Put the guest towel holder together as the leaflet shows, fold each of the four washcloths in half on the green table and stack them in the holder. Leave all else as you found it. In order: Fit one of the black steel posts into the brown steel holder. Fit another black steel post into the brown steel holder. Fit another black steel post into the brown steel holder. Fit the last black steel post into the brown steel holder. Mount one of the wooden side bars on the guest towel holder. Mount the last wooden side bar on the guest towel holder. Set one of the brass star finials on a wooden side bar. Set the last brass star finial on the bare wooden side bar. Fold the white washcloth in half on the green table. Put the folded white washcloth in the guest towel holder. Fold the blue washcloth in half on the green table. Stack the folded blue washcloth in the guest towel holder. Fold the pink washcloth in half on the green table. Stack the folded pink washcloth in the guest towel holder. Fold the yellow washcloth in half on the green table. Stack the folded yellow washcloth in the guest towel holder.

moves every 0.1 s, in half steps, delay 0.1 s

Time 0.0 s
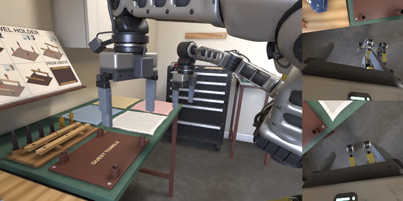C515 R534554431500600500565500576110e594511470 L490534341500600500565500576110e539492290

hold
R500496500 L500496500
R500486500e500486500 L500486500e500486500
R500474500e500472500 L500474500e500472500
R500462500e500462500 L500462500e500462500
R500454500e499458498 L500454500e501458502
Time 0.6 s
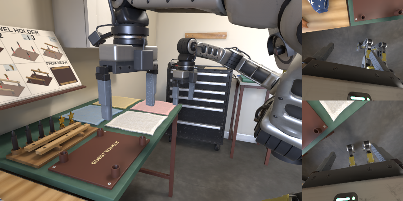C515 R534548431500600500565500576110e594505469 L490529341500600500565500576110e539487290

R500450500e499456498 L500450500e501456502
R500454500e500456500 L500456500e500458500
R500456500e500456500 L500456500e500458500
R500458500e500458500 L500458500e500458500
R500460500e500460500 L500458500e500458500
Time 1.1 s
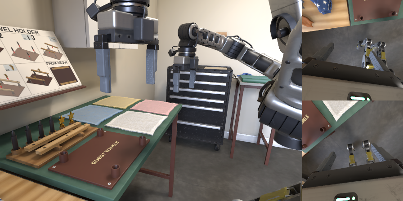C515 R534535431500600500565500576110e594493469 L490516341500600500565500576110e539475290

R500460500e500460500 L500460500e500460500
R500462500e500460500 L500462500e500460500
R500460500e500460500 L500460500e500460500
R500460500e500460500 L500460500e500460500
R500462500e500460500 L500462500e500460500
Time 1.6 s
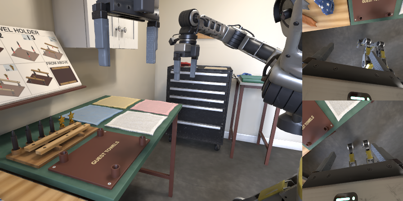C515 R534524431500600500565500576110e594482469 L490504341500600500565500576110e539463290

R500460500e500460500 L500462500e500460500
R500464500e501462502 L500464500e499462498
R500474500e500466504 L500474500e499464496
R500488500 L500488500
hold
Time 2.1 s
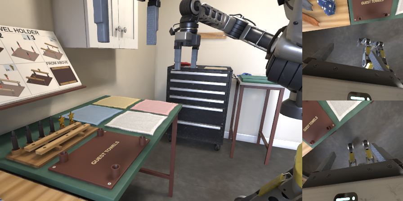C515 R534516431500600500565500576110e593473470 L490497341500600500565500576110e539454290

hold
hold
hold
hold
B506500500
B518500500
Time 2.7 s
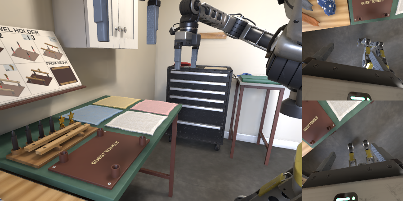C515 R533516431500600500565500576110e593473470 L490497341500600500565500576110e539454290

B533500500
B546500500
B554500500
B555500500
B550500500
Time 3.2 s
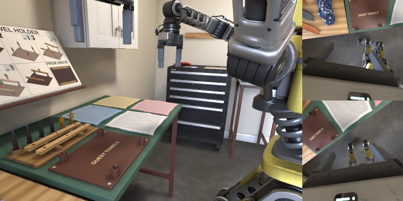C515 R514516448500600500565500576110e574473486 L471497357500600500565500576110e520454306

B540500500
B526500500
B510500500
hold
hold
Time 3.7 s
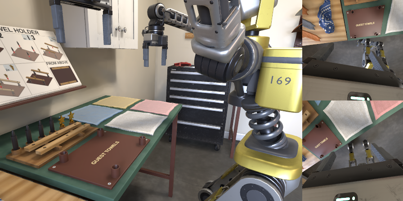C515 R505516456500600500565500576110e565473494 L461497365500600500565500576110e511454314

hold
hold
hold
hold
R500500500 L497502499
L491508493501496502500
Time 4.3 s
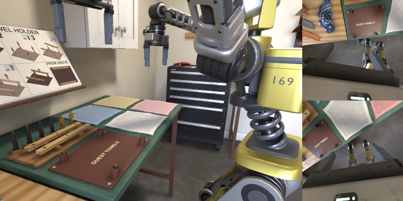C515 R505516455500600500565500576110e565473494 L462497365500600500565500576110e511454314

L479518480502488506500
L463532467504482509500e496530474
L450548456507476512500e490546465
L439564451507472512500e486558460
L434580453506470515500e481566463
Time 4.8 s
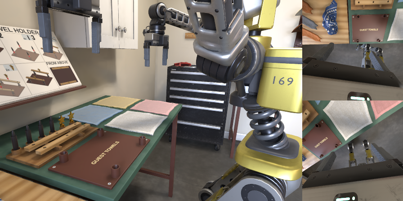C515 R505516455500600500565500576110e565473494 L452506357492600504552501586110e509464306

L431594463505470517500e478576466
L433602478506474519500e474582472
L436606496507480519500e467584483
L438606518507486519500e463584493
L445600540506490521500e460582503
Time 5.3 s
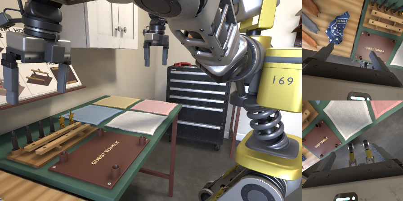C515 R505516455500600500565500576110e565474494 L434532351476597507530501595110e501486300

L452588558506496521500e460572512
L462572571506502521500e457562522
L469556577506506521500e462550524
L479540575507508519500e467538524
L487528564505508513500
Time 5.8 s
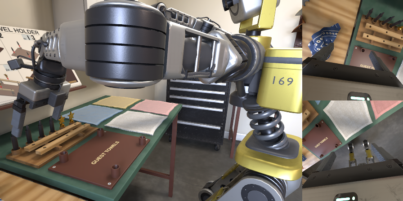C515 R505516455500600500565500576110e565473494 L423553369458590513530501595110e490502306

L491518547504508509500
L496508527503504507500
L499502509
hold
L500500500
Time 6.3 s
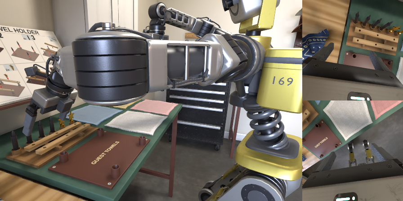C515 R505516455500600500565500576110e565473494 L421556377453586517534500594110e488506308

hold
L498500501500500500460
L489506504500502500460
L475514508500502500460
L460522514502500499460
L448528516502500499466
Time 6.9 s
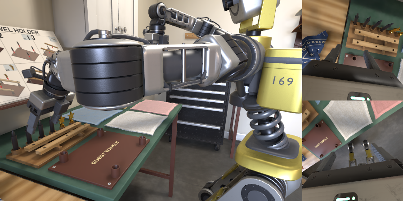C515 R505516455500600500565500576110e565473494 L416559379453587517535500594070e485509312

L443532519500500500500
L439532520
L439532520
L439534520
L441534519
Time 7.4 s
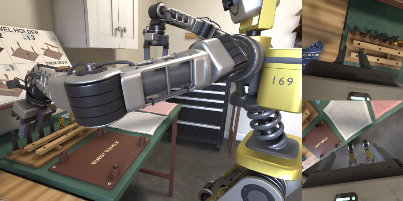C515 R505516455500600500565500576110e565473494 L400568385453587518535500594036e477520325

L442536521
L444536521
L449534518
L460528514
L471518509
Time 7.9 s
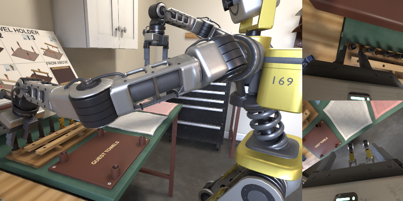C515 R505516455500600500565500576110e565473494 L386578390454587518535499594036e472526341

L484510504
hold
hold
hold
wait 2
L500500500500500500464
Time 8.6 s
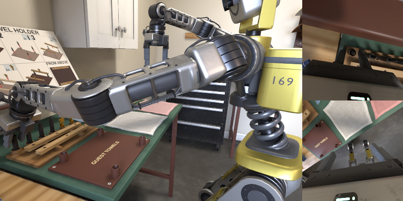C515 R505516455500600500565500576110e565473494 L384579390453587517535500594036e472527344

hold
hold
hold
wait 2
L500486500
L500470500
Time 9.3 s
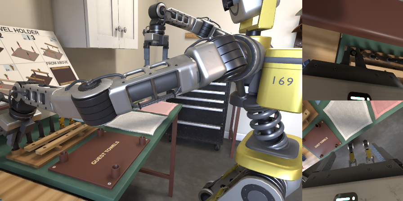C515 R505516455500600500565500576110e565473494 L384579390453587517535500594015e471527344

L502456499
L510452498
L530462494
L550480491
L562494488e520484436
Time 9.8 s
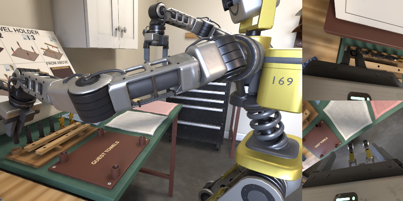C515 R505516455500600500565500576110e565473494 L388568390453586517535500594015e473523336

L568498488
L570500487
L568500488
L568500488
L568500488
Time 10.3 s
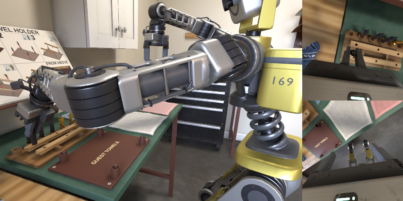C515 R505516455500600500565500576110e565474494 L407568386453586517535500594015e480517320

L570498487
L568500488
L565502489
L556504490
L534514493
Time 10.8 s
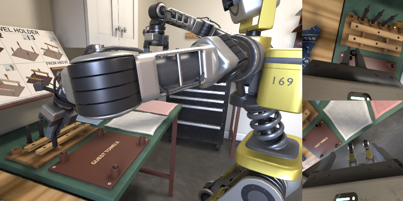C515 R505516455500600500565500576110e565474494 L425568383453586517535500594015e486509310

L514520497
L504516500
hold
hold
hold
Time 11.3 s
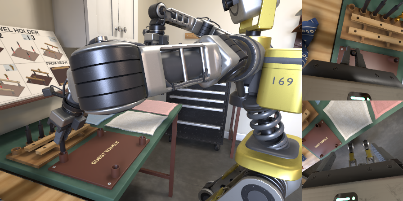C515 R505516455500600500565500576110e565474494 L428571382453587517535500594015e487509310

L498500501
L498504501
L500508500
L500510500
L500508500
L500508500
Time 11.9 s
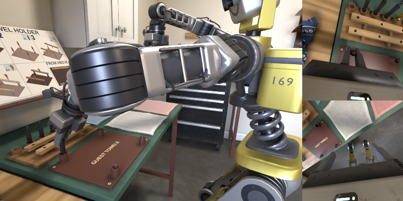C515 R505516455500600500565500576110e565474494 L428573382453587518535500594015e486510310

L499508498
L499510498
L500512500
L500516500
L500520500
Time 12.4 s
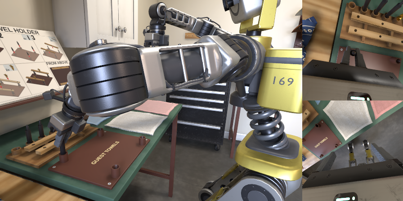C515 R506516455500600500565500576110e565473494 L428574382452586518535500594015e486510310

L498502501500500500500
L500494500500500500500
hold
hold
hold
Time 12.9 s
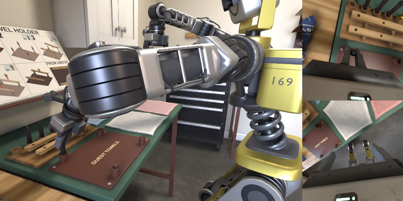C515 R505516455500600500565500576110e565474494 L428575382453587517535500594015e486510310

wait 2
L500494500500500500500
L499496498
L501500497
L502502499
L502506499
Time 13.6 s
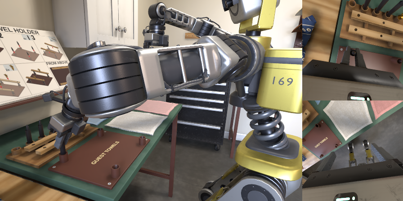C515 R505516455500600500565500576110e565473494 L428575382453587518535499594015e486510310

L500508500
L500510500
L499514498
L499516498
L499518498
L500520500
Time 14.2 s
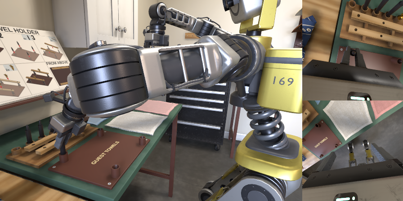C515 R506516455500600500565500576110e565474494 L428575382453586518535500594015e486510310

L502522499
L502522499
L499520498
L499520498
L502522499
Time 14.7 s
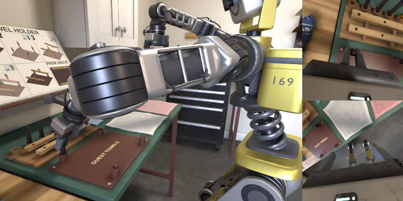C515 R506516455500600500565500576110e565474494 L428577382453586518535500594015e486511311

L502522499
L500522500
L500522500
L502520499
L502518499
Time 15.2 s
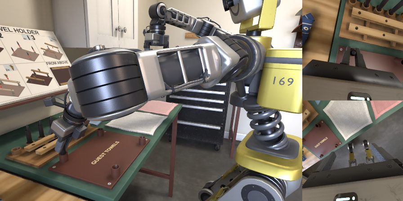C515 R505516455500600500565500576110e565474494 L428579382453586518535500594015e486512311

hold
hold
hold
L500520500
L500526500
L501528497
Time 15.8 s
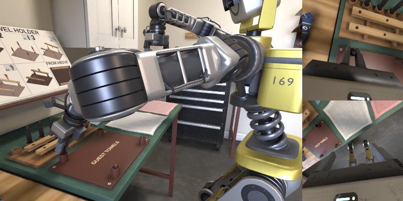C515 R506516455500600500565500576110e565474494 L428580382452586518535500594015e486512311

L501530497
L501536497
L501540497
hold
L503542497
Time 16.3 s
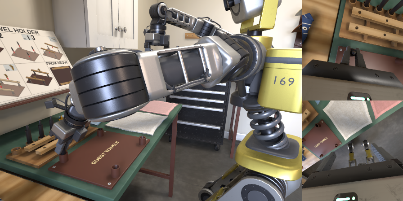C515 R506516455499600500565500576110e565473494 L428580382451585518535500594015e486512311

L503544497
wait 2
L503542497
L503538497
L503534497
L503528497
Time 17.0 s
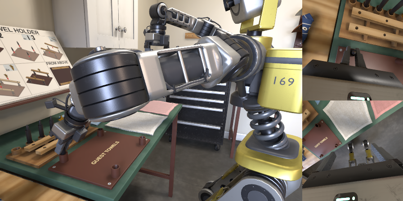C515 R506516455500600500565500576110e565474494 L428580382451585518535500594015e486512311

L504524499
L504520499
L504516499
hold
hold
L504508499
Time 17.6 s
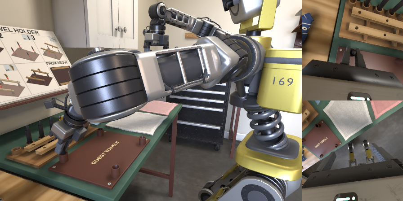C515 R505516455500600500565500576110e565474494 L428580382452586518535500594015e486512311

L504502499
L504500499
hold
hold
L500498500500500500500
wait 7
L500500500500500500521
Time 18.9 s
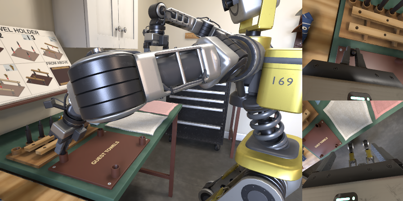C515 R505516455500600500565500576110e565473494 L428580382453586518535500594015e486512311

hold
hold
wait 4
L500498500
L502484499499500498500
L502466499
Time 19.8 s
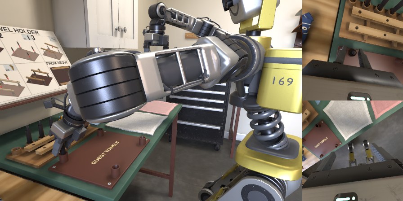C515 R505516455500600500565500576110e565474494 L428579382453586518535500594036e486512311

L500446500
L493436503
L476448514
L457472526
L439492535498498501500
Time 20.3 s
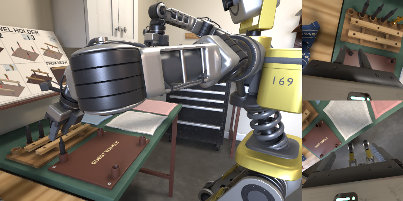C515 R505516455500600500565500576110e565474494 L424566384453587518535500594036e484512313

L428502542498498501500
L427508543
L428514540
L430526535
L432538530
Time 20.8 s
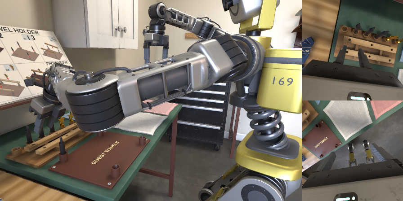C515 R505516455500600500565500576110e565473494 L405568395454587517534500594036e475524332

L434546524
L439546520
L450536516
L466524512
L481512506
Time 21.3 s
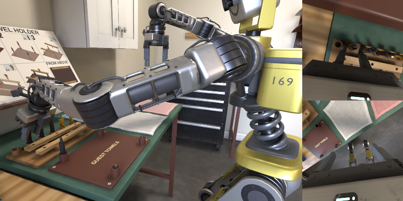C515 R505516455500600500565500576110e565473494 L390578401454587517534500594036e472529348

hold
hold
hold
L499500498500500500464
hold
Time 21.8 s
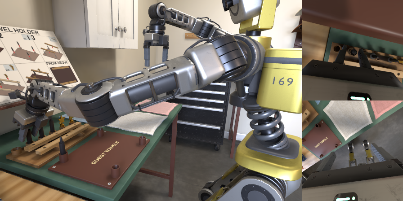C515 R505516455500600500565500576110e565474494 L388579402453587517534500594019e471529349

hold
L500500500
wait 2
L500484500
L501466502
L508450503
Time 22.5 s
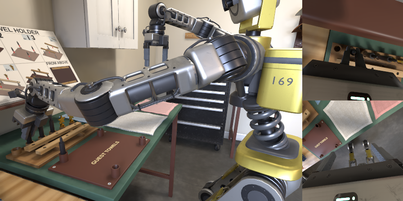C515 R505516455500600500565500576110e565474494 L388576402453587517534500594015e471528348

L519450505e499478477
L543464506
L566484508
L576496517
L576500528
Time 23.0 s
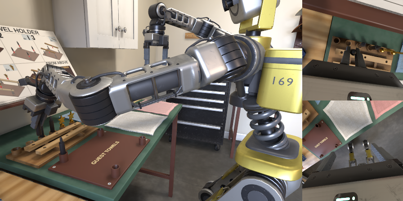C515 R505516455500600500565500576110e565474494 L401568404453587517534501594015e473526339

L573500537
L570500541
L570500541
L571500543
L569500543
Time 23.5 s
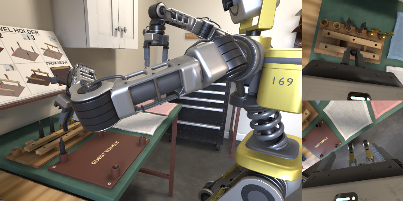C515 R505516455500600500565500576110e565474494 L421568415453587517534500594015e473528339

L569500543
L570500541
L570498541e496508527
L566500540
L558502537
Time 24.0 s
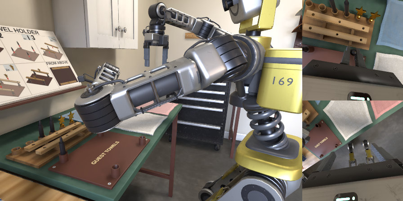C515 R505516455500600500565500576110e565473494 L440568426453587516534500594015e473531346

L539514523
L517522510
L503516503
hold
hold
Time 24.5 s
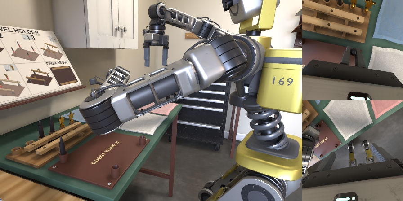C515 R505516455500600500565500576110e565474494 L445571429453587517534500594015e473534349

hold
L501504497
L501510497
L501514497
L499514498
L500512500
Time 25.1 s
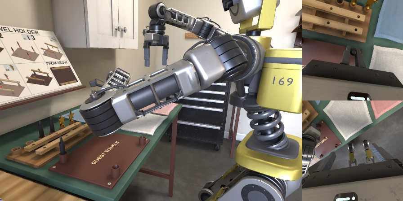C515 R505516455500600500565500576110e565474494 L445574429453587517534500594015e474535348

L500512500
L502518499
L502522499
L502522499
L502524499499500498500
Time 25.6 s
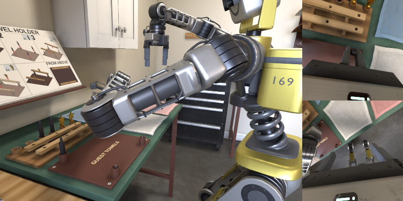C515 R505516455500600500565500576110e565473494 L446576429452586517534500594015e474536348

L503526497
L503526497
L504526499
L504526499
L504526499
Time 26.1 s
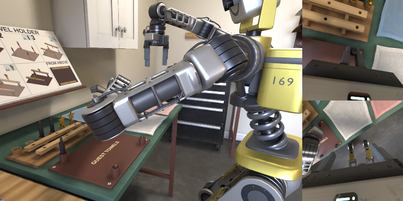C515 R505516455500600500565500576110e565474494 L446580429452586517534500594015e475537347

L506526498
L506526498
L506530498
L505534496
L505536496
hold
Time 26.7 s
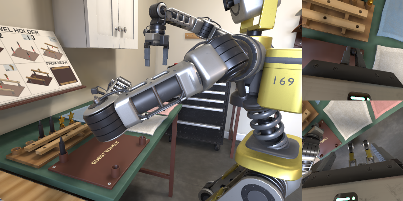C515 R506516455500600500565500576110e565473494 L446580429451585518534499594015e475538347

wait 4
L505526496
L503516497
L503506497
L502496499
L502494499
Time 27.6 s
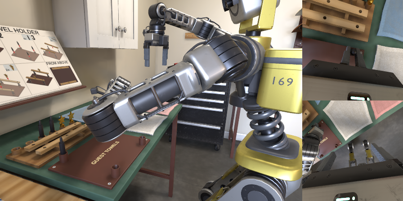C515 R505517455500600500565500576110e565474494 L446580429453586517534500594015e475538347

hold
hold
L502498499500500500500
hold
hold
hold
L500500500
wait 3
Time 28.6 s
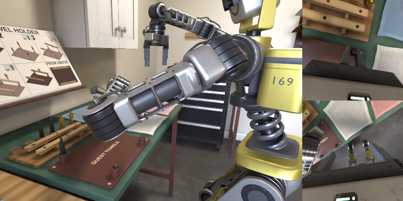C515 R505516455500600500565500576110e565473494 L446580429453586517534500594015e475538348

L500500500500500500521
hold
hold
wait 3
L502482499
L501460497
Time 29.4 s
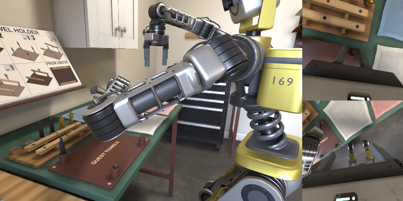C515 R505516455500600500565500576110e565474494 L446580429453587517534500594036e475537348

L499444498
L495438498
L478446489
L461466477
L443486467
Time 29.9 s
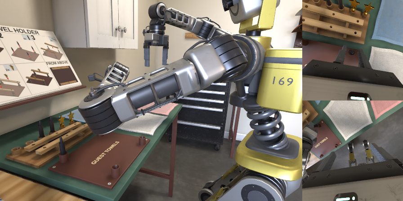C515 R505516455500600500565500576110e565474494 L443565427453586517534500594036e473532346

L433498462
L430502459
L429502457500502500500
L429504457
L427506458e498484486
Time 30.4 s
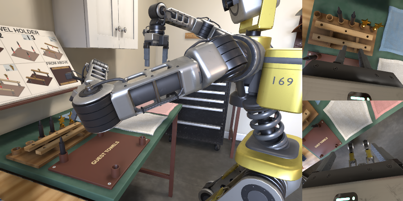C515 R505516455500600500565500576110e565474494 L424565416453587518535500594036e473528339

L429506462
L430510472
L435526488498500501500
L438538506
L440542516
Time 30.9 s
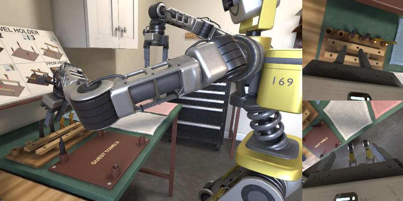C515 R505516455500600500565500576110e565474494 L405569409454587517535500594036e472528343

L444540521
L455534518
L467522513
L483510507
L495502504
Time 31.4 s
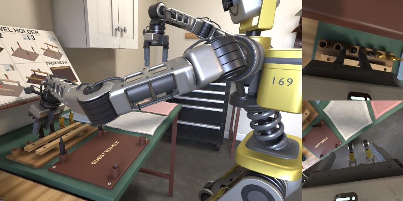C515 R505516455500600500565500576110e565474494 L392578413453587517535500594036e471530355

hold
hold
L500500500500500500464
hold
hold
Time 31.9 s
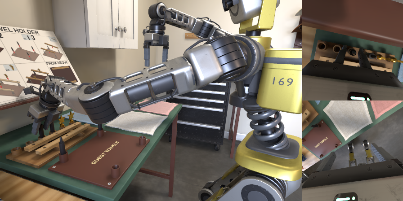C515 R505516455500600500565500576110e565474494 L392578414453587517535501594019e471530355

hold
hold
hold
L500484500
L502466499
L506452500502502499500
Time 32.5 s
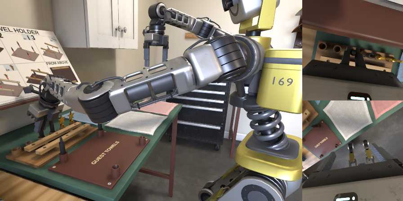C515 R505516455500600500565500576110e565474494 L392575413453587517535501594015e470529355

L517450500502506499500
L535464497500516500500
L553486494500526500500
L563498492502530499500e512494435
L566500493502530499500
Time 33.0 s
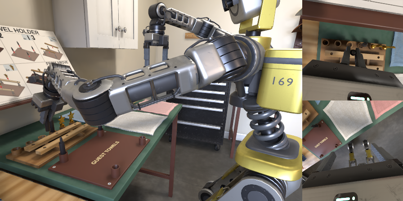C515 R505516455500600500565500576110e565474494 L403567412457587525550500586015e472527342

L566500493500530500500
L564500494500530500500
L564498494500530500500
L565498491499530498500
L565498491499530498500
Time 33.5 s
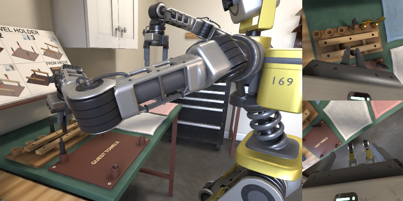C515 R505516455500600500565500576110e565474494 L421567410465587536573500569015e477524328

L566498493500530500500
L566498493500530500500
L565498491500530500500
L564500494502530499500
L561500497502530499500
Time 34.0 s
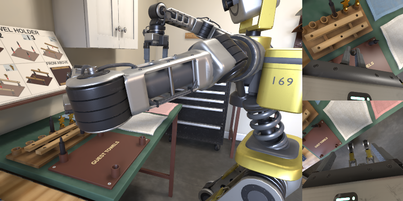C515 R505516455500600500565500576110e565474494 L439567408477586545589500546015e482518317

L559500502500530500500
L557500507499530498500
L555500508499530498500
L555500508500530500500
L557500507500530500500
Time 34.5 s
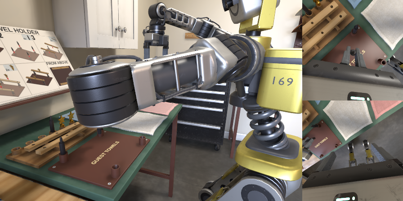C515 R505516455500600500565500576110e565474494 L455567409491586549598500518015e483515314

L556500505500530500500
L556498505500530500500
L557498507500530500500
L555500508500530500500
L557500507500530500500
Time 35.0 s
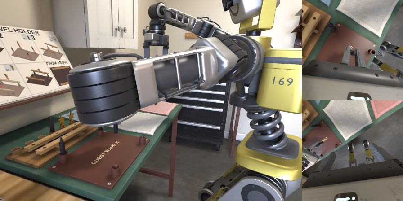C515 R505516455500600500565500576110e565474494 L471567411505586550599500490015e484514313

L556500505500530500500
L556500505500530500500
L554500506500530500500
L554500506499530498500
L553500504499528498500
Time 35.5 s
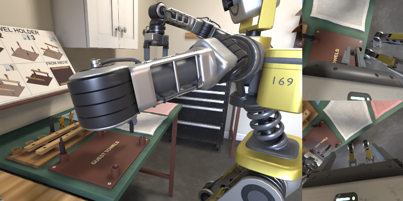C515 R505516455500600500565500576110e565474494 L486567413519587546592500462015e483517316

L547502505500526500500
L531512503500516500500
L513522501500506500500
L504518500
L500506500
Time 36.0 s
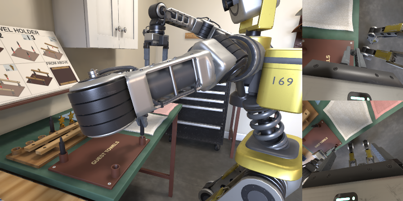C515 R505516455500600500565500576110e565474494 L493570413525587543587500450015e482520317

hold
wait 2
L500504500
L499510498
L499512498500502500500
L500512500
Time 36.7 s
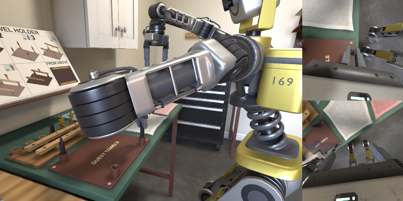C515 R505516455500600500565500576110e565474494 L493572413525587543587500450015e482521317

L502514499500500500500
L502514499
L499514498
L499518498
L499520496
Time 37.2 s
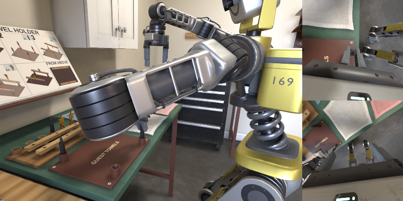C515 R505516455500600500565500576110e565473494 L493574413525586544586500450015e483522317

L499522496
L497522497
L497522497
L499522496
L498522494
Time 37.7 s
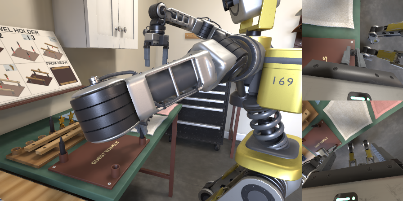C515 R505516455500600500565500576110e565474494 L493578413526586544586500450015e483523317

L496524495
L496524495
L496526495
L495530493
L495534493
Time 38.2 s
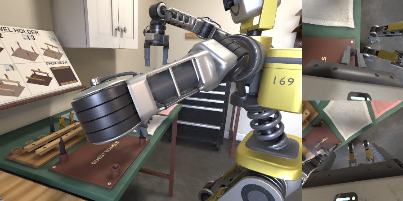C515 R506516455500600500565500576110e565473494 L493579413526586545586501450015e483523317

L495536493
Le498504505
hold
hold
hold
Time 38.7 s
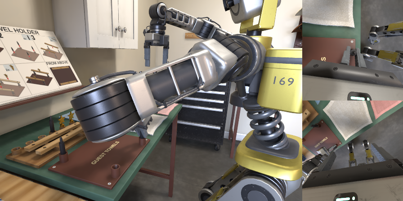C515 R506516455500600500565500576110e565474494 L493580413526585545586501449015e483522317

hold
L495520493
L496512495
L496502495
L498496494
L499494496
hold
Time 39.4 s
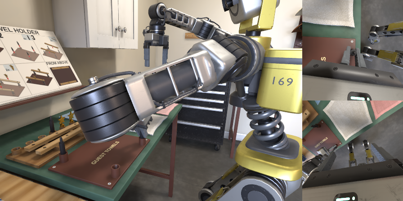C515 R505516455500600500565500576110e565474494 L493580413526586544586500450015e483523318

hold
hold
L500500500500500500500
hold
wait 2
L500500500500500500521
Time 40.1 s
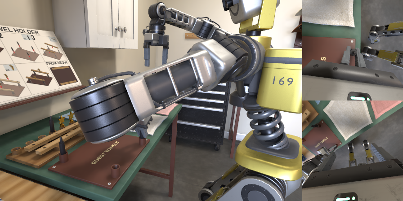C515 R505516455500600500565500576110e565473494 L493580413525586544586500450015e483523318

hold
hold
hold
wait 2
L499480498
L499458496498500501500
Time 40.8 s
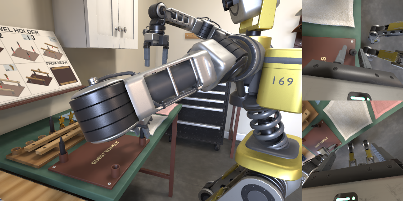C515 R505516455500600500565500576110e565473494 L493580413526586544586500450036e483522318

L497440497
L493434499500498500500
L480446499500488500500
L465468499500478500500
L454486499500472500500
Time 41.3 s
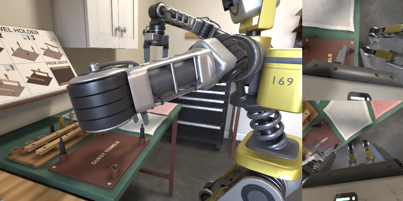C515 R505516455500600500565500576110e565473494 L490565413522587545589500455036e482516316

L447496498500468500500
L445498496500468500500
L445498496500468500500
L443498497500468500500
L445500496500468500500
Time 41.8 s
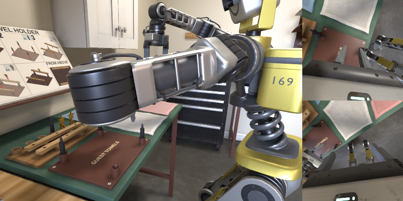C515 R505516455500600500565500576110e565473494 L476563412508587549599500483036e484514314

L445500496501468502500
L445500496501466502500
L445498496500466500500
L444498495500468500500
L446500494500468500500
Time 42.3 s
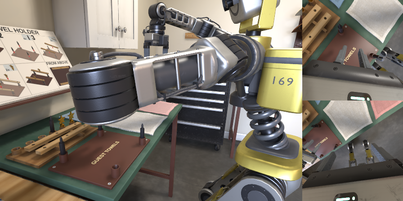C515 R505516455500600500565500576110e565473494 L460563411492587549599500515036e483514314

L446500494500468500500
L446498494500468500500
L447498496498468501500
L446500500498468501500
L448500504501468502500
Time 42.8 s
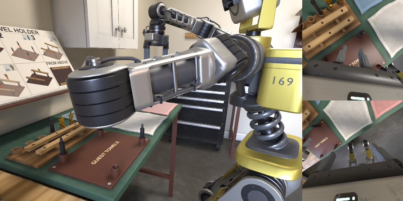C515 R505516455500600500565500576110e565473494 L445563410478587544590500544036e481518318

L449502508501468502500
L451504513500466500500
L453504517500466500500
L453504517500468500500
L452504515500468500500
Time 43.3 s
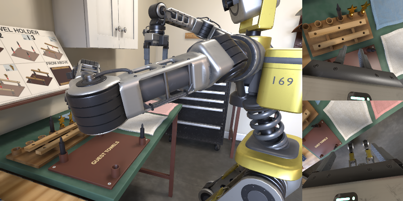C515 R505516455500600500565500576110e565473494 L431564413465587536572500570036e477524328

L454504514500468500500
L455504516499468503500
L453504517499468503500
L452506515500468500500e485506549
L452508515500470500500
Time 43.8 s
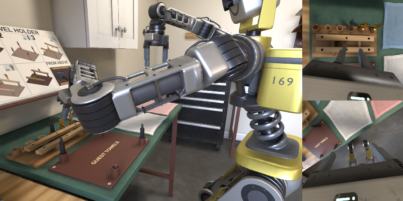C515 R505516455500600500565500576110e565474494 L418565417456587523547501588036e473528341

L447520519501478502500
L442536521501488502500
L437544521
L439544520500500500500
L451536518
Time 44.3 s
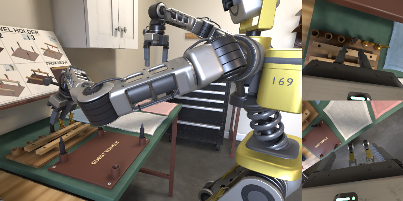C515 R505516455500600500565500576110e565474494 L403573422453587516534501594036e471531357

L465524514
L480512508
hold
hold
hold
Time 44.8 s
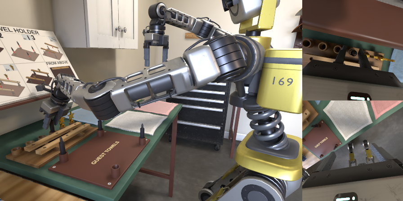C515 R505516455500600500565500576110e565474494 L396578425453587517534501594036e471531363

L499500498500500500464
hold
L500500500
hold
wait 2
L499484498
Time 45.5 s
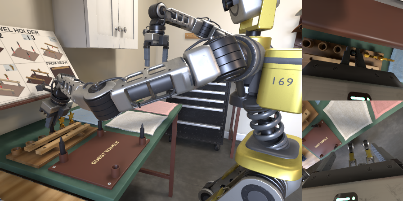C515 R505516455500600500565500576110e565474494 L396578425453587517534500594015e471531363

L501468497
L509452494500502500500
L520448490500506500500
L543464483501516502500
L564486472500526500500
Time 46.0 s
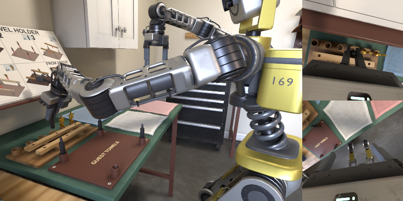C515 R505516455500600500565500576110e565474494 L401567423453586520540501592015e470529355

L575498466500530500500e515496408
L579498466502530499500
L581500465499530498500
L579498466499530498500
L579500466499530498500
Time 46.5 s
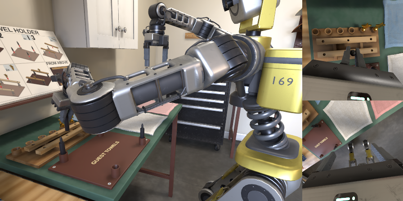C515 R505516455500600500565500576110e565474494 L422566413460586531563501577015e476526331

L579500466502530499500
L579498466502530499500
L576498465499532498500
L566498460499532498500
L556500456500530500500
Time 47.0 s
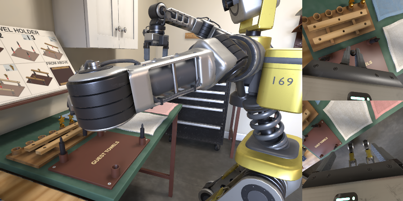C515 R505516455500600500565500576110e565474494 L442566403471587541583501556015e484514313

L550500454500530500500
L546500453500530500500
L543500452500530500500
L544500450499530498500
L544500450499530498500e539444480
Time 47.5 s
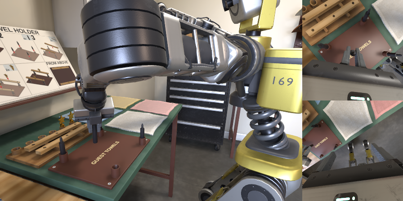C515 R505516455500600500565500576110e565474494 L455566390484587547595501531015e495494303

L544502450500532500500e543454478
L545500452500532500500
L545500452500532500500
L544500450500532500500
L544500450500530500500
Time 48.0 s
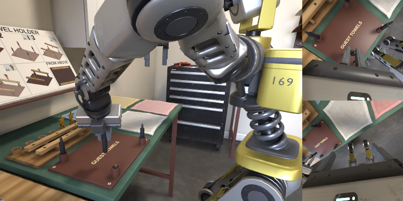C515 R505516455500600500565500576110e565474494 L468567376499587550600501502015e506484298

L543502452500530500500
L539504458500528500500
L526514472500518500500
L510522487
L500518496498502501500
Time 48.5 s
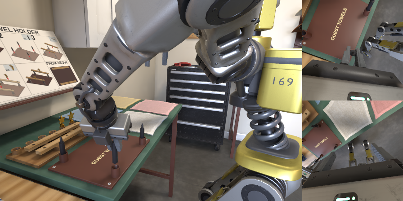C515 R505516455500600500565500576110e565474494 L476569367508586550599501483015e513482295

hold
hold
hold
L503502501501500497500
L503506501
L501508502
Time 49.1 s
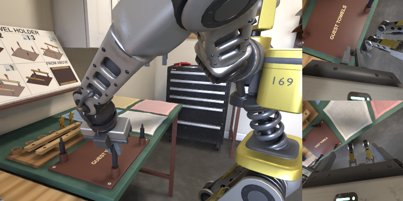C515 R505516455500600500565500576110e565474494 L476571367509586549598500483015e512483296

L500512500
L500514500
L500512500
L501514497
L501518497
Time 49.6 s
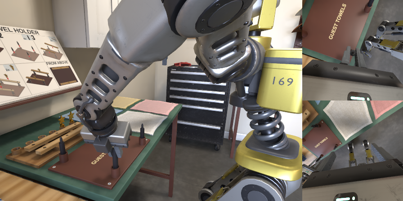C515 R505516455500600500565500576110e565474494 L476573367508586550599500483015e510484296

L501520497
L501522497
L500522496
L500520496
L500520496
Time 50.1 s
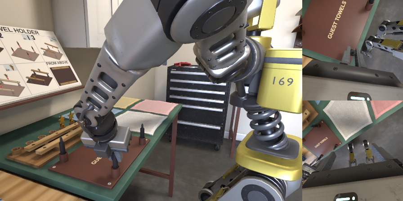C515 R505516455500600500565500576110e565474494 L476577367509586550599500483015e508486296

L500522496
L500522494
L501522493
L501526493
L501530493
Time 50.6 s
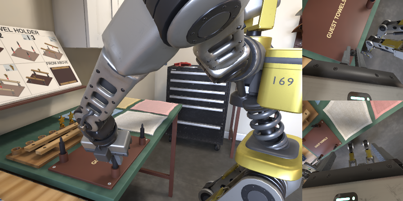C515 R506516455500600500565500576110e565474494 L476579367508586551599500483015e508486296

hold
hold
L500526494
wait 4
L500518494
L500510494
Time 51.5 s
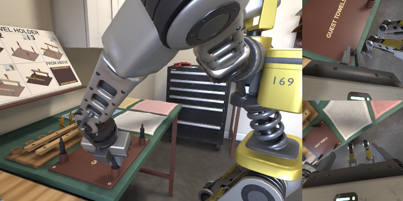C515 R506516455500600500565500576110e565474494 L476579367509586551599500483015e507487296

L500502496
L500494496
hold
hold
L500494496
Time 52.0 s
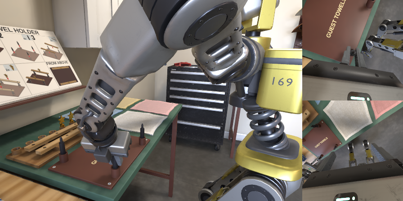C515 R505516455500600500565500576110e565474494 L476579367509586550598500483015e508486297

hold
hold
L500498500500500500500
hold
hold
hold
L500500500
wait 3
L500500500500500500523
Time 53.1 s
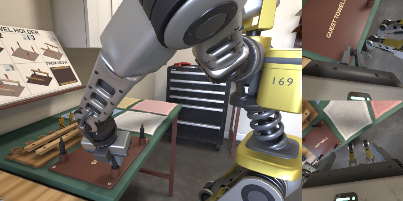C515 R505516455500600500565500576110e565474494 L476579367509586550598500483015e507486297

hold
hold
hold
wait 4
L501480497
L501456497497500499500
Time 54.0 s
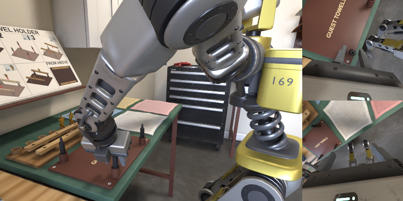C515 R505516455500600500565500576110e565474494 L476578367509586550598500483038e508486296

L498436501
L491430506498502501500
L473446519491504504500
L456468535483506505500
L441488547474510506500
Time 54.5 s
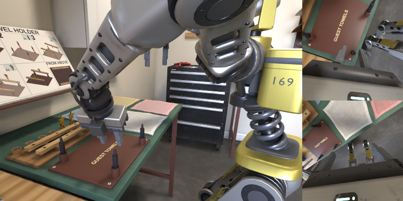C515 R505516455500600500565500576110e565474494 L471563370508590543598500480038e508483297

L431498554471510508500
L428500557471510508500
L425500556471508508500
L425500554471508509500
L427500555471510509500e426604612
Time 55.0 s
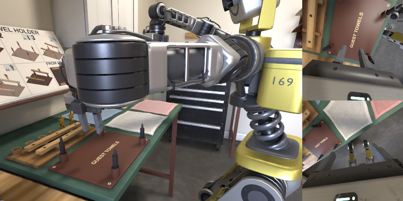C515 R505516455500600500565500576110e565474494 L451562385505599516596500471038e483514314

L428500557473510509500
L429502559477508507500
L429510559486506503500
L429516559
L429522559499502503500
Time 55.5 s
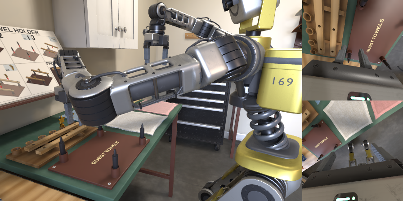C515 R505516455500600500565500576110e565474494 L432564401502600499594498466038e471525344

L433524557
L445536546
L463548530
L479550513
L493542503
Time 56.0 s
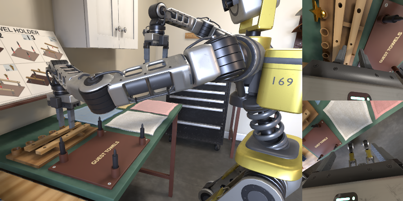C515 R505516455500600500565500576110e565474494 L420575412501600499594498466038e469527361

L497524499
L497508499
hold
hold
L500506500
L500516500
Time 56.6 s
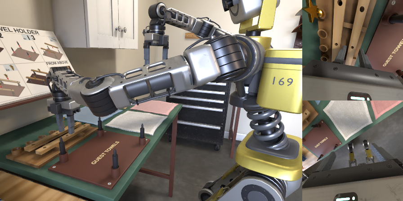C515 R505516455500600500565500576110e565474494 L419578412501600499594499466038e470528361

L500524500501500502500
L498528501
L498526501
L501520502
L501510502
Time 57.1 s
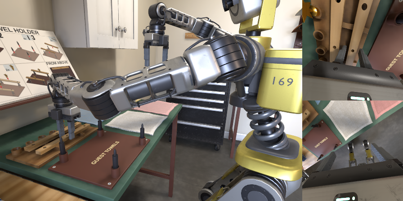C515 R505516455500600500565500576110e565474494 L419585412500600500594500466038e471531361

hold
hold
hold
L500498500502500499462
hold
hold
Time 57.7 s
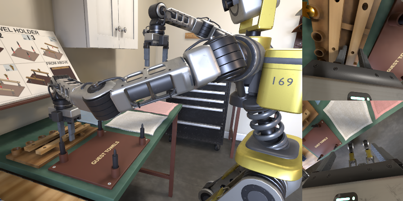C515 R505516455500600500565500576110e565474494 L419585412500600500594500466023e471531361

hold
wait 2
L500484500
L500464500
L500440500
L502428499
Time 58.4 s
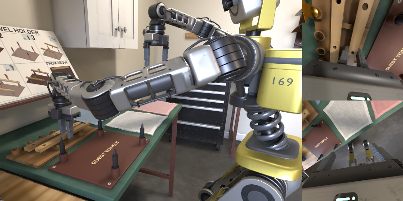C515 R505516455500600500565500576110e565474494 L419580412500600500594500465023e470528361

L509426496
L520434492498500501500
L543456483
L565478478e508502439
L575494472
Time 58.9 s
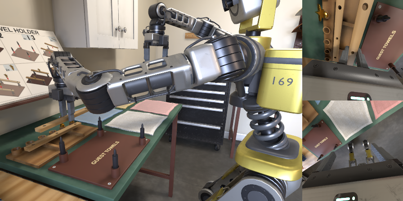C515 R505516455500600500565500576110e565474494 L426564409499600500594501466023e470525352

L581500472
L585502470
L585502470
L585502470
L585502470
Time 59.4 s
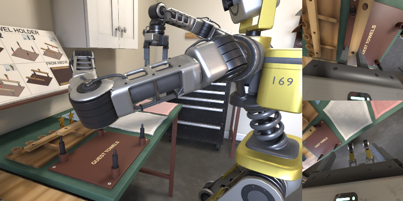C515 R505516455500600500565500576110e565474494 L448563401499600500594501466023e474526335

L585502470
L583502471
L583500471
L583502471
L581504472
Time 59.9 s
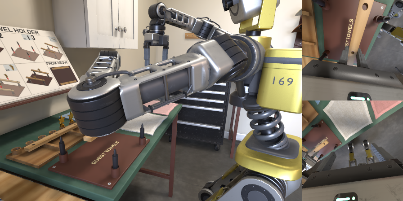C515 R505516455500600500565500576110e565474494 L471563393499600500594501466023e480521322

L572506475
L545516484
L519524493
L504518499
hold
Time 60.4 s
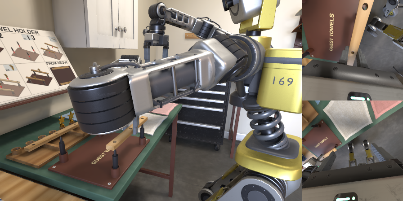C515 R505516455500600500565500576110e565474494 L484567388500600500594500466023e482519317

hold
hold
L498502501
L498506501502498499500
L500508500
L500508500
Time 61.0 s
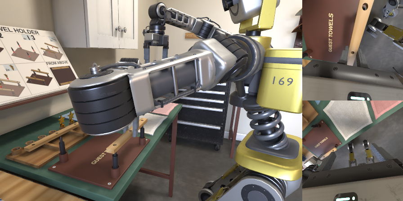C515 R505516455500600500565500576110e565473494 L484569388500600500594500466023e483519316

L500508500
L500508500
L500510500
L500512500
L500512500
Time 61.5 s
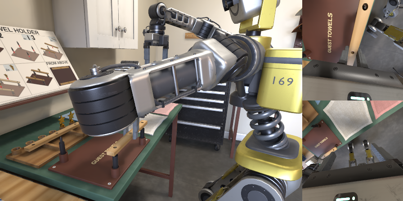C515 R505516455500600500565500576110e565473494 L484571388500600500594500466024e483519316

L500510500
L500510500
L500512500
L500512500
L500512500
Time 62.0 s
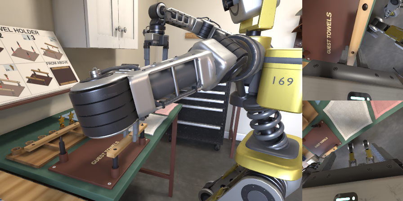C515 R505516455500600500565500576110e565473494 L484573389499600500594501466023e483520316

L500516500
L500520500
L500524500
L499526498
L499526498
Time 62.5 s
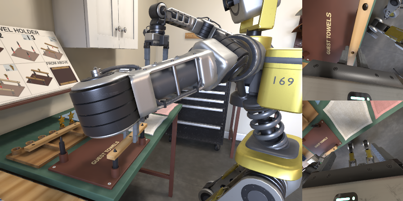C515 R506516455500600500565500576110e565473494 L484574389500600501594501467024e483520316

L499528498
hold
L500528500
hold
hold
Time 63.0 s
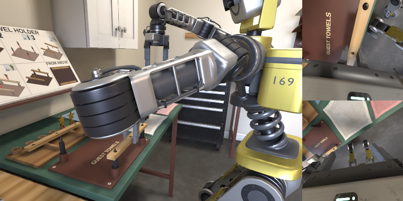C515 R506516455500600500565500576110e565474494 L484574389499600501594501467024e483520316

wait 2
L499516498
L499510498
L499502498
L500496500
hold
L500496500
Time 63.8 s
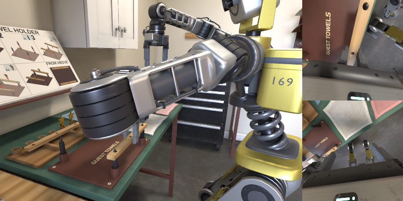C515 R505516455500600500565500576110e565474494 L484574389500600501594500467023e483520316

hold
hold
L499496498498500501515
hold
L500498500
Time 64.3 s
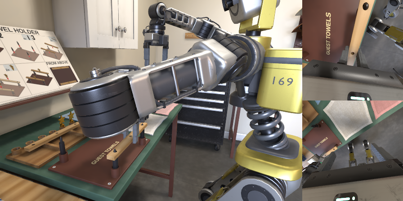C515 R505516455500600500565500576110e565473494 L484574388500600501594500467038e483519316

hold
L500502500
hold
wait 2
L500484500
L498464501500502500500
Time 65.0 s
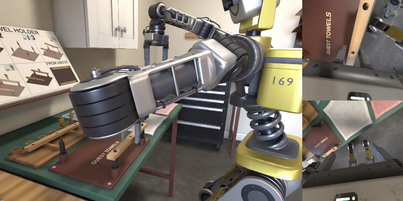C515 R505516455500600500565500576110e565473494 L484573388500600500594500466038e483520316

L489452504
L476452510
L451470518501500502500
L427490527502502506500
L416500532500502506500
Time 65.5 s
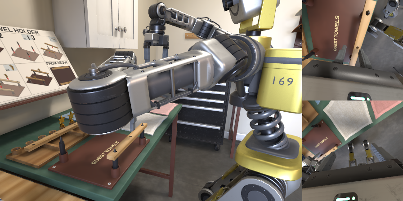C515 R505516455500600500565500576110e565473494 L476563391499600501594501466038e480521321

L413504531500500506500
L413506531502500506500
L411504531503500507500
L412504533503500507500
L412506533503500507500
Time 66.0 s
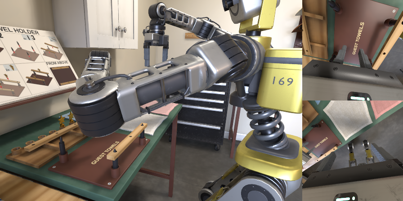C515 R505516455500600500565500576110e565473494 L452564400494600502593507465038e475527333

L412506533503500507500
L412506533
L413510531500502506500
L413514531
L415520530501500504500
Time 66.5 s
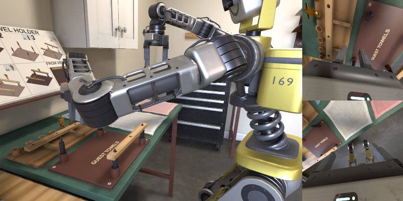C515 R505516455500600500565500576110e565473494 L428566409490599504593511464038e471528349

L417526529
L428536525
L444544521
L462544513
L479540506
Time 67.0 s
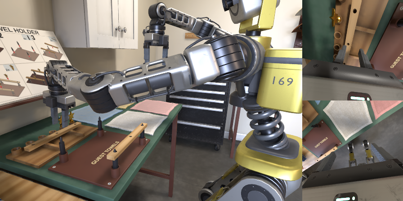C515 R505516455500600500565500576110e565473494 L410575416490599504593511465038e470526367

L488524503
hold
hold
hold
L500508500
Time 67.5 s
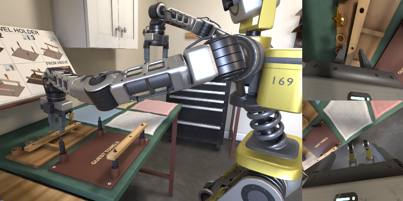C515 R505516455500600500565500576110e565473494 L408579416489599504593512465038e470527368

L498516501
L497522499
L496526500
L497526499
L498518501
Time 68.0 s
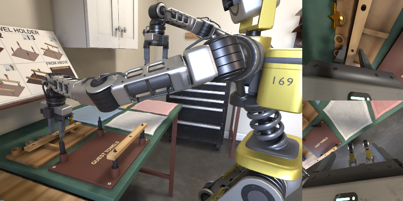C515 R505516455500600500565500576110e565473494 L407585416489599504593512465038e471528370

L498508501
L500502500
hold
L499500498500498500500
hold
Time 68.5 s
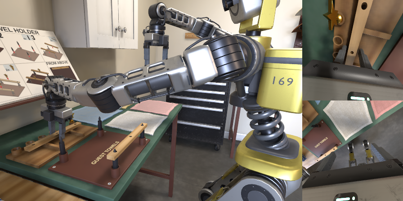C515 R505516455500600500565500576110e565473494 L407586416488599504593512465038e471529370

L500500500500500500462
hold
L500500500
hold
hold
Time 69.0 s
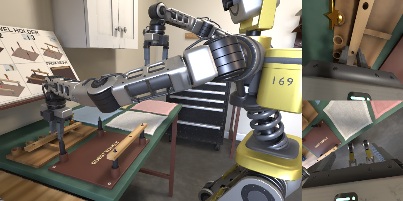C515 R505516455500600500565500576110e565473494 L407586416489599504593512465023e471529370

hold
L502486499
L508470499
L517454495499500498500
L528448489499500496500e490486465
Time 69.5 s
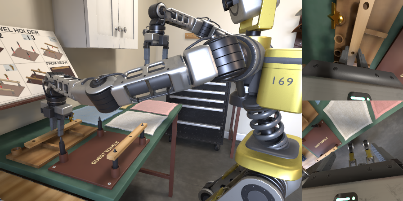C515 R505516455500600500565500576110e565474494 L409580416489599504593512465024e470528367

L539446484497500493500
L551450482496498491500
L555454480496498491500
L558460479496500491500
L562472477498500490500
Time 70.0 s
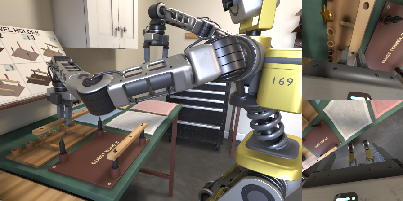C515 R505516455500600500565500576110e565474494 L422567411495600501594505465024e469526355

L566486476499500492500
L566496476498502494500
L560502478
L540514486
L517522495500500496500
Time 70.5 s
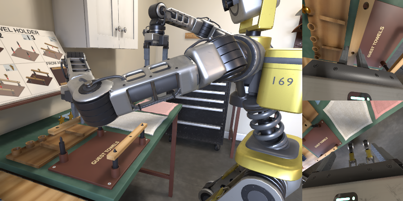C515 R505516455500600500565500576110e565474494 L438566405499600500594501465024e472528344

L504518500
L500506500500500500500
hold
hold
hold
L498504501
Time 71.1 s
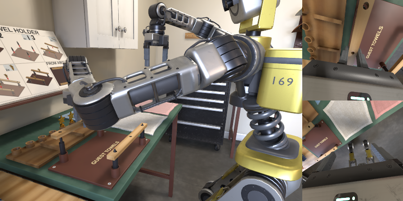C515 R505516455500600500565500576110e565474494 L438568405500600500594500465024e472529343

L498510501
L500512500
L500512500
L500510500
L500512500
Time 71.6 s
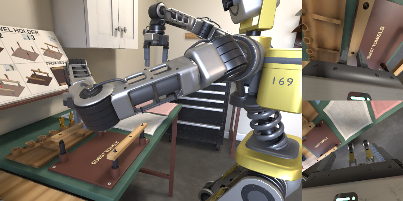C515 R505516455500600500565500576110e565474494 L438571405500600500594500465024e473530343

L500514500
L500514500
L500514500
L500514500
L499516498
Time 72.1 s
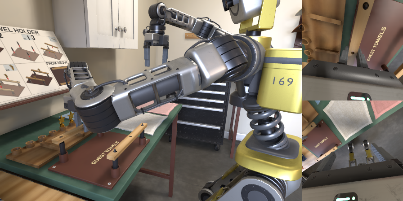C515 R505516455500600500565500576110e565474494 L438573405500600499594500465024e473531343

L500518500
L499522498
L499526498
L499530498
L499530498
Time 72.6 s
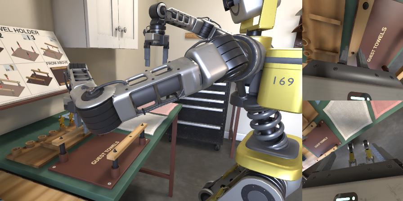C515 R506516455500600500565500576110e565474494 L438574405500600501594500465024e473531343

L499530498
L499534498
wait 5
L499524498
L499514498
L499504498
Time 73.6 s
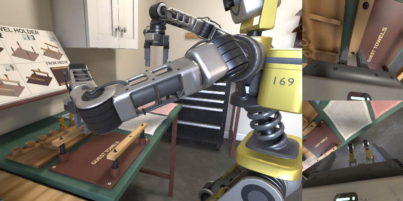C515 R506516455500600500565500576110e565474494 L438574405500600501594500465023e473531343

L499496498
L500494500
hold
hold
hold
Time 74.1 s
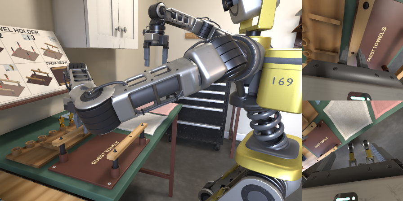C515 R505516455500600500565500576110e565474494 L438574405500600500594500465023e473531343

hold
L500500500
L500504500
L500508500
L499510498
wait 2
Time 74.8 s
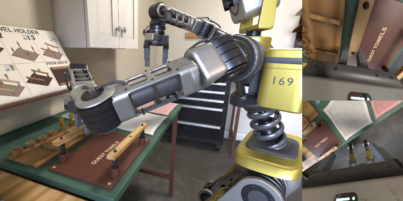C515 R505516455500600500565500576110e565473494 L438574405500600499594500465023e473531343

L499506498502502499524
L499502498
hold
L500498500500500500500
hold
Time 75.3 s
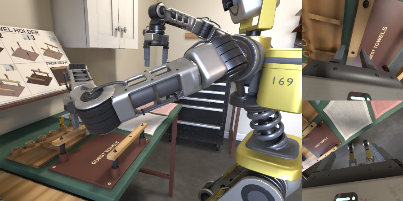C515 R505516455500600500565500576110e565474494 L438574405500600500593500464047e473531343

hold
hold
L500482500
L501462502
L499450503502496499500
L498450505504490500500
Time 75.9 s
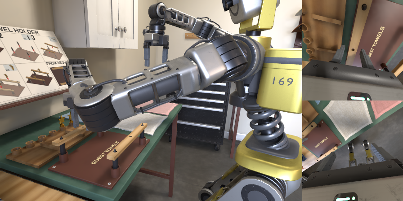C515 R505516455500600500565500576110e565474494 L438568405500600500594500465047e472529344

L496466510507480501500
L493486514508472503500
L490498517510468503500e499498498
L490500519512468504500
L490500517510468504500
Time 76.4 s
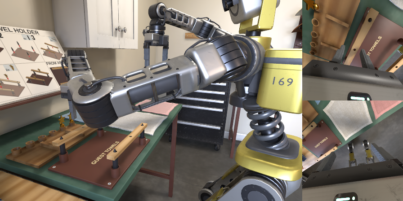C515 R505516455500600500565500576110e565474494 L436563409496600509599505490047e472528344

L491500516510468504500
L491500516512468504500
L490498517512468504500
L490498517510468504500
L491500516510468504500
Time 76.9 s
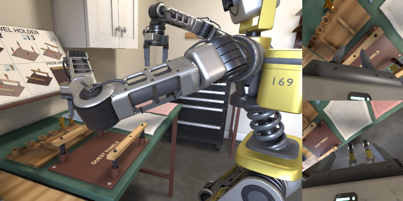C515 R505516455500600500565500576110e565474494 L433563414488598516597508522047e472530344

L490500517510470504500
L490498517512470502500
L489498515512468504500
L491500515510468504500
L489498515510468504500
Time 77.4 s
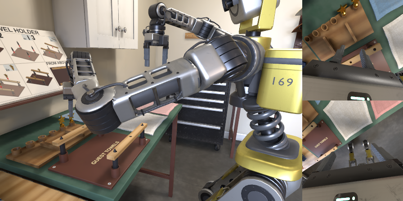C515 R505516455500600500565500576110e565474494 L430562418479595522586507551047e473532345

L489498515510468504500
L491498515510468504500
L491498516512468504500
L489498515512468504500
L487500516510470503500
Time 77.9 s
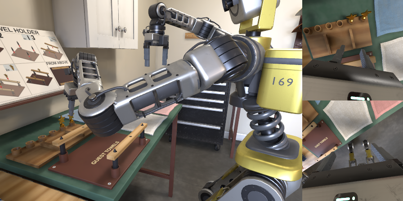C515 R505516455500600500565500576110e565474494 L427562422468592524566503575047e474535347

L480502519510470504500
L467506524509470505500
L450516535507470506500
L433522542506472509500
L427528543504476509500
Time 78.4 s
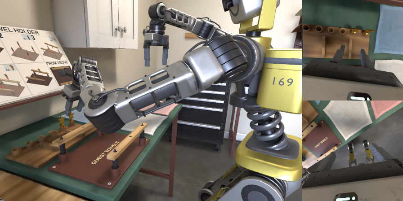C515 R505516455500600500565500576110e565474494 L416565430458588520542500591047e473537359

L433532538500482506500
L448532527501490504500
L465528514
L483516505
hold
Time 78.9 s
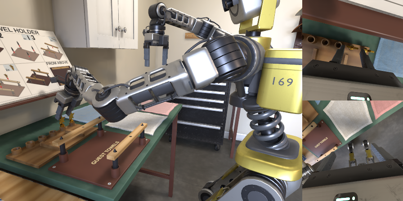C515 R505516455500600500565500576110e565474494 L404572437454587517534500594047e474536371

L500500500
hold
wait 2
L498504501
L494510502
L491516504
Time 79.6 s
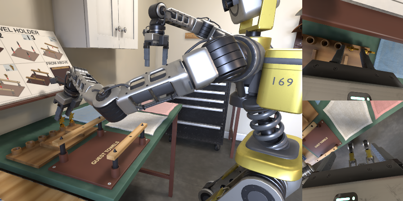C515 R505516455500600500565500576110e565474494 L403573437453587517534500594047e474536372

L489518504
L491516504
L493510503
L496506501
hold
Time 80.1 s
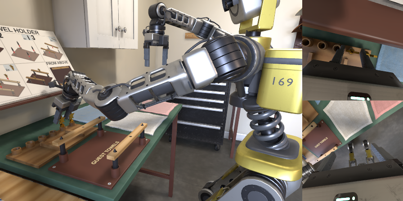C515 R505516455500600500565500576110e565474494 L401577438453587517534500594047e474536374

L500500500
hold
L500500500499500503460
L500500500498500501460
L500500500500500500460
L500500500502500499490
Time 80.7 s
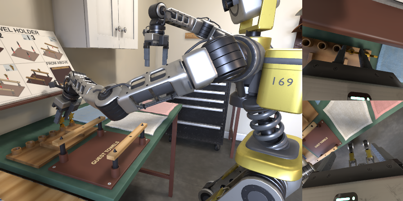C515 R505516455500600500565500576110e565474494 L401577438453587517534500594039e474536374

L500500500500500500490
L500500500500500500490
hold
hold
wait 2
L500486500
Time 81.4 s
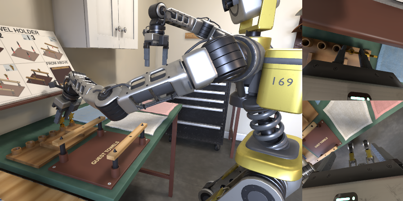C515 R505516455500600500565500576110e565474494 L401577438453587517534500594039e474536374

L502470499
L506456493
L514450486
L526456472
L541464462e496502441
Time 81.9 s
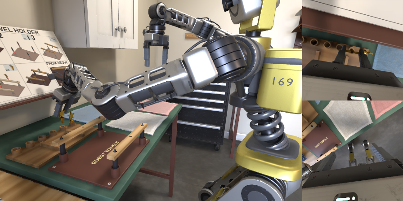C515 R505516455500600500565500576110e565474494 L404566434453586517534500594039e473535369

L547468455
L547470455
L547470455
L547472455
L549480455
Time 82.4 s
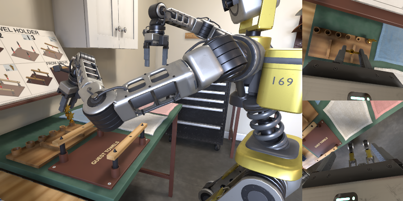C515 R505516455500600500565500576110e565474494 L417557422452586517534500594039e473535352

L553488455
L555494454
L555498454
L553498455
L547500457
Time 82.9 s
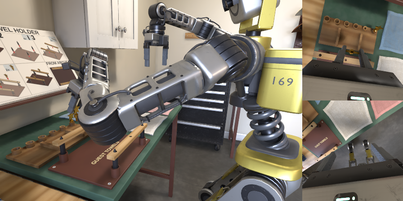C515 R505516455500600500565500576110e565474494 L432555410453586517534500594039e477535336

L534508471
L518514486
L507510495e503494490
hold
hold
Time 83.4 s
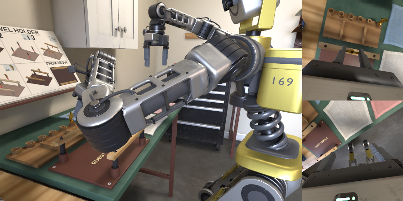C515 R505516455500600500565500576110e565474494 L437557406453587517534500594039e479533330

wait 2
L498502501
L499506503
L501508502
L500508500
L500508500
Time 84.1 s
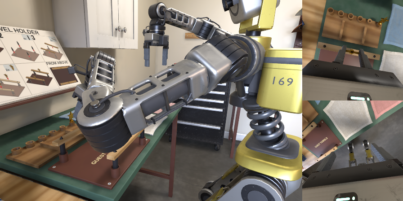C515 R505516455500600500565500576110e565474494 L437558406453587517534500594039e479534330

L500508500
L500508500
L500510500
L500512500
L500514500
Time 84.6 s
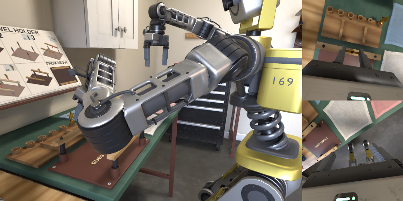C515 R505516455500600500565500576110e565474494 L437560406453586517534500594039e480534330

L499514498
L499516498
L499516498
L500518500
L500518500
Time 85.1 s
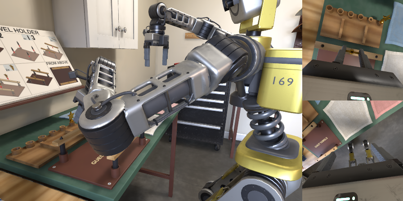C515 R505516455500600500565500576110e565474494 L437562406453586518534500594039e480535329

L501516497
L501518497
L501520497
hold
L501522497
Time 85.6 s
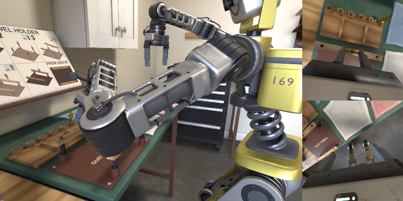C515 R506516455500600500565500576110e565474494 L437563406451585518534500594039e481535329

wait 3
L501512497
L499506498
L499504498
hold
hold
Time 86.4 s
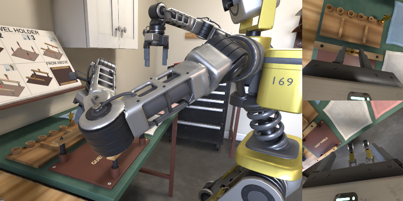C515 R505516455500600500565500576110e565474494 L437563406453586518534500594039e480535329

L499504498497500499513
hold
hold
hold
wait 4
L500484500
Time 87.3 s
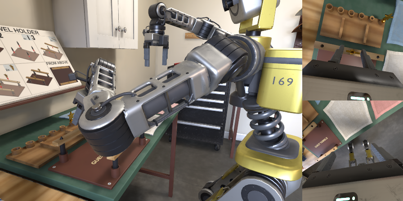C515 R505516455500600500565500576110e565474494 L437563406453587517534501594052e480535329

L499466503502500499500
L496454510
L491456521
L480472542
L472492563
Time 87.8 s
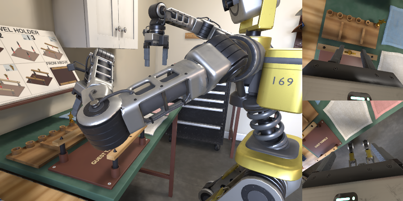C515 R505516455500600500565500576110e565474494 L435554409453587517534500594052e477534337

L467502574
L468504575
L468504575
L466506576
L465514573
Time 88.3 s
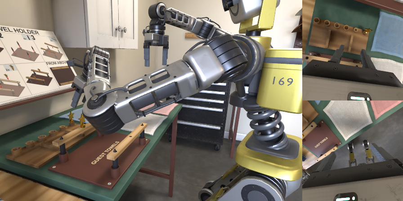C515 R505516455500600500565500576110e565474494 L426554429454587517534500594052e473536360

L462522567
L460536557
L457548550
L456554541
L457552532
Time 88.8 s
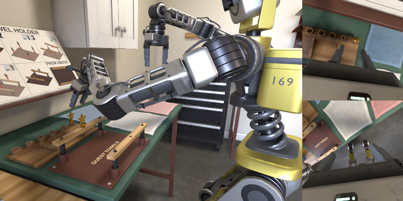C515 R505516455500600500565500576110e565474494 L415563446454587517534500594052e474534376

L465542521
L474532510
L486520503
hold
hold
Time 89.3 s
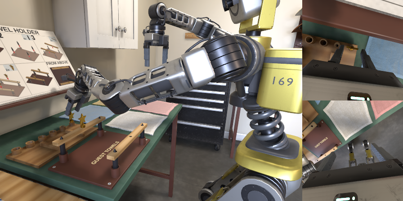C515 R505516455500600500565500576110e565474494 L409572450453587517534500594052e475534382

L499500498
hold
hold
L496506501
L494510502
L491516504
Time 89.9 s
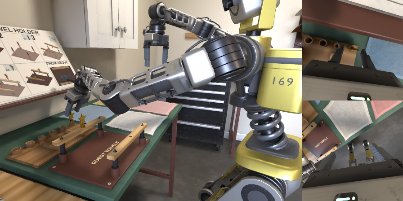C515 R505516455500600500565500576110e565474494 L408573450453587517534500594052e476534383

L489520504
L490518502
L494512502501500502500
L496506501
hold
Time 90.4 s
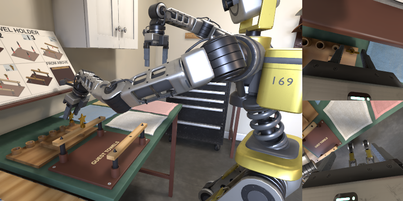C515 R505516455500600500565500576110e565474494 L406577451453586518534500594052e476534385

hold
hold
L500500500500500500460
L500500500500500500460
L500500500500500500460
L500500500500500500490
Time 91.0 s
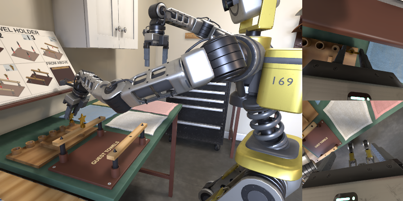C515 R505516455500600500565500576110e565474494 L406577451453586518534500594039e476534385

L500500500500500500490
L500500500500500500490
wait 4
L500486500
L502470499
L506454498
L515446494499500498500e488484486
L530448488e487492473
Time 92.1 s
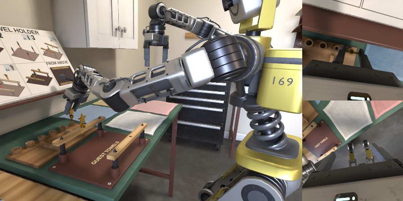C515 R505516455500600500565500576110e565474494 L407568450453587518534500594039e475532383

L542454481
L549456478
L551456477
L551458477
L548462481
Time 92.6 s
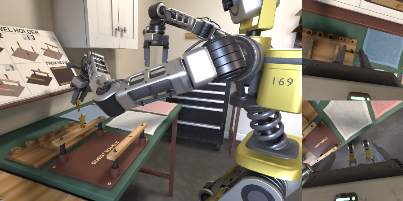C515 R505516455500600500565500576110e565474494 L420555445453587518535500594039e473533373

L537470485
L526478490
L513490495
L504496499
L500500500
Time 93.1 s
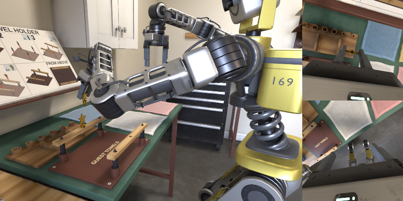C515 R505516455500600500565500576110e565474494 L426550442453587517534500594039e472533370

hold
B499500500
B491500500
B477500500
B462500500
B451500500
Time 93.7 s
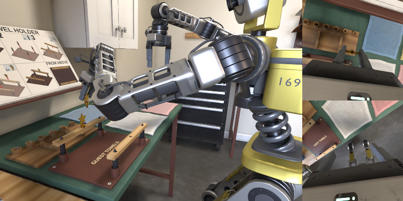C515 R512517450500600500565500576110e572474488 L433551436454587517534500594039e479533365

B445500500
B446500500
B452500500
B464500500
B479500500
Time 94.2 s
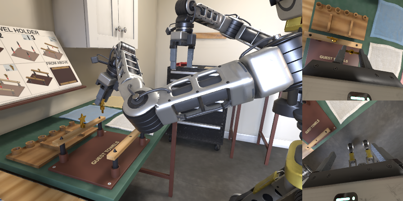C515 R533516432500600500565500576110e592474470 L454550418453587518534500594039e500533347

hold
hold
hold
hold
hold
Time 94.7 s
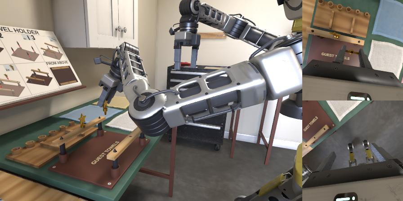C515 R534516431500600500565500576110e594474469 L455550418453587517534500594039e501533346

hold
L509502490
L520502479
L531502466
L539504458
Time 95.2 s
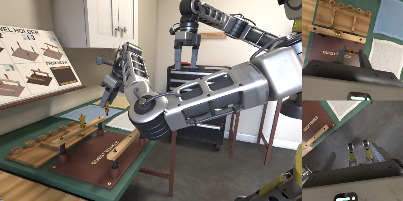C515 R534516431500600500565500576110e594474469 L459551413453587518534500594039e501535341

L546506453
L547506451
L549506450
L549506450
L547506451e507498443
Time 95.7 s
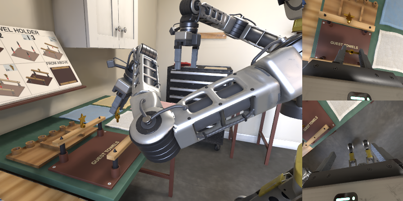C515 R534516431500600500565500576110e594474469 L472552400453587518534500594039e504539327

L547506451e502480436
L544510454e505480444
L538512461
L523520476
L507524491
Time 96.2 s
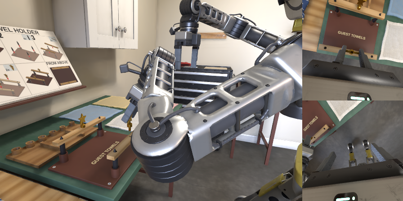C515 R534516431500600500565500576110e594474469 L482555389453587517534500594039e506536313

L500516500
hold
L500500500
hold
L500500500
L501502502499500503500
L499504503
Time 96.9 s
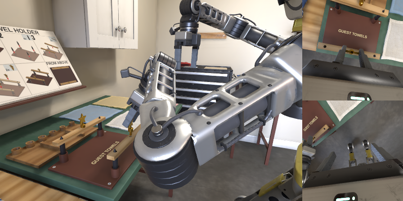C515 R534516431500600500565500576110e594474469 L482558389453587517534500594039e506537313

L499504503
L500506500
L500508500
L500508500
L500508500
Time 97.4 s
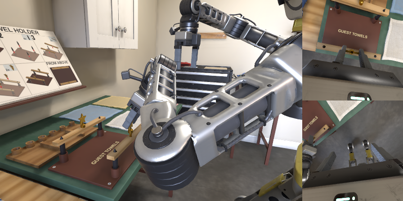C515 R534516431500600500565500576110e594474469 L482559389452586517534501594039e507538313

L500510500
L499512498
L499514498
L500516500
L500516500
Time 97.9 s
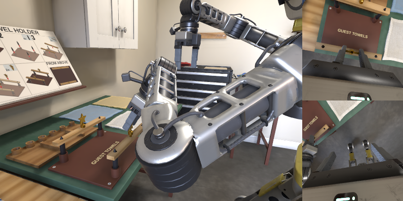C515 R534516431500600500565500576110e594474469 L482561389452586517534500594039e507538312

L499516498
L499516498
L499516498
L502514499
L502518499
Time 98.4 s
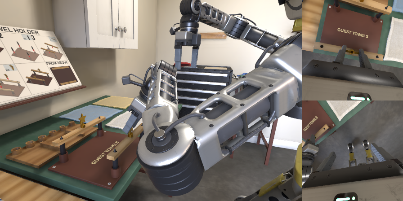C515 R534516431500600500565500576110e594474469 L482563389452586518534500594039e508539311

L502520499
hold
hold
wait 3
L500512500
L500504500
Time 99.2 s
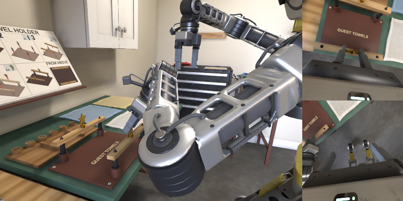C515 R534516431500600500565500576110e594474469 L482563389451585518534500594039e508539311

L500502500
hold
hold
hold
L500502500500500500517
hold
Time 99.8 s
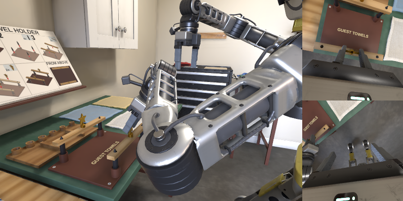C515 R534516431500600500565500576110e594474469 L482563389452586517534500594039e508539312

hold
hold
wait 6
L498500501
hold
hold
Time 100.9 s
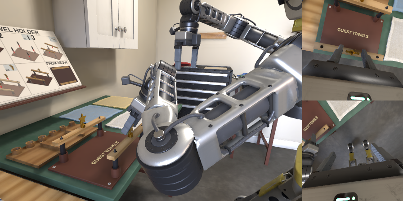C515 R534516431500600500565500576110e594474469 L482563389452586517534500594056e508539312

hold
R503504503500506500460 L500482500500500500496
R509510505500512500460 L500460500
R516518507500516500460 L501440502
R519522510500520500482 L503434503499502498500e478468520
R520524511500524500500 L510450509497514497500e478460509
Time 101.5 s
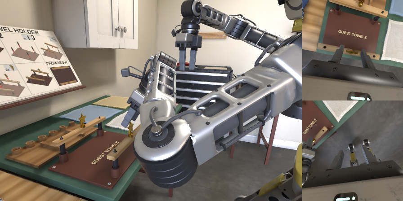C515 R536519432500600500572500569052e596474472 L482553390452586517535500594052e504535315

R520526511500526500500 L516474513493526494500e484464498
R522526511500526500500 L519490516493532492500e490472496
R522526511500526500500 L520496518493534494500e494482500
R522524511500526500500 L523500519493534494500e496492506
R520524511500526500500 L523500519493534492500
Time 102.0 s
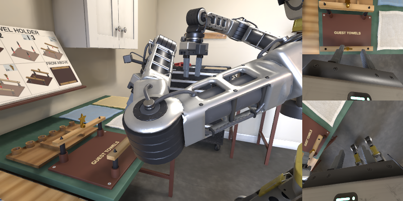C515 R542526435500600500587500550052e601476477 L487548393462590523558503582052e502528315

R520526511500526500500 L523498519493534492500
R522526511500526500500 L523498519493534494500
R522524511500526500500 L522500517493532494500
R522524513499526498500 L522500517494532491500
R522526513500526500500 L522498517493534492500
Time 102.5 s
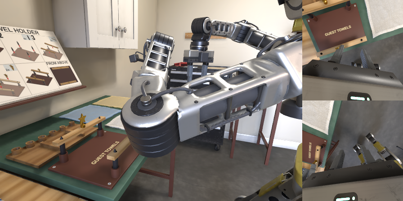C515 R548533438500600500596500526052e606478481 L493547398476593527581503559052e500528320

R522526511500526500500 L522498517493534494500e493490514
R522524511500526500500 L524500516493534492500e491480515
R522524511500526500500 L523500514493532492500e492486518
R520526511500526500500 L526502516494534496500
R520526511500526500500 L528508517493534499500
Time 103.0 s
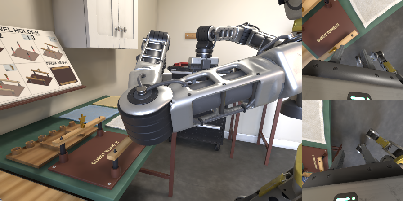C515 R554540441500600500600500501052e612480485 L500547403491596525595501530052e498525325

R522526511500526500500 L531514518492534501500e495496526
R522524511500526500500 L533518517492534501500e494486522
R522524511500526500500 L535520516492534501500e496494521
R522526511500526500500 L535520516493532503500
R520526511500526500500 L533520519493534503500
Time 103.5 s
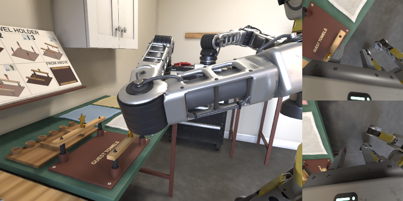C515 R560547444500600500597500476052e617482488 L508552407498598520600503498052e497525332

R520524513500526500500e521504509 L533518519493534503500
R522524511500524500500e520502507 L533518517493534503500e499496529
R522524511500526500500 L535518516494534502500e497484529
R522526511500526500500 L535518516494534500500e499492529
R522526513500526500500 L533520517492534501500e503504535
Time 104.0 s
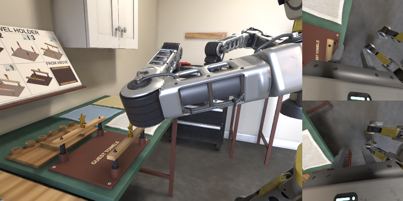C515 R565554447500600500588500453052e622484490 L518557412501599513594504465052e497524340

R522524511500526500500 L533520517493534503500e505504539
R520526511500526500500 L533520517493534503500e504502537
R520526511499526498500 L533518517493532503500e504496537
R522524511500526500500 L533518517493532503500e502484538
R522524511500524500500 L531518518494532502500e504488537
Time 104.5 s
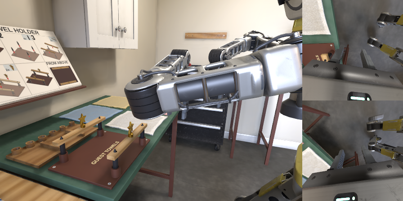C515 R571561451500600500574500433052e627487492 L527562417501600505578502437052e498523351

R519522510500522500500 L528516517494530502500
R514518507500518500500 L522512513494524502500
R511514506500514500500 L516508509496518501500
L508506503
L503502501
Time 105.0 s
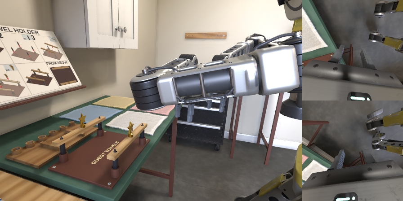C515 R575566453500600500561500421052e631490493 L533566420500600500561500421052e500523358

R500500500500500500500 L500500500500500500500
hold
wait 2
B501500498
B503500491
B506500482
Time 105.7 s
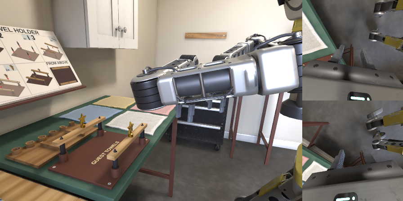C515 R576566453500600500561500420052e632490493 L533566421500600500561500420052e499523359

B509500473
B511500464
L501500502 B513499455
B516499447
R501500502 B518499440
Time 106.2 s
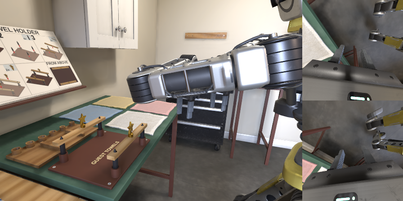C515 R583566461500600500550500413052e645490494 L537566435500600500550500413052e495523381

R501500502 B520499435
B521499430
B522498426
L502500499500502500500 B523498422
L503500501 B524498421
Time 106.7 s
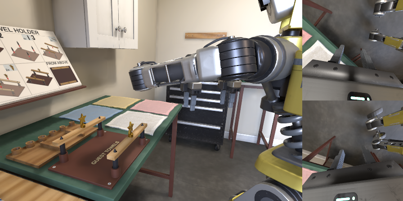C515 R600566475500600500525500403052e670490490 L549566462500600500525500403052e494523422

B524498420
B524498421
B523499422
B522499425
B521499429
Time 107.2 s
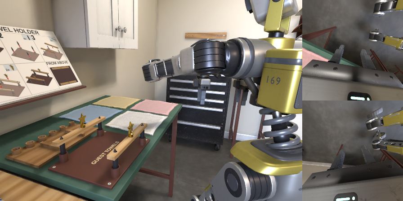C515 R624566485500600500495500400052e695490478 L571566488500600500494500400052e507523466

B520498434
B518499440
B516499446
L497500499 B514499454
B511500462
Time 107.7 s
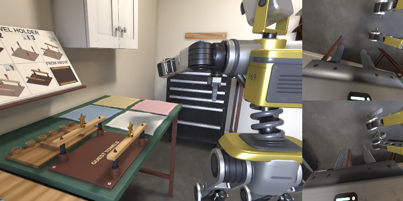C515 R643566487500600500472500404052e710490464 L593566502500600500471500404052e524523494

B509500471
R497498499 B506500480
L498500501500498500500 B503500490
R498500501 B501500499
B501500506
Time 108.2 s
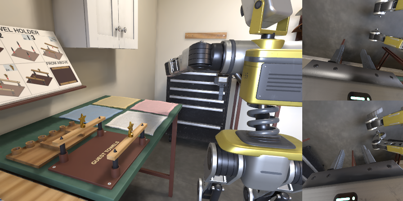C515 R650566487500600500464500407052e713490460 L601566506500600500464500407052e529523502

B503500513
L500500500 B505500520
B507500526
B508500532
L498500501 B510500538
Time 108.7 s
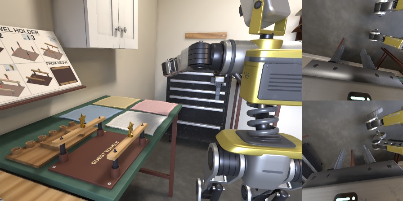C515 R645566492500600500471500404052e709490472 L594566508500600500471500404052e522523498

B511501544
R498500501 B512501550
B513501555
B515501560
B516501564
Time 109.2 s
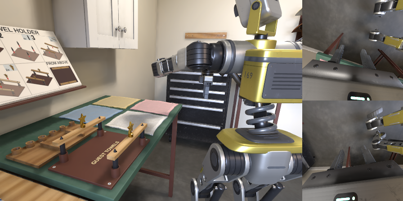C515 R629566506500600500489500401052e695490500 L576566512500600500489500401052e507523488

B517501568
L499500498 B517501572
B518501576
B519501578
R498500501 B520501580
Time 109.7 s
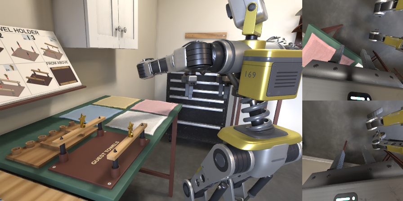C515 R602566520500600500516500401052e667490532 L550566511500600500516500401052e489523469

B520502581
B520502583
B520502584
B521501584
B521501583
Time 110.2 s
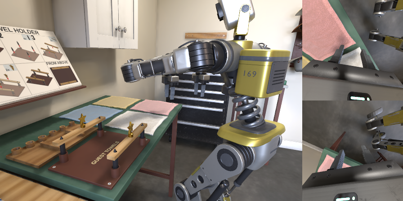C515 R567566526500600500546500411052e625490558 L521566501500600500547500411052e476523442

B520501581
B519502580
B519502578
B519501576
B518501573
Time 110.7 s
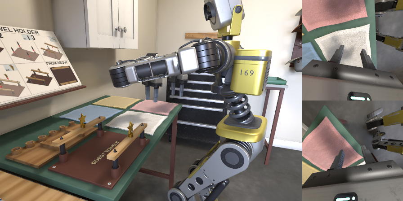C515 R534566521500600500571500430052e579490570 L497566484500600500571500430052e472523414

B517501569
B516501565
B514501560
B513501556
B512501551
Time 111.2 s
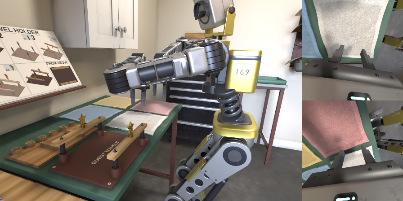C515 R508566510500600500586500450052e541490568 L482566464500600500587500450052e476523392

R501500502 B511500545
B510500539
L501500502 B509500533
B507500527
B505500520
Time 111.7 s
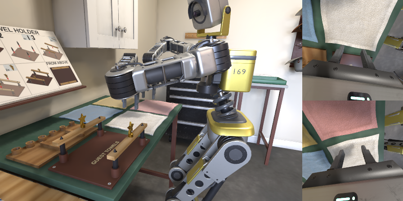C515 R495566500500600500593500464052e520490564 L476566451500600500593500464052e480523379

B503500514
R503500501 L501500502 B501500507
hold
hold
hold
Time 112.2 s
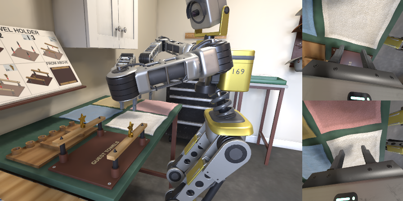C515 R492566498500600500594500467052e516490563 L475566448500600500594500467052e481523377

hold
Le497484497
Le493464494
Le491448495
Le492442497
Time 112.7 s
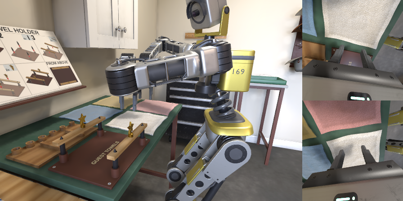C515 R492566498500600500594500467052e516490563 L475566448500600500594500467052e480516377

Le494440500
Le496438500
Le499444503
hold
hold
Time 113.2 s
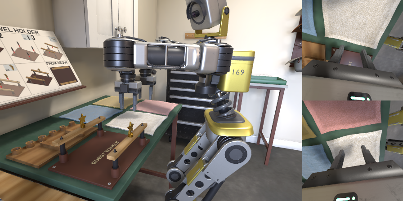C515 R492566498500600500594500467052e517490563 L475566448500600500594500467052e479503377

hold
hold
R501514502e495500498 L500514500
R503532501 L501532502
R503550503 L501550504
R504562505500502500500 L501562502500502500500
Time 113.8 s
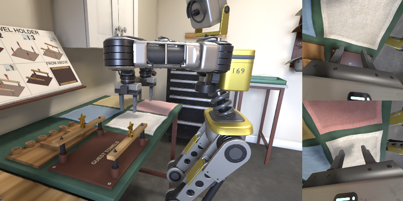C515 R493571498500600500594500467052e515493562 L475571448500600500594500467052e479505378

R504566505 L501566502
R503564503 L501564502
R503552503 L501552502
R501536502500502500500 L501538502500502500500
R501518502 L501520502
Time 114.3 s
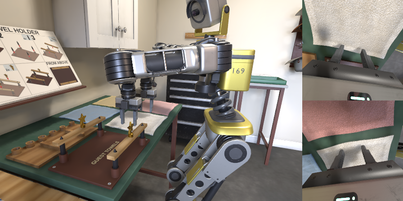C515 R493587499500600500594500466052e513501561 L475587449500600500594500466052e479514380

hold
hold
R500500500
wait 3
L500498500
hold
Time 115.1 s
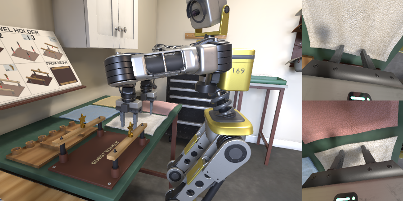C515 R493588500500600500594500465052e513502561 L475588449500600500594500466052e479514380

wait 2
L502502499
R500502500 L502506499
L500508500
R500502500 L498508501
R500502500 L500506500
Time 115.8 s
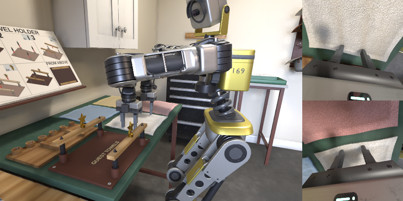C515 R493589500500600500594500465052e513502561 L475589449500600500594500466052e479515380

R500502500 L500506500
R500502500
R500502500 L502504499
R500504500
hold
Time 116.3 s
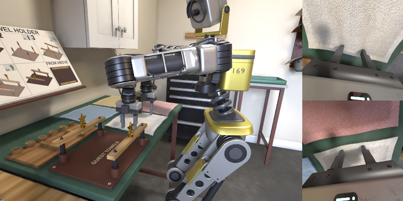C515 R493589499500600500594500465052e513502561 L475590449500600500594500466052e479515380

L500506500
hold
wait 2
R500502500
R500504500
hold
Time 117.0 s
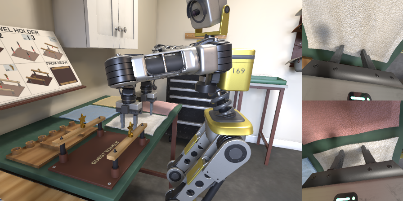C515 R494590499500600500594500465052e513502561 L475590449500600500594500466052e479515380

R500502500
R500504500
hold
R500504500
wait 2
R500504500500500500494 L500506500502500499494
hold
L502506499500500500494
R500504500500500500494
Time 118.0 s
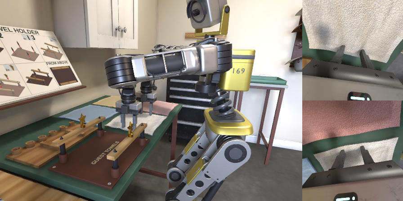C515 R494590499500600500594500465046e512503561 L475590449500600501594500466041e479516380

L501506497500500500494
R500504500500500500494
L499506498499500498494
R498504501499500498494
L500506500500500500494
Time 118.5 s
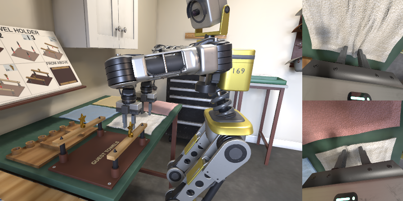C515 R494590499500600500594500465030e512503561 L475590449500600500594500465031e479516380

R500504500500500500494
L499506498500500500494
R500504500500500500494
L499508498498500501494
R501504502500500500494
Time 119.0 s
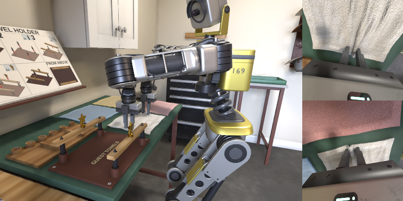C515 R493590499500600500594500465019e512503561 L475590449500600501594500465015e479516380

L499506498500500500494
R503504501499500498495
L497508499500498500497
R500504500500500500497 L497506499
L497506499500500500497
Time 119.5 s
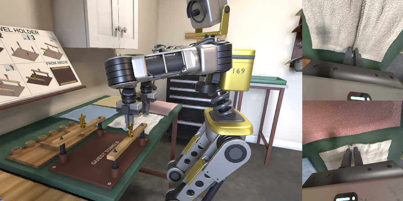C515 R493590499500600500594500466007e513503561 L476590449500600500594500466007e479516380

R501506502501500497497
hold
R500504500
R500504500500500500500
hold
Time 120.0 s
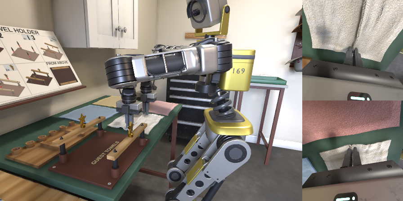C515 R493590499500600500594500466005e512503561 L476590449500600501594500466006e479516379

hold
hold
hold
R501506502
hold
hold
R500504500
hold
hold
R501506502
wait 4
R500494500 L497498499498500501500
R503484501 L497486499
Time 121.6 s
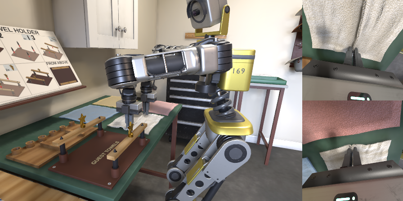C515 R493590499500600500594500466005e513502561 L476590449500600501594500466005e479515379

R503470501 L499472498
R502458499 L501458497
R504452499 L502452499
R504450499 L504450499
R504448500 L504448499
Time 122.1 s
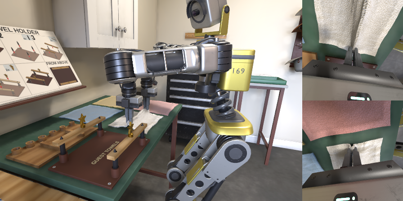C515 R494579499500600500594500466005e515497563 L476580449500600500594500466005e479510378

R504448499 L502450499498500501500
R504450499e510468503 L502450499
R502450499 L502450499
R504452499e507484501 L503452497e501468497
R504456499e510480503 L504454499
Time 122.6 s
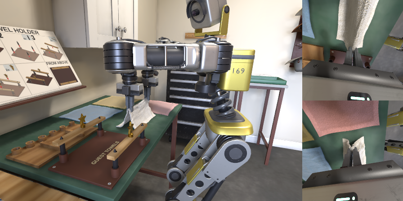C515 R495565499500600500594500466005e518490564 L477566449500600500594500466005e479502377

R503466501 L502464499
R503476501 L502476499
R500486500 L500486500
hold
hold
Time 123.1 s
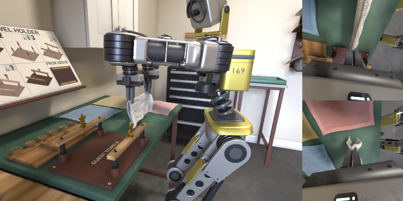C515 R496558499500600500594500466005e520487565 L477558448500600500594500466005e479499377

hold
hold
hold
L500502500
hold
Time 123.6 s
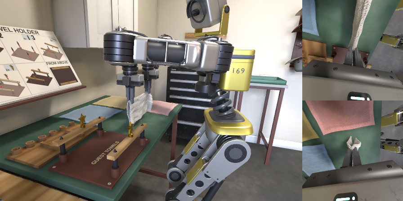C515 R495558499500600500594500466005e520487565 L477559448500600500594500466005e479500377

hold
hold
hold
hold
hold
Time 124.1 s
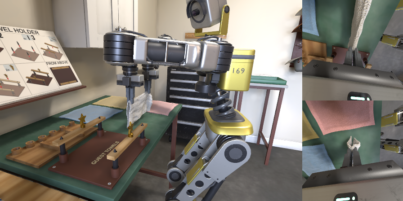C515 R495558499500600500594500466005e520487565 L477559449500600500594500466005e479500377

hold
hold
hold
hold
hold
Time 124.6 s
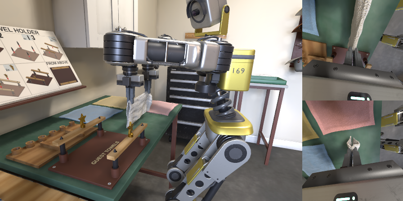C515 R495558499500600500594500466005e520487565 L477559449500600500594500466005e479500377

hold
hold
hold
hold
hold
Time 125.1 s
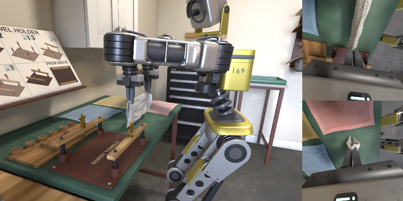C515 R495558499500600500594500466005e520487565 L477559449500600500594500466005e479500377

hold
hold
hold
hold
hold
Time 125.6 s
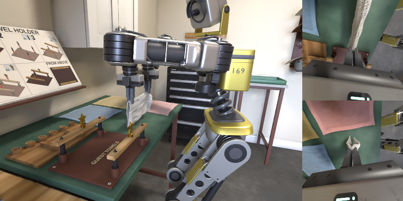C515 R495558499500600500594500466005e520487565 L477559449500600500594500466005e479500377

hold
hold
hold
hold
hold
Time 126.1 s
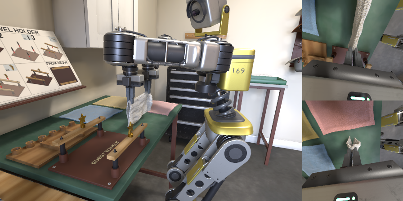C515 R495558499500600500594500466005e520487565 L477559449500600500594500466005e479500377

hold
hold
hold
hold
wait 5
R496506501 L494506502
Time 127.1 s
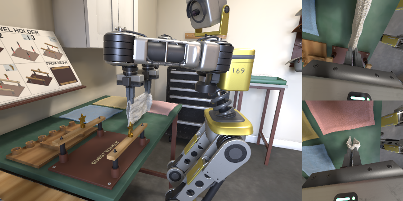C515 R495558499500600500594500466005e520487565 L477559449500600500594500466005e479500377

R491514504 L486514503
R483522507501502497500 L481520506499498498500
R478526509 L478524509499498496500
R474528510499500496500 L473526509499500496500
R472528511498500494500 L473528509499500496500
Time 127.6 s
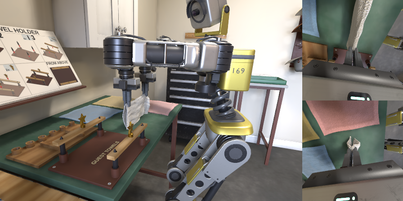C515 R491564500502600500594498465005e518490564 L472564450502600499594498466005e478503380

R472526511498500494500 L471528509499500496500
R472528511498500494500 L471528509498500494500
R472528511498500494500 L473528509498500494500
R474528510498500494500 L471528509498500494500
R474528510498500494500 L471528509498500494500
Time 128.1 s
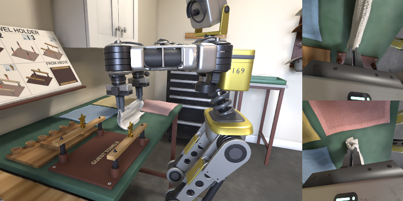C515 R483572503508600498594492466005e515495563 L464572453507600497594492466005e477508385

R472528511498500494500 L471526509499500496500
R472528511498500494500 L473526509499500496500e498508522
R472528511499500496500 L473528509498500494500
R472528511499500496500 L471528509498500494500
R474528510500500494500 L471528509498500494500
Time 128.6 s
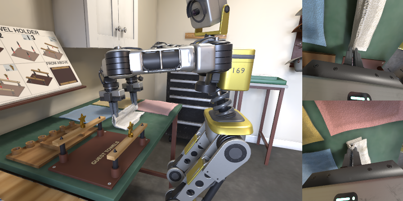C515 R475580506512599496593487466005e512500560 L457580456513599495593487466005e476512393

R472526511500500494500 L471526509498500494500
R472526511498500494500 L473526509499500496500
R472526511 L473526509499500498500
R474524510499502498500 L473524509499500498500
R478518509 L477518507
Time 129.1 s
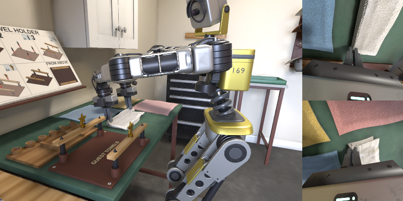C515 R468587509516598494592483466005e508505557 L449587459517598494593482467005e477517402

R483512507 L483512505
hold
L496502501
hold
hold
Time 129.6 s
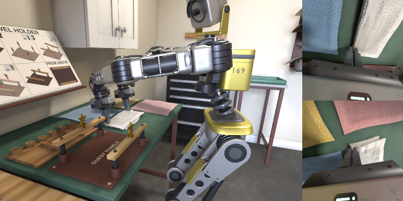C515 R466588510516598494592483466005e508506556 L447588459517598494593482467005e478518405

R498502501500500500535 L499502498498500501535
hold
R500502500 L501500502500500500500
hold
hold
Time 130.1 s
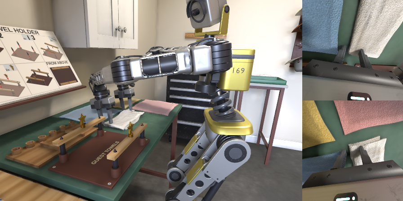C515 R465588510516598494592482466040e508506556 L447588459516598494593483467040e478518405

R498496501 L500496500
R498494501e497490497 L498494501
R498494501 L498494501
R500494500 L500494500
L500496500
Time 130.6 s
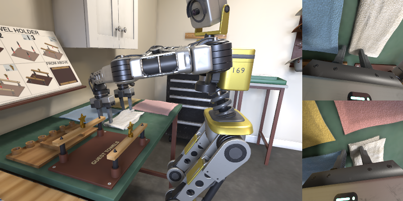C515 R465587510517598494592482466040e507504555 L447587459516598494593483467040e477517405

hold
hold
hold
hold
R491508499501498504494 L501508502501500504494
R487516499503498507500 L501516502505502507500
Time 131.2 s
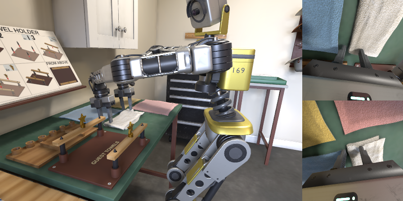C515 R465587510515599495593484466034e507504555 L447587460515599494593484467034e477517405

R491514499502498506497 L502512499504502505497
L502504499
hold
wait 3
L500502500
R500502500
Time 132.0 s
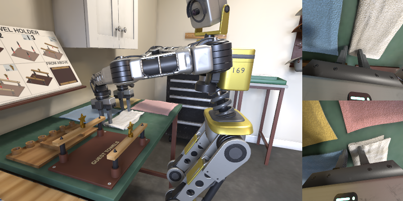C515 R463589510513599496593486467031e507505555 L447589460513599496593486466031e477518403

R500504500 L500504500
L500506500
R501504502 L500506500
hold
R500504500 L502504499
R500506500 L502506499
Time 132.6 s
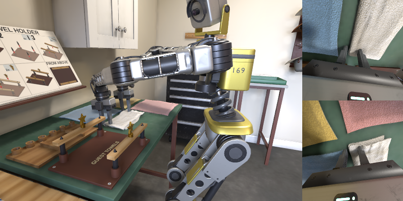C515 R463590510513599496593486467031e507505555 L447590460513599496593486466031e478518403

hold
hold
hold
R501502502500500500494 L502504499498500501494
R503502501
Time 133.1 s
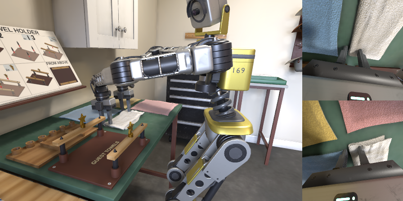C515 R464590510513599495593486467025e507505555 L447590459513599495593486466026e478518403

R504504499500500500494 L504504499500500500494
R504504499 L504506499
R506504498500500500494 L506506498500498500494
R507504497
R506504500500500500495 L506506498500500500495
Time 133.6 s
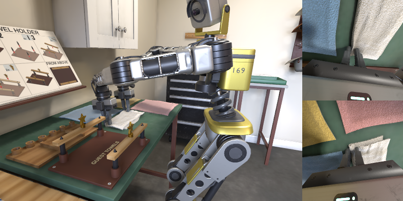C515 R464590510513599495593487466014e507505555 L448590459513599495593486466014e477518402

R508504499 L507506497
R507506497499500498497 L506506498500500500497
R509506496 L507506497
R510504498 L507506497499500498497
hold
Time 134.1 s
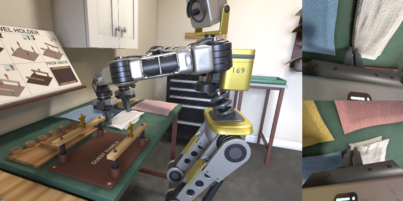C515 R466590509513599495593486466010e508505556 L449590459512599495593487466005e477518401

R506506498502500499497
hold
R504504499499500498497
L506506498499500498504
hold
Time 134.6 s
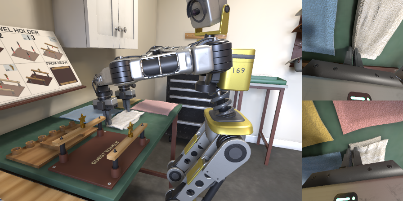C515 R466590509513599495593486466008e508505556 L449589459512599495593487466005e477518401

hold
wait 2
R512494497500500500500 L513494495500500500500
R523482493501500502500 L523482493501500502500
R530468490501500504500 L530466490501500504500
R536456488502500506500 L533454487501500504500
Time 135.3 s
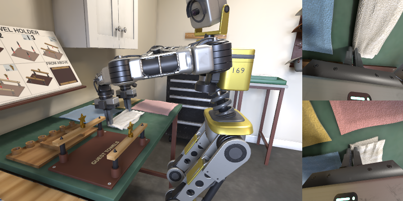C515 R469587508512599496593488466008e510503558 L452587458511599496593488466005e477516396

R540448486503500507497 L537446485502500506500
R541446484504500505504 L539444484502500506500
R542444485504500505504 L541444484502500506500
R542446485502498506504 L539444484502500506500
R543448483502500506504 L538446482502500506500e505464464
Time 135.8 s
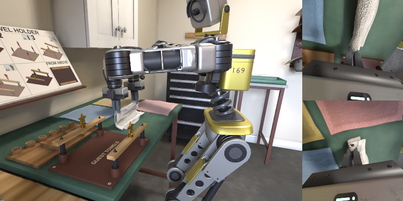C515 R480572504505600499594494466006e515494563 L463572454505600498594495465005e477508384

R539450480502500506500 L537450479502498506500
R534454471502500506500e502468495 L530456468501498504500
R528460463500500504500 L527460459501500502500
R524468452 L520468449
R518474443496500501500 L515476440
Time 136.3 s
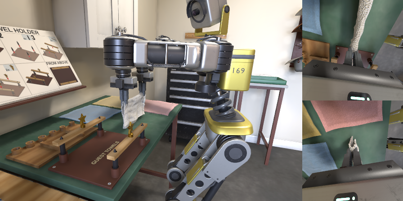C515 R489560496500600499594500466006e515487560 L472559445501600500594499466005e480501372

R514478434496500501500 L510478433
R511478431496500501500 L509480432
R509480432496500500500 L509482432
R509482432494500500500e470484452 L508482430
R506486429e469480444 L504484429
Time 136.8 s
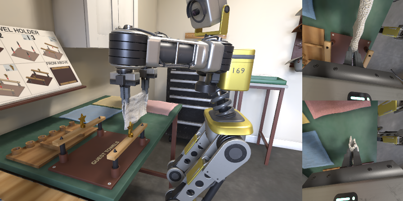C515 R493554478499600496594499466006e506483548 L475553427501600500594499466005e490499354

R501490428496500501500 L499490429
R497494428496500501500 L495496429
R493498429494500502500 L491498430
R491500428 L489500429
R488502427496500501500 L489502429499500503500e552500458
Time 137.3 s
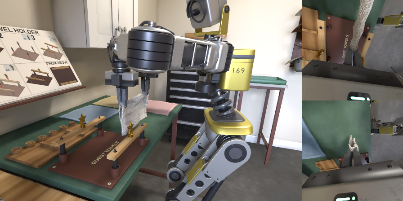C515 R492551459497600492594500466006e498481531 L474551408502600500594499466005e503501340

R485504426496500501500 L488502427e552500462
R485504426494500502500 L486502428e549502467
R486504428494500502500 L486502428
R486504428494500500500 L487502430
R485502426 L489502429
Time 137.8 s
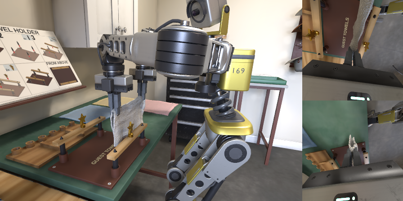C515 R489552439496599488594500466006e493484514 L470552388501600500594499466005e516501331

R486502428496500501500 L489502429
R489504429494500502500 L488502432
R488504434 L487502436
R489502446496500501500 L490502448
R491500463 L494502464
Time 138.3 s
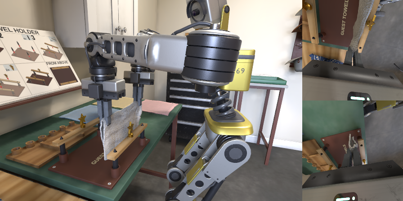C515 R486553420496599485594499466006e493487498 L467553370501600500594499466005e526503327

R494500481 L497500482
hold
hold
hold
hold
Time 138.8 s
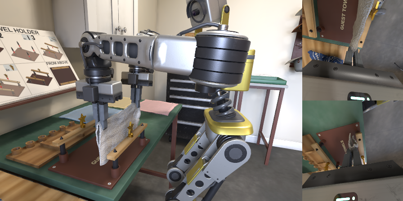C515 R485553416495599484594499466006e493487496 L467553366501600500594499466005e526503327

hold
hold
hold
hold
hold
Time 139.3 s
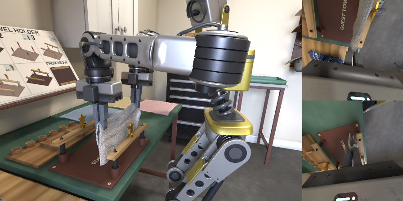C515 R485553416495599484594499466006e493487496 L467553366501600500594499466005e526503327

hold
hold
hold
hold
R498508501 L498508501
R494518502499500503500 L496518501
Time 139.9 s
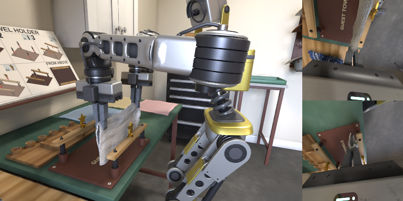C515 R485553416495599484594499466006e493487496 L467553366501600500594500466005e526503327

R492526501 L494528502
R491532504 L493534503
R489536504 L488536503
R484536504 L486536503
R479534506 L481534507
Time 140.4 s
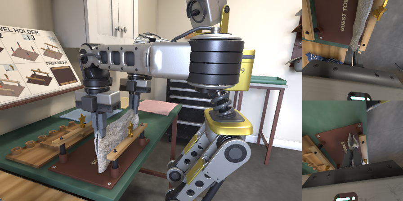C515 R483561417494599484594500466006e492492496 L464561367501600500594499466005e524504328

R475532508499500503500 L476532510
R472530511 L471528509
R472528511 L471528509
R470528510500500500500 L472528511
R472528511 L472530511e471500514
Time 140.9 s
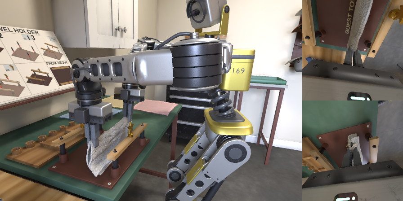C515 R475570420493598483594501466006e491498497 L457570370501600500594499466005e516506331

R472528511 L471528509
R471528509 L471526509
R471528509 L471530509
R473528509 L471530509
R471528509 L472528511
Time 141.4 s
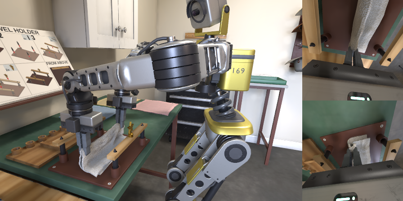C515 R468578422493598483594501466006e491503498 L450578373501600500594499466005e508508336

R472528511 L472528511
R472528511 L473528509
R473526509 L475524508
R481520506 L480520508
R487514505 L485514506499500503500
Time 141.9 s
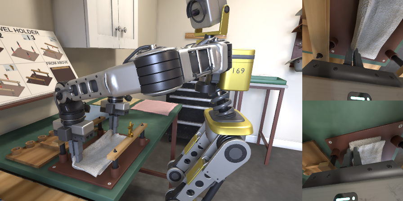C515 R460585425493598483594501466006e491509497 L443585375501600500594499466005e502511341

R493506503 L492506501
L498502501
hold
hold
R500500500500500500517 L500502500502500499519
hold
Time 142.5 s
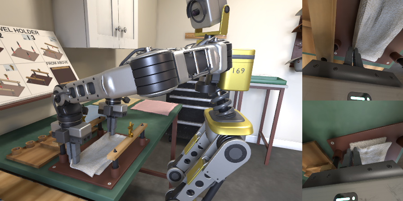C515 R459586426493598483594501466006e491510497 L441586376500600500594500466005e501511342

L500502500500500500500
hold
L500500500
hold
L500498500
R500492500 L500492500
R500484500 L500484500
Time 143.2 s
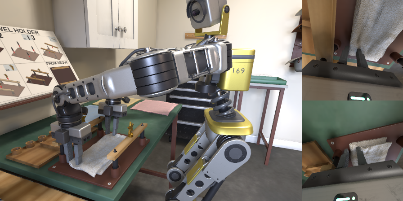C515 R459586426493598483594501466023e491509497 L441586376500600500594500466024e501511342

R500474500 L500474500
R500470500 L500468500
R500480500 L500478500
hold
hold
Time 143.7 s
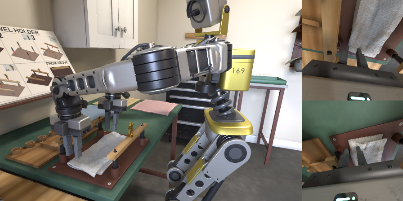C515 R459581426493598483594501466023e491506498 L441580376500600500594500466024e502509341

R502480499 L499482498
R504460499 L504460499
R507438497 L506438500
R512426502501500497500e501450508 L510426503e509472490
R513430516 L513430516e504472494
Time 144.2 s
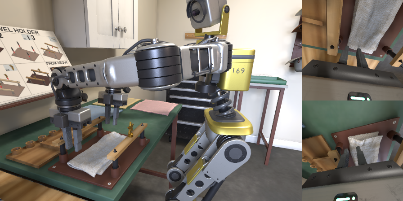C515 R460570425493598483594501466023e491498500 L442570376500600500594500466024e504505339

R518444534504500499500 L518444534e501480502
R523466558506500498500 L522466560e490490508
R527482578506500498500 L525484578e481494516
R527492588506500498500 L527494588e471498525
R528498592507500497500 L528496592e467498531
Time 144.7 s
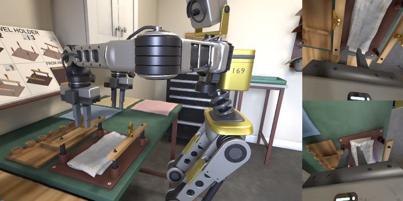C515 R466559440495599487594500466023e492489516 L448560390500600500594500466024e500502342

R528500592507500497500 L531500593e466496533
R529500594507500495500 L531500593e463494541
R529498594507500495500 L529498594
R531498593509500496500 L528498592
R530498591507500497500 L530498591
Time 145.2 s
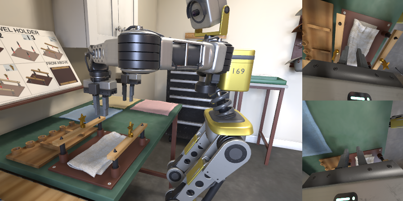C515 R474559465498600493594500466023e499486537 L456559416500600500594500466024e490501354

R528498592507500497500 L530500591
R519502589507500497500 L521502591
R508506583507500497500e536496552 L510506584
R484514573506500500500 L487514574501500504500
R459522564504500505500 L462522567502500506500
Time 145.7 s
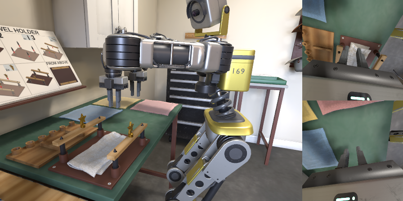C515 R479559489500600500594500466023e509486554 L461560440500600500594500466024e480502372

R441532556502500506500 L441530558502500506500
R428534553503500507500 L429534554503500507500e483512565
R426534551503500507500 L424536552503500507500
R425534550503500507500 L424536552503500507500
R431540547503500507500 L427542549503500507500
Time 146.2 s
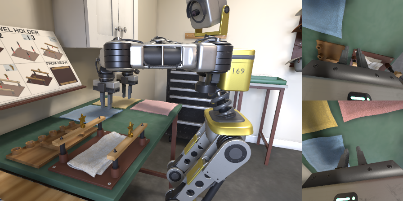C515 R462568505494600502594506466023e509493556 L444568456494600502594506466024e476507391

R437548541502500506500 L433548542503502507500
R451560528501500504500e483526483 L447558530502502506500
R467568515 L462568518501500504500
R481560507 L475562508
R489546504 L484548504
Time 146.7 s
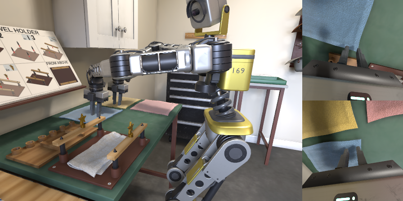C515 R448584513491600504594510466023e505501552 L430584465491600503593510466024e477516407

R494524502 L492524501
hold
hold
hold
hold
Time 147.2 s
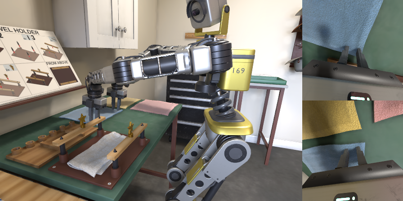C515 R447588514490599504594510466023e504503552 L429588465490599503593510466024e478518408

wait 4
R500502500 L500502500
R500506500 L500508500
R500508500 L498514501
R500508500 L498514501
L500512500
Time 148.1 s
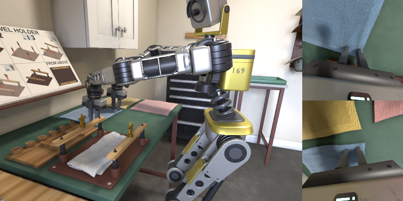C515 R447589514490599504594510466023e504504551 L429590465490599503593510466024e478519409

hold
L500508500
R500504500
L500506500
R500504500
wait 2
R504504499 L504506499
R511504496 L511508496
R524504490 L525508492
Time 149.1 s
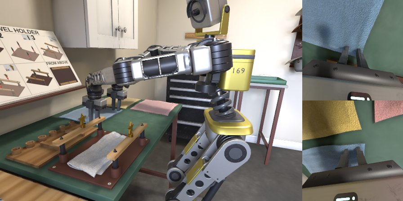C515 R448590513490599504593510466023e504504552 L429590465490599503593511466024e478519407

R536506488 L540508486
R543506485 L547510483
R545508484 L549510482
R547508483 L553512481
R552508484 L552512479
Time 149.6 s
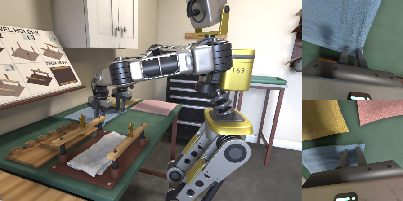C515 R456590510489599504593511466023e507502555 L438590462489599504593512466023e477519396

R552510484 L554514478
R552510484 L555514480
R552510484 L556514479
R553510483 L556516479
R553510483 L556516479
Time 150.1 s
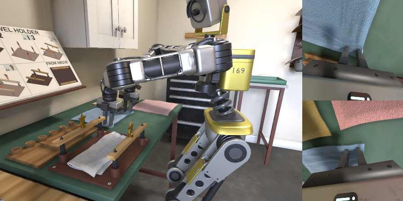C515 R468590506489599504593512466022e509502557 L450590457488599504593512466023e478519387

R553510483 L558516479
R553510483 L558516477
R552510484 L556516478
R546510486 L551516482
R539510489 L543516483
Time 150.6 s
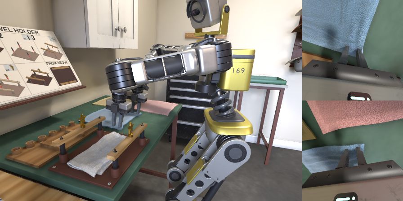C515 R479590501489599504593512466022e510502558 L462590453488599504593513466023e479519381

R527510493 L532516487
R518510497
hold
hold
hold
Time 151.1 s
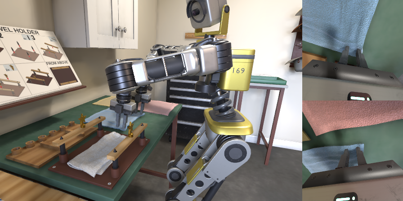C515 R483590500489599504593512466022e510502559 L465590452488599504593512466023e480519380

R504486500 L509490496
R501464502 L506468498
R494466502 L496470501
L498488501
hold
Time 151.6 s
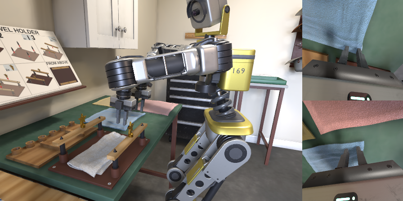C515 R483584500491599503594510466023e511500560 L466585452490599503593510466024e479517379

hold
R486500508499500498528 L485500506499500498528
R470500516498500494500 L467498515498500494500
R453498523496502491500 L449496523498500490500
R442500528496500489500 L438496527497500488500
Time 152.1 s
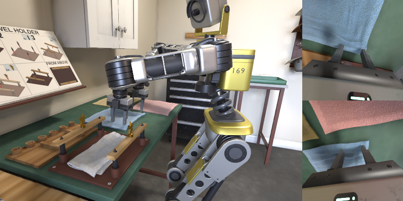C515 R477584504495600502594506466051e512500560 L459584455494600502594506466052e478517384

R437506530496500491500 L432502530496500491500
R438512529498500494500 L434510529497500493500
R450516520e485508484 L446516522
R464516512500500500500e484504483 L462516513
R481510507e493506492 L479510506
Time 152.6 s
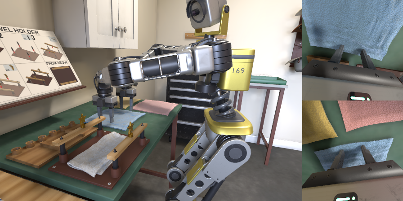C515 R462587510500600500594500466051e508502556 L444587461501600500594499466052e477519399

L492504501
hold
hold
R499502498 L500502500
R499506498 L500508500
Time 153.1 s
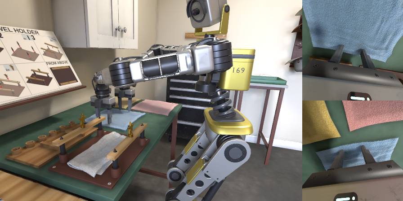C515 R462588510500600500594500466051e508503556 L443588461500600500594500466052e477519399

R499514498 L500516500
R500516500 L503518501
R500512500 L503518501
L503514501
L503512501500500500500
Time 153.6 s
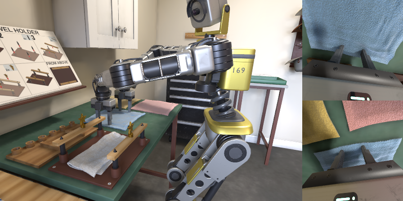C515 R461590510499600500594501466051e508504556 L443590461500600500594501466052e478520400

L502510499
R502506499
L503508501
hold
hold
L503506501
hold
R500506500499500498500
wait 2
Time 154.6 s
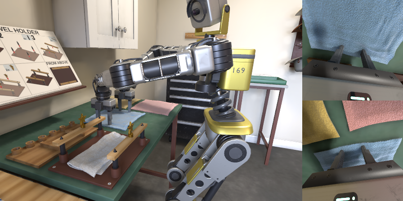C515 R461590510500600500594500465051e508504556 L443590461499600500594501466052e478520400

R502506499500500500494 L503506501499500498494
hold
R500506500500500500494 L500508500500500500494
hold
R500506500499500498494 L500506500500500500494
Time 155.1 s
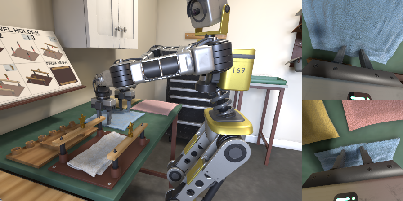C515 R461590510499600500594501466042e508504556 L443590461499600500594501466042e478520400

hold
R500504500500500500494 L500506500500500500494
hold
R500506500500500500494 L500506500502500499494
hold
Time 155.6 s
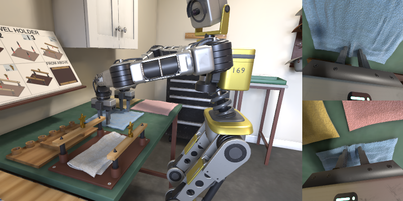C515 R461590510500600500594500466026e508504556 L443590461499600500594501466026e478520400

R500506500502500499494 L500508500500500500494
hold
R501504502499500498494 L500506500499500498494
hold
R500506500500500500494 L502508499500500500494
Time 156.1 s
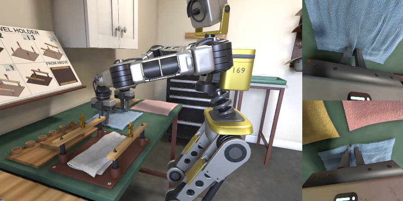C515 R461590510500600500594500466016e507504556 L443590461500600500594500466016e478520400

hold
R502506499500500500496 L501508497499500498496
hold
R501506502500500500497 L503508497499500498497
hold
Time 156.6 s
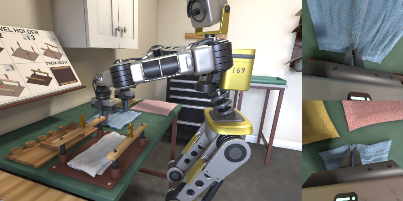C515 R462590510500600500594500466005e508504556 L443590462499600501594501466006e478520400

hold
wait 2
R498506501501500497504 L500510496497500499504
hold
R501506502500500500500
hold
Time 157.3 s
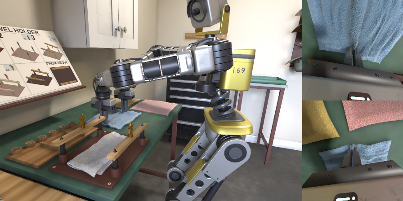C515 R462590510500600500594500466005e508504556 L443590462499600500594501466006e478520400

hold
hold
L503508497
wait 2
R498492501 L500496496
R498478501 L500482496
R500462500 L500464496
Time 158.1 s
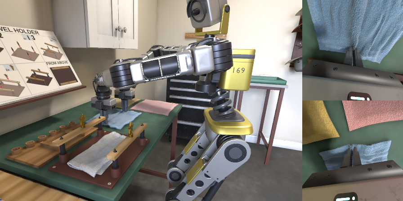C515 R461588510500600500594500466005e508503556 L443589461500600500594500466005e478519399

R501448502 L501448497
R499440503 L501440497
R498438501 L499438498
R498438501 L499438498499500498500
R498438501 L499438498
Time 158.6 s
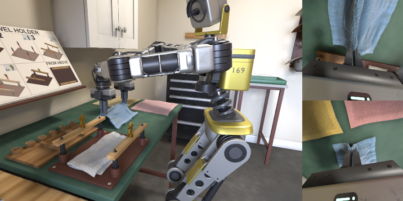C515 R461573510500600500594500466005e511496558 L443574461500600500594500466005e476512397

R498440501 L499440498
R501444502502500499500 L501444497
R501456502 L501456497e499470496
R500470500e504482499 L499468498
R498484501
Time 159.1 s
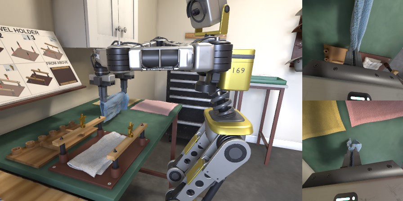C515 R461559510500600500594500466005e512490559 L443559461500600500594500466005e476505396

L500496500
L500502500
hold
hold
hold
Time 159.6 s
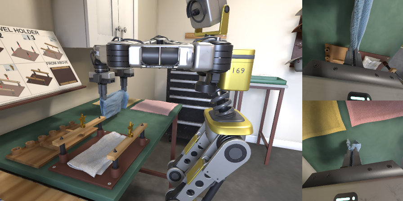C515 R461558510500600500594500466005e512489559 L443558461500600500594500466005e476504397

hold
R506506500 L506508498
R514514497 L512516497
R521524494 L519522494501500502500
R525530492 L525528492501500504500
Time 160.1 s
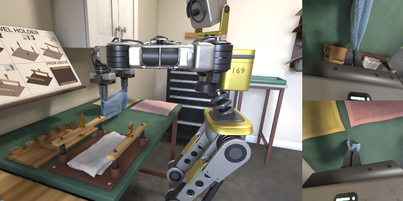C515 R463560510500600501594500466005e513490559 L445560460500600500594500466005e476506395

R529530491501502504500 L530532490501500504500
R530530490502500506500 L532532487502500506500
R532532489500500506500 L532530487502500506500
R532532489500500506500 L530532488500500506500
R532532489502500506500 L530532490500500506500
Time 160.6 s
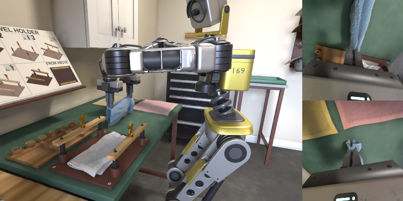C515 R471568507496600501594504466005e514493562 L453569457495600502594505466005e477510387

R532532489503500507500 L532532489502500506500
R532532489503500507500 L532532487502500506500
R532530489502500506500 L530530488502500506500
R532532489502500506500e493504494 L530530488502500506500
R532532487502500506500e494510496 L530532488501500508500
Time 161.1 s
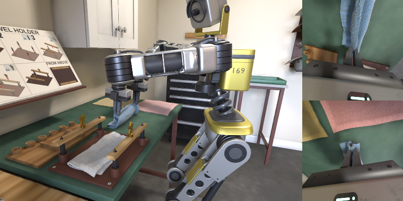C515 R480577504490599504593511466005e514496562 L462577454490599504593511466005e479515381

R530530490503500507500e494516496 L530532490501500508500
R531530492502500506500e493518494 L532530487502500506500
R532528489501500504500 L530526488501500504500
R532528489501500504500 L530528488501500502500
R525522492 L524520490
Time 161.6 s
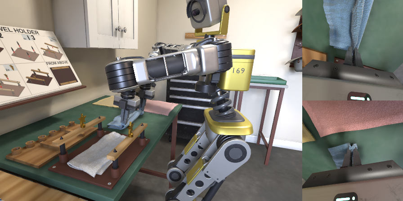C515 R488585500485599506593516466005e512501560 L470586451484599506593517466005e480519377

R517514493 L519514493
R509506496 L509508496
hold
hold
hold
R501502502500500500531 L500502500500500500531
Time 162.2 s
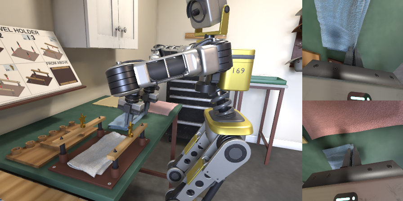C515 R492588499484599506593517466005e511502560 L473588450484599506593517466005e481520376

hold
R500500500
L500498500
hold
R500496500 L500496500
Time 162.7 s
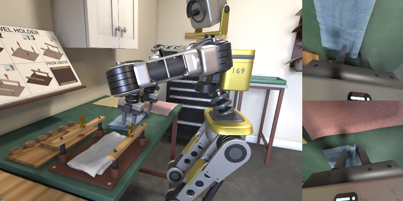C515 R492588499484599506593517466036e512502560 L473588450484599506593517466036e481520376

R500494500 L500494500
R500492500 L500492500
L500494500
hold
hold
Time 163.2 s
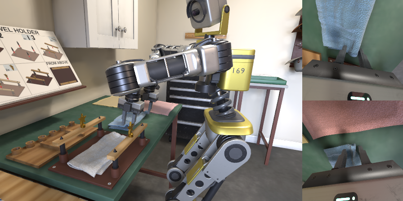C515 R492587499484599506593517466036e512502560 L473587450484599506593517466036e481520376

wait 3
R507508495500500496495 L510510498497500497495
R510516494500500494500 L516518496496500495500
R507514495499500496500 L512514497
L504504499499500498500
hold
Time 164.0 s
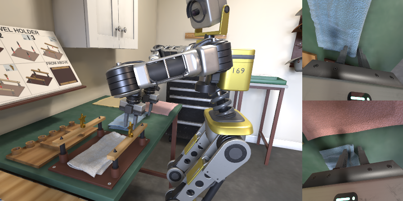C515 R493589498487599505593514466031e511503559 L476589449486599504593514466031e481521376

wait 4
L500502500
R500502500 L500504500
L500506500
R500502500 L500506500
R500502500
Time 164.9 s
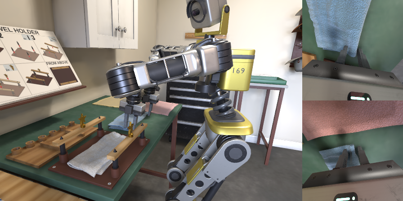C515 R493589498487599505593514466031e511503559 L476590449487599504593514466031e481521376

hold
R500502500 L500504500
hold
R500502500
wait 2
R500502500500500500494 L498504501500500500494
R498502501
R498502501499500498494 L498504501499500498494
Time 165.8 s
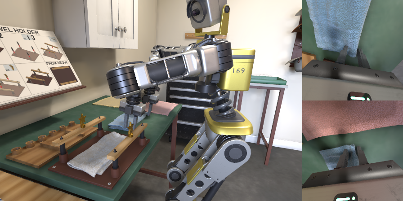C515 R493590498487599505593514466025e511504559 L475590450486599504593515466025e481521377

R496500501 L498504501
R496502501500500500494 L498504501499500498494
R494502502 L496506501
R496502501500500500495 L498506501500500500495
R494502502 L496504501
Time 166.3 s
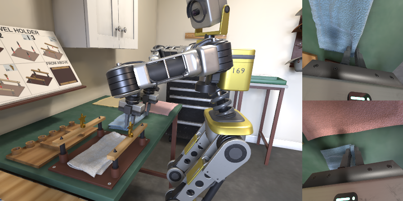C515 R492590499487599505593514466009e511503560 L474590450486599504593515466011e481521377

R494504502500500500497 L498506501499500498496
R493504503 L496506501
R493502503 L496506501
hold
R494504502500500500497 L496506501500500500497
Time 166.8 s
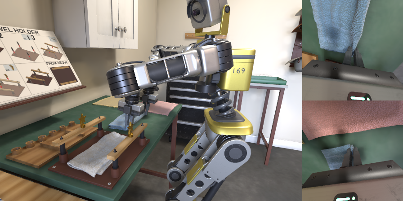C515 R492589499487599505593514466007e511503560 L474590450487599504593514466008e481521377

hold
R496502501500500500504
hold
hold
R496504501
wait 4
R494490502 L496492501501500497500
R493476503499502498500 L494476502500500496500
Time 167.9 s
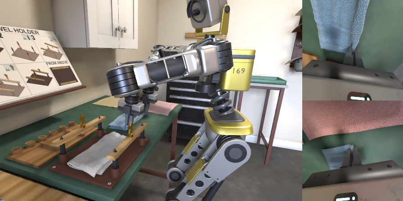C515 R492589499488599505593513467006e511503560 L474590450487599504593514466007e481521377

R493458503498502494500 L492458501499500496500
R493444503497500493500 L493444503498500494500
R493436503497500493500 L493436503497500493500
R493434503497500493500 L491434504499500492500
R492434501497500493500 L492432501499502492500
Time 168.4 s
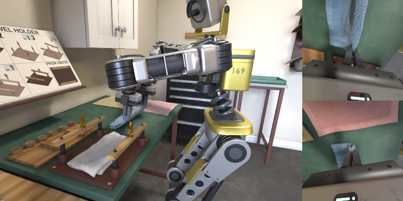C515 R489575500493600503594508466006e515495563 L472576451492600503594508466006e479514378

R494436500497500493500e512466504 L493434499497500493500
R495442493497502493500e506468498 L494440491496500491500
R498448484497502493500e496476489 L498448484497500493500
R501458470e487480484 L499458470499500496500
R502466458497500499500e482478477 L502466458
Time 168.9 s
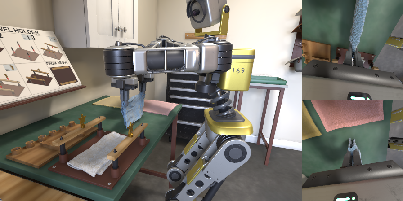C515 R488559497499600500594501465006e516487561 L470559449499600501594501466006e479506376

R506474446496500501500 L506474446
R508480439494500502500 L509480438e522488442
R511484435 L510484433e529486439
R511484435496500501500 L508484434
R508484434496500501500 L508486434
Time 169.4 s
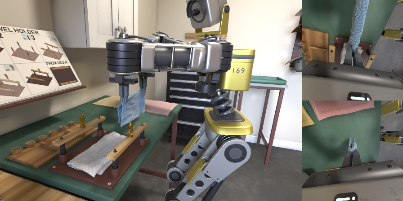C515 R490553482498600497594501465006e507482551 L472553433499600501594501466006e486503360

R506486435496500500500 L508486434499500498500
R504488434496500500500 L504488434
R499492434494500502500 L499492434
R495496433 L496498432
R492498432496500501500 L492500432
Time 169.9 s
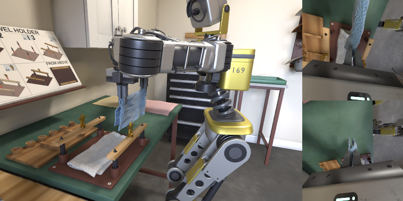C515 R491549463497600493594500465006e499481536 L473550414500600501594500466006e498503345

R490500433496500501500 L489502431
R488502434494500502500 L489502431
R488502434494500502500 L488502432
R488502432496500501500 L488502432
R488502432496500501500e491502439 L488502432
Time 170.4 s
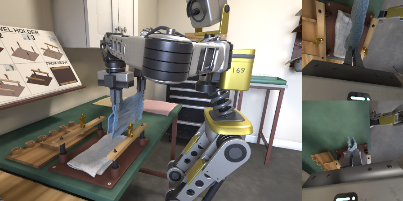C515 R488550445496599489594500465006e494482519 L470550396500600501594500466006e511504334

R488502434494500502500e494502442 L490504433
R488502434 L490502433
R488502434496500501500 L488502434498500501500
R489502435496500501500 L488502434
R489500440496500501500 L488502438
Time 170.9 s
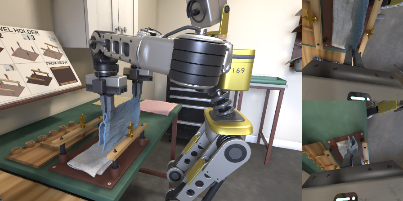C515 R485550426494599486594500465006e493484503 L467551377500600500594500466006e522504329

R491500452496500501500 L491502452
R493502466 L495502465
R496500484 L497500482
R499500496
R500500500498500501500
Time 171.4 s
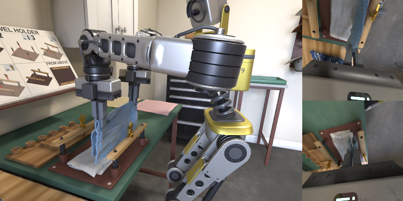C515 R483550416494599484594500465006e493486496 L466551367500600500594500466006e525504327

hold
hold
hold
hold
hold
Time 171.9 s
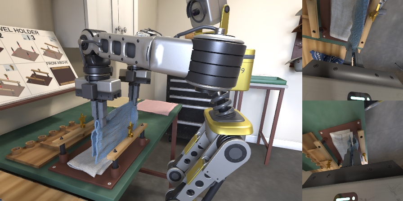C515 R483551416493598483594500465006e493486496 L466551367500600500594500466006e525504327

hold
hold
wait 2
R501508502 L500508500
R503518501 L502518499
R504528500502498499500 L502528499
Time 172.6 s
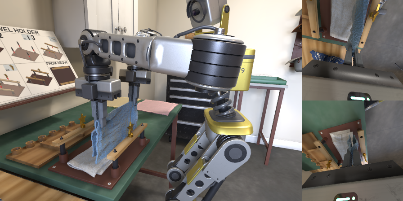C515 R483552416493598483594500465006e493487496 L466553367500600500594500466006e525504327

R504534500 L502534499
R498538501 L496536501
R493536503 L489534504
R483532507 L480532508
R474530510 L474530510e473502509
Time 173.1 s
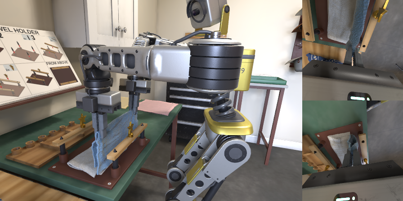C515 R482561417494599484594500466006e492492495 L464562368500600500594500466006e523506328

R470530512 L471528509e472500511
R470528512 L470526510
R470528512 L470528512
R470528512 L471528509
R470528510 L471528509
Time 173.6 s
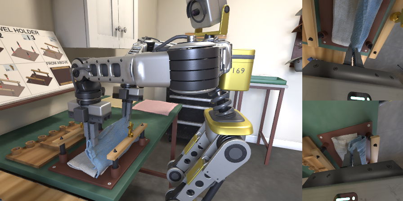C515 R474569420494599484594500466006e491497497 L456569371500600500594500466006e515508332

R470528510 L471528509
R472528511 L470528512
R470528512 L470528512
R470528512 L471526509
R470528510 L471526509
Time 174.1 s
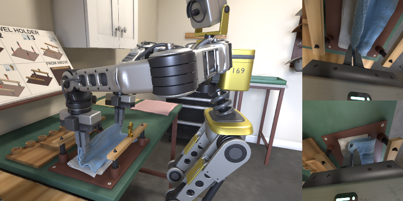C515 R466577423494599484594500466006e491503497 L448577374500600500594500466006e508511337

R471526509 L473528509
R474524510 L474526510
R480520508 L480520508
R485514506 L485514506
R493508503
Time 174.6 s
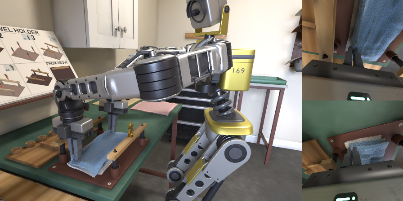C515 R459583425494599484594500466006e491508497 L442584377500600500594500466006e502514341

hold
hold
hold
R500500500500500500518 L497500499500500500518
hold
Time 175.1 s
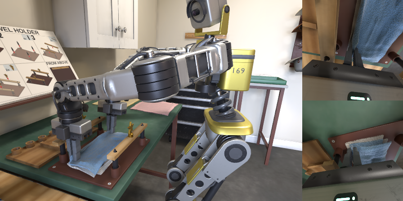C515 R459584425494599484594500466014e491508497 L441584377500600500594500466021e502514341

L500502500
hold
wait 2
R500496500 L500496500
R499488498 L500488500
R499480498 L500478500
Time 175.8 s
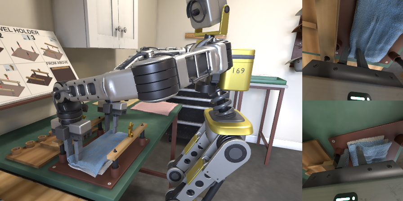C515 R459583425494599484594500466024e491508497 L441584377500600500594500466024e502513341

R500470500 L500470500
R501474502 L500472500
R500486500
hold
hold
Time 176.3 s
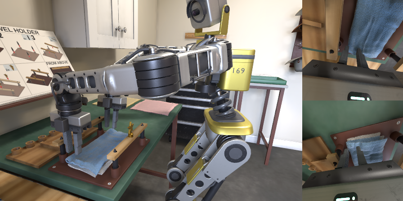C515 R459578425494599484594500466024e491505497 L441578377500600500594500466024e503512341

hold
R502482499 L502482499
R506462498 L504462499
R508440499 L508440499e509472490
R512428504 L512428502
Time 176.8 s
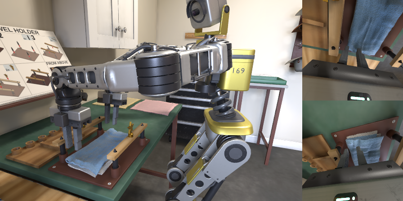C515 R460570425494599484594500466024e491500499 L442571376500600500594500466024e504509340

R516432519501500497500 L517432515
R521448537 L521448535
R527470560504500499500 L526468559
R530486581507500497500e506470573 L531484576
R533496588507500497500e509476576 L532494584
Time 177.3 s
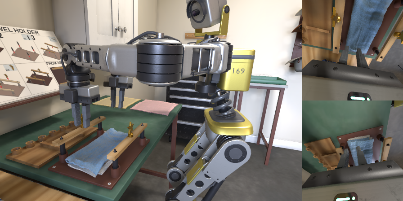C515 R466558438495599487594500466024e491491512 L448558388500600500594500466024e502505340

R534498590507500497500e514480576 L533498586
R535500592507500497500e518484577 L533498588
R534500590507500495500e522486577 L533498588
R534498590507500495500 L533498588
R535498592509500496500 L533498588
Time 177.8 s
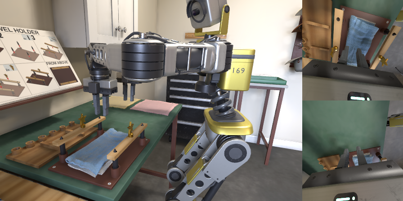C515 R476558462498600493594500466024e497486534 L457558412500600500594500466024e493505350

R535498592509500496500 L533498588
R532500591507498497500 L533500588
R524504592506496498500 L533502588
R515508591506494498500e546504566 L531506587502498499500e462498567
R502516590504486499500e548506560 L528512586502488499500
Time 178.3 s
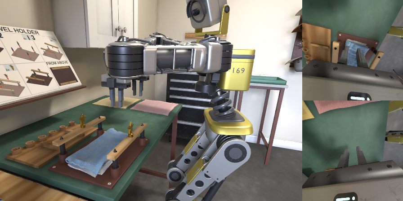C515 R483558488500600499595500468024e509486553 L467558437500600500594500466024e483505366

R490522588502480499500 L524518587500478500500
R486526590502476499500 L523524588500476500500
R483526591502476499500 L522528586500476500500
R480526590500476500500 L522528586500474500500
R479526588500476500500 L522528586502474499500
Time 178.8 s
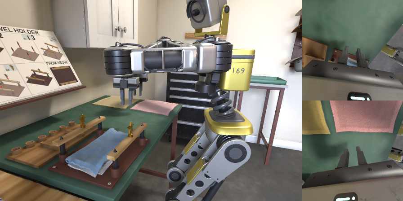C515 R480565512500600500599500489024e522492568 L473564460500600499599500488024e477509389

R482526585500476500500 L521526584502476499500
R485524580500478500500e535512523 L520524576500478500500e502512575
R487520564500482500500 L516520560500482500500e504506563
R490514545501488502500 L511514543501486502500e505504543
R494508524503494501500 L505508524
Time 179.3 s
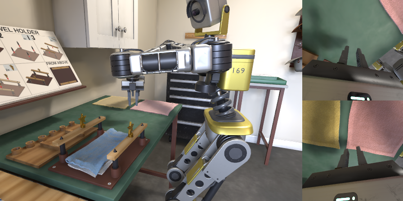C515 R476571532500600499600500507024e531495574 L478570479500600500600500507024e477512407

hold
hold
hold
B500500499
B500500491
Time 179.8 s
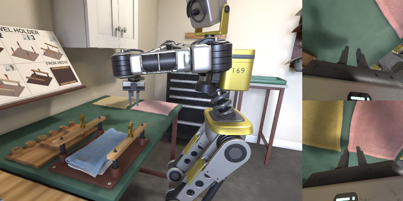C515 R476571533500600500600500508024e531495574 L478571480500600500600500508024e477513408

B500500477
B500500462
R503500501 L501500502 B500500449
R503500501 L501500502 B500500438
B500500432
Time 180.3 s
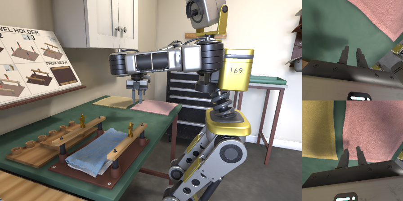C515 R490571546500600500600500492024e551495578 L484571494500600500600500492024e472513423

R501500502 B500500431
B500500434
B500500441
B500500451
B500500465
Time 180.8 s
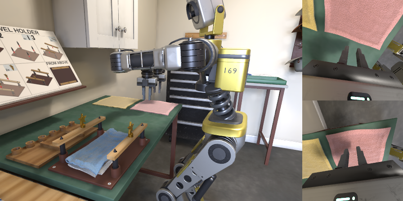C515 R515571563500600500595500469024e582495579 L496571513500600500595500469024e468513447

B500500480
R497500499 L499500498
hold
R497500499
hold
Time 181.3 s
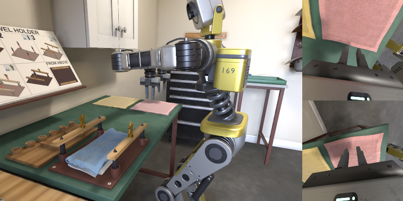C515 R518571564500600500594500466024e585495579 L498571516500600500594500466024e468513450

hold
R500510500500500500528 L500510500500500500528
R500522500500502500500 L500524500500502500500
R502536499 L500538500
R502544499500504500500 L498546501500504500500
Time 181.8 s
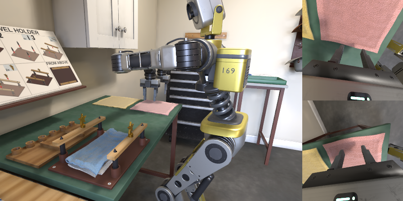C515 R518576564500600500594500465052e585497579 L498576516500600500594500465052e468515450

R502550499 L500550500
R502548499500504500500 L500548500500504500500
R501538502 L500538500
R501526502 L498528501
R500514500 L500516500
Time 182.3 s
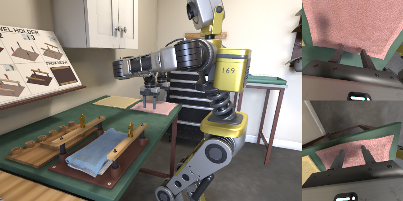C515 R519587564500600500593500462052e582502579 L498587516500600500593500462052e469521450

hold
hold
R500500500 L500500500
R500506500 L500506500500502500500
R500508500498502501500 L500514500
R500508500 L500518500
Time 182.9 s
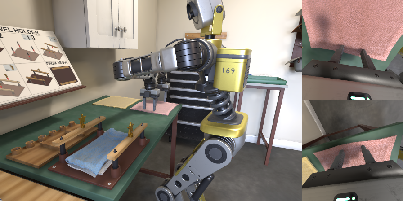C515 R518589564500600500592500462052e582502579 L498589516500600500592500461052e470522450

R500506500 L500518500
L500514500
R500502500
R500502500 L500510500
R500504500 L500508500
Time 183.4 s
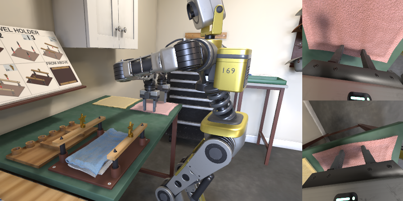C515 R519589564500600499592500461052e582503579 L498590516500600500592500461052e470523450

L500506500
hold
R500504500
L500506500
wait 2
R500502500500500500494 L500506500500500500494
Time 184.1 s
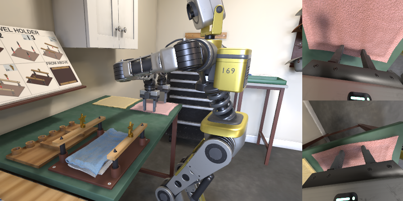C515 R519590564500600499592500461052e582503579 L498590516500600500592500461052e470523450

R500504500
R500504500500500500494 L500506500500500500494
hold
R500504500500500500494 L500506500500500500494
hold
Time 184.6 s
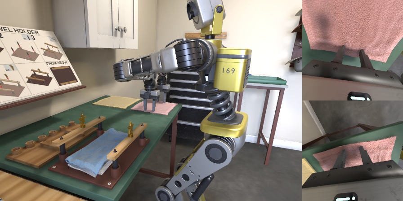C515 R519590564500600500592500461035e582503579 L498590516500600500592500461038e470523450

R500504500500500500494 L500506500500500500494
hold
R501504502500500500494 L499506498500500500494
hold
R500504500500500500494 L499506498500500500494
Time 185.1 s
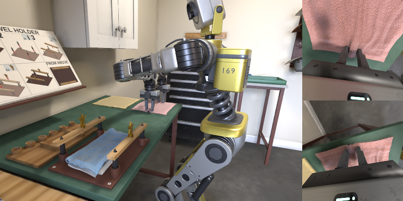C515 R518590564499600500592501461024e582503579 L498590516500600500592500461027e470523450

hold
R501506502500500500494 L497506499498500501494
hold
R501504502499500498495 L499508498500500500494
hold
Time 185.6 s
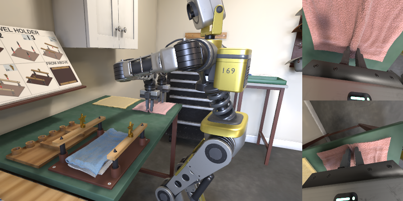C515 R518590564499600500592501462010e582503579 L498590516500600500592500461013e470523450

R501506502500500500497 L499506498500500500496
hold
R503506501499500498497 L497506499498500501497
hold
L499508498500500500497
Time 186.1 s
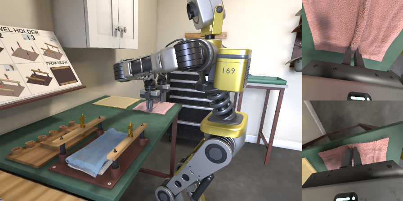C515 R518590564499600499592501462007e581503579 L498590516500600500592500461010e470523450

L499508498500500500497
R503506501502500499497 L497506499498500501497
hold
L499506498500498500497
hold
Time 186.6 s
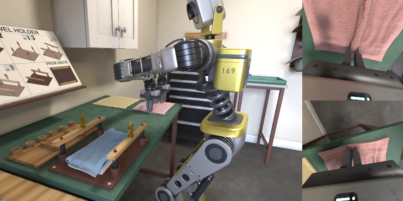C515 R518590564499600500592501462006e582503579 L498590516500600501592501461010e470523450

hold
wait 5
R503494501499500498500 L497494499
R503480501 L497482499
R501462502 L500464500
R501450502 L500448500
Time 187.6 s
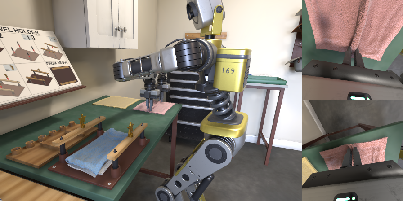C515 R518587564500600500592500462006e583501579 L498587516500600500592500462009e469521450

R500444500 L500440500
R500442500 L499440498497500499500
R501440502 L499440498497502499497
R501440502499500498500 L500440500500502500504
R500442500 L500440500500500500500
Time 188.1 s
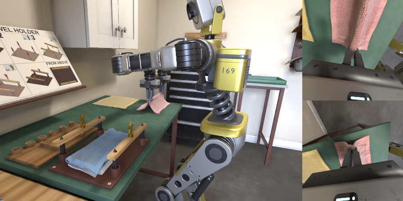C515 R518571564500600500592500461006e587496579 L498571516500600500592500461009e468514450

R500442500e506476498 L498440501e498464505
R501444502e505474496 L500442500e500462504
R500448500 L500446500
R500458500 L500456500
R500470500 L500470500
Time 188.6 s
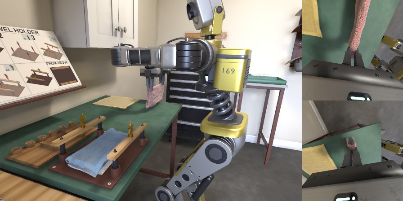C515 R518556564500600499592500461006e589491578 L498555516500600500592500461009e467505451

R501486502 L500484500
R498496501
hold
hold
hold
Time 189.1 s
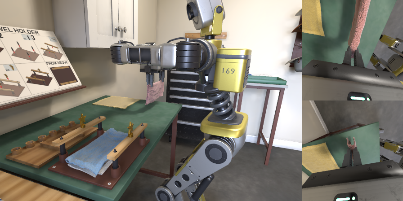C515 R518553564500600499592500461006e589490578 L498552516500600500592500461009e467504451

hold
hold
hold
B500500501
B500500508
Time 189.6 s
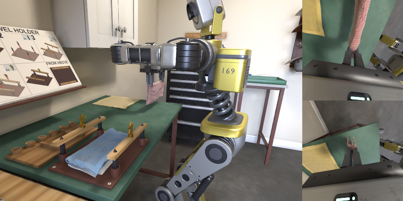C515 R518553564500600499592500461006e588490578 L498552516500600500592500461009e467504451

B500500521
L499500498 B500500537
B500500550
L499500496 B500500560
R499500498 B500500567
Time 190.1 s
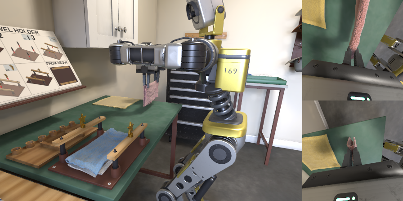C515 R504553557500600499596499473006e569490579 L491552506500600500596500473009e468504435

B500500569
B500500566
L500500500 B500500560
B500500550
R501500502 B500500537
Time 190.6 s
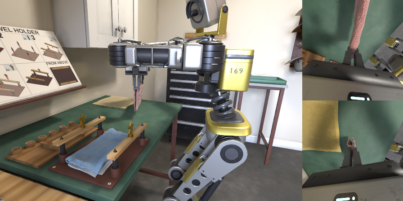C515 R480553537501600500600499497006e538490575 L479552485500600500600500498009e475504412

L501500502 B500500521
hold
R501500504 L501500502
hold
hold
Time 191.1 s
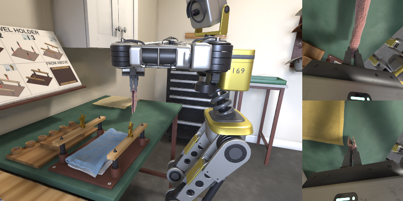C515 R476553533501600500600499503006e534490574 L478552480500600500600500503009e477504409

hold
R500500500500500500500 L500500500
hold
hold
hold
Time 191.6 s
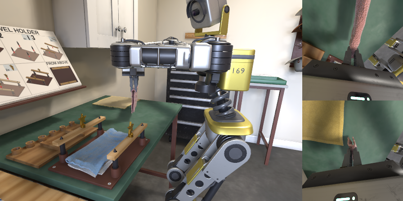C515 R476553533501600499600499502006e534490574 L478552480500600500600500503009e477504409

R507502491500502500500 L501500491500504500500
R514502481500506500500 L501502482500508500500
R522502469500510500500 L501504471500510500500
R527502461500514500500 L501504465500514500500
R531504455500516500500 L501504459500516500500
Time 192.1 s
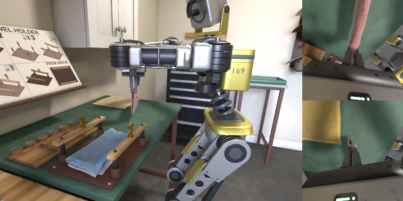C515 R480553528500600499600500496006e534490574 L478553476500600500600500497009e476505403

R533504452500516500500 L502504456500516500500
R533504452500516500500 L502506458500518500500
R533504452500518500500 L502506458498518501500
R533506452500518500500 L502504456498516501500
R533504452500518500504 L500504457499516498500
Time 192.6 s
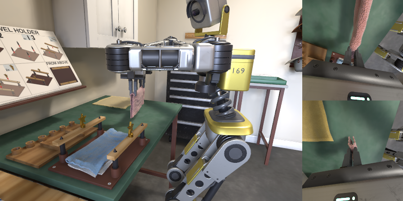C515 R489554515500600500598500480006e530489572 L479554464500600500598500480009e476506391

R531504455500518500500e478484483 L501504459499516498500
R530504458500516500500 L502504462500516500500
R525502466500512500500 L501504471500512500500
R516502476500510500500 L500504478500508500500
R508502488 L500502489
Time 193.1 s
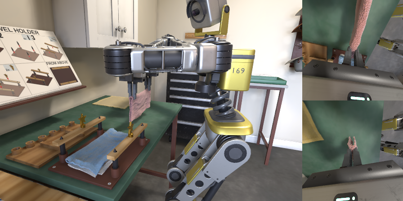C515 R496555504500600500595500467006e525486568 L479555454500600500595500467009e477507382

L500500496498502501500
hold
L500500500500500500500
hold
hold
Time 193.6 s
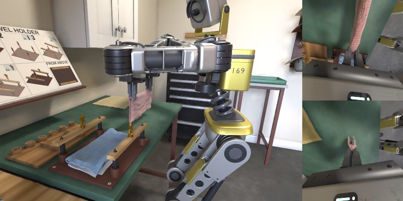C515 R497555503500600500594500466006e524486568 L479555453500600500594500466009e478507382

hold
hold
hold
hold
hold
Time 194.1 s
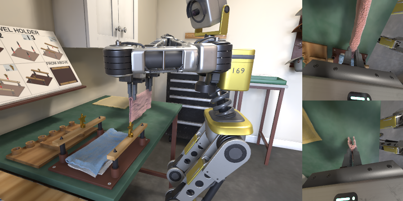C515 R497555503500600500594500466006e524486568 L479555453500600500594500466009e478507382

hold
hold
hold
hold
R496508501 L496508501
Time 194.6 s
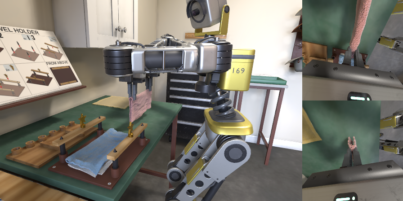C515 R497555503500600500594500466006e525486568 L479555453500600500594500466009e478507382

R493518503 L493518503
R487530505501502497500 L485528506
R482536509500502496500 L481534507
R474536510499500496500 L475536508500500496500
R470534512498500494500 L470534510500500494500
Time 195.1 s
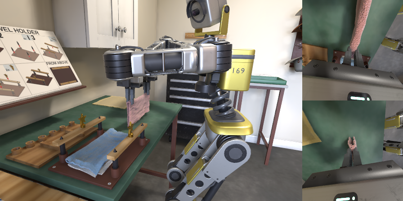C515 R492563504502600500594498466006e522490567 L475563455502600500594498466009e477511383

R468532513498500494500 L468534511498500494500
R468532513498500494500 L468534513498500494500
R468532511498502494500 L468532513498500494500e497508525
R468534511498502494500 L468532511498500494500
R468534513497500493500 L466532512498500494500
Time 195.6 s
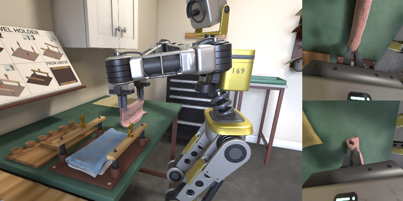C515 R484572508508600497594492466006e518495565 L466572458508600497594492466009e477515389

R468532513497500493500 L468532511498500494500
R468532513498500494500 L468532511498500494504
R468532511498500494500e481512484 L468532511498500494500
R470532510500500494500 L468532511498500494504
R468532513500500494500 L468532511499500496500
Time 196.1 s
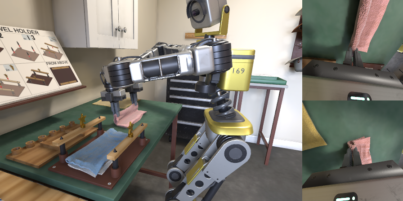C515 R475581511514599495593485466006e513500562 L457581462514599495593485466005e477519398

R468530513498500494500 L468530513499500496500
R470528512 L468528513
R476522510 L473522509
R481514507 L481514506
R491506504 L490508502
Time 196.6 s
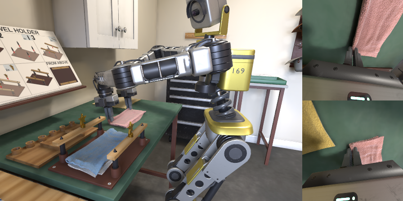C515 R467588514516599494593483466006e510504558 L449588464516599495593483466005e479522407

R498504501
hold
hold
R501500502499502498532 L500500500500500500533
hold
hold
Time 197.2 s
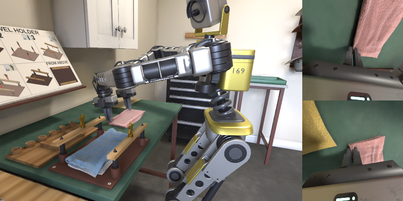C515 R467588514517598494592482466035e510505558 L449588464516599495593483466029e479522407

L500500500
hold
R497498499 L498498501
R497494499 L499494503
R498492501 L499492503
R500494500 L500494500
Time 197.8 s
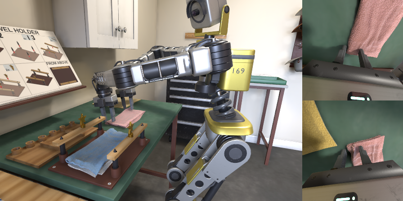C515 R467587514517598494592482466038e510504558 L449587465516599495593483466038e479522408

R500496500 L500496500
hold
hold
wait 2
R496510501501498504494 L496510500501500502494
R492518501503498507500 L492518501502502506500
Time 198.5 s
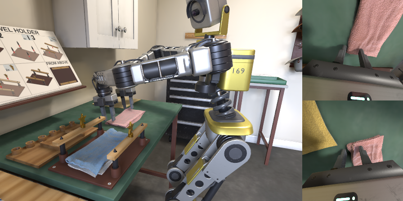C515 R467587514516598494592482466036e510504558 L449587465516599495593483466038e479522408

R496514500502498506500 L496514500
hold
L500502500
hold
hold
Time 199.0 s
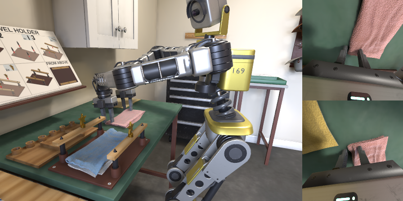C515 R466589514513599495593486467032e510505558 L448589465514599495593486466032e479523407

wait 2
R500502500 L500502500
R500504500 L500504500
R500504500 L500506500
R500504500 L502506499
L502506499
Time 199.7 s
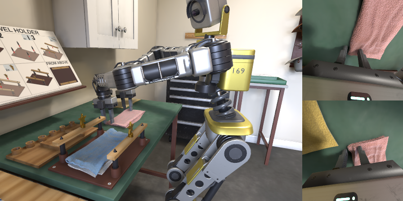C515 R466590514513599495593486467032e509505558 L448590465514599495593486465032e479523407

R500504500
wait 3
R502504499500500500494 L502504499498500501494
R504502499 L504504499
R506502498 L506504498
R506504498501500502494 L504504499500498500494
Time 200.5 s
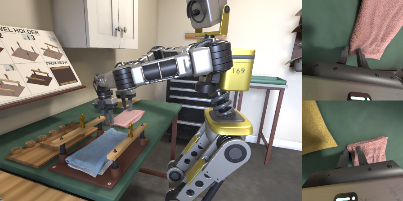C515 R466590514513599495593486467026e510505558 L448590464513599495593486465026e479523407

L506504498
R506504498500500500494 L506504498500500500494
R508504499 L507504497
R508504499500500500494 L507506497500500500495
R508504499 L507506497
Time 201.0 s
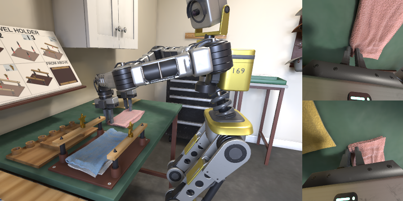C515 R467590513512599495593487467011e510505559 L450590464513599495593486466011e479523405

R510506498501500497496 L507506497499500498497
L507506497
R508506499499500498497 L506506498499500498497
hold
hold
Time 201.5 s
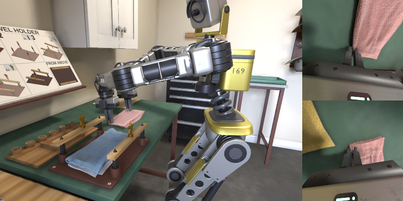C515 R468589513512599495593487467007e511504559 L450589464513599495593486466007e478523405

hold
L506510500501500497497
R511500500501500497500 L510504498502500499504
R516490498502500499500 L516494496500500500504
R524478495 L526478494501500502500
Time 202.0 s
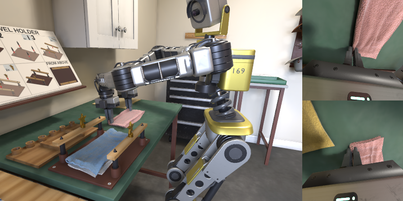C515 R469588513512599496593487466006e511504560 L451589463512599495593487466006e478523403

R530462490501500504500 L533462491503500503500
R535448486502500506500 L537450485504500505500
R537444485502500506500 L539444484502500506500
R538444487502500506500 L540442486502500506500
R538444487502500506500 L540444486502500506500
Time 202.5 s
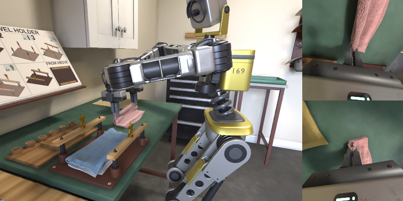C515 R478576509508600497594492466006e517497564 L460577460507600498594492466005e477518391

R537444485502500506500 L539444484502500506500e499470470
R537444485502500506500 L536444483502500506500e500468472
R535448479502500506500 L535448479502500506500
R532454472501500504500 L529454471501500504500
R523460461501500502500e490468485 L523460461501500502500
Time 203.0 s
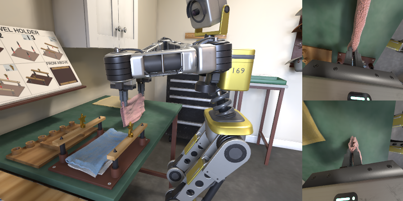C515 R488561504502600499594498466006e521490566 L471562455502600500594499466005e478511382

R517466452499500503500 L517468450
R514472443 L513474441
R509478436496500501500 L509478436
R505480431496500501500 L505480433
R505480431496500500500 L505480431
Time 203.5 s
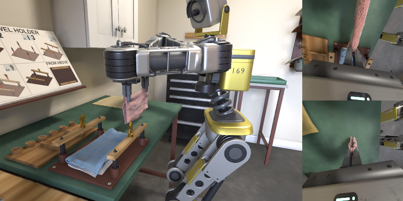C515 R492553490500600498594499466006e512483557 L474553440501600501594499466005e482508367

R505480431494500502500 L505480431
R505482431494500502500 L503482432
R500486431496500501500e469482445 L500486431
R498490430496500501500 L498488430e543488442
R494492431496500501500 L496494431
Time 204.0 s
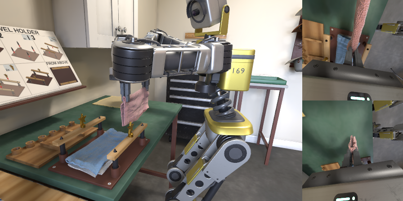C515 R493548470499600494594499465006e503479542 L475549421501600501594499466005e493505350

R491496430496500501500 L489498431
R489502431496500501500 L487500430
R487502430494500502500 L487502430
R487500430 L487502430
R487502430496500501500 L487502430
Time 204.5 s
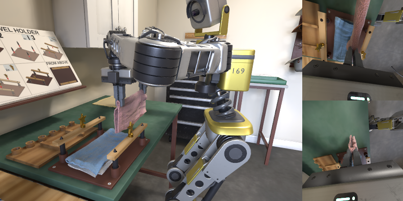C515 R490548451498600490594498465006e497480525 L472548402501600501594499466005e506505337

R487502430496500501500 L487502430499500503500
R487502430495498504500 L487502430
R487502430495498504500 L487500430
R487502430496500501500 L487502430
R488500432496500501500 L488502432
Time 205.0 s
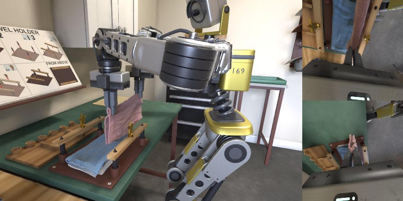C515 R486548431497599487594499466006e493482508 L469549382500600500594500466005e519505330

R488500434496500501500 L488502434
R490502444496500501500 L489500442
R492502458496500501500 L491500456
R494500474 L494500474
R498500490499500503500 L498500490
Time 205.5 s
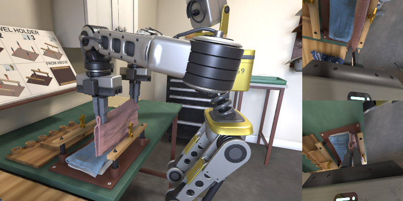C515 R484549416496599484594498466006e494485496 L466549367500600500594500466005e525505327

hold
hold
hold
R500500500
hold
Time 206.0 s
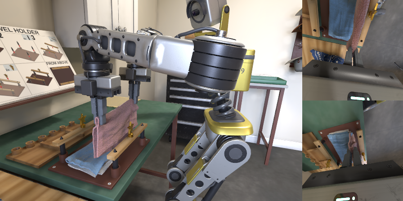C515 R483549416495599484594499466006e494485496 L466549366500600500594500466005e525505327

hold
hold
hold
hold
R500508500 L498508501
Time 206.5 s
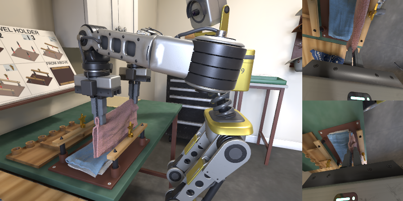C515 R483549416495599484594499466006e494485495 L466549366500600500594500466005e525505327

R498516501 L498518501
R498526501e499504498 L496528500
R496534501499500503500 L494532502
R491536504 L491534504
R483534505 L483534507
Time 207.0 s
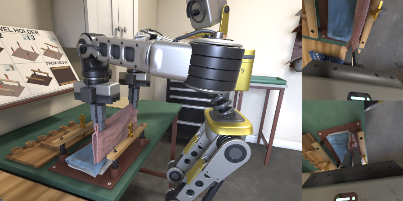C515 R483555416495599484594500466006e493487495 L465555367500600500594500466005e524506328

R475530508 L477532507
R473528509 L473528509
R472528511 L472526511e474502510
R472528511 L471528509
R471526509 L471526509
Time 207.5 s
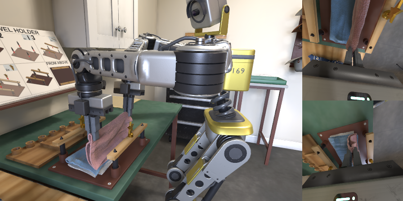C515 R476564418494598484594500466006e492493496 L458564369501600500594499466005e518508331

R471526509 L472528511
R472528511 L472528511
R472528511 L471528509
R472528511 L471528509
R470528510 L471528509
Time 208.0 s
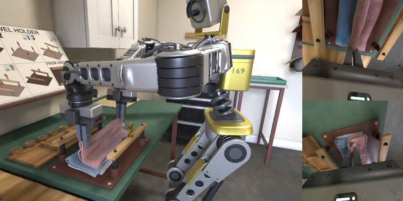C515 R468571421495598484594499466006e491499497 L450571372501600500594499466005e510511335

R470526510 L471528509
R471526509 L474528510
R473526509 L474526510
R476526510 L473524509
R481520507 L479518506
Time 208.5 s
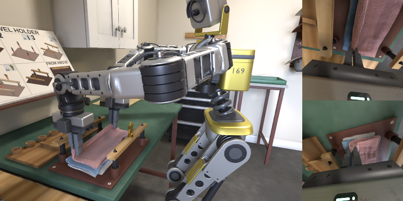C515 R461579424494598484594500466006e491504496 L443579375501600500594499466005e504514340

R487514505 L487514505
R493506503 L493508503
hold
hold
hold
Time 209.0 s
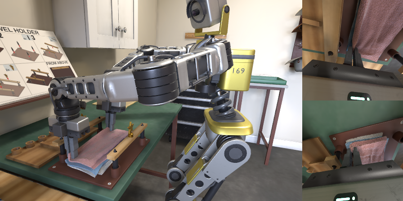C515 R458581425494598484594500466006e491506496 L440581376500600500594500466005e502515342

R500500500500500500517 L500500500500500500519
hold
hold
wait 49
R500496500 L500496500
R499490498 L500488500
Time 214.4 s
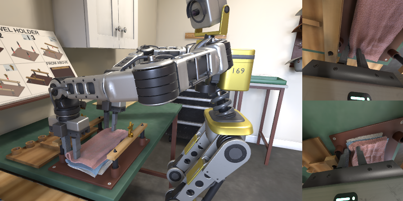C515 R458581425494598484594500466023e491506496 L440581376501600500594500466024e502515341

R500480500 L500478500
R500470500 L500470500
R500472500 L500474500
R500486500 L499486498
hold
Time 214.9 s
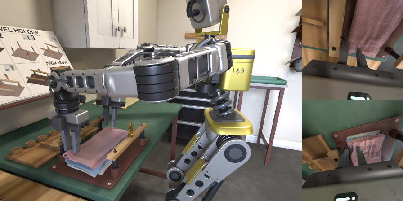C515 R458575425494598483594500466023e491503497 L440575376500600500594500466024e503513341

hold
hold
hold
R502482499 L504484499
R506460498 L508464499
R511440500501500502500 L511442500
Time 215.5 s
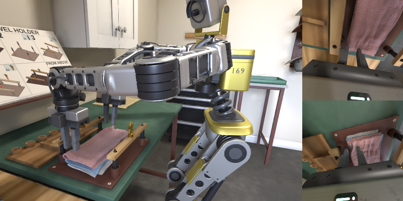C515 R459571425494598483594500466023e491500497 L441572375500600500594500466024e503512340

R516432507 L512430504e509470490
R519438525502500499500 L518438519500498500500e506476493
R525456546504500499500 L524454538e496484501
R530478568506500498500 L527474560500500500500
R532492584507500497500 L529490577
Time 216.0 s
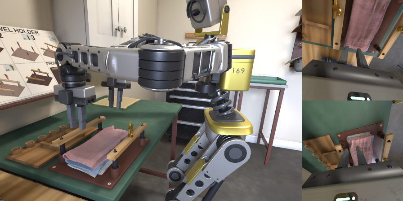C515 R465557434494599486594501466023e492490508 L446558383500600500594500466024e503507340

R533500592507500497500 L530498585
R534502594507498497500 L531500587
R534500594507500495500 L531500587
R531500593509500494500e525480572 L531500587
R531500593509500496500e528482570 L531500587
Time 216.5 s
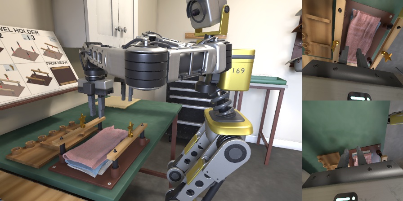C515 R474557460497600493594500466023e496485530 L455557407500600500594500466024e495509348

R533500592507500497500e534488573 L530500585
R533502592507500497500 L530500585
R528502590507500497500 L531502587
R512506590506494500500 L528502586e463498562
R497514588504490500500 L524506585e465498568
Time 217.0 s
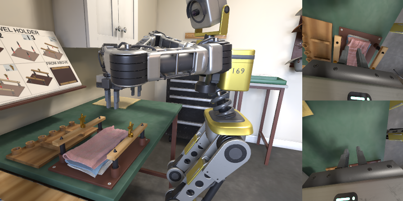C515 R481558485498600499595501468023e507484550 L463558431500600500594500466024e485509362

R477522583503484503500 L514514587505490502500e470508566
R463528580503480503500 L505524588508480503500e476518564
R454530579502478506500 L498530585509476505500e479520567
R452528580500476506500 L492532587510476504500e484520562
R452530580502476506500 L489534586510474504500
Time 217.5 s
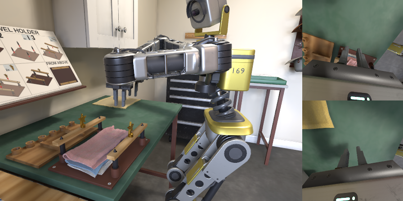C515 R472565507495600500599505486023e516489562 L464564455496600506598505482024e478513381

R452530580502478506500 L489534586511474506500
R455528574500478506500 L492534581509476507500
R457526571500478506500 L492530577509478505500
R467522557501482504500 L492524561508482503500
R475514540501488504500 L494516543506486504500
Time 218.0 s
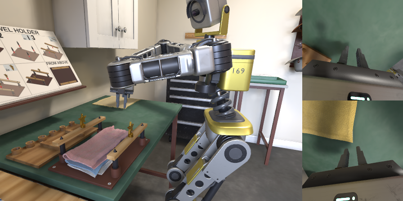C515 R460572527490600499599510506023e521495567 L462572476490599512599509505024e477519398

R486506519 L496508523
R496502506
hold
hold
B500500496
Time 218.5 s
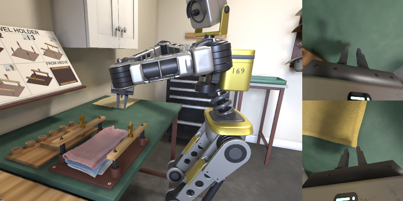C515 R458573530489599499599511508023e521496568 L461573479488598513599511508024e477520400

B500500485
B500500469
R501500502 L501500502 B500500455
L501500504 B500500443
R503500501 B500500435
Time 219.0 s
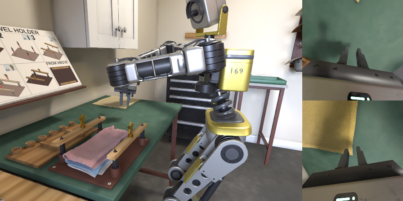C515 R470573544489599501599511495023e537496573 L466574493490598515599511495024e472520413

B500500432
R501498502 B500500433
B500500437
B500500446
R499500498 B500500458
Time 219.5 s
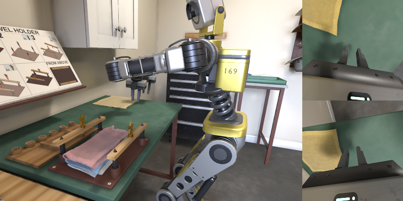C515 R495573565489599503595511471023e568496578 L480574517494598516595511471024e465520438

L499500498 B500500472
R497500499 B500500488
R497500499 L497500497
hold
L500500500
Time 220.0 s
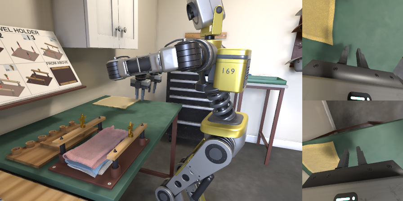C515 R501573569490599504593511466023e574496577 L482574521495598517594511466024e465520443

R500502500 L503500501
hold
hold
hold
R487504505 L487504505
R473508509 L473508509
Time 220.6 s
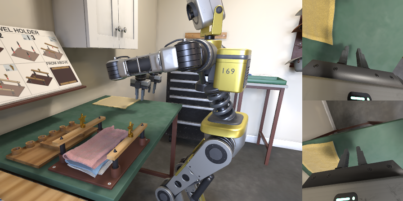C515 R500573569490599504593511466023e573496577 L483574521495598517594511466024e465520443

R458512515 L458512515
R447514519 L447514519
R440516522 L440514522
R436518524 L436516524
R436518524500500500500 L436516524
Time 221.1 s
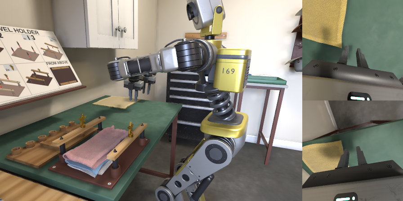C515 R487577574490599504593511466023e559501573 L469577526495599516594510466024e466521446

R440520522 L438520523
R449528518 L449528518
R463538515 L462538513
R476538510 L476538510
R487530505 L487530505
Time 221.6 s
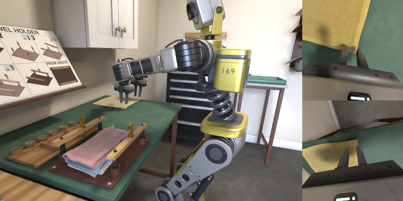C515 R474585579491600503594510466023e546509566 L455585531495599516594510466024e471524452

R494516502 L494516502
hold
hold
R500500500
hold
R500504500 L498504501
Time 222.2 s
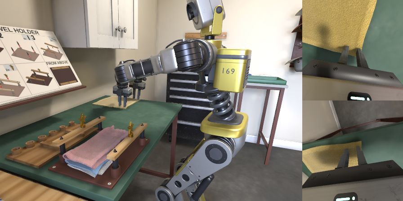C515 R472588579490599504593511466023e545510565 L454588532495598517594511466024e472525452

R500508500 L498510501
R500508500 L501514502
R500506500 L501514502
L501512502
L500510500
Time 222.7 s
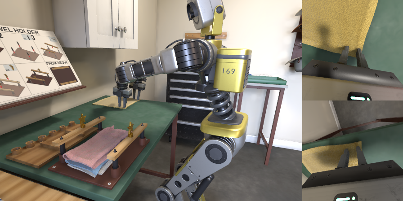C515 R472589579490599504593511466023e545511565 L454590532495598516593511466024e473525453

R500504500 L500508500
R500504500 L500506500500500500500
hold
R500504500
L500504500
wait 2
R504504499 L506506498
R513504495 L513506495
R525504492 L527506491
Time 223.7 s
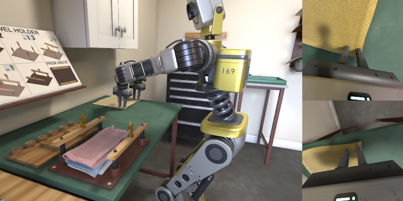C515 R473590579490599504594511466023e546511566 L455589531495598517593511466024e472526452

R537506490 L538508487
R544506487 L543508485
R548508485 L549510482
R550508484 L551512482
R552510484 L553512481
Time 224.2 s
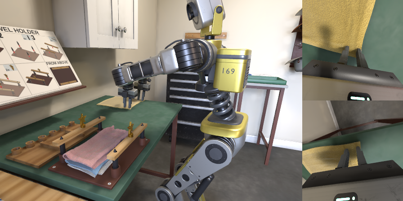C515 R483590575489599504593512466023e556507572 L465589528494598517593512466023e469528447

R552510484 L553514481
R552512484 L553514481
R552512484 L556514479
R555512482 L556516479
R555512482 L556516479
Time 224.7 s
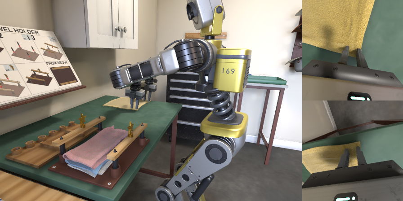C515 R495590571489599504593512466022e566505576 L477590524493598518593512466023e468530443

R555512482 L556516479
R555512482 L556516479
R553512483 L556516478
R548514485 L550516480
R539512489 L541514484
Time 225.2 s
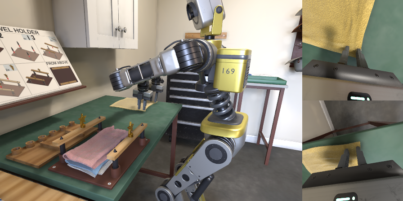C515 R506590566488599504593513466022e576504578 L488590520493598518593512466023e468532442

R529512492 L530514488
L520514492
hold
hold
hold
R506488500 L507490497
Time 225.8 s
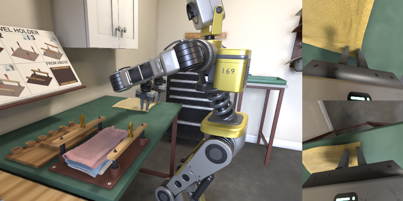C515 R508590566489599504593512466022e578504579 L490590519494598518593512466023e468532442

R503466501 L502468499
R497468503 L496470501
R498488501 L496488500
hold
hold
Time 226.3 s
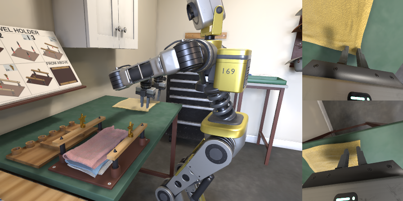C515 R509585566490599504593511466023e579502579 L490585519495598517593511466024e468530442

hold
hold
R489500504499500498529 L489500504497500499528
R475500512499500496500 L476498510495500498500
R460498518498500494500 L463498515490500497500
R451498522497500493500 L451498518488500496500
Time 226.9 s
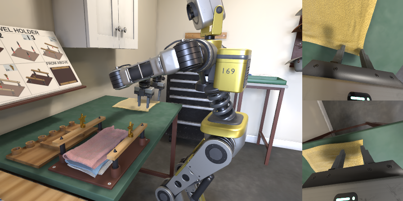C515 R505585568492600503594508466052e573503578 L487585520496599514594509466052e468529444

R445498524497500493500 L445498520488500496500
R444498527497500493500 L444498521488498496500
R448502525497500493500 L446502522488498496500
R451508522498500494500 L452508519490500497500
R463516515 L464514512
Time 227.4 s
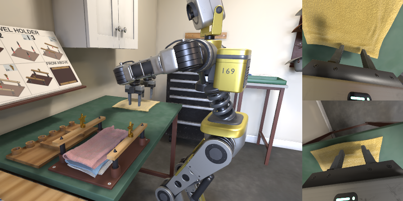C515 R490585574500600500594500466052e557506572 L472585526500600502594501466052e473525454

R478518509 L477518507498500501500
R491512504 L489514504
hold
hold
R501500502
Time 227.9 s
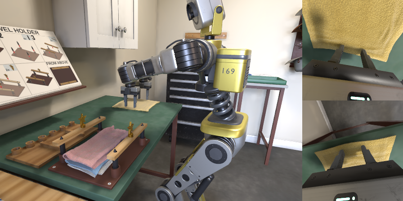C515 R486587576500600500594500466052e554508571 L468587527500600500594500466052e475525456

R499502503
R499508503 L501506497
R500514500 L501512497
R500516500 L504516499
R500516500 L504516499
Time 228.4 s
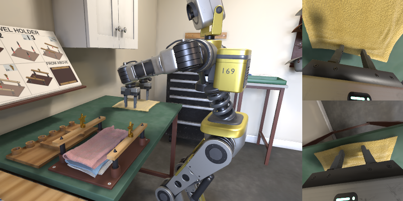C515 R486589576500600500594500466052e553509570 L468589527500600500594500466052e475527456

R500512500 L502512499
R500510500 L502510499
R500508500500500500497
R500508500500500500496
hold
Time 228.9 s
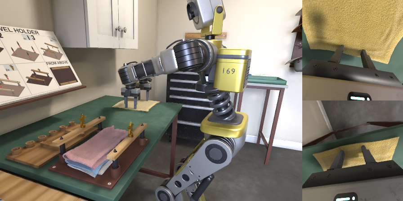C515 R486590576500600500594500466049e553510570 L468590527499600500594501466052e475527456

R500506500500500500503 L502508499
hold
R502508499 L502506499
hold
hold
R502506499499500498494 L502508499499500498494
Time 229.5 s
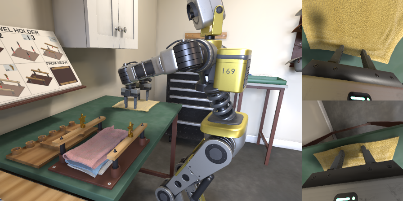C515 R486590576499600500594501466052e553509570 L468590527499600500594501466052e475527455

hold
L500506500500500500494
R502508499500500500494
L500506500500500500494
R503508501500500500494
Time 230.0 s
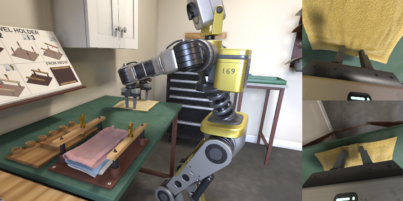C515 R486590576499600501594501466041e553509570 L469590527500600500594500466037e475527455

L500508500500500500494
R501506502499500498494
L498506501500498500494
R500508500500500500494
L500508500500500500494
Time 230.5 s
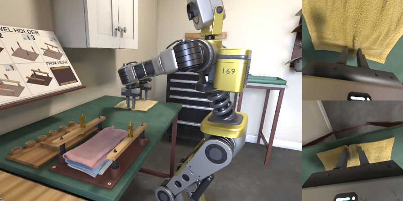C515 R486590576500600500594500466025e553510570 L469590527500600500594500466026e475527455

R502508499500500500494
L500508500499500498494
R502508499499500498494
L500508500500500500494
R503508501499500498494
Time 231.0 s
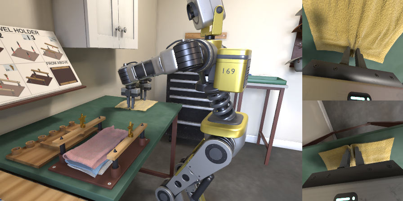C515 R486590576500600501594501466015e553510570 L468590527500600501594501466012e475527455

L502508499499500498496
R504508499499502498497
L501508497499502498497
R504508500499500498497
hold
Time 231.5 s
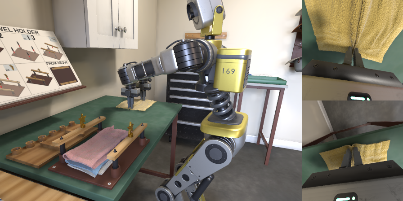C515 R486590576500600501594501466006e553509570 L468590527500600501594500466007e475527455

R504510500499500498497
hold
R504508499
R504508499499500498504
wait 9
R504498499497502499500 L501498497497500499500
R504486499 L501486497496500500500
R503470501 L500468500
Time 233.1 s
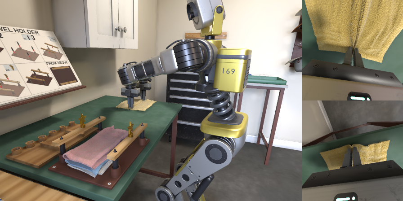C515 R486589576500600500594500465005e554509570 L469589527500600500594500466007e475527455

R501454502 L500454500
R500448500 L499450498
R500448500 L497448499
R501448502 L498446501
R501446502 L500446500
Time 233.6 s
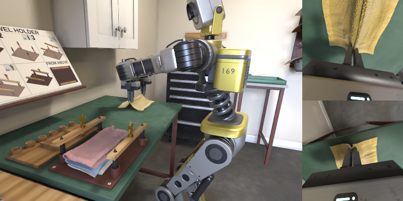C515 R486577576500600500594500465005e556502572 L468577527500600500594500466007e473520455

R500446500 L500448500
R500446500 L500448500
R502448499 L500448500
R504450499 L501448497
R508458493 L505456491e491474495
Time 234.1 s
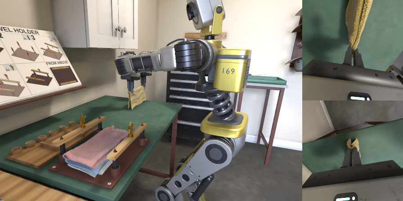C515 R486562576500600500594500465005e558496572 L468562527500600499594500466007e471514455

R515466483499504498500 L509466485500504500500
R525478471499508498500 L510478477500508500500
R533486463500512500500e530482510 L513488469500510500500
R539494456500514500500 L517494463500512500500
R543496452500514500500 L521498461500514500500
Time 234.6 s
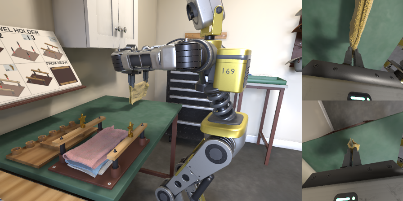C515 R492555569500600500591500459005e565492574 L471555521500600500592500460007e467512449

R543498450499512498500 L521500461497514499497
R543500450499512498500 L519498462497512499500
R541498451499514498500 L519498462500512500500e483492468
R541498451500514500500 L521498461500514500500e482482466
R542498449500514500500 L521496461499514498500e485488469
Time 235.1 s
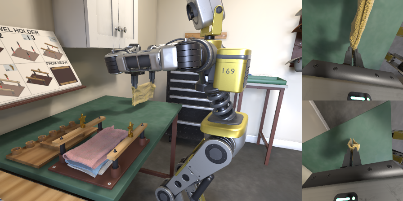C515 R504554555500600500586500448005e573490576 L477554510499600500586500449007e462511440

R543498450499514498500 L522498463499514498500e488500470
R541498451499512498500 L520498464500514500500e490500476
R540498449497512499500 L520498464498514501500
R539498448498514501500e511490500 L522498463498514501500
R540498449500514500500 L522498463499514498500e491492471
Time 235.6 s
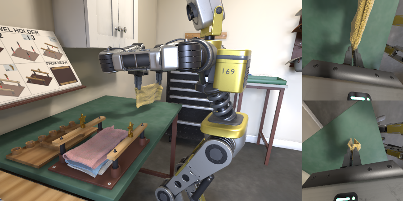C515 R515553541500600499579500438005e578489577 L483554500499600499579500439007e459511433

R538498450499512498500 L520498464499512498500e491482471
R535498453499512498500 L519498467500512500500e493484477
R528498463500510500500 L516498476500510500500
R522498474500508500500 L512500482499508498500
R510498487 L505498491
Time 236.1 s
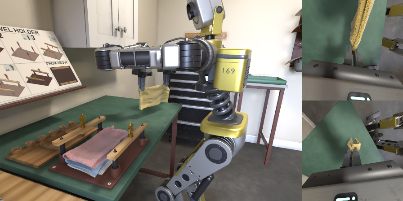C515 R524553529500600500572500430005e578487576 L488553492500600500572500431007e457509427

R503500497
hold
hold
hold
hold
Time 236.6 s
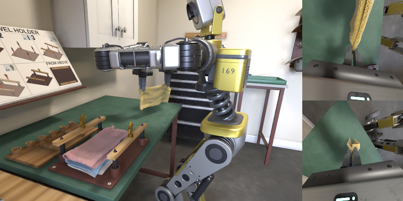C515 R525553528500600500571500430005e578487576 L488553491500600499572499430007e457509427

hold
hold
hold
hold
hold
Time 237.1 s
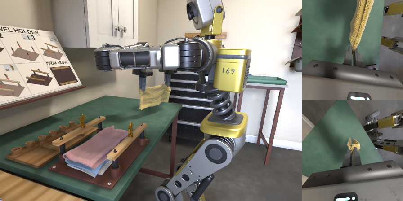C515 R525553528500600500571500430005e578487576 L488553491500600499572499430007e457509427

hold
hold
hold
hold
B500500504
B500500515
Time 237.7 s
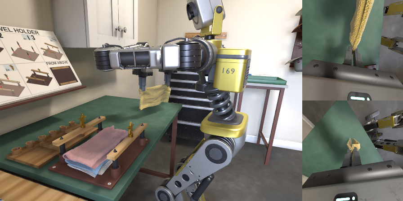C515 R525553528500600500571500430005e577487577 L488553491500600499572499430007e458509427

L499500498500502500500 B500500531
R499500498 B500500545
B500500557
L499500498 B500500565
B500500568
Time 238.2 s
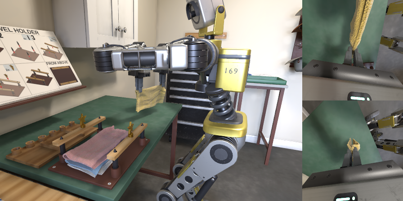C515 R513553520500600499581500441005e555487576 L483553478500600499581499442007e464509407

R499500498 L499500498 B500500567
L500500500498498501500 B500500563
R500500500 B500500555
R501500502 B500500543
B500500528
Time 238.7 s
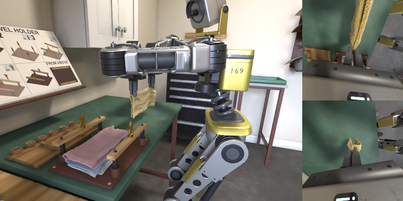C515 R499553505500600500592499462005e527487569 L479553456500600499593499463007e476509385

R501500502 B500500512
R501500504 L501500502
hold
hold
hold
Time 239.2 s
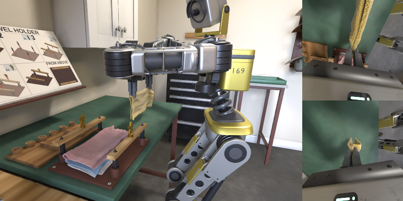C515 R497553503500600499594500465005e525487569 L479553454500600499594499466007e477509383

L500500500
hold
hold
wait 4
R500510500 L497508499
R498520501500498500500 L496518500503500501500
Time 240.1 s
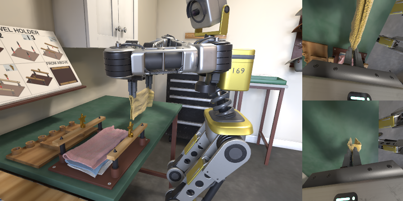C515 R497553503500600500594500465005e525487568 L479554454500600499594499466007e477509383

R494530500 L492530501
R488534503 L488536503
R481536507 L481538507499498498500
R476536510499498498500 L478536509499500496500
R471534509498498494500 L473534509498500494500
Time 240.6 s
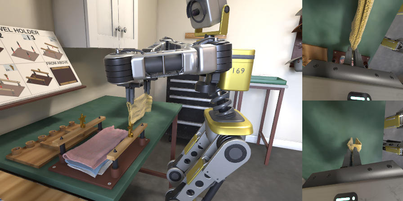C515 R493563504501600499594499466005e523492568 L475563455502600499594498466007e478514383

R470532510498500494500 L470532510498498494500
R470532512498500494500 L470530510498498494500
R470530512498500494500 L470530510498500494500
R470530512500500494500 L470532512498500494500
R470530510500500494500 L470532512498500494500
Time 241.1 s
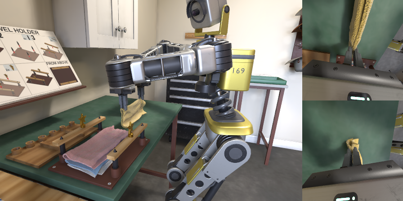C515 R485571507507600498594492466005e519496566 L467572458507600497594492466007e478518389

R470532510498500494500 L470530510498500494500
R470532510496500495500 L470530510498498494500
R470530510498500494500e484508487 L470530512498498494500
R470530512498500494500 L470532512498500494500
R468530511498500494500 L470530510498500494500
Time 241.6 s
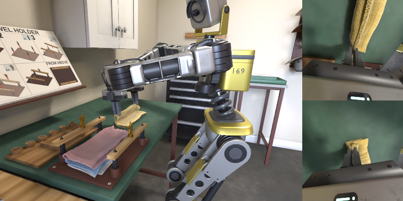C515 R476580510513599495593486466005e515500563 L458580461513599495593486466007e478521397

R470530510498500494500 L470530510498500494500
R470528510499498496500 L470528510
R470526512499500496500 L470526512499500498500
R476520510 L476520510
R483514507 L483514507
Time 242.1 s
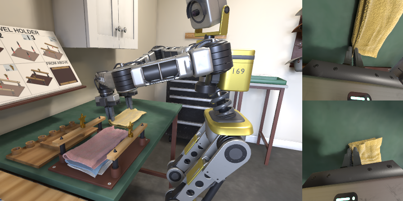C515 R468587513517598494592482466005e510505559 L450588464516598494593483466007e479524406

L490506502
R498504501
hold
hold
R500502500500500500533 L500500500500500500532
hold
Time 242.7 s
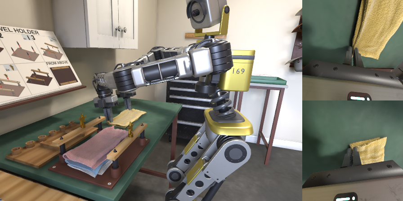C515 R467588513516598494593483466011e510506558 L449588464516599494593483466007e479524408

hold
hold
hold
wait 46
R500496500 L498498501
R500494500 L498494501
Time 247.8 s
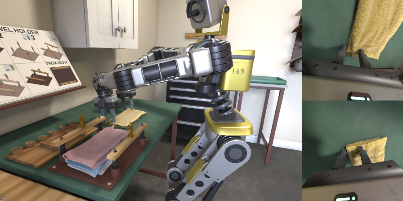C515 R467588513516598494593482466038e510506558 L449588464516599494593483466039e479524408

R500492500 L498492501
R498494501 L500494500
R498496501 L500496500
hold
hold
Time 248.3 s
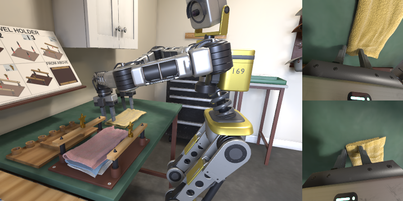C515 R467587514516598494593482466038e510505558 L449587464516599494593483466039e479523408

hold
hold
R494510502501500504493 L494510502503500501494
R491518504503500507500 L491518504504500505500
R493514503 L493512503502500506495
R498504501
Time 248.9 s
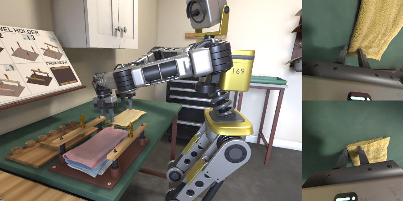C515 R465589514513599495593486466031e510506558 L448589465514599496593486466032e479524408

L500500500
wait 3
L500502500
R500502500 L500504500
R500504500 L500506500
hold
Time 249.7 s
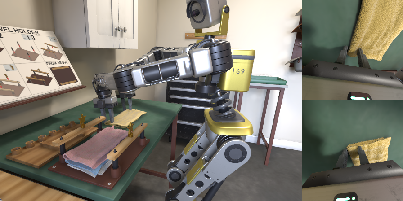C515 R465589514513599495593486466031e510506558 L448590465513599496593486466032e479525408

hold
R500504500 L500504500
hold
L500504500
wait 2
R502504499500500500494 L502504499500500500494
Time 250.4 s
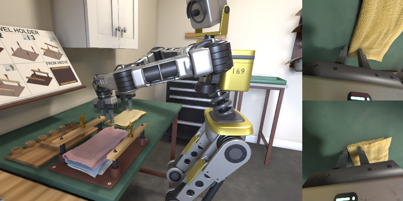C515 R466590514513599495593486466031e510506558 L448590465513599496593486466032e479525408

R504504499 L504504499
R504502500500500500494 L504504499500500500494
R506502500 L506504498
R506504500500500500494 L506504498500500500494
R506504498 L507506497
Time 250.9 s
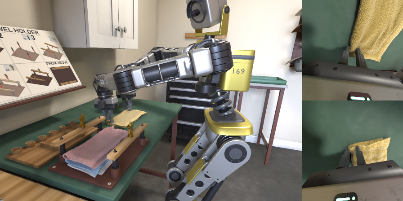C515 R467590514513599495593486466015e510506559 L449590465513599495593486466015e479525407

R506506498500500500495 L506506498500500500495
R508504499 L507506497
R508504499502500499496 L506506498500500500497
R508506499 L507506497
R508506499 L507506497
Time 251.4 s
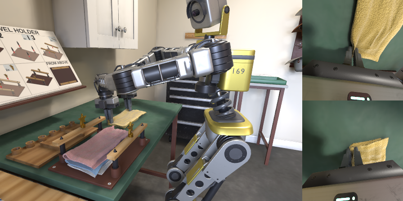C515 R467590513513599495593487466010e510506559 L450590464513599496593487466007e479525405

L506506498499500498497
R506506500499500498497 L506506498
hold
R504506500500500500497
hold
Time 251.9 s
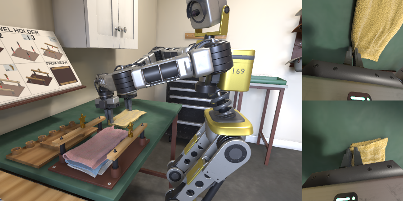C515 R468590513512599495593487466009e511506559 L450590464513599496593487466005e479525405

R504506500501500497500 L504506499499500498504
hold
hold
hold
R512494497500500500500 L511496496500500500500
R522482495501500502500 L520482492501500502500
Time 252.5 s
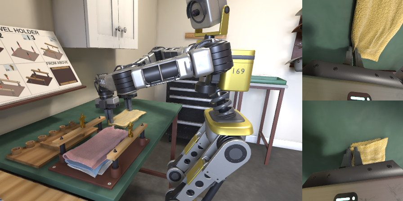C515 R468589513513599495593486466009e511506560 L450589464513599496593486466006e479525404

R529466492503500503500 L530466490501500504500
R534452488504500505497 L534452488501500504500
R537444485502500506500 L537444485500500504500
R537444485502500506500 L539442484500500506500
R538444487502500506500 L540442486502500506500
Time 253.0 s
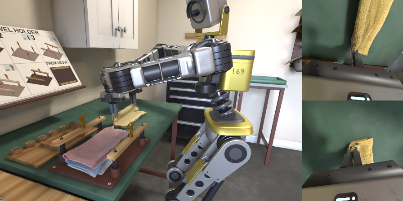C515 R477578510508600497594491466007e517499564 L459578461508600497594491466005e478521393

R538442487502500506500e520466513 L537442485502500506500e497472471
R539442484502500506500 L537442485502500506500e498470473
R538446482502500506500 L536444483502500506500e500474472
R534450478501500504500 L533450476501500504500e501478471
R527454470501500504500 L528454467500500504500
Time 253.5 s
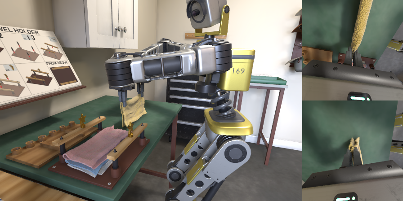C515 R487562506502600499594498466007e521491567 L469562456502600500594498466005e478514385

R521462457 L521462457
R516468448498500501500 L516468448
R510472440496500501500 L510472440
R508474434494500502500 L506476435500500500500
R507476431 L505476431
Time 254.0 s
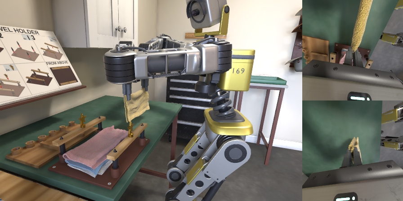C515 R492553492500600498594500466007e514485559 L474553443501600500594499466005e481510370

R505478431496500501500e463476450 L505478431
R505480431496500501500e466476449 L505478431
R505480431496500501500e468482448 L503480432
R500484431496500501500e469486445 L500484431
R496490431494500502500e471488445 L498490430
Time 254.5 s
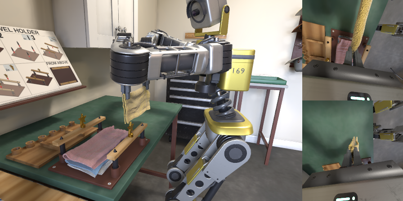C515 R493547473499600495594500466007e505480544 L475547424501600500594499466005e490508353

R493494429 L493494429
R491498430496500501500 L489498429
R489500429496500501500 L487502430
R486500428494500502500 L487502430
R486502428 L486500428
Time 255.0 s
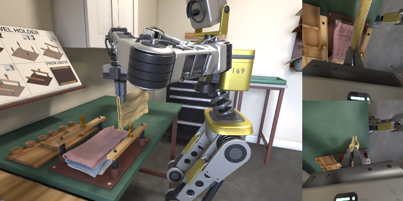C515 R491546453497600491594499466007e497479527 L473546404501600500594499466005e503507340

R487502430496500501500 L486500428
R487502430494500502500 L487502430
R487502430 L487502430
R489502429496500501500 L487502430
R489502429496500501500 L489502429
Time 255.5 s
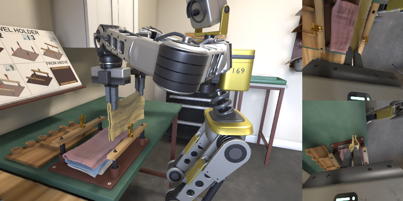C515 R487546434496599488594499466007e494482510 L469546385501600500594499466005e516507331

R488500432494500502500 L488500432
R487500436 L487500436
R491500450496500501500 L491500450
R494502464 L494500464
R495500483 L497500482
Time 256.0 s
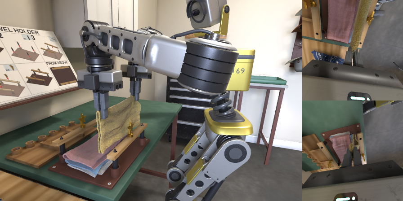C515 R484546417496599484594499466007e494484496 L466546368501600500594499466005e524506328

R499500496
hold
L500500500
R500500500
hold
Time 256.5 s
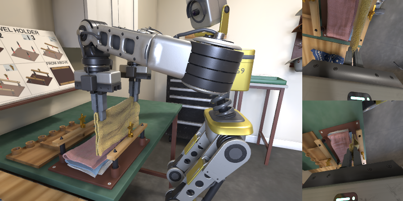C515 R484546416495599484594499467007e494484496 L466546367501600499594499466005e524506328

hold
hold
hold
hold
hold
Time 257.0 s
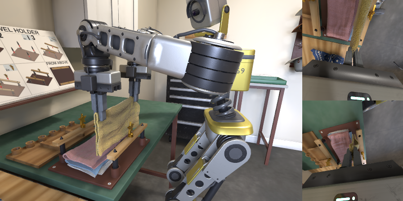C515 R484546416495599484594499467007e494484496 L466546367501600499594499466005e524506328

hold
hold
hold
R498508501501502502500 L498508501
R496516501499502503500 L496516501501498502500
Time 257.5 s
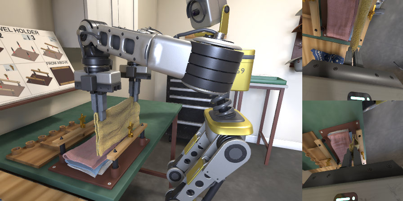C515 R484547416495599484594499466007e494484496 L466546367501600499594499466005e524506328

R494526500 L494526500
R490532502 L492532501501500502500
R486534503501502502500 L486536503
R483534505 L481534507501500502500
R477530507 L478530509e480504508
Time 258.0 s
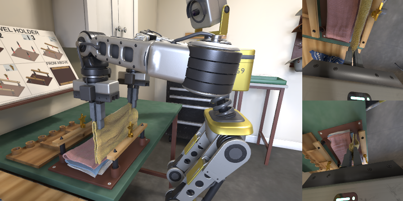C515 R481555416494598484594500465007e493489496 L463554367500600500594500466005e523507328

R474528510 L473528509e478502509
R472526511 L471526509
R470528510 L472528511
R470528510 L472528511
R472526511 L471528509
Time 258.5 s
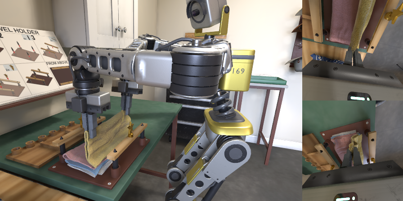C515 R474563419494599484594500465007e492494497 L456562370500600500594500466005e516509331

R472526511 L471528509
R471528509 L471528509
R473528509 L471526509
R474528510 L472526511
R472526511 L472528511
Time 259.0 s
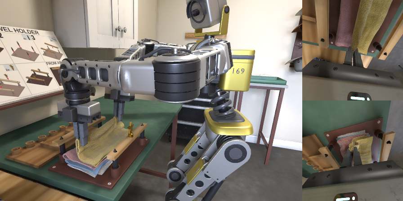C515 R466570422494598484594500465007e491500497 L448570373500600500594500466005e509513336

R471526509 L471528509
R473526509 L473526509
R475524508 L476524510
R480518508 L480518508
R485514506 L485512506
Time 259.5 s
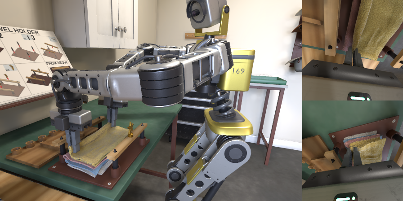C515 R459577424494599484594500465007e491505497 L441577375500600500594500466005e504516341

R491506504 L493506503
hold
R500500500
hold
R500500500500500500517 L500500500500500500519
hold
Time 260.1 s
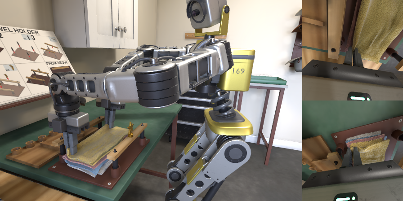C515 R457578425494598484594500465007e491506497 L440578376500600500594500466005e503516341

hold
hold
hold
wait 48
R500494500 L500492500
R500484500 L500484500
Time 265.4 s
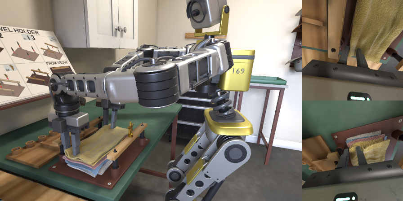C515 R457578425494598484594500465024e491505497 L440578376500600500594500466024e503516341

R500474500 L500474500
R500468500 L499470498
R500478500 L499478498
L500492500
hold
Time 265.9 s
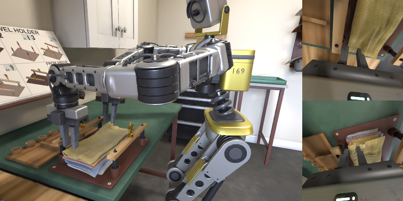C515 R458572425494598484594500465024e491502498 L440572376500600500594500466024e503515341

hold
hold
R504478499 L504480499
R507456497e501468504 L509458496
R510448498e502462506 L511448496
R510454498500498500500 L510452498
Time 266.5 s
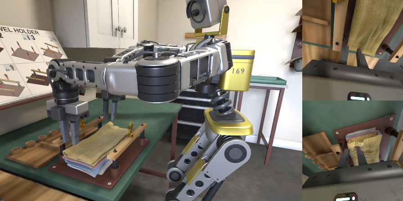C515 R459566425493598484594501465024e491497498 L441566375499600500594501466024e504512340

R506472498 L506472500
hold
hold
R500500500 L500500500
R503498501500500500540 L502498499500502500540
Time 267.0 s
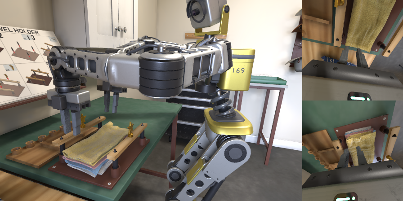C515 R460561424494598484594500466024e491495499 L442561375500600500594500466024e504511339

R507488506502500499540 L502490495500502500540
R513474510504500499540 L502478488500500500540
R522460517506500498540 L505466481499500498540
R529452525506500498540 L507456475499500498528
R536454535507500497500 L509456468
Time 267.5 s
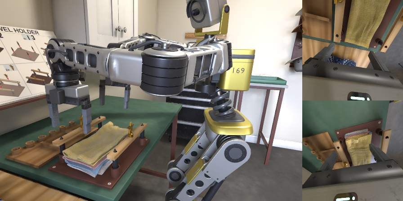C515 R464553428495599487594500466109e492489502 L443554371500600500594500465110e506509338

R541462544507500497500 L510460459
R546470550507500497500 L509466453
R548476556507500495500 L511472448
R548478556507500495500 L511474446
R548478554509500496500 L511476446
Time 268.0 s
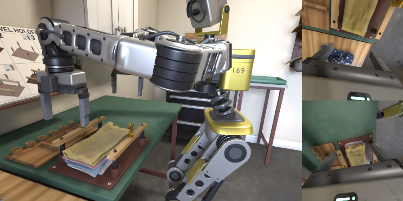C515 R477545442498600493594500466109e494481515 L446545358500600500594500466110e512506334

R549480551509500496500 L511478448
R545480549507500497500 L510480451
R535484540506500498500 L508482460
R525490529 L506488472
R512496514 L503494486
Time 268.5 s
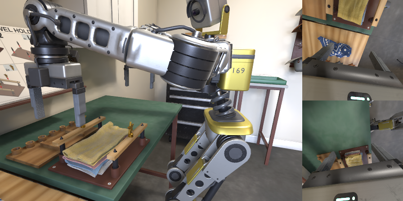C515 R488540454500600499594500466109e498476525 L448540347500600500594500466110e516504331

R504498505502500499500 L500498496
hold
hold
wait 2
L501502502
hold
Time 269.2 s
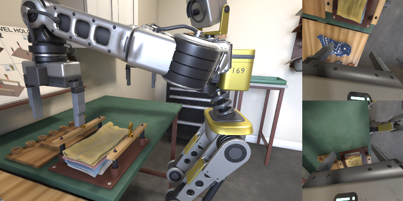C515 R488540454500600500594500466109e498476525 L448540346500600500594500466110e516504331

hold
hold
hold
hold
hold
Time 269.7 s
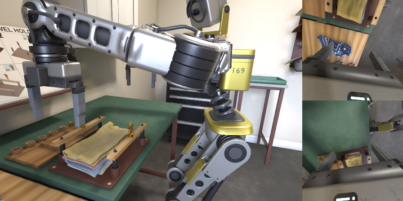C515 R488540454500600500594500466109e498476525 L448540346500600500594500466110e516504331

hold
hold
hold
hold
hold
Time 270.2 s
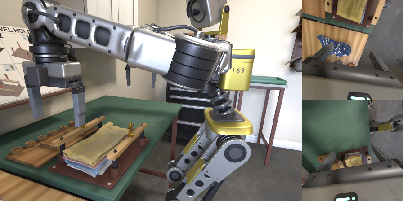C515 R488540454500600500594500466109e498476525 L448540346500600500594500466110e516504331

done
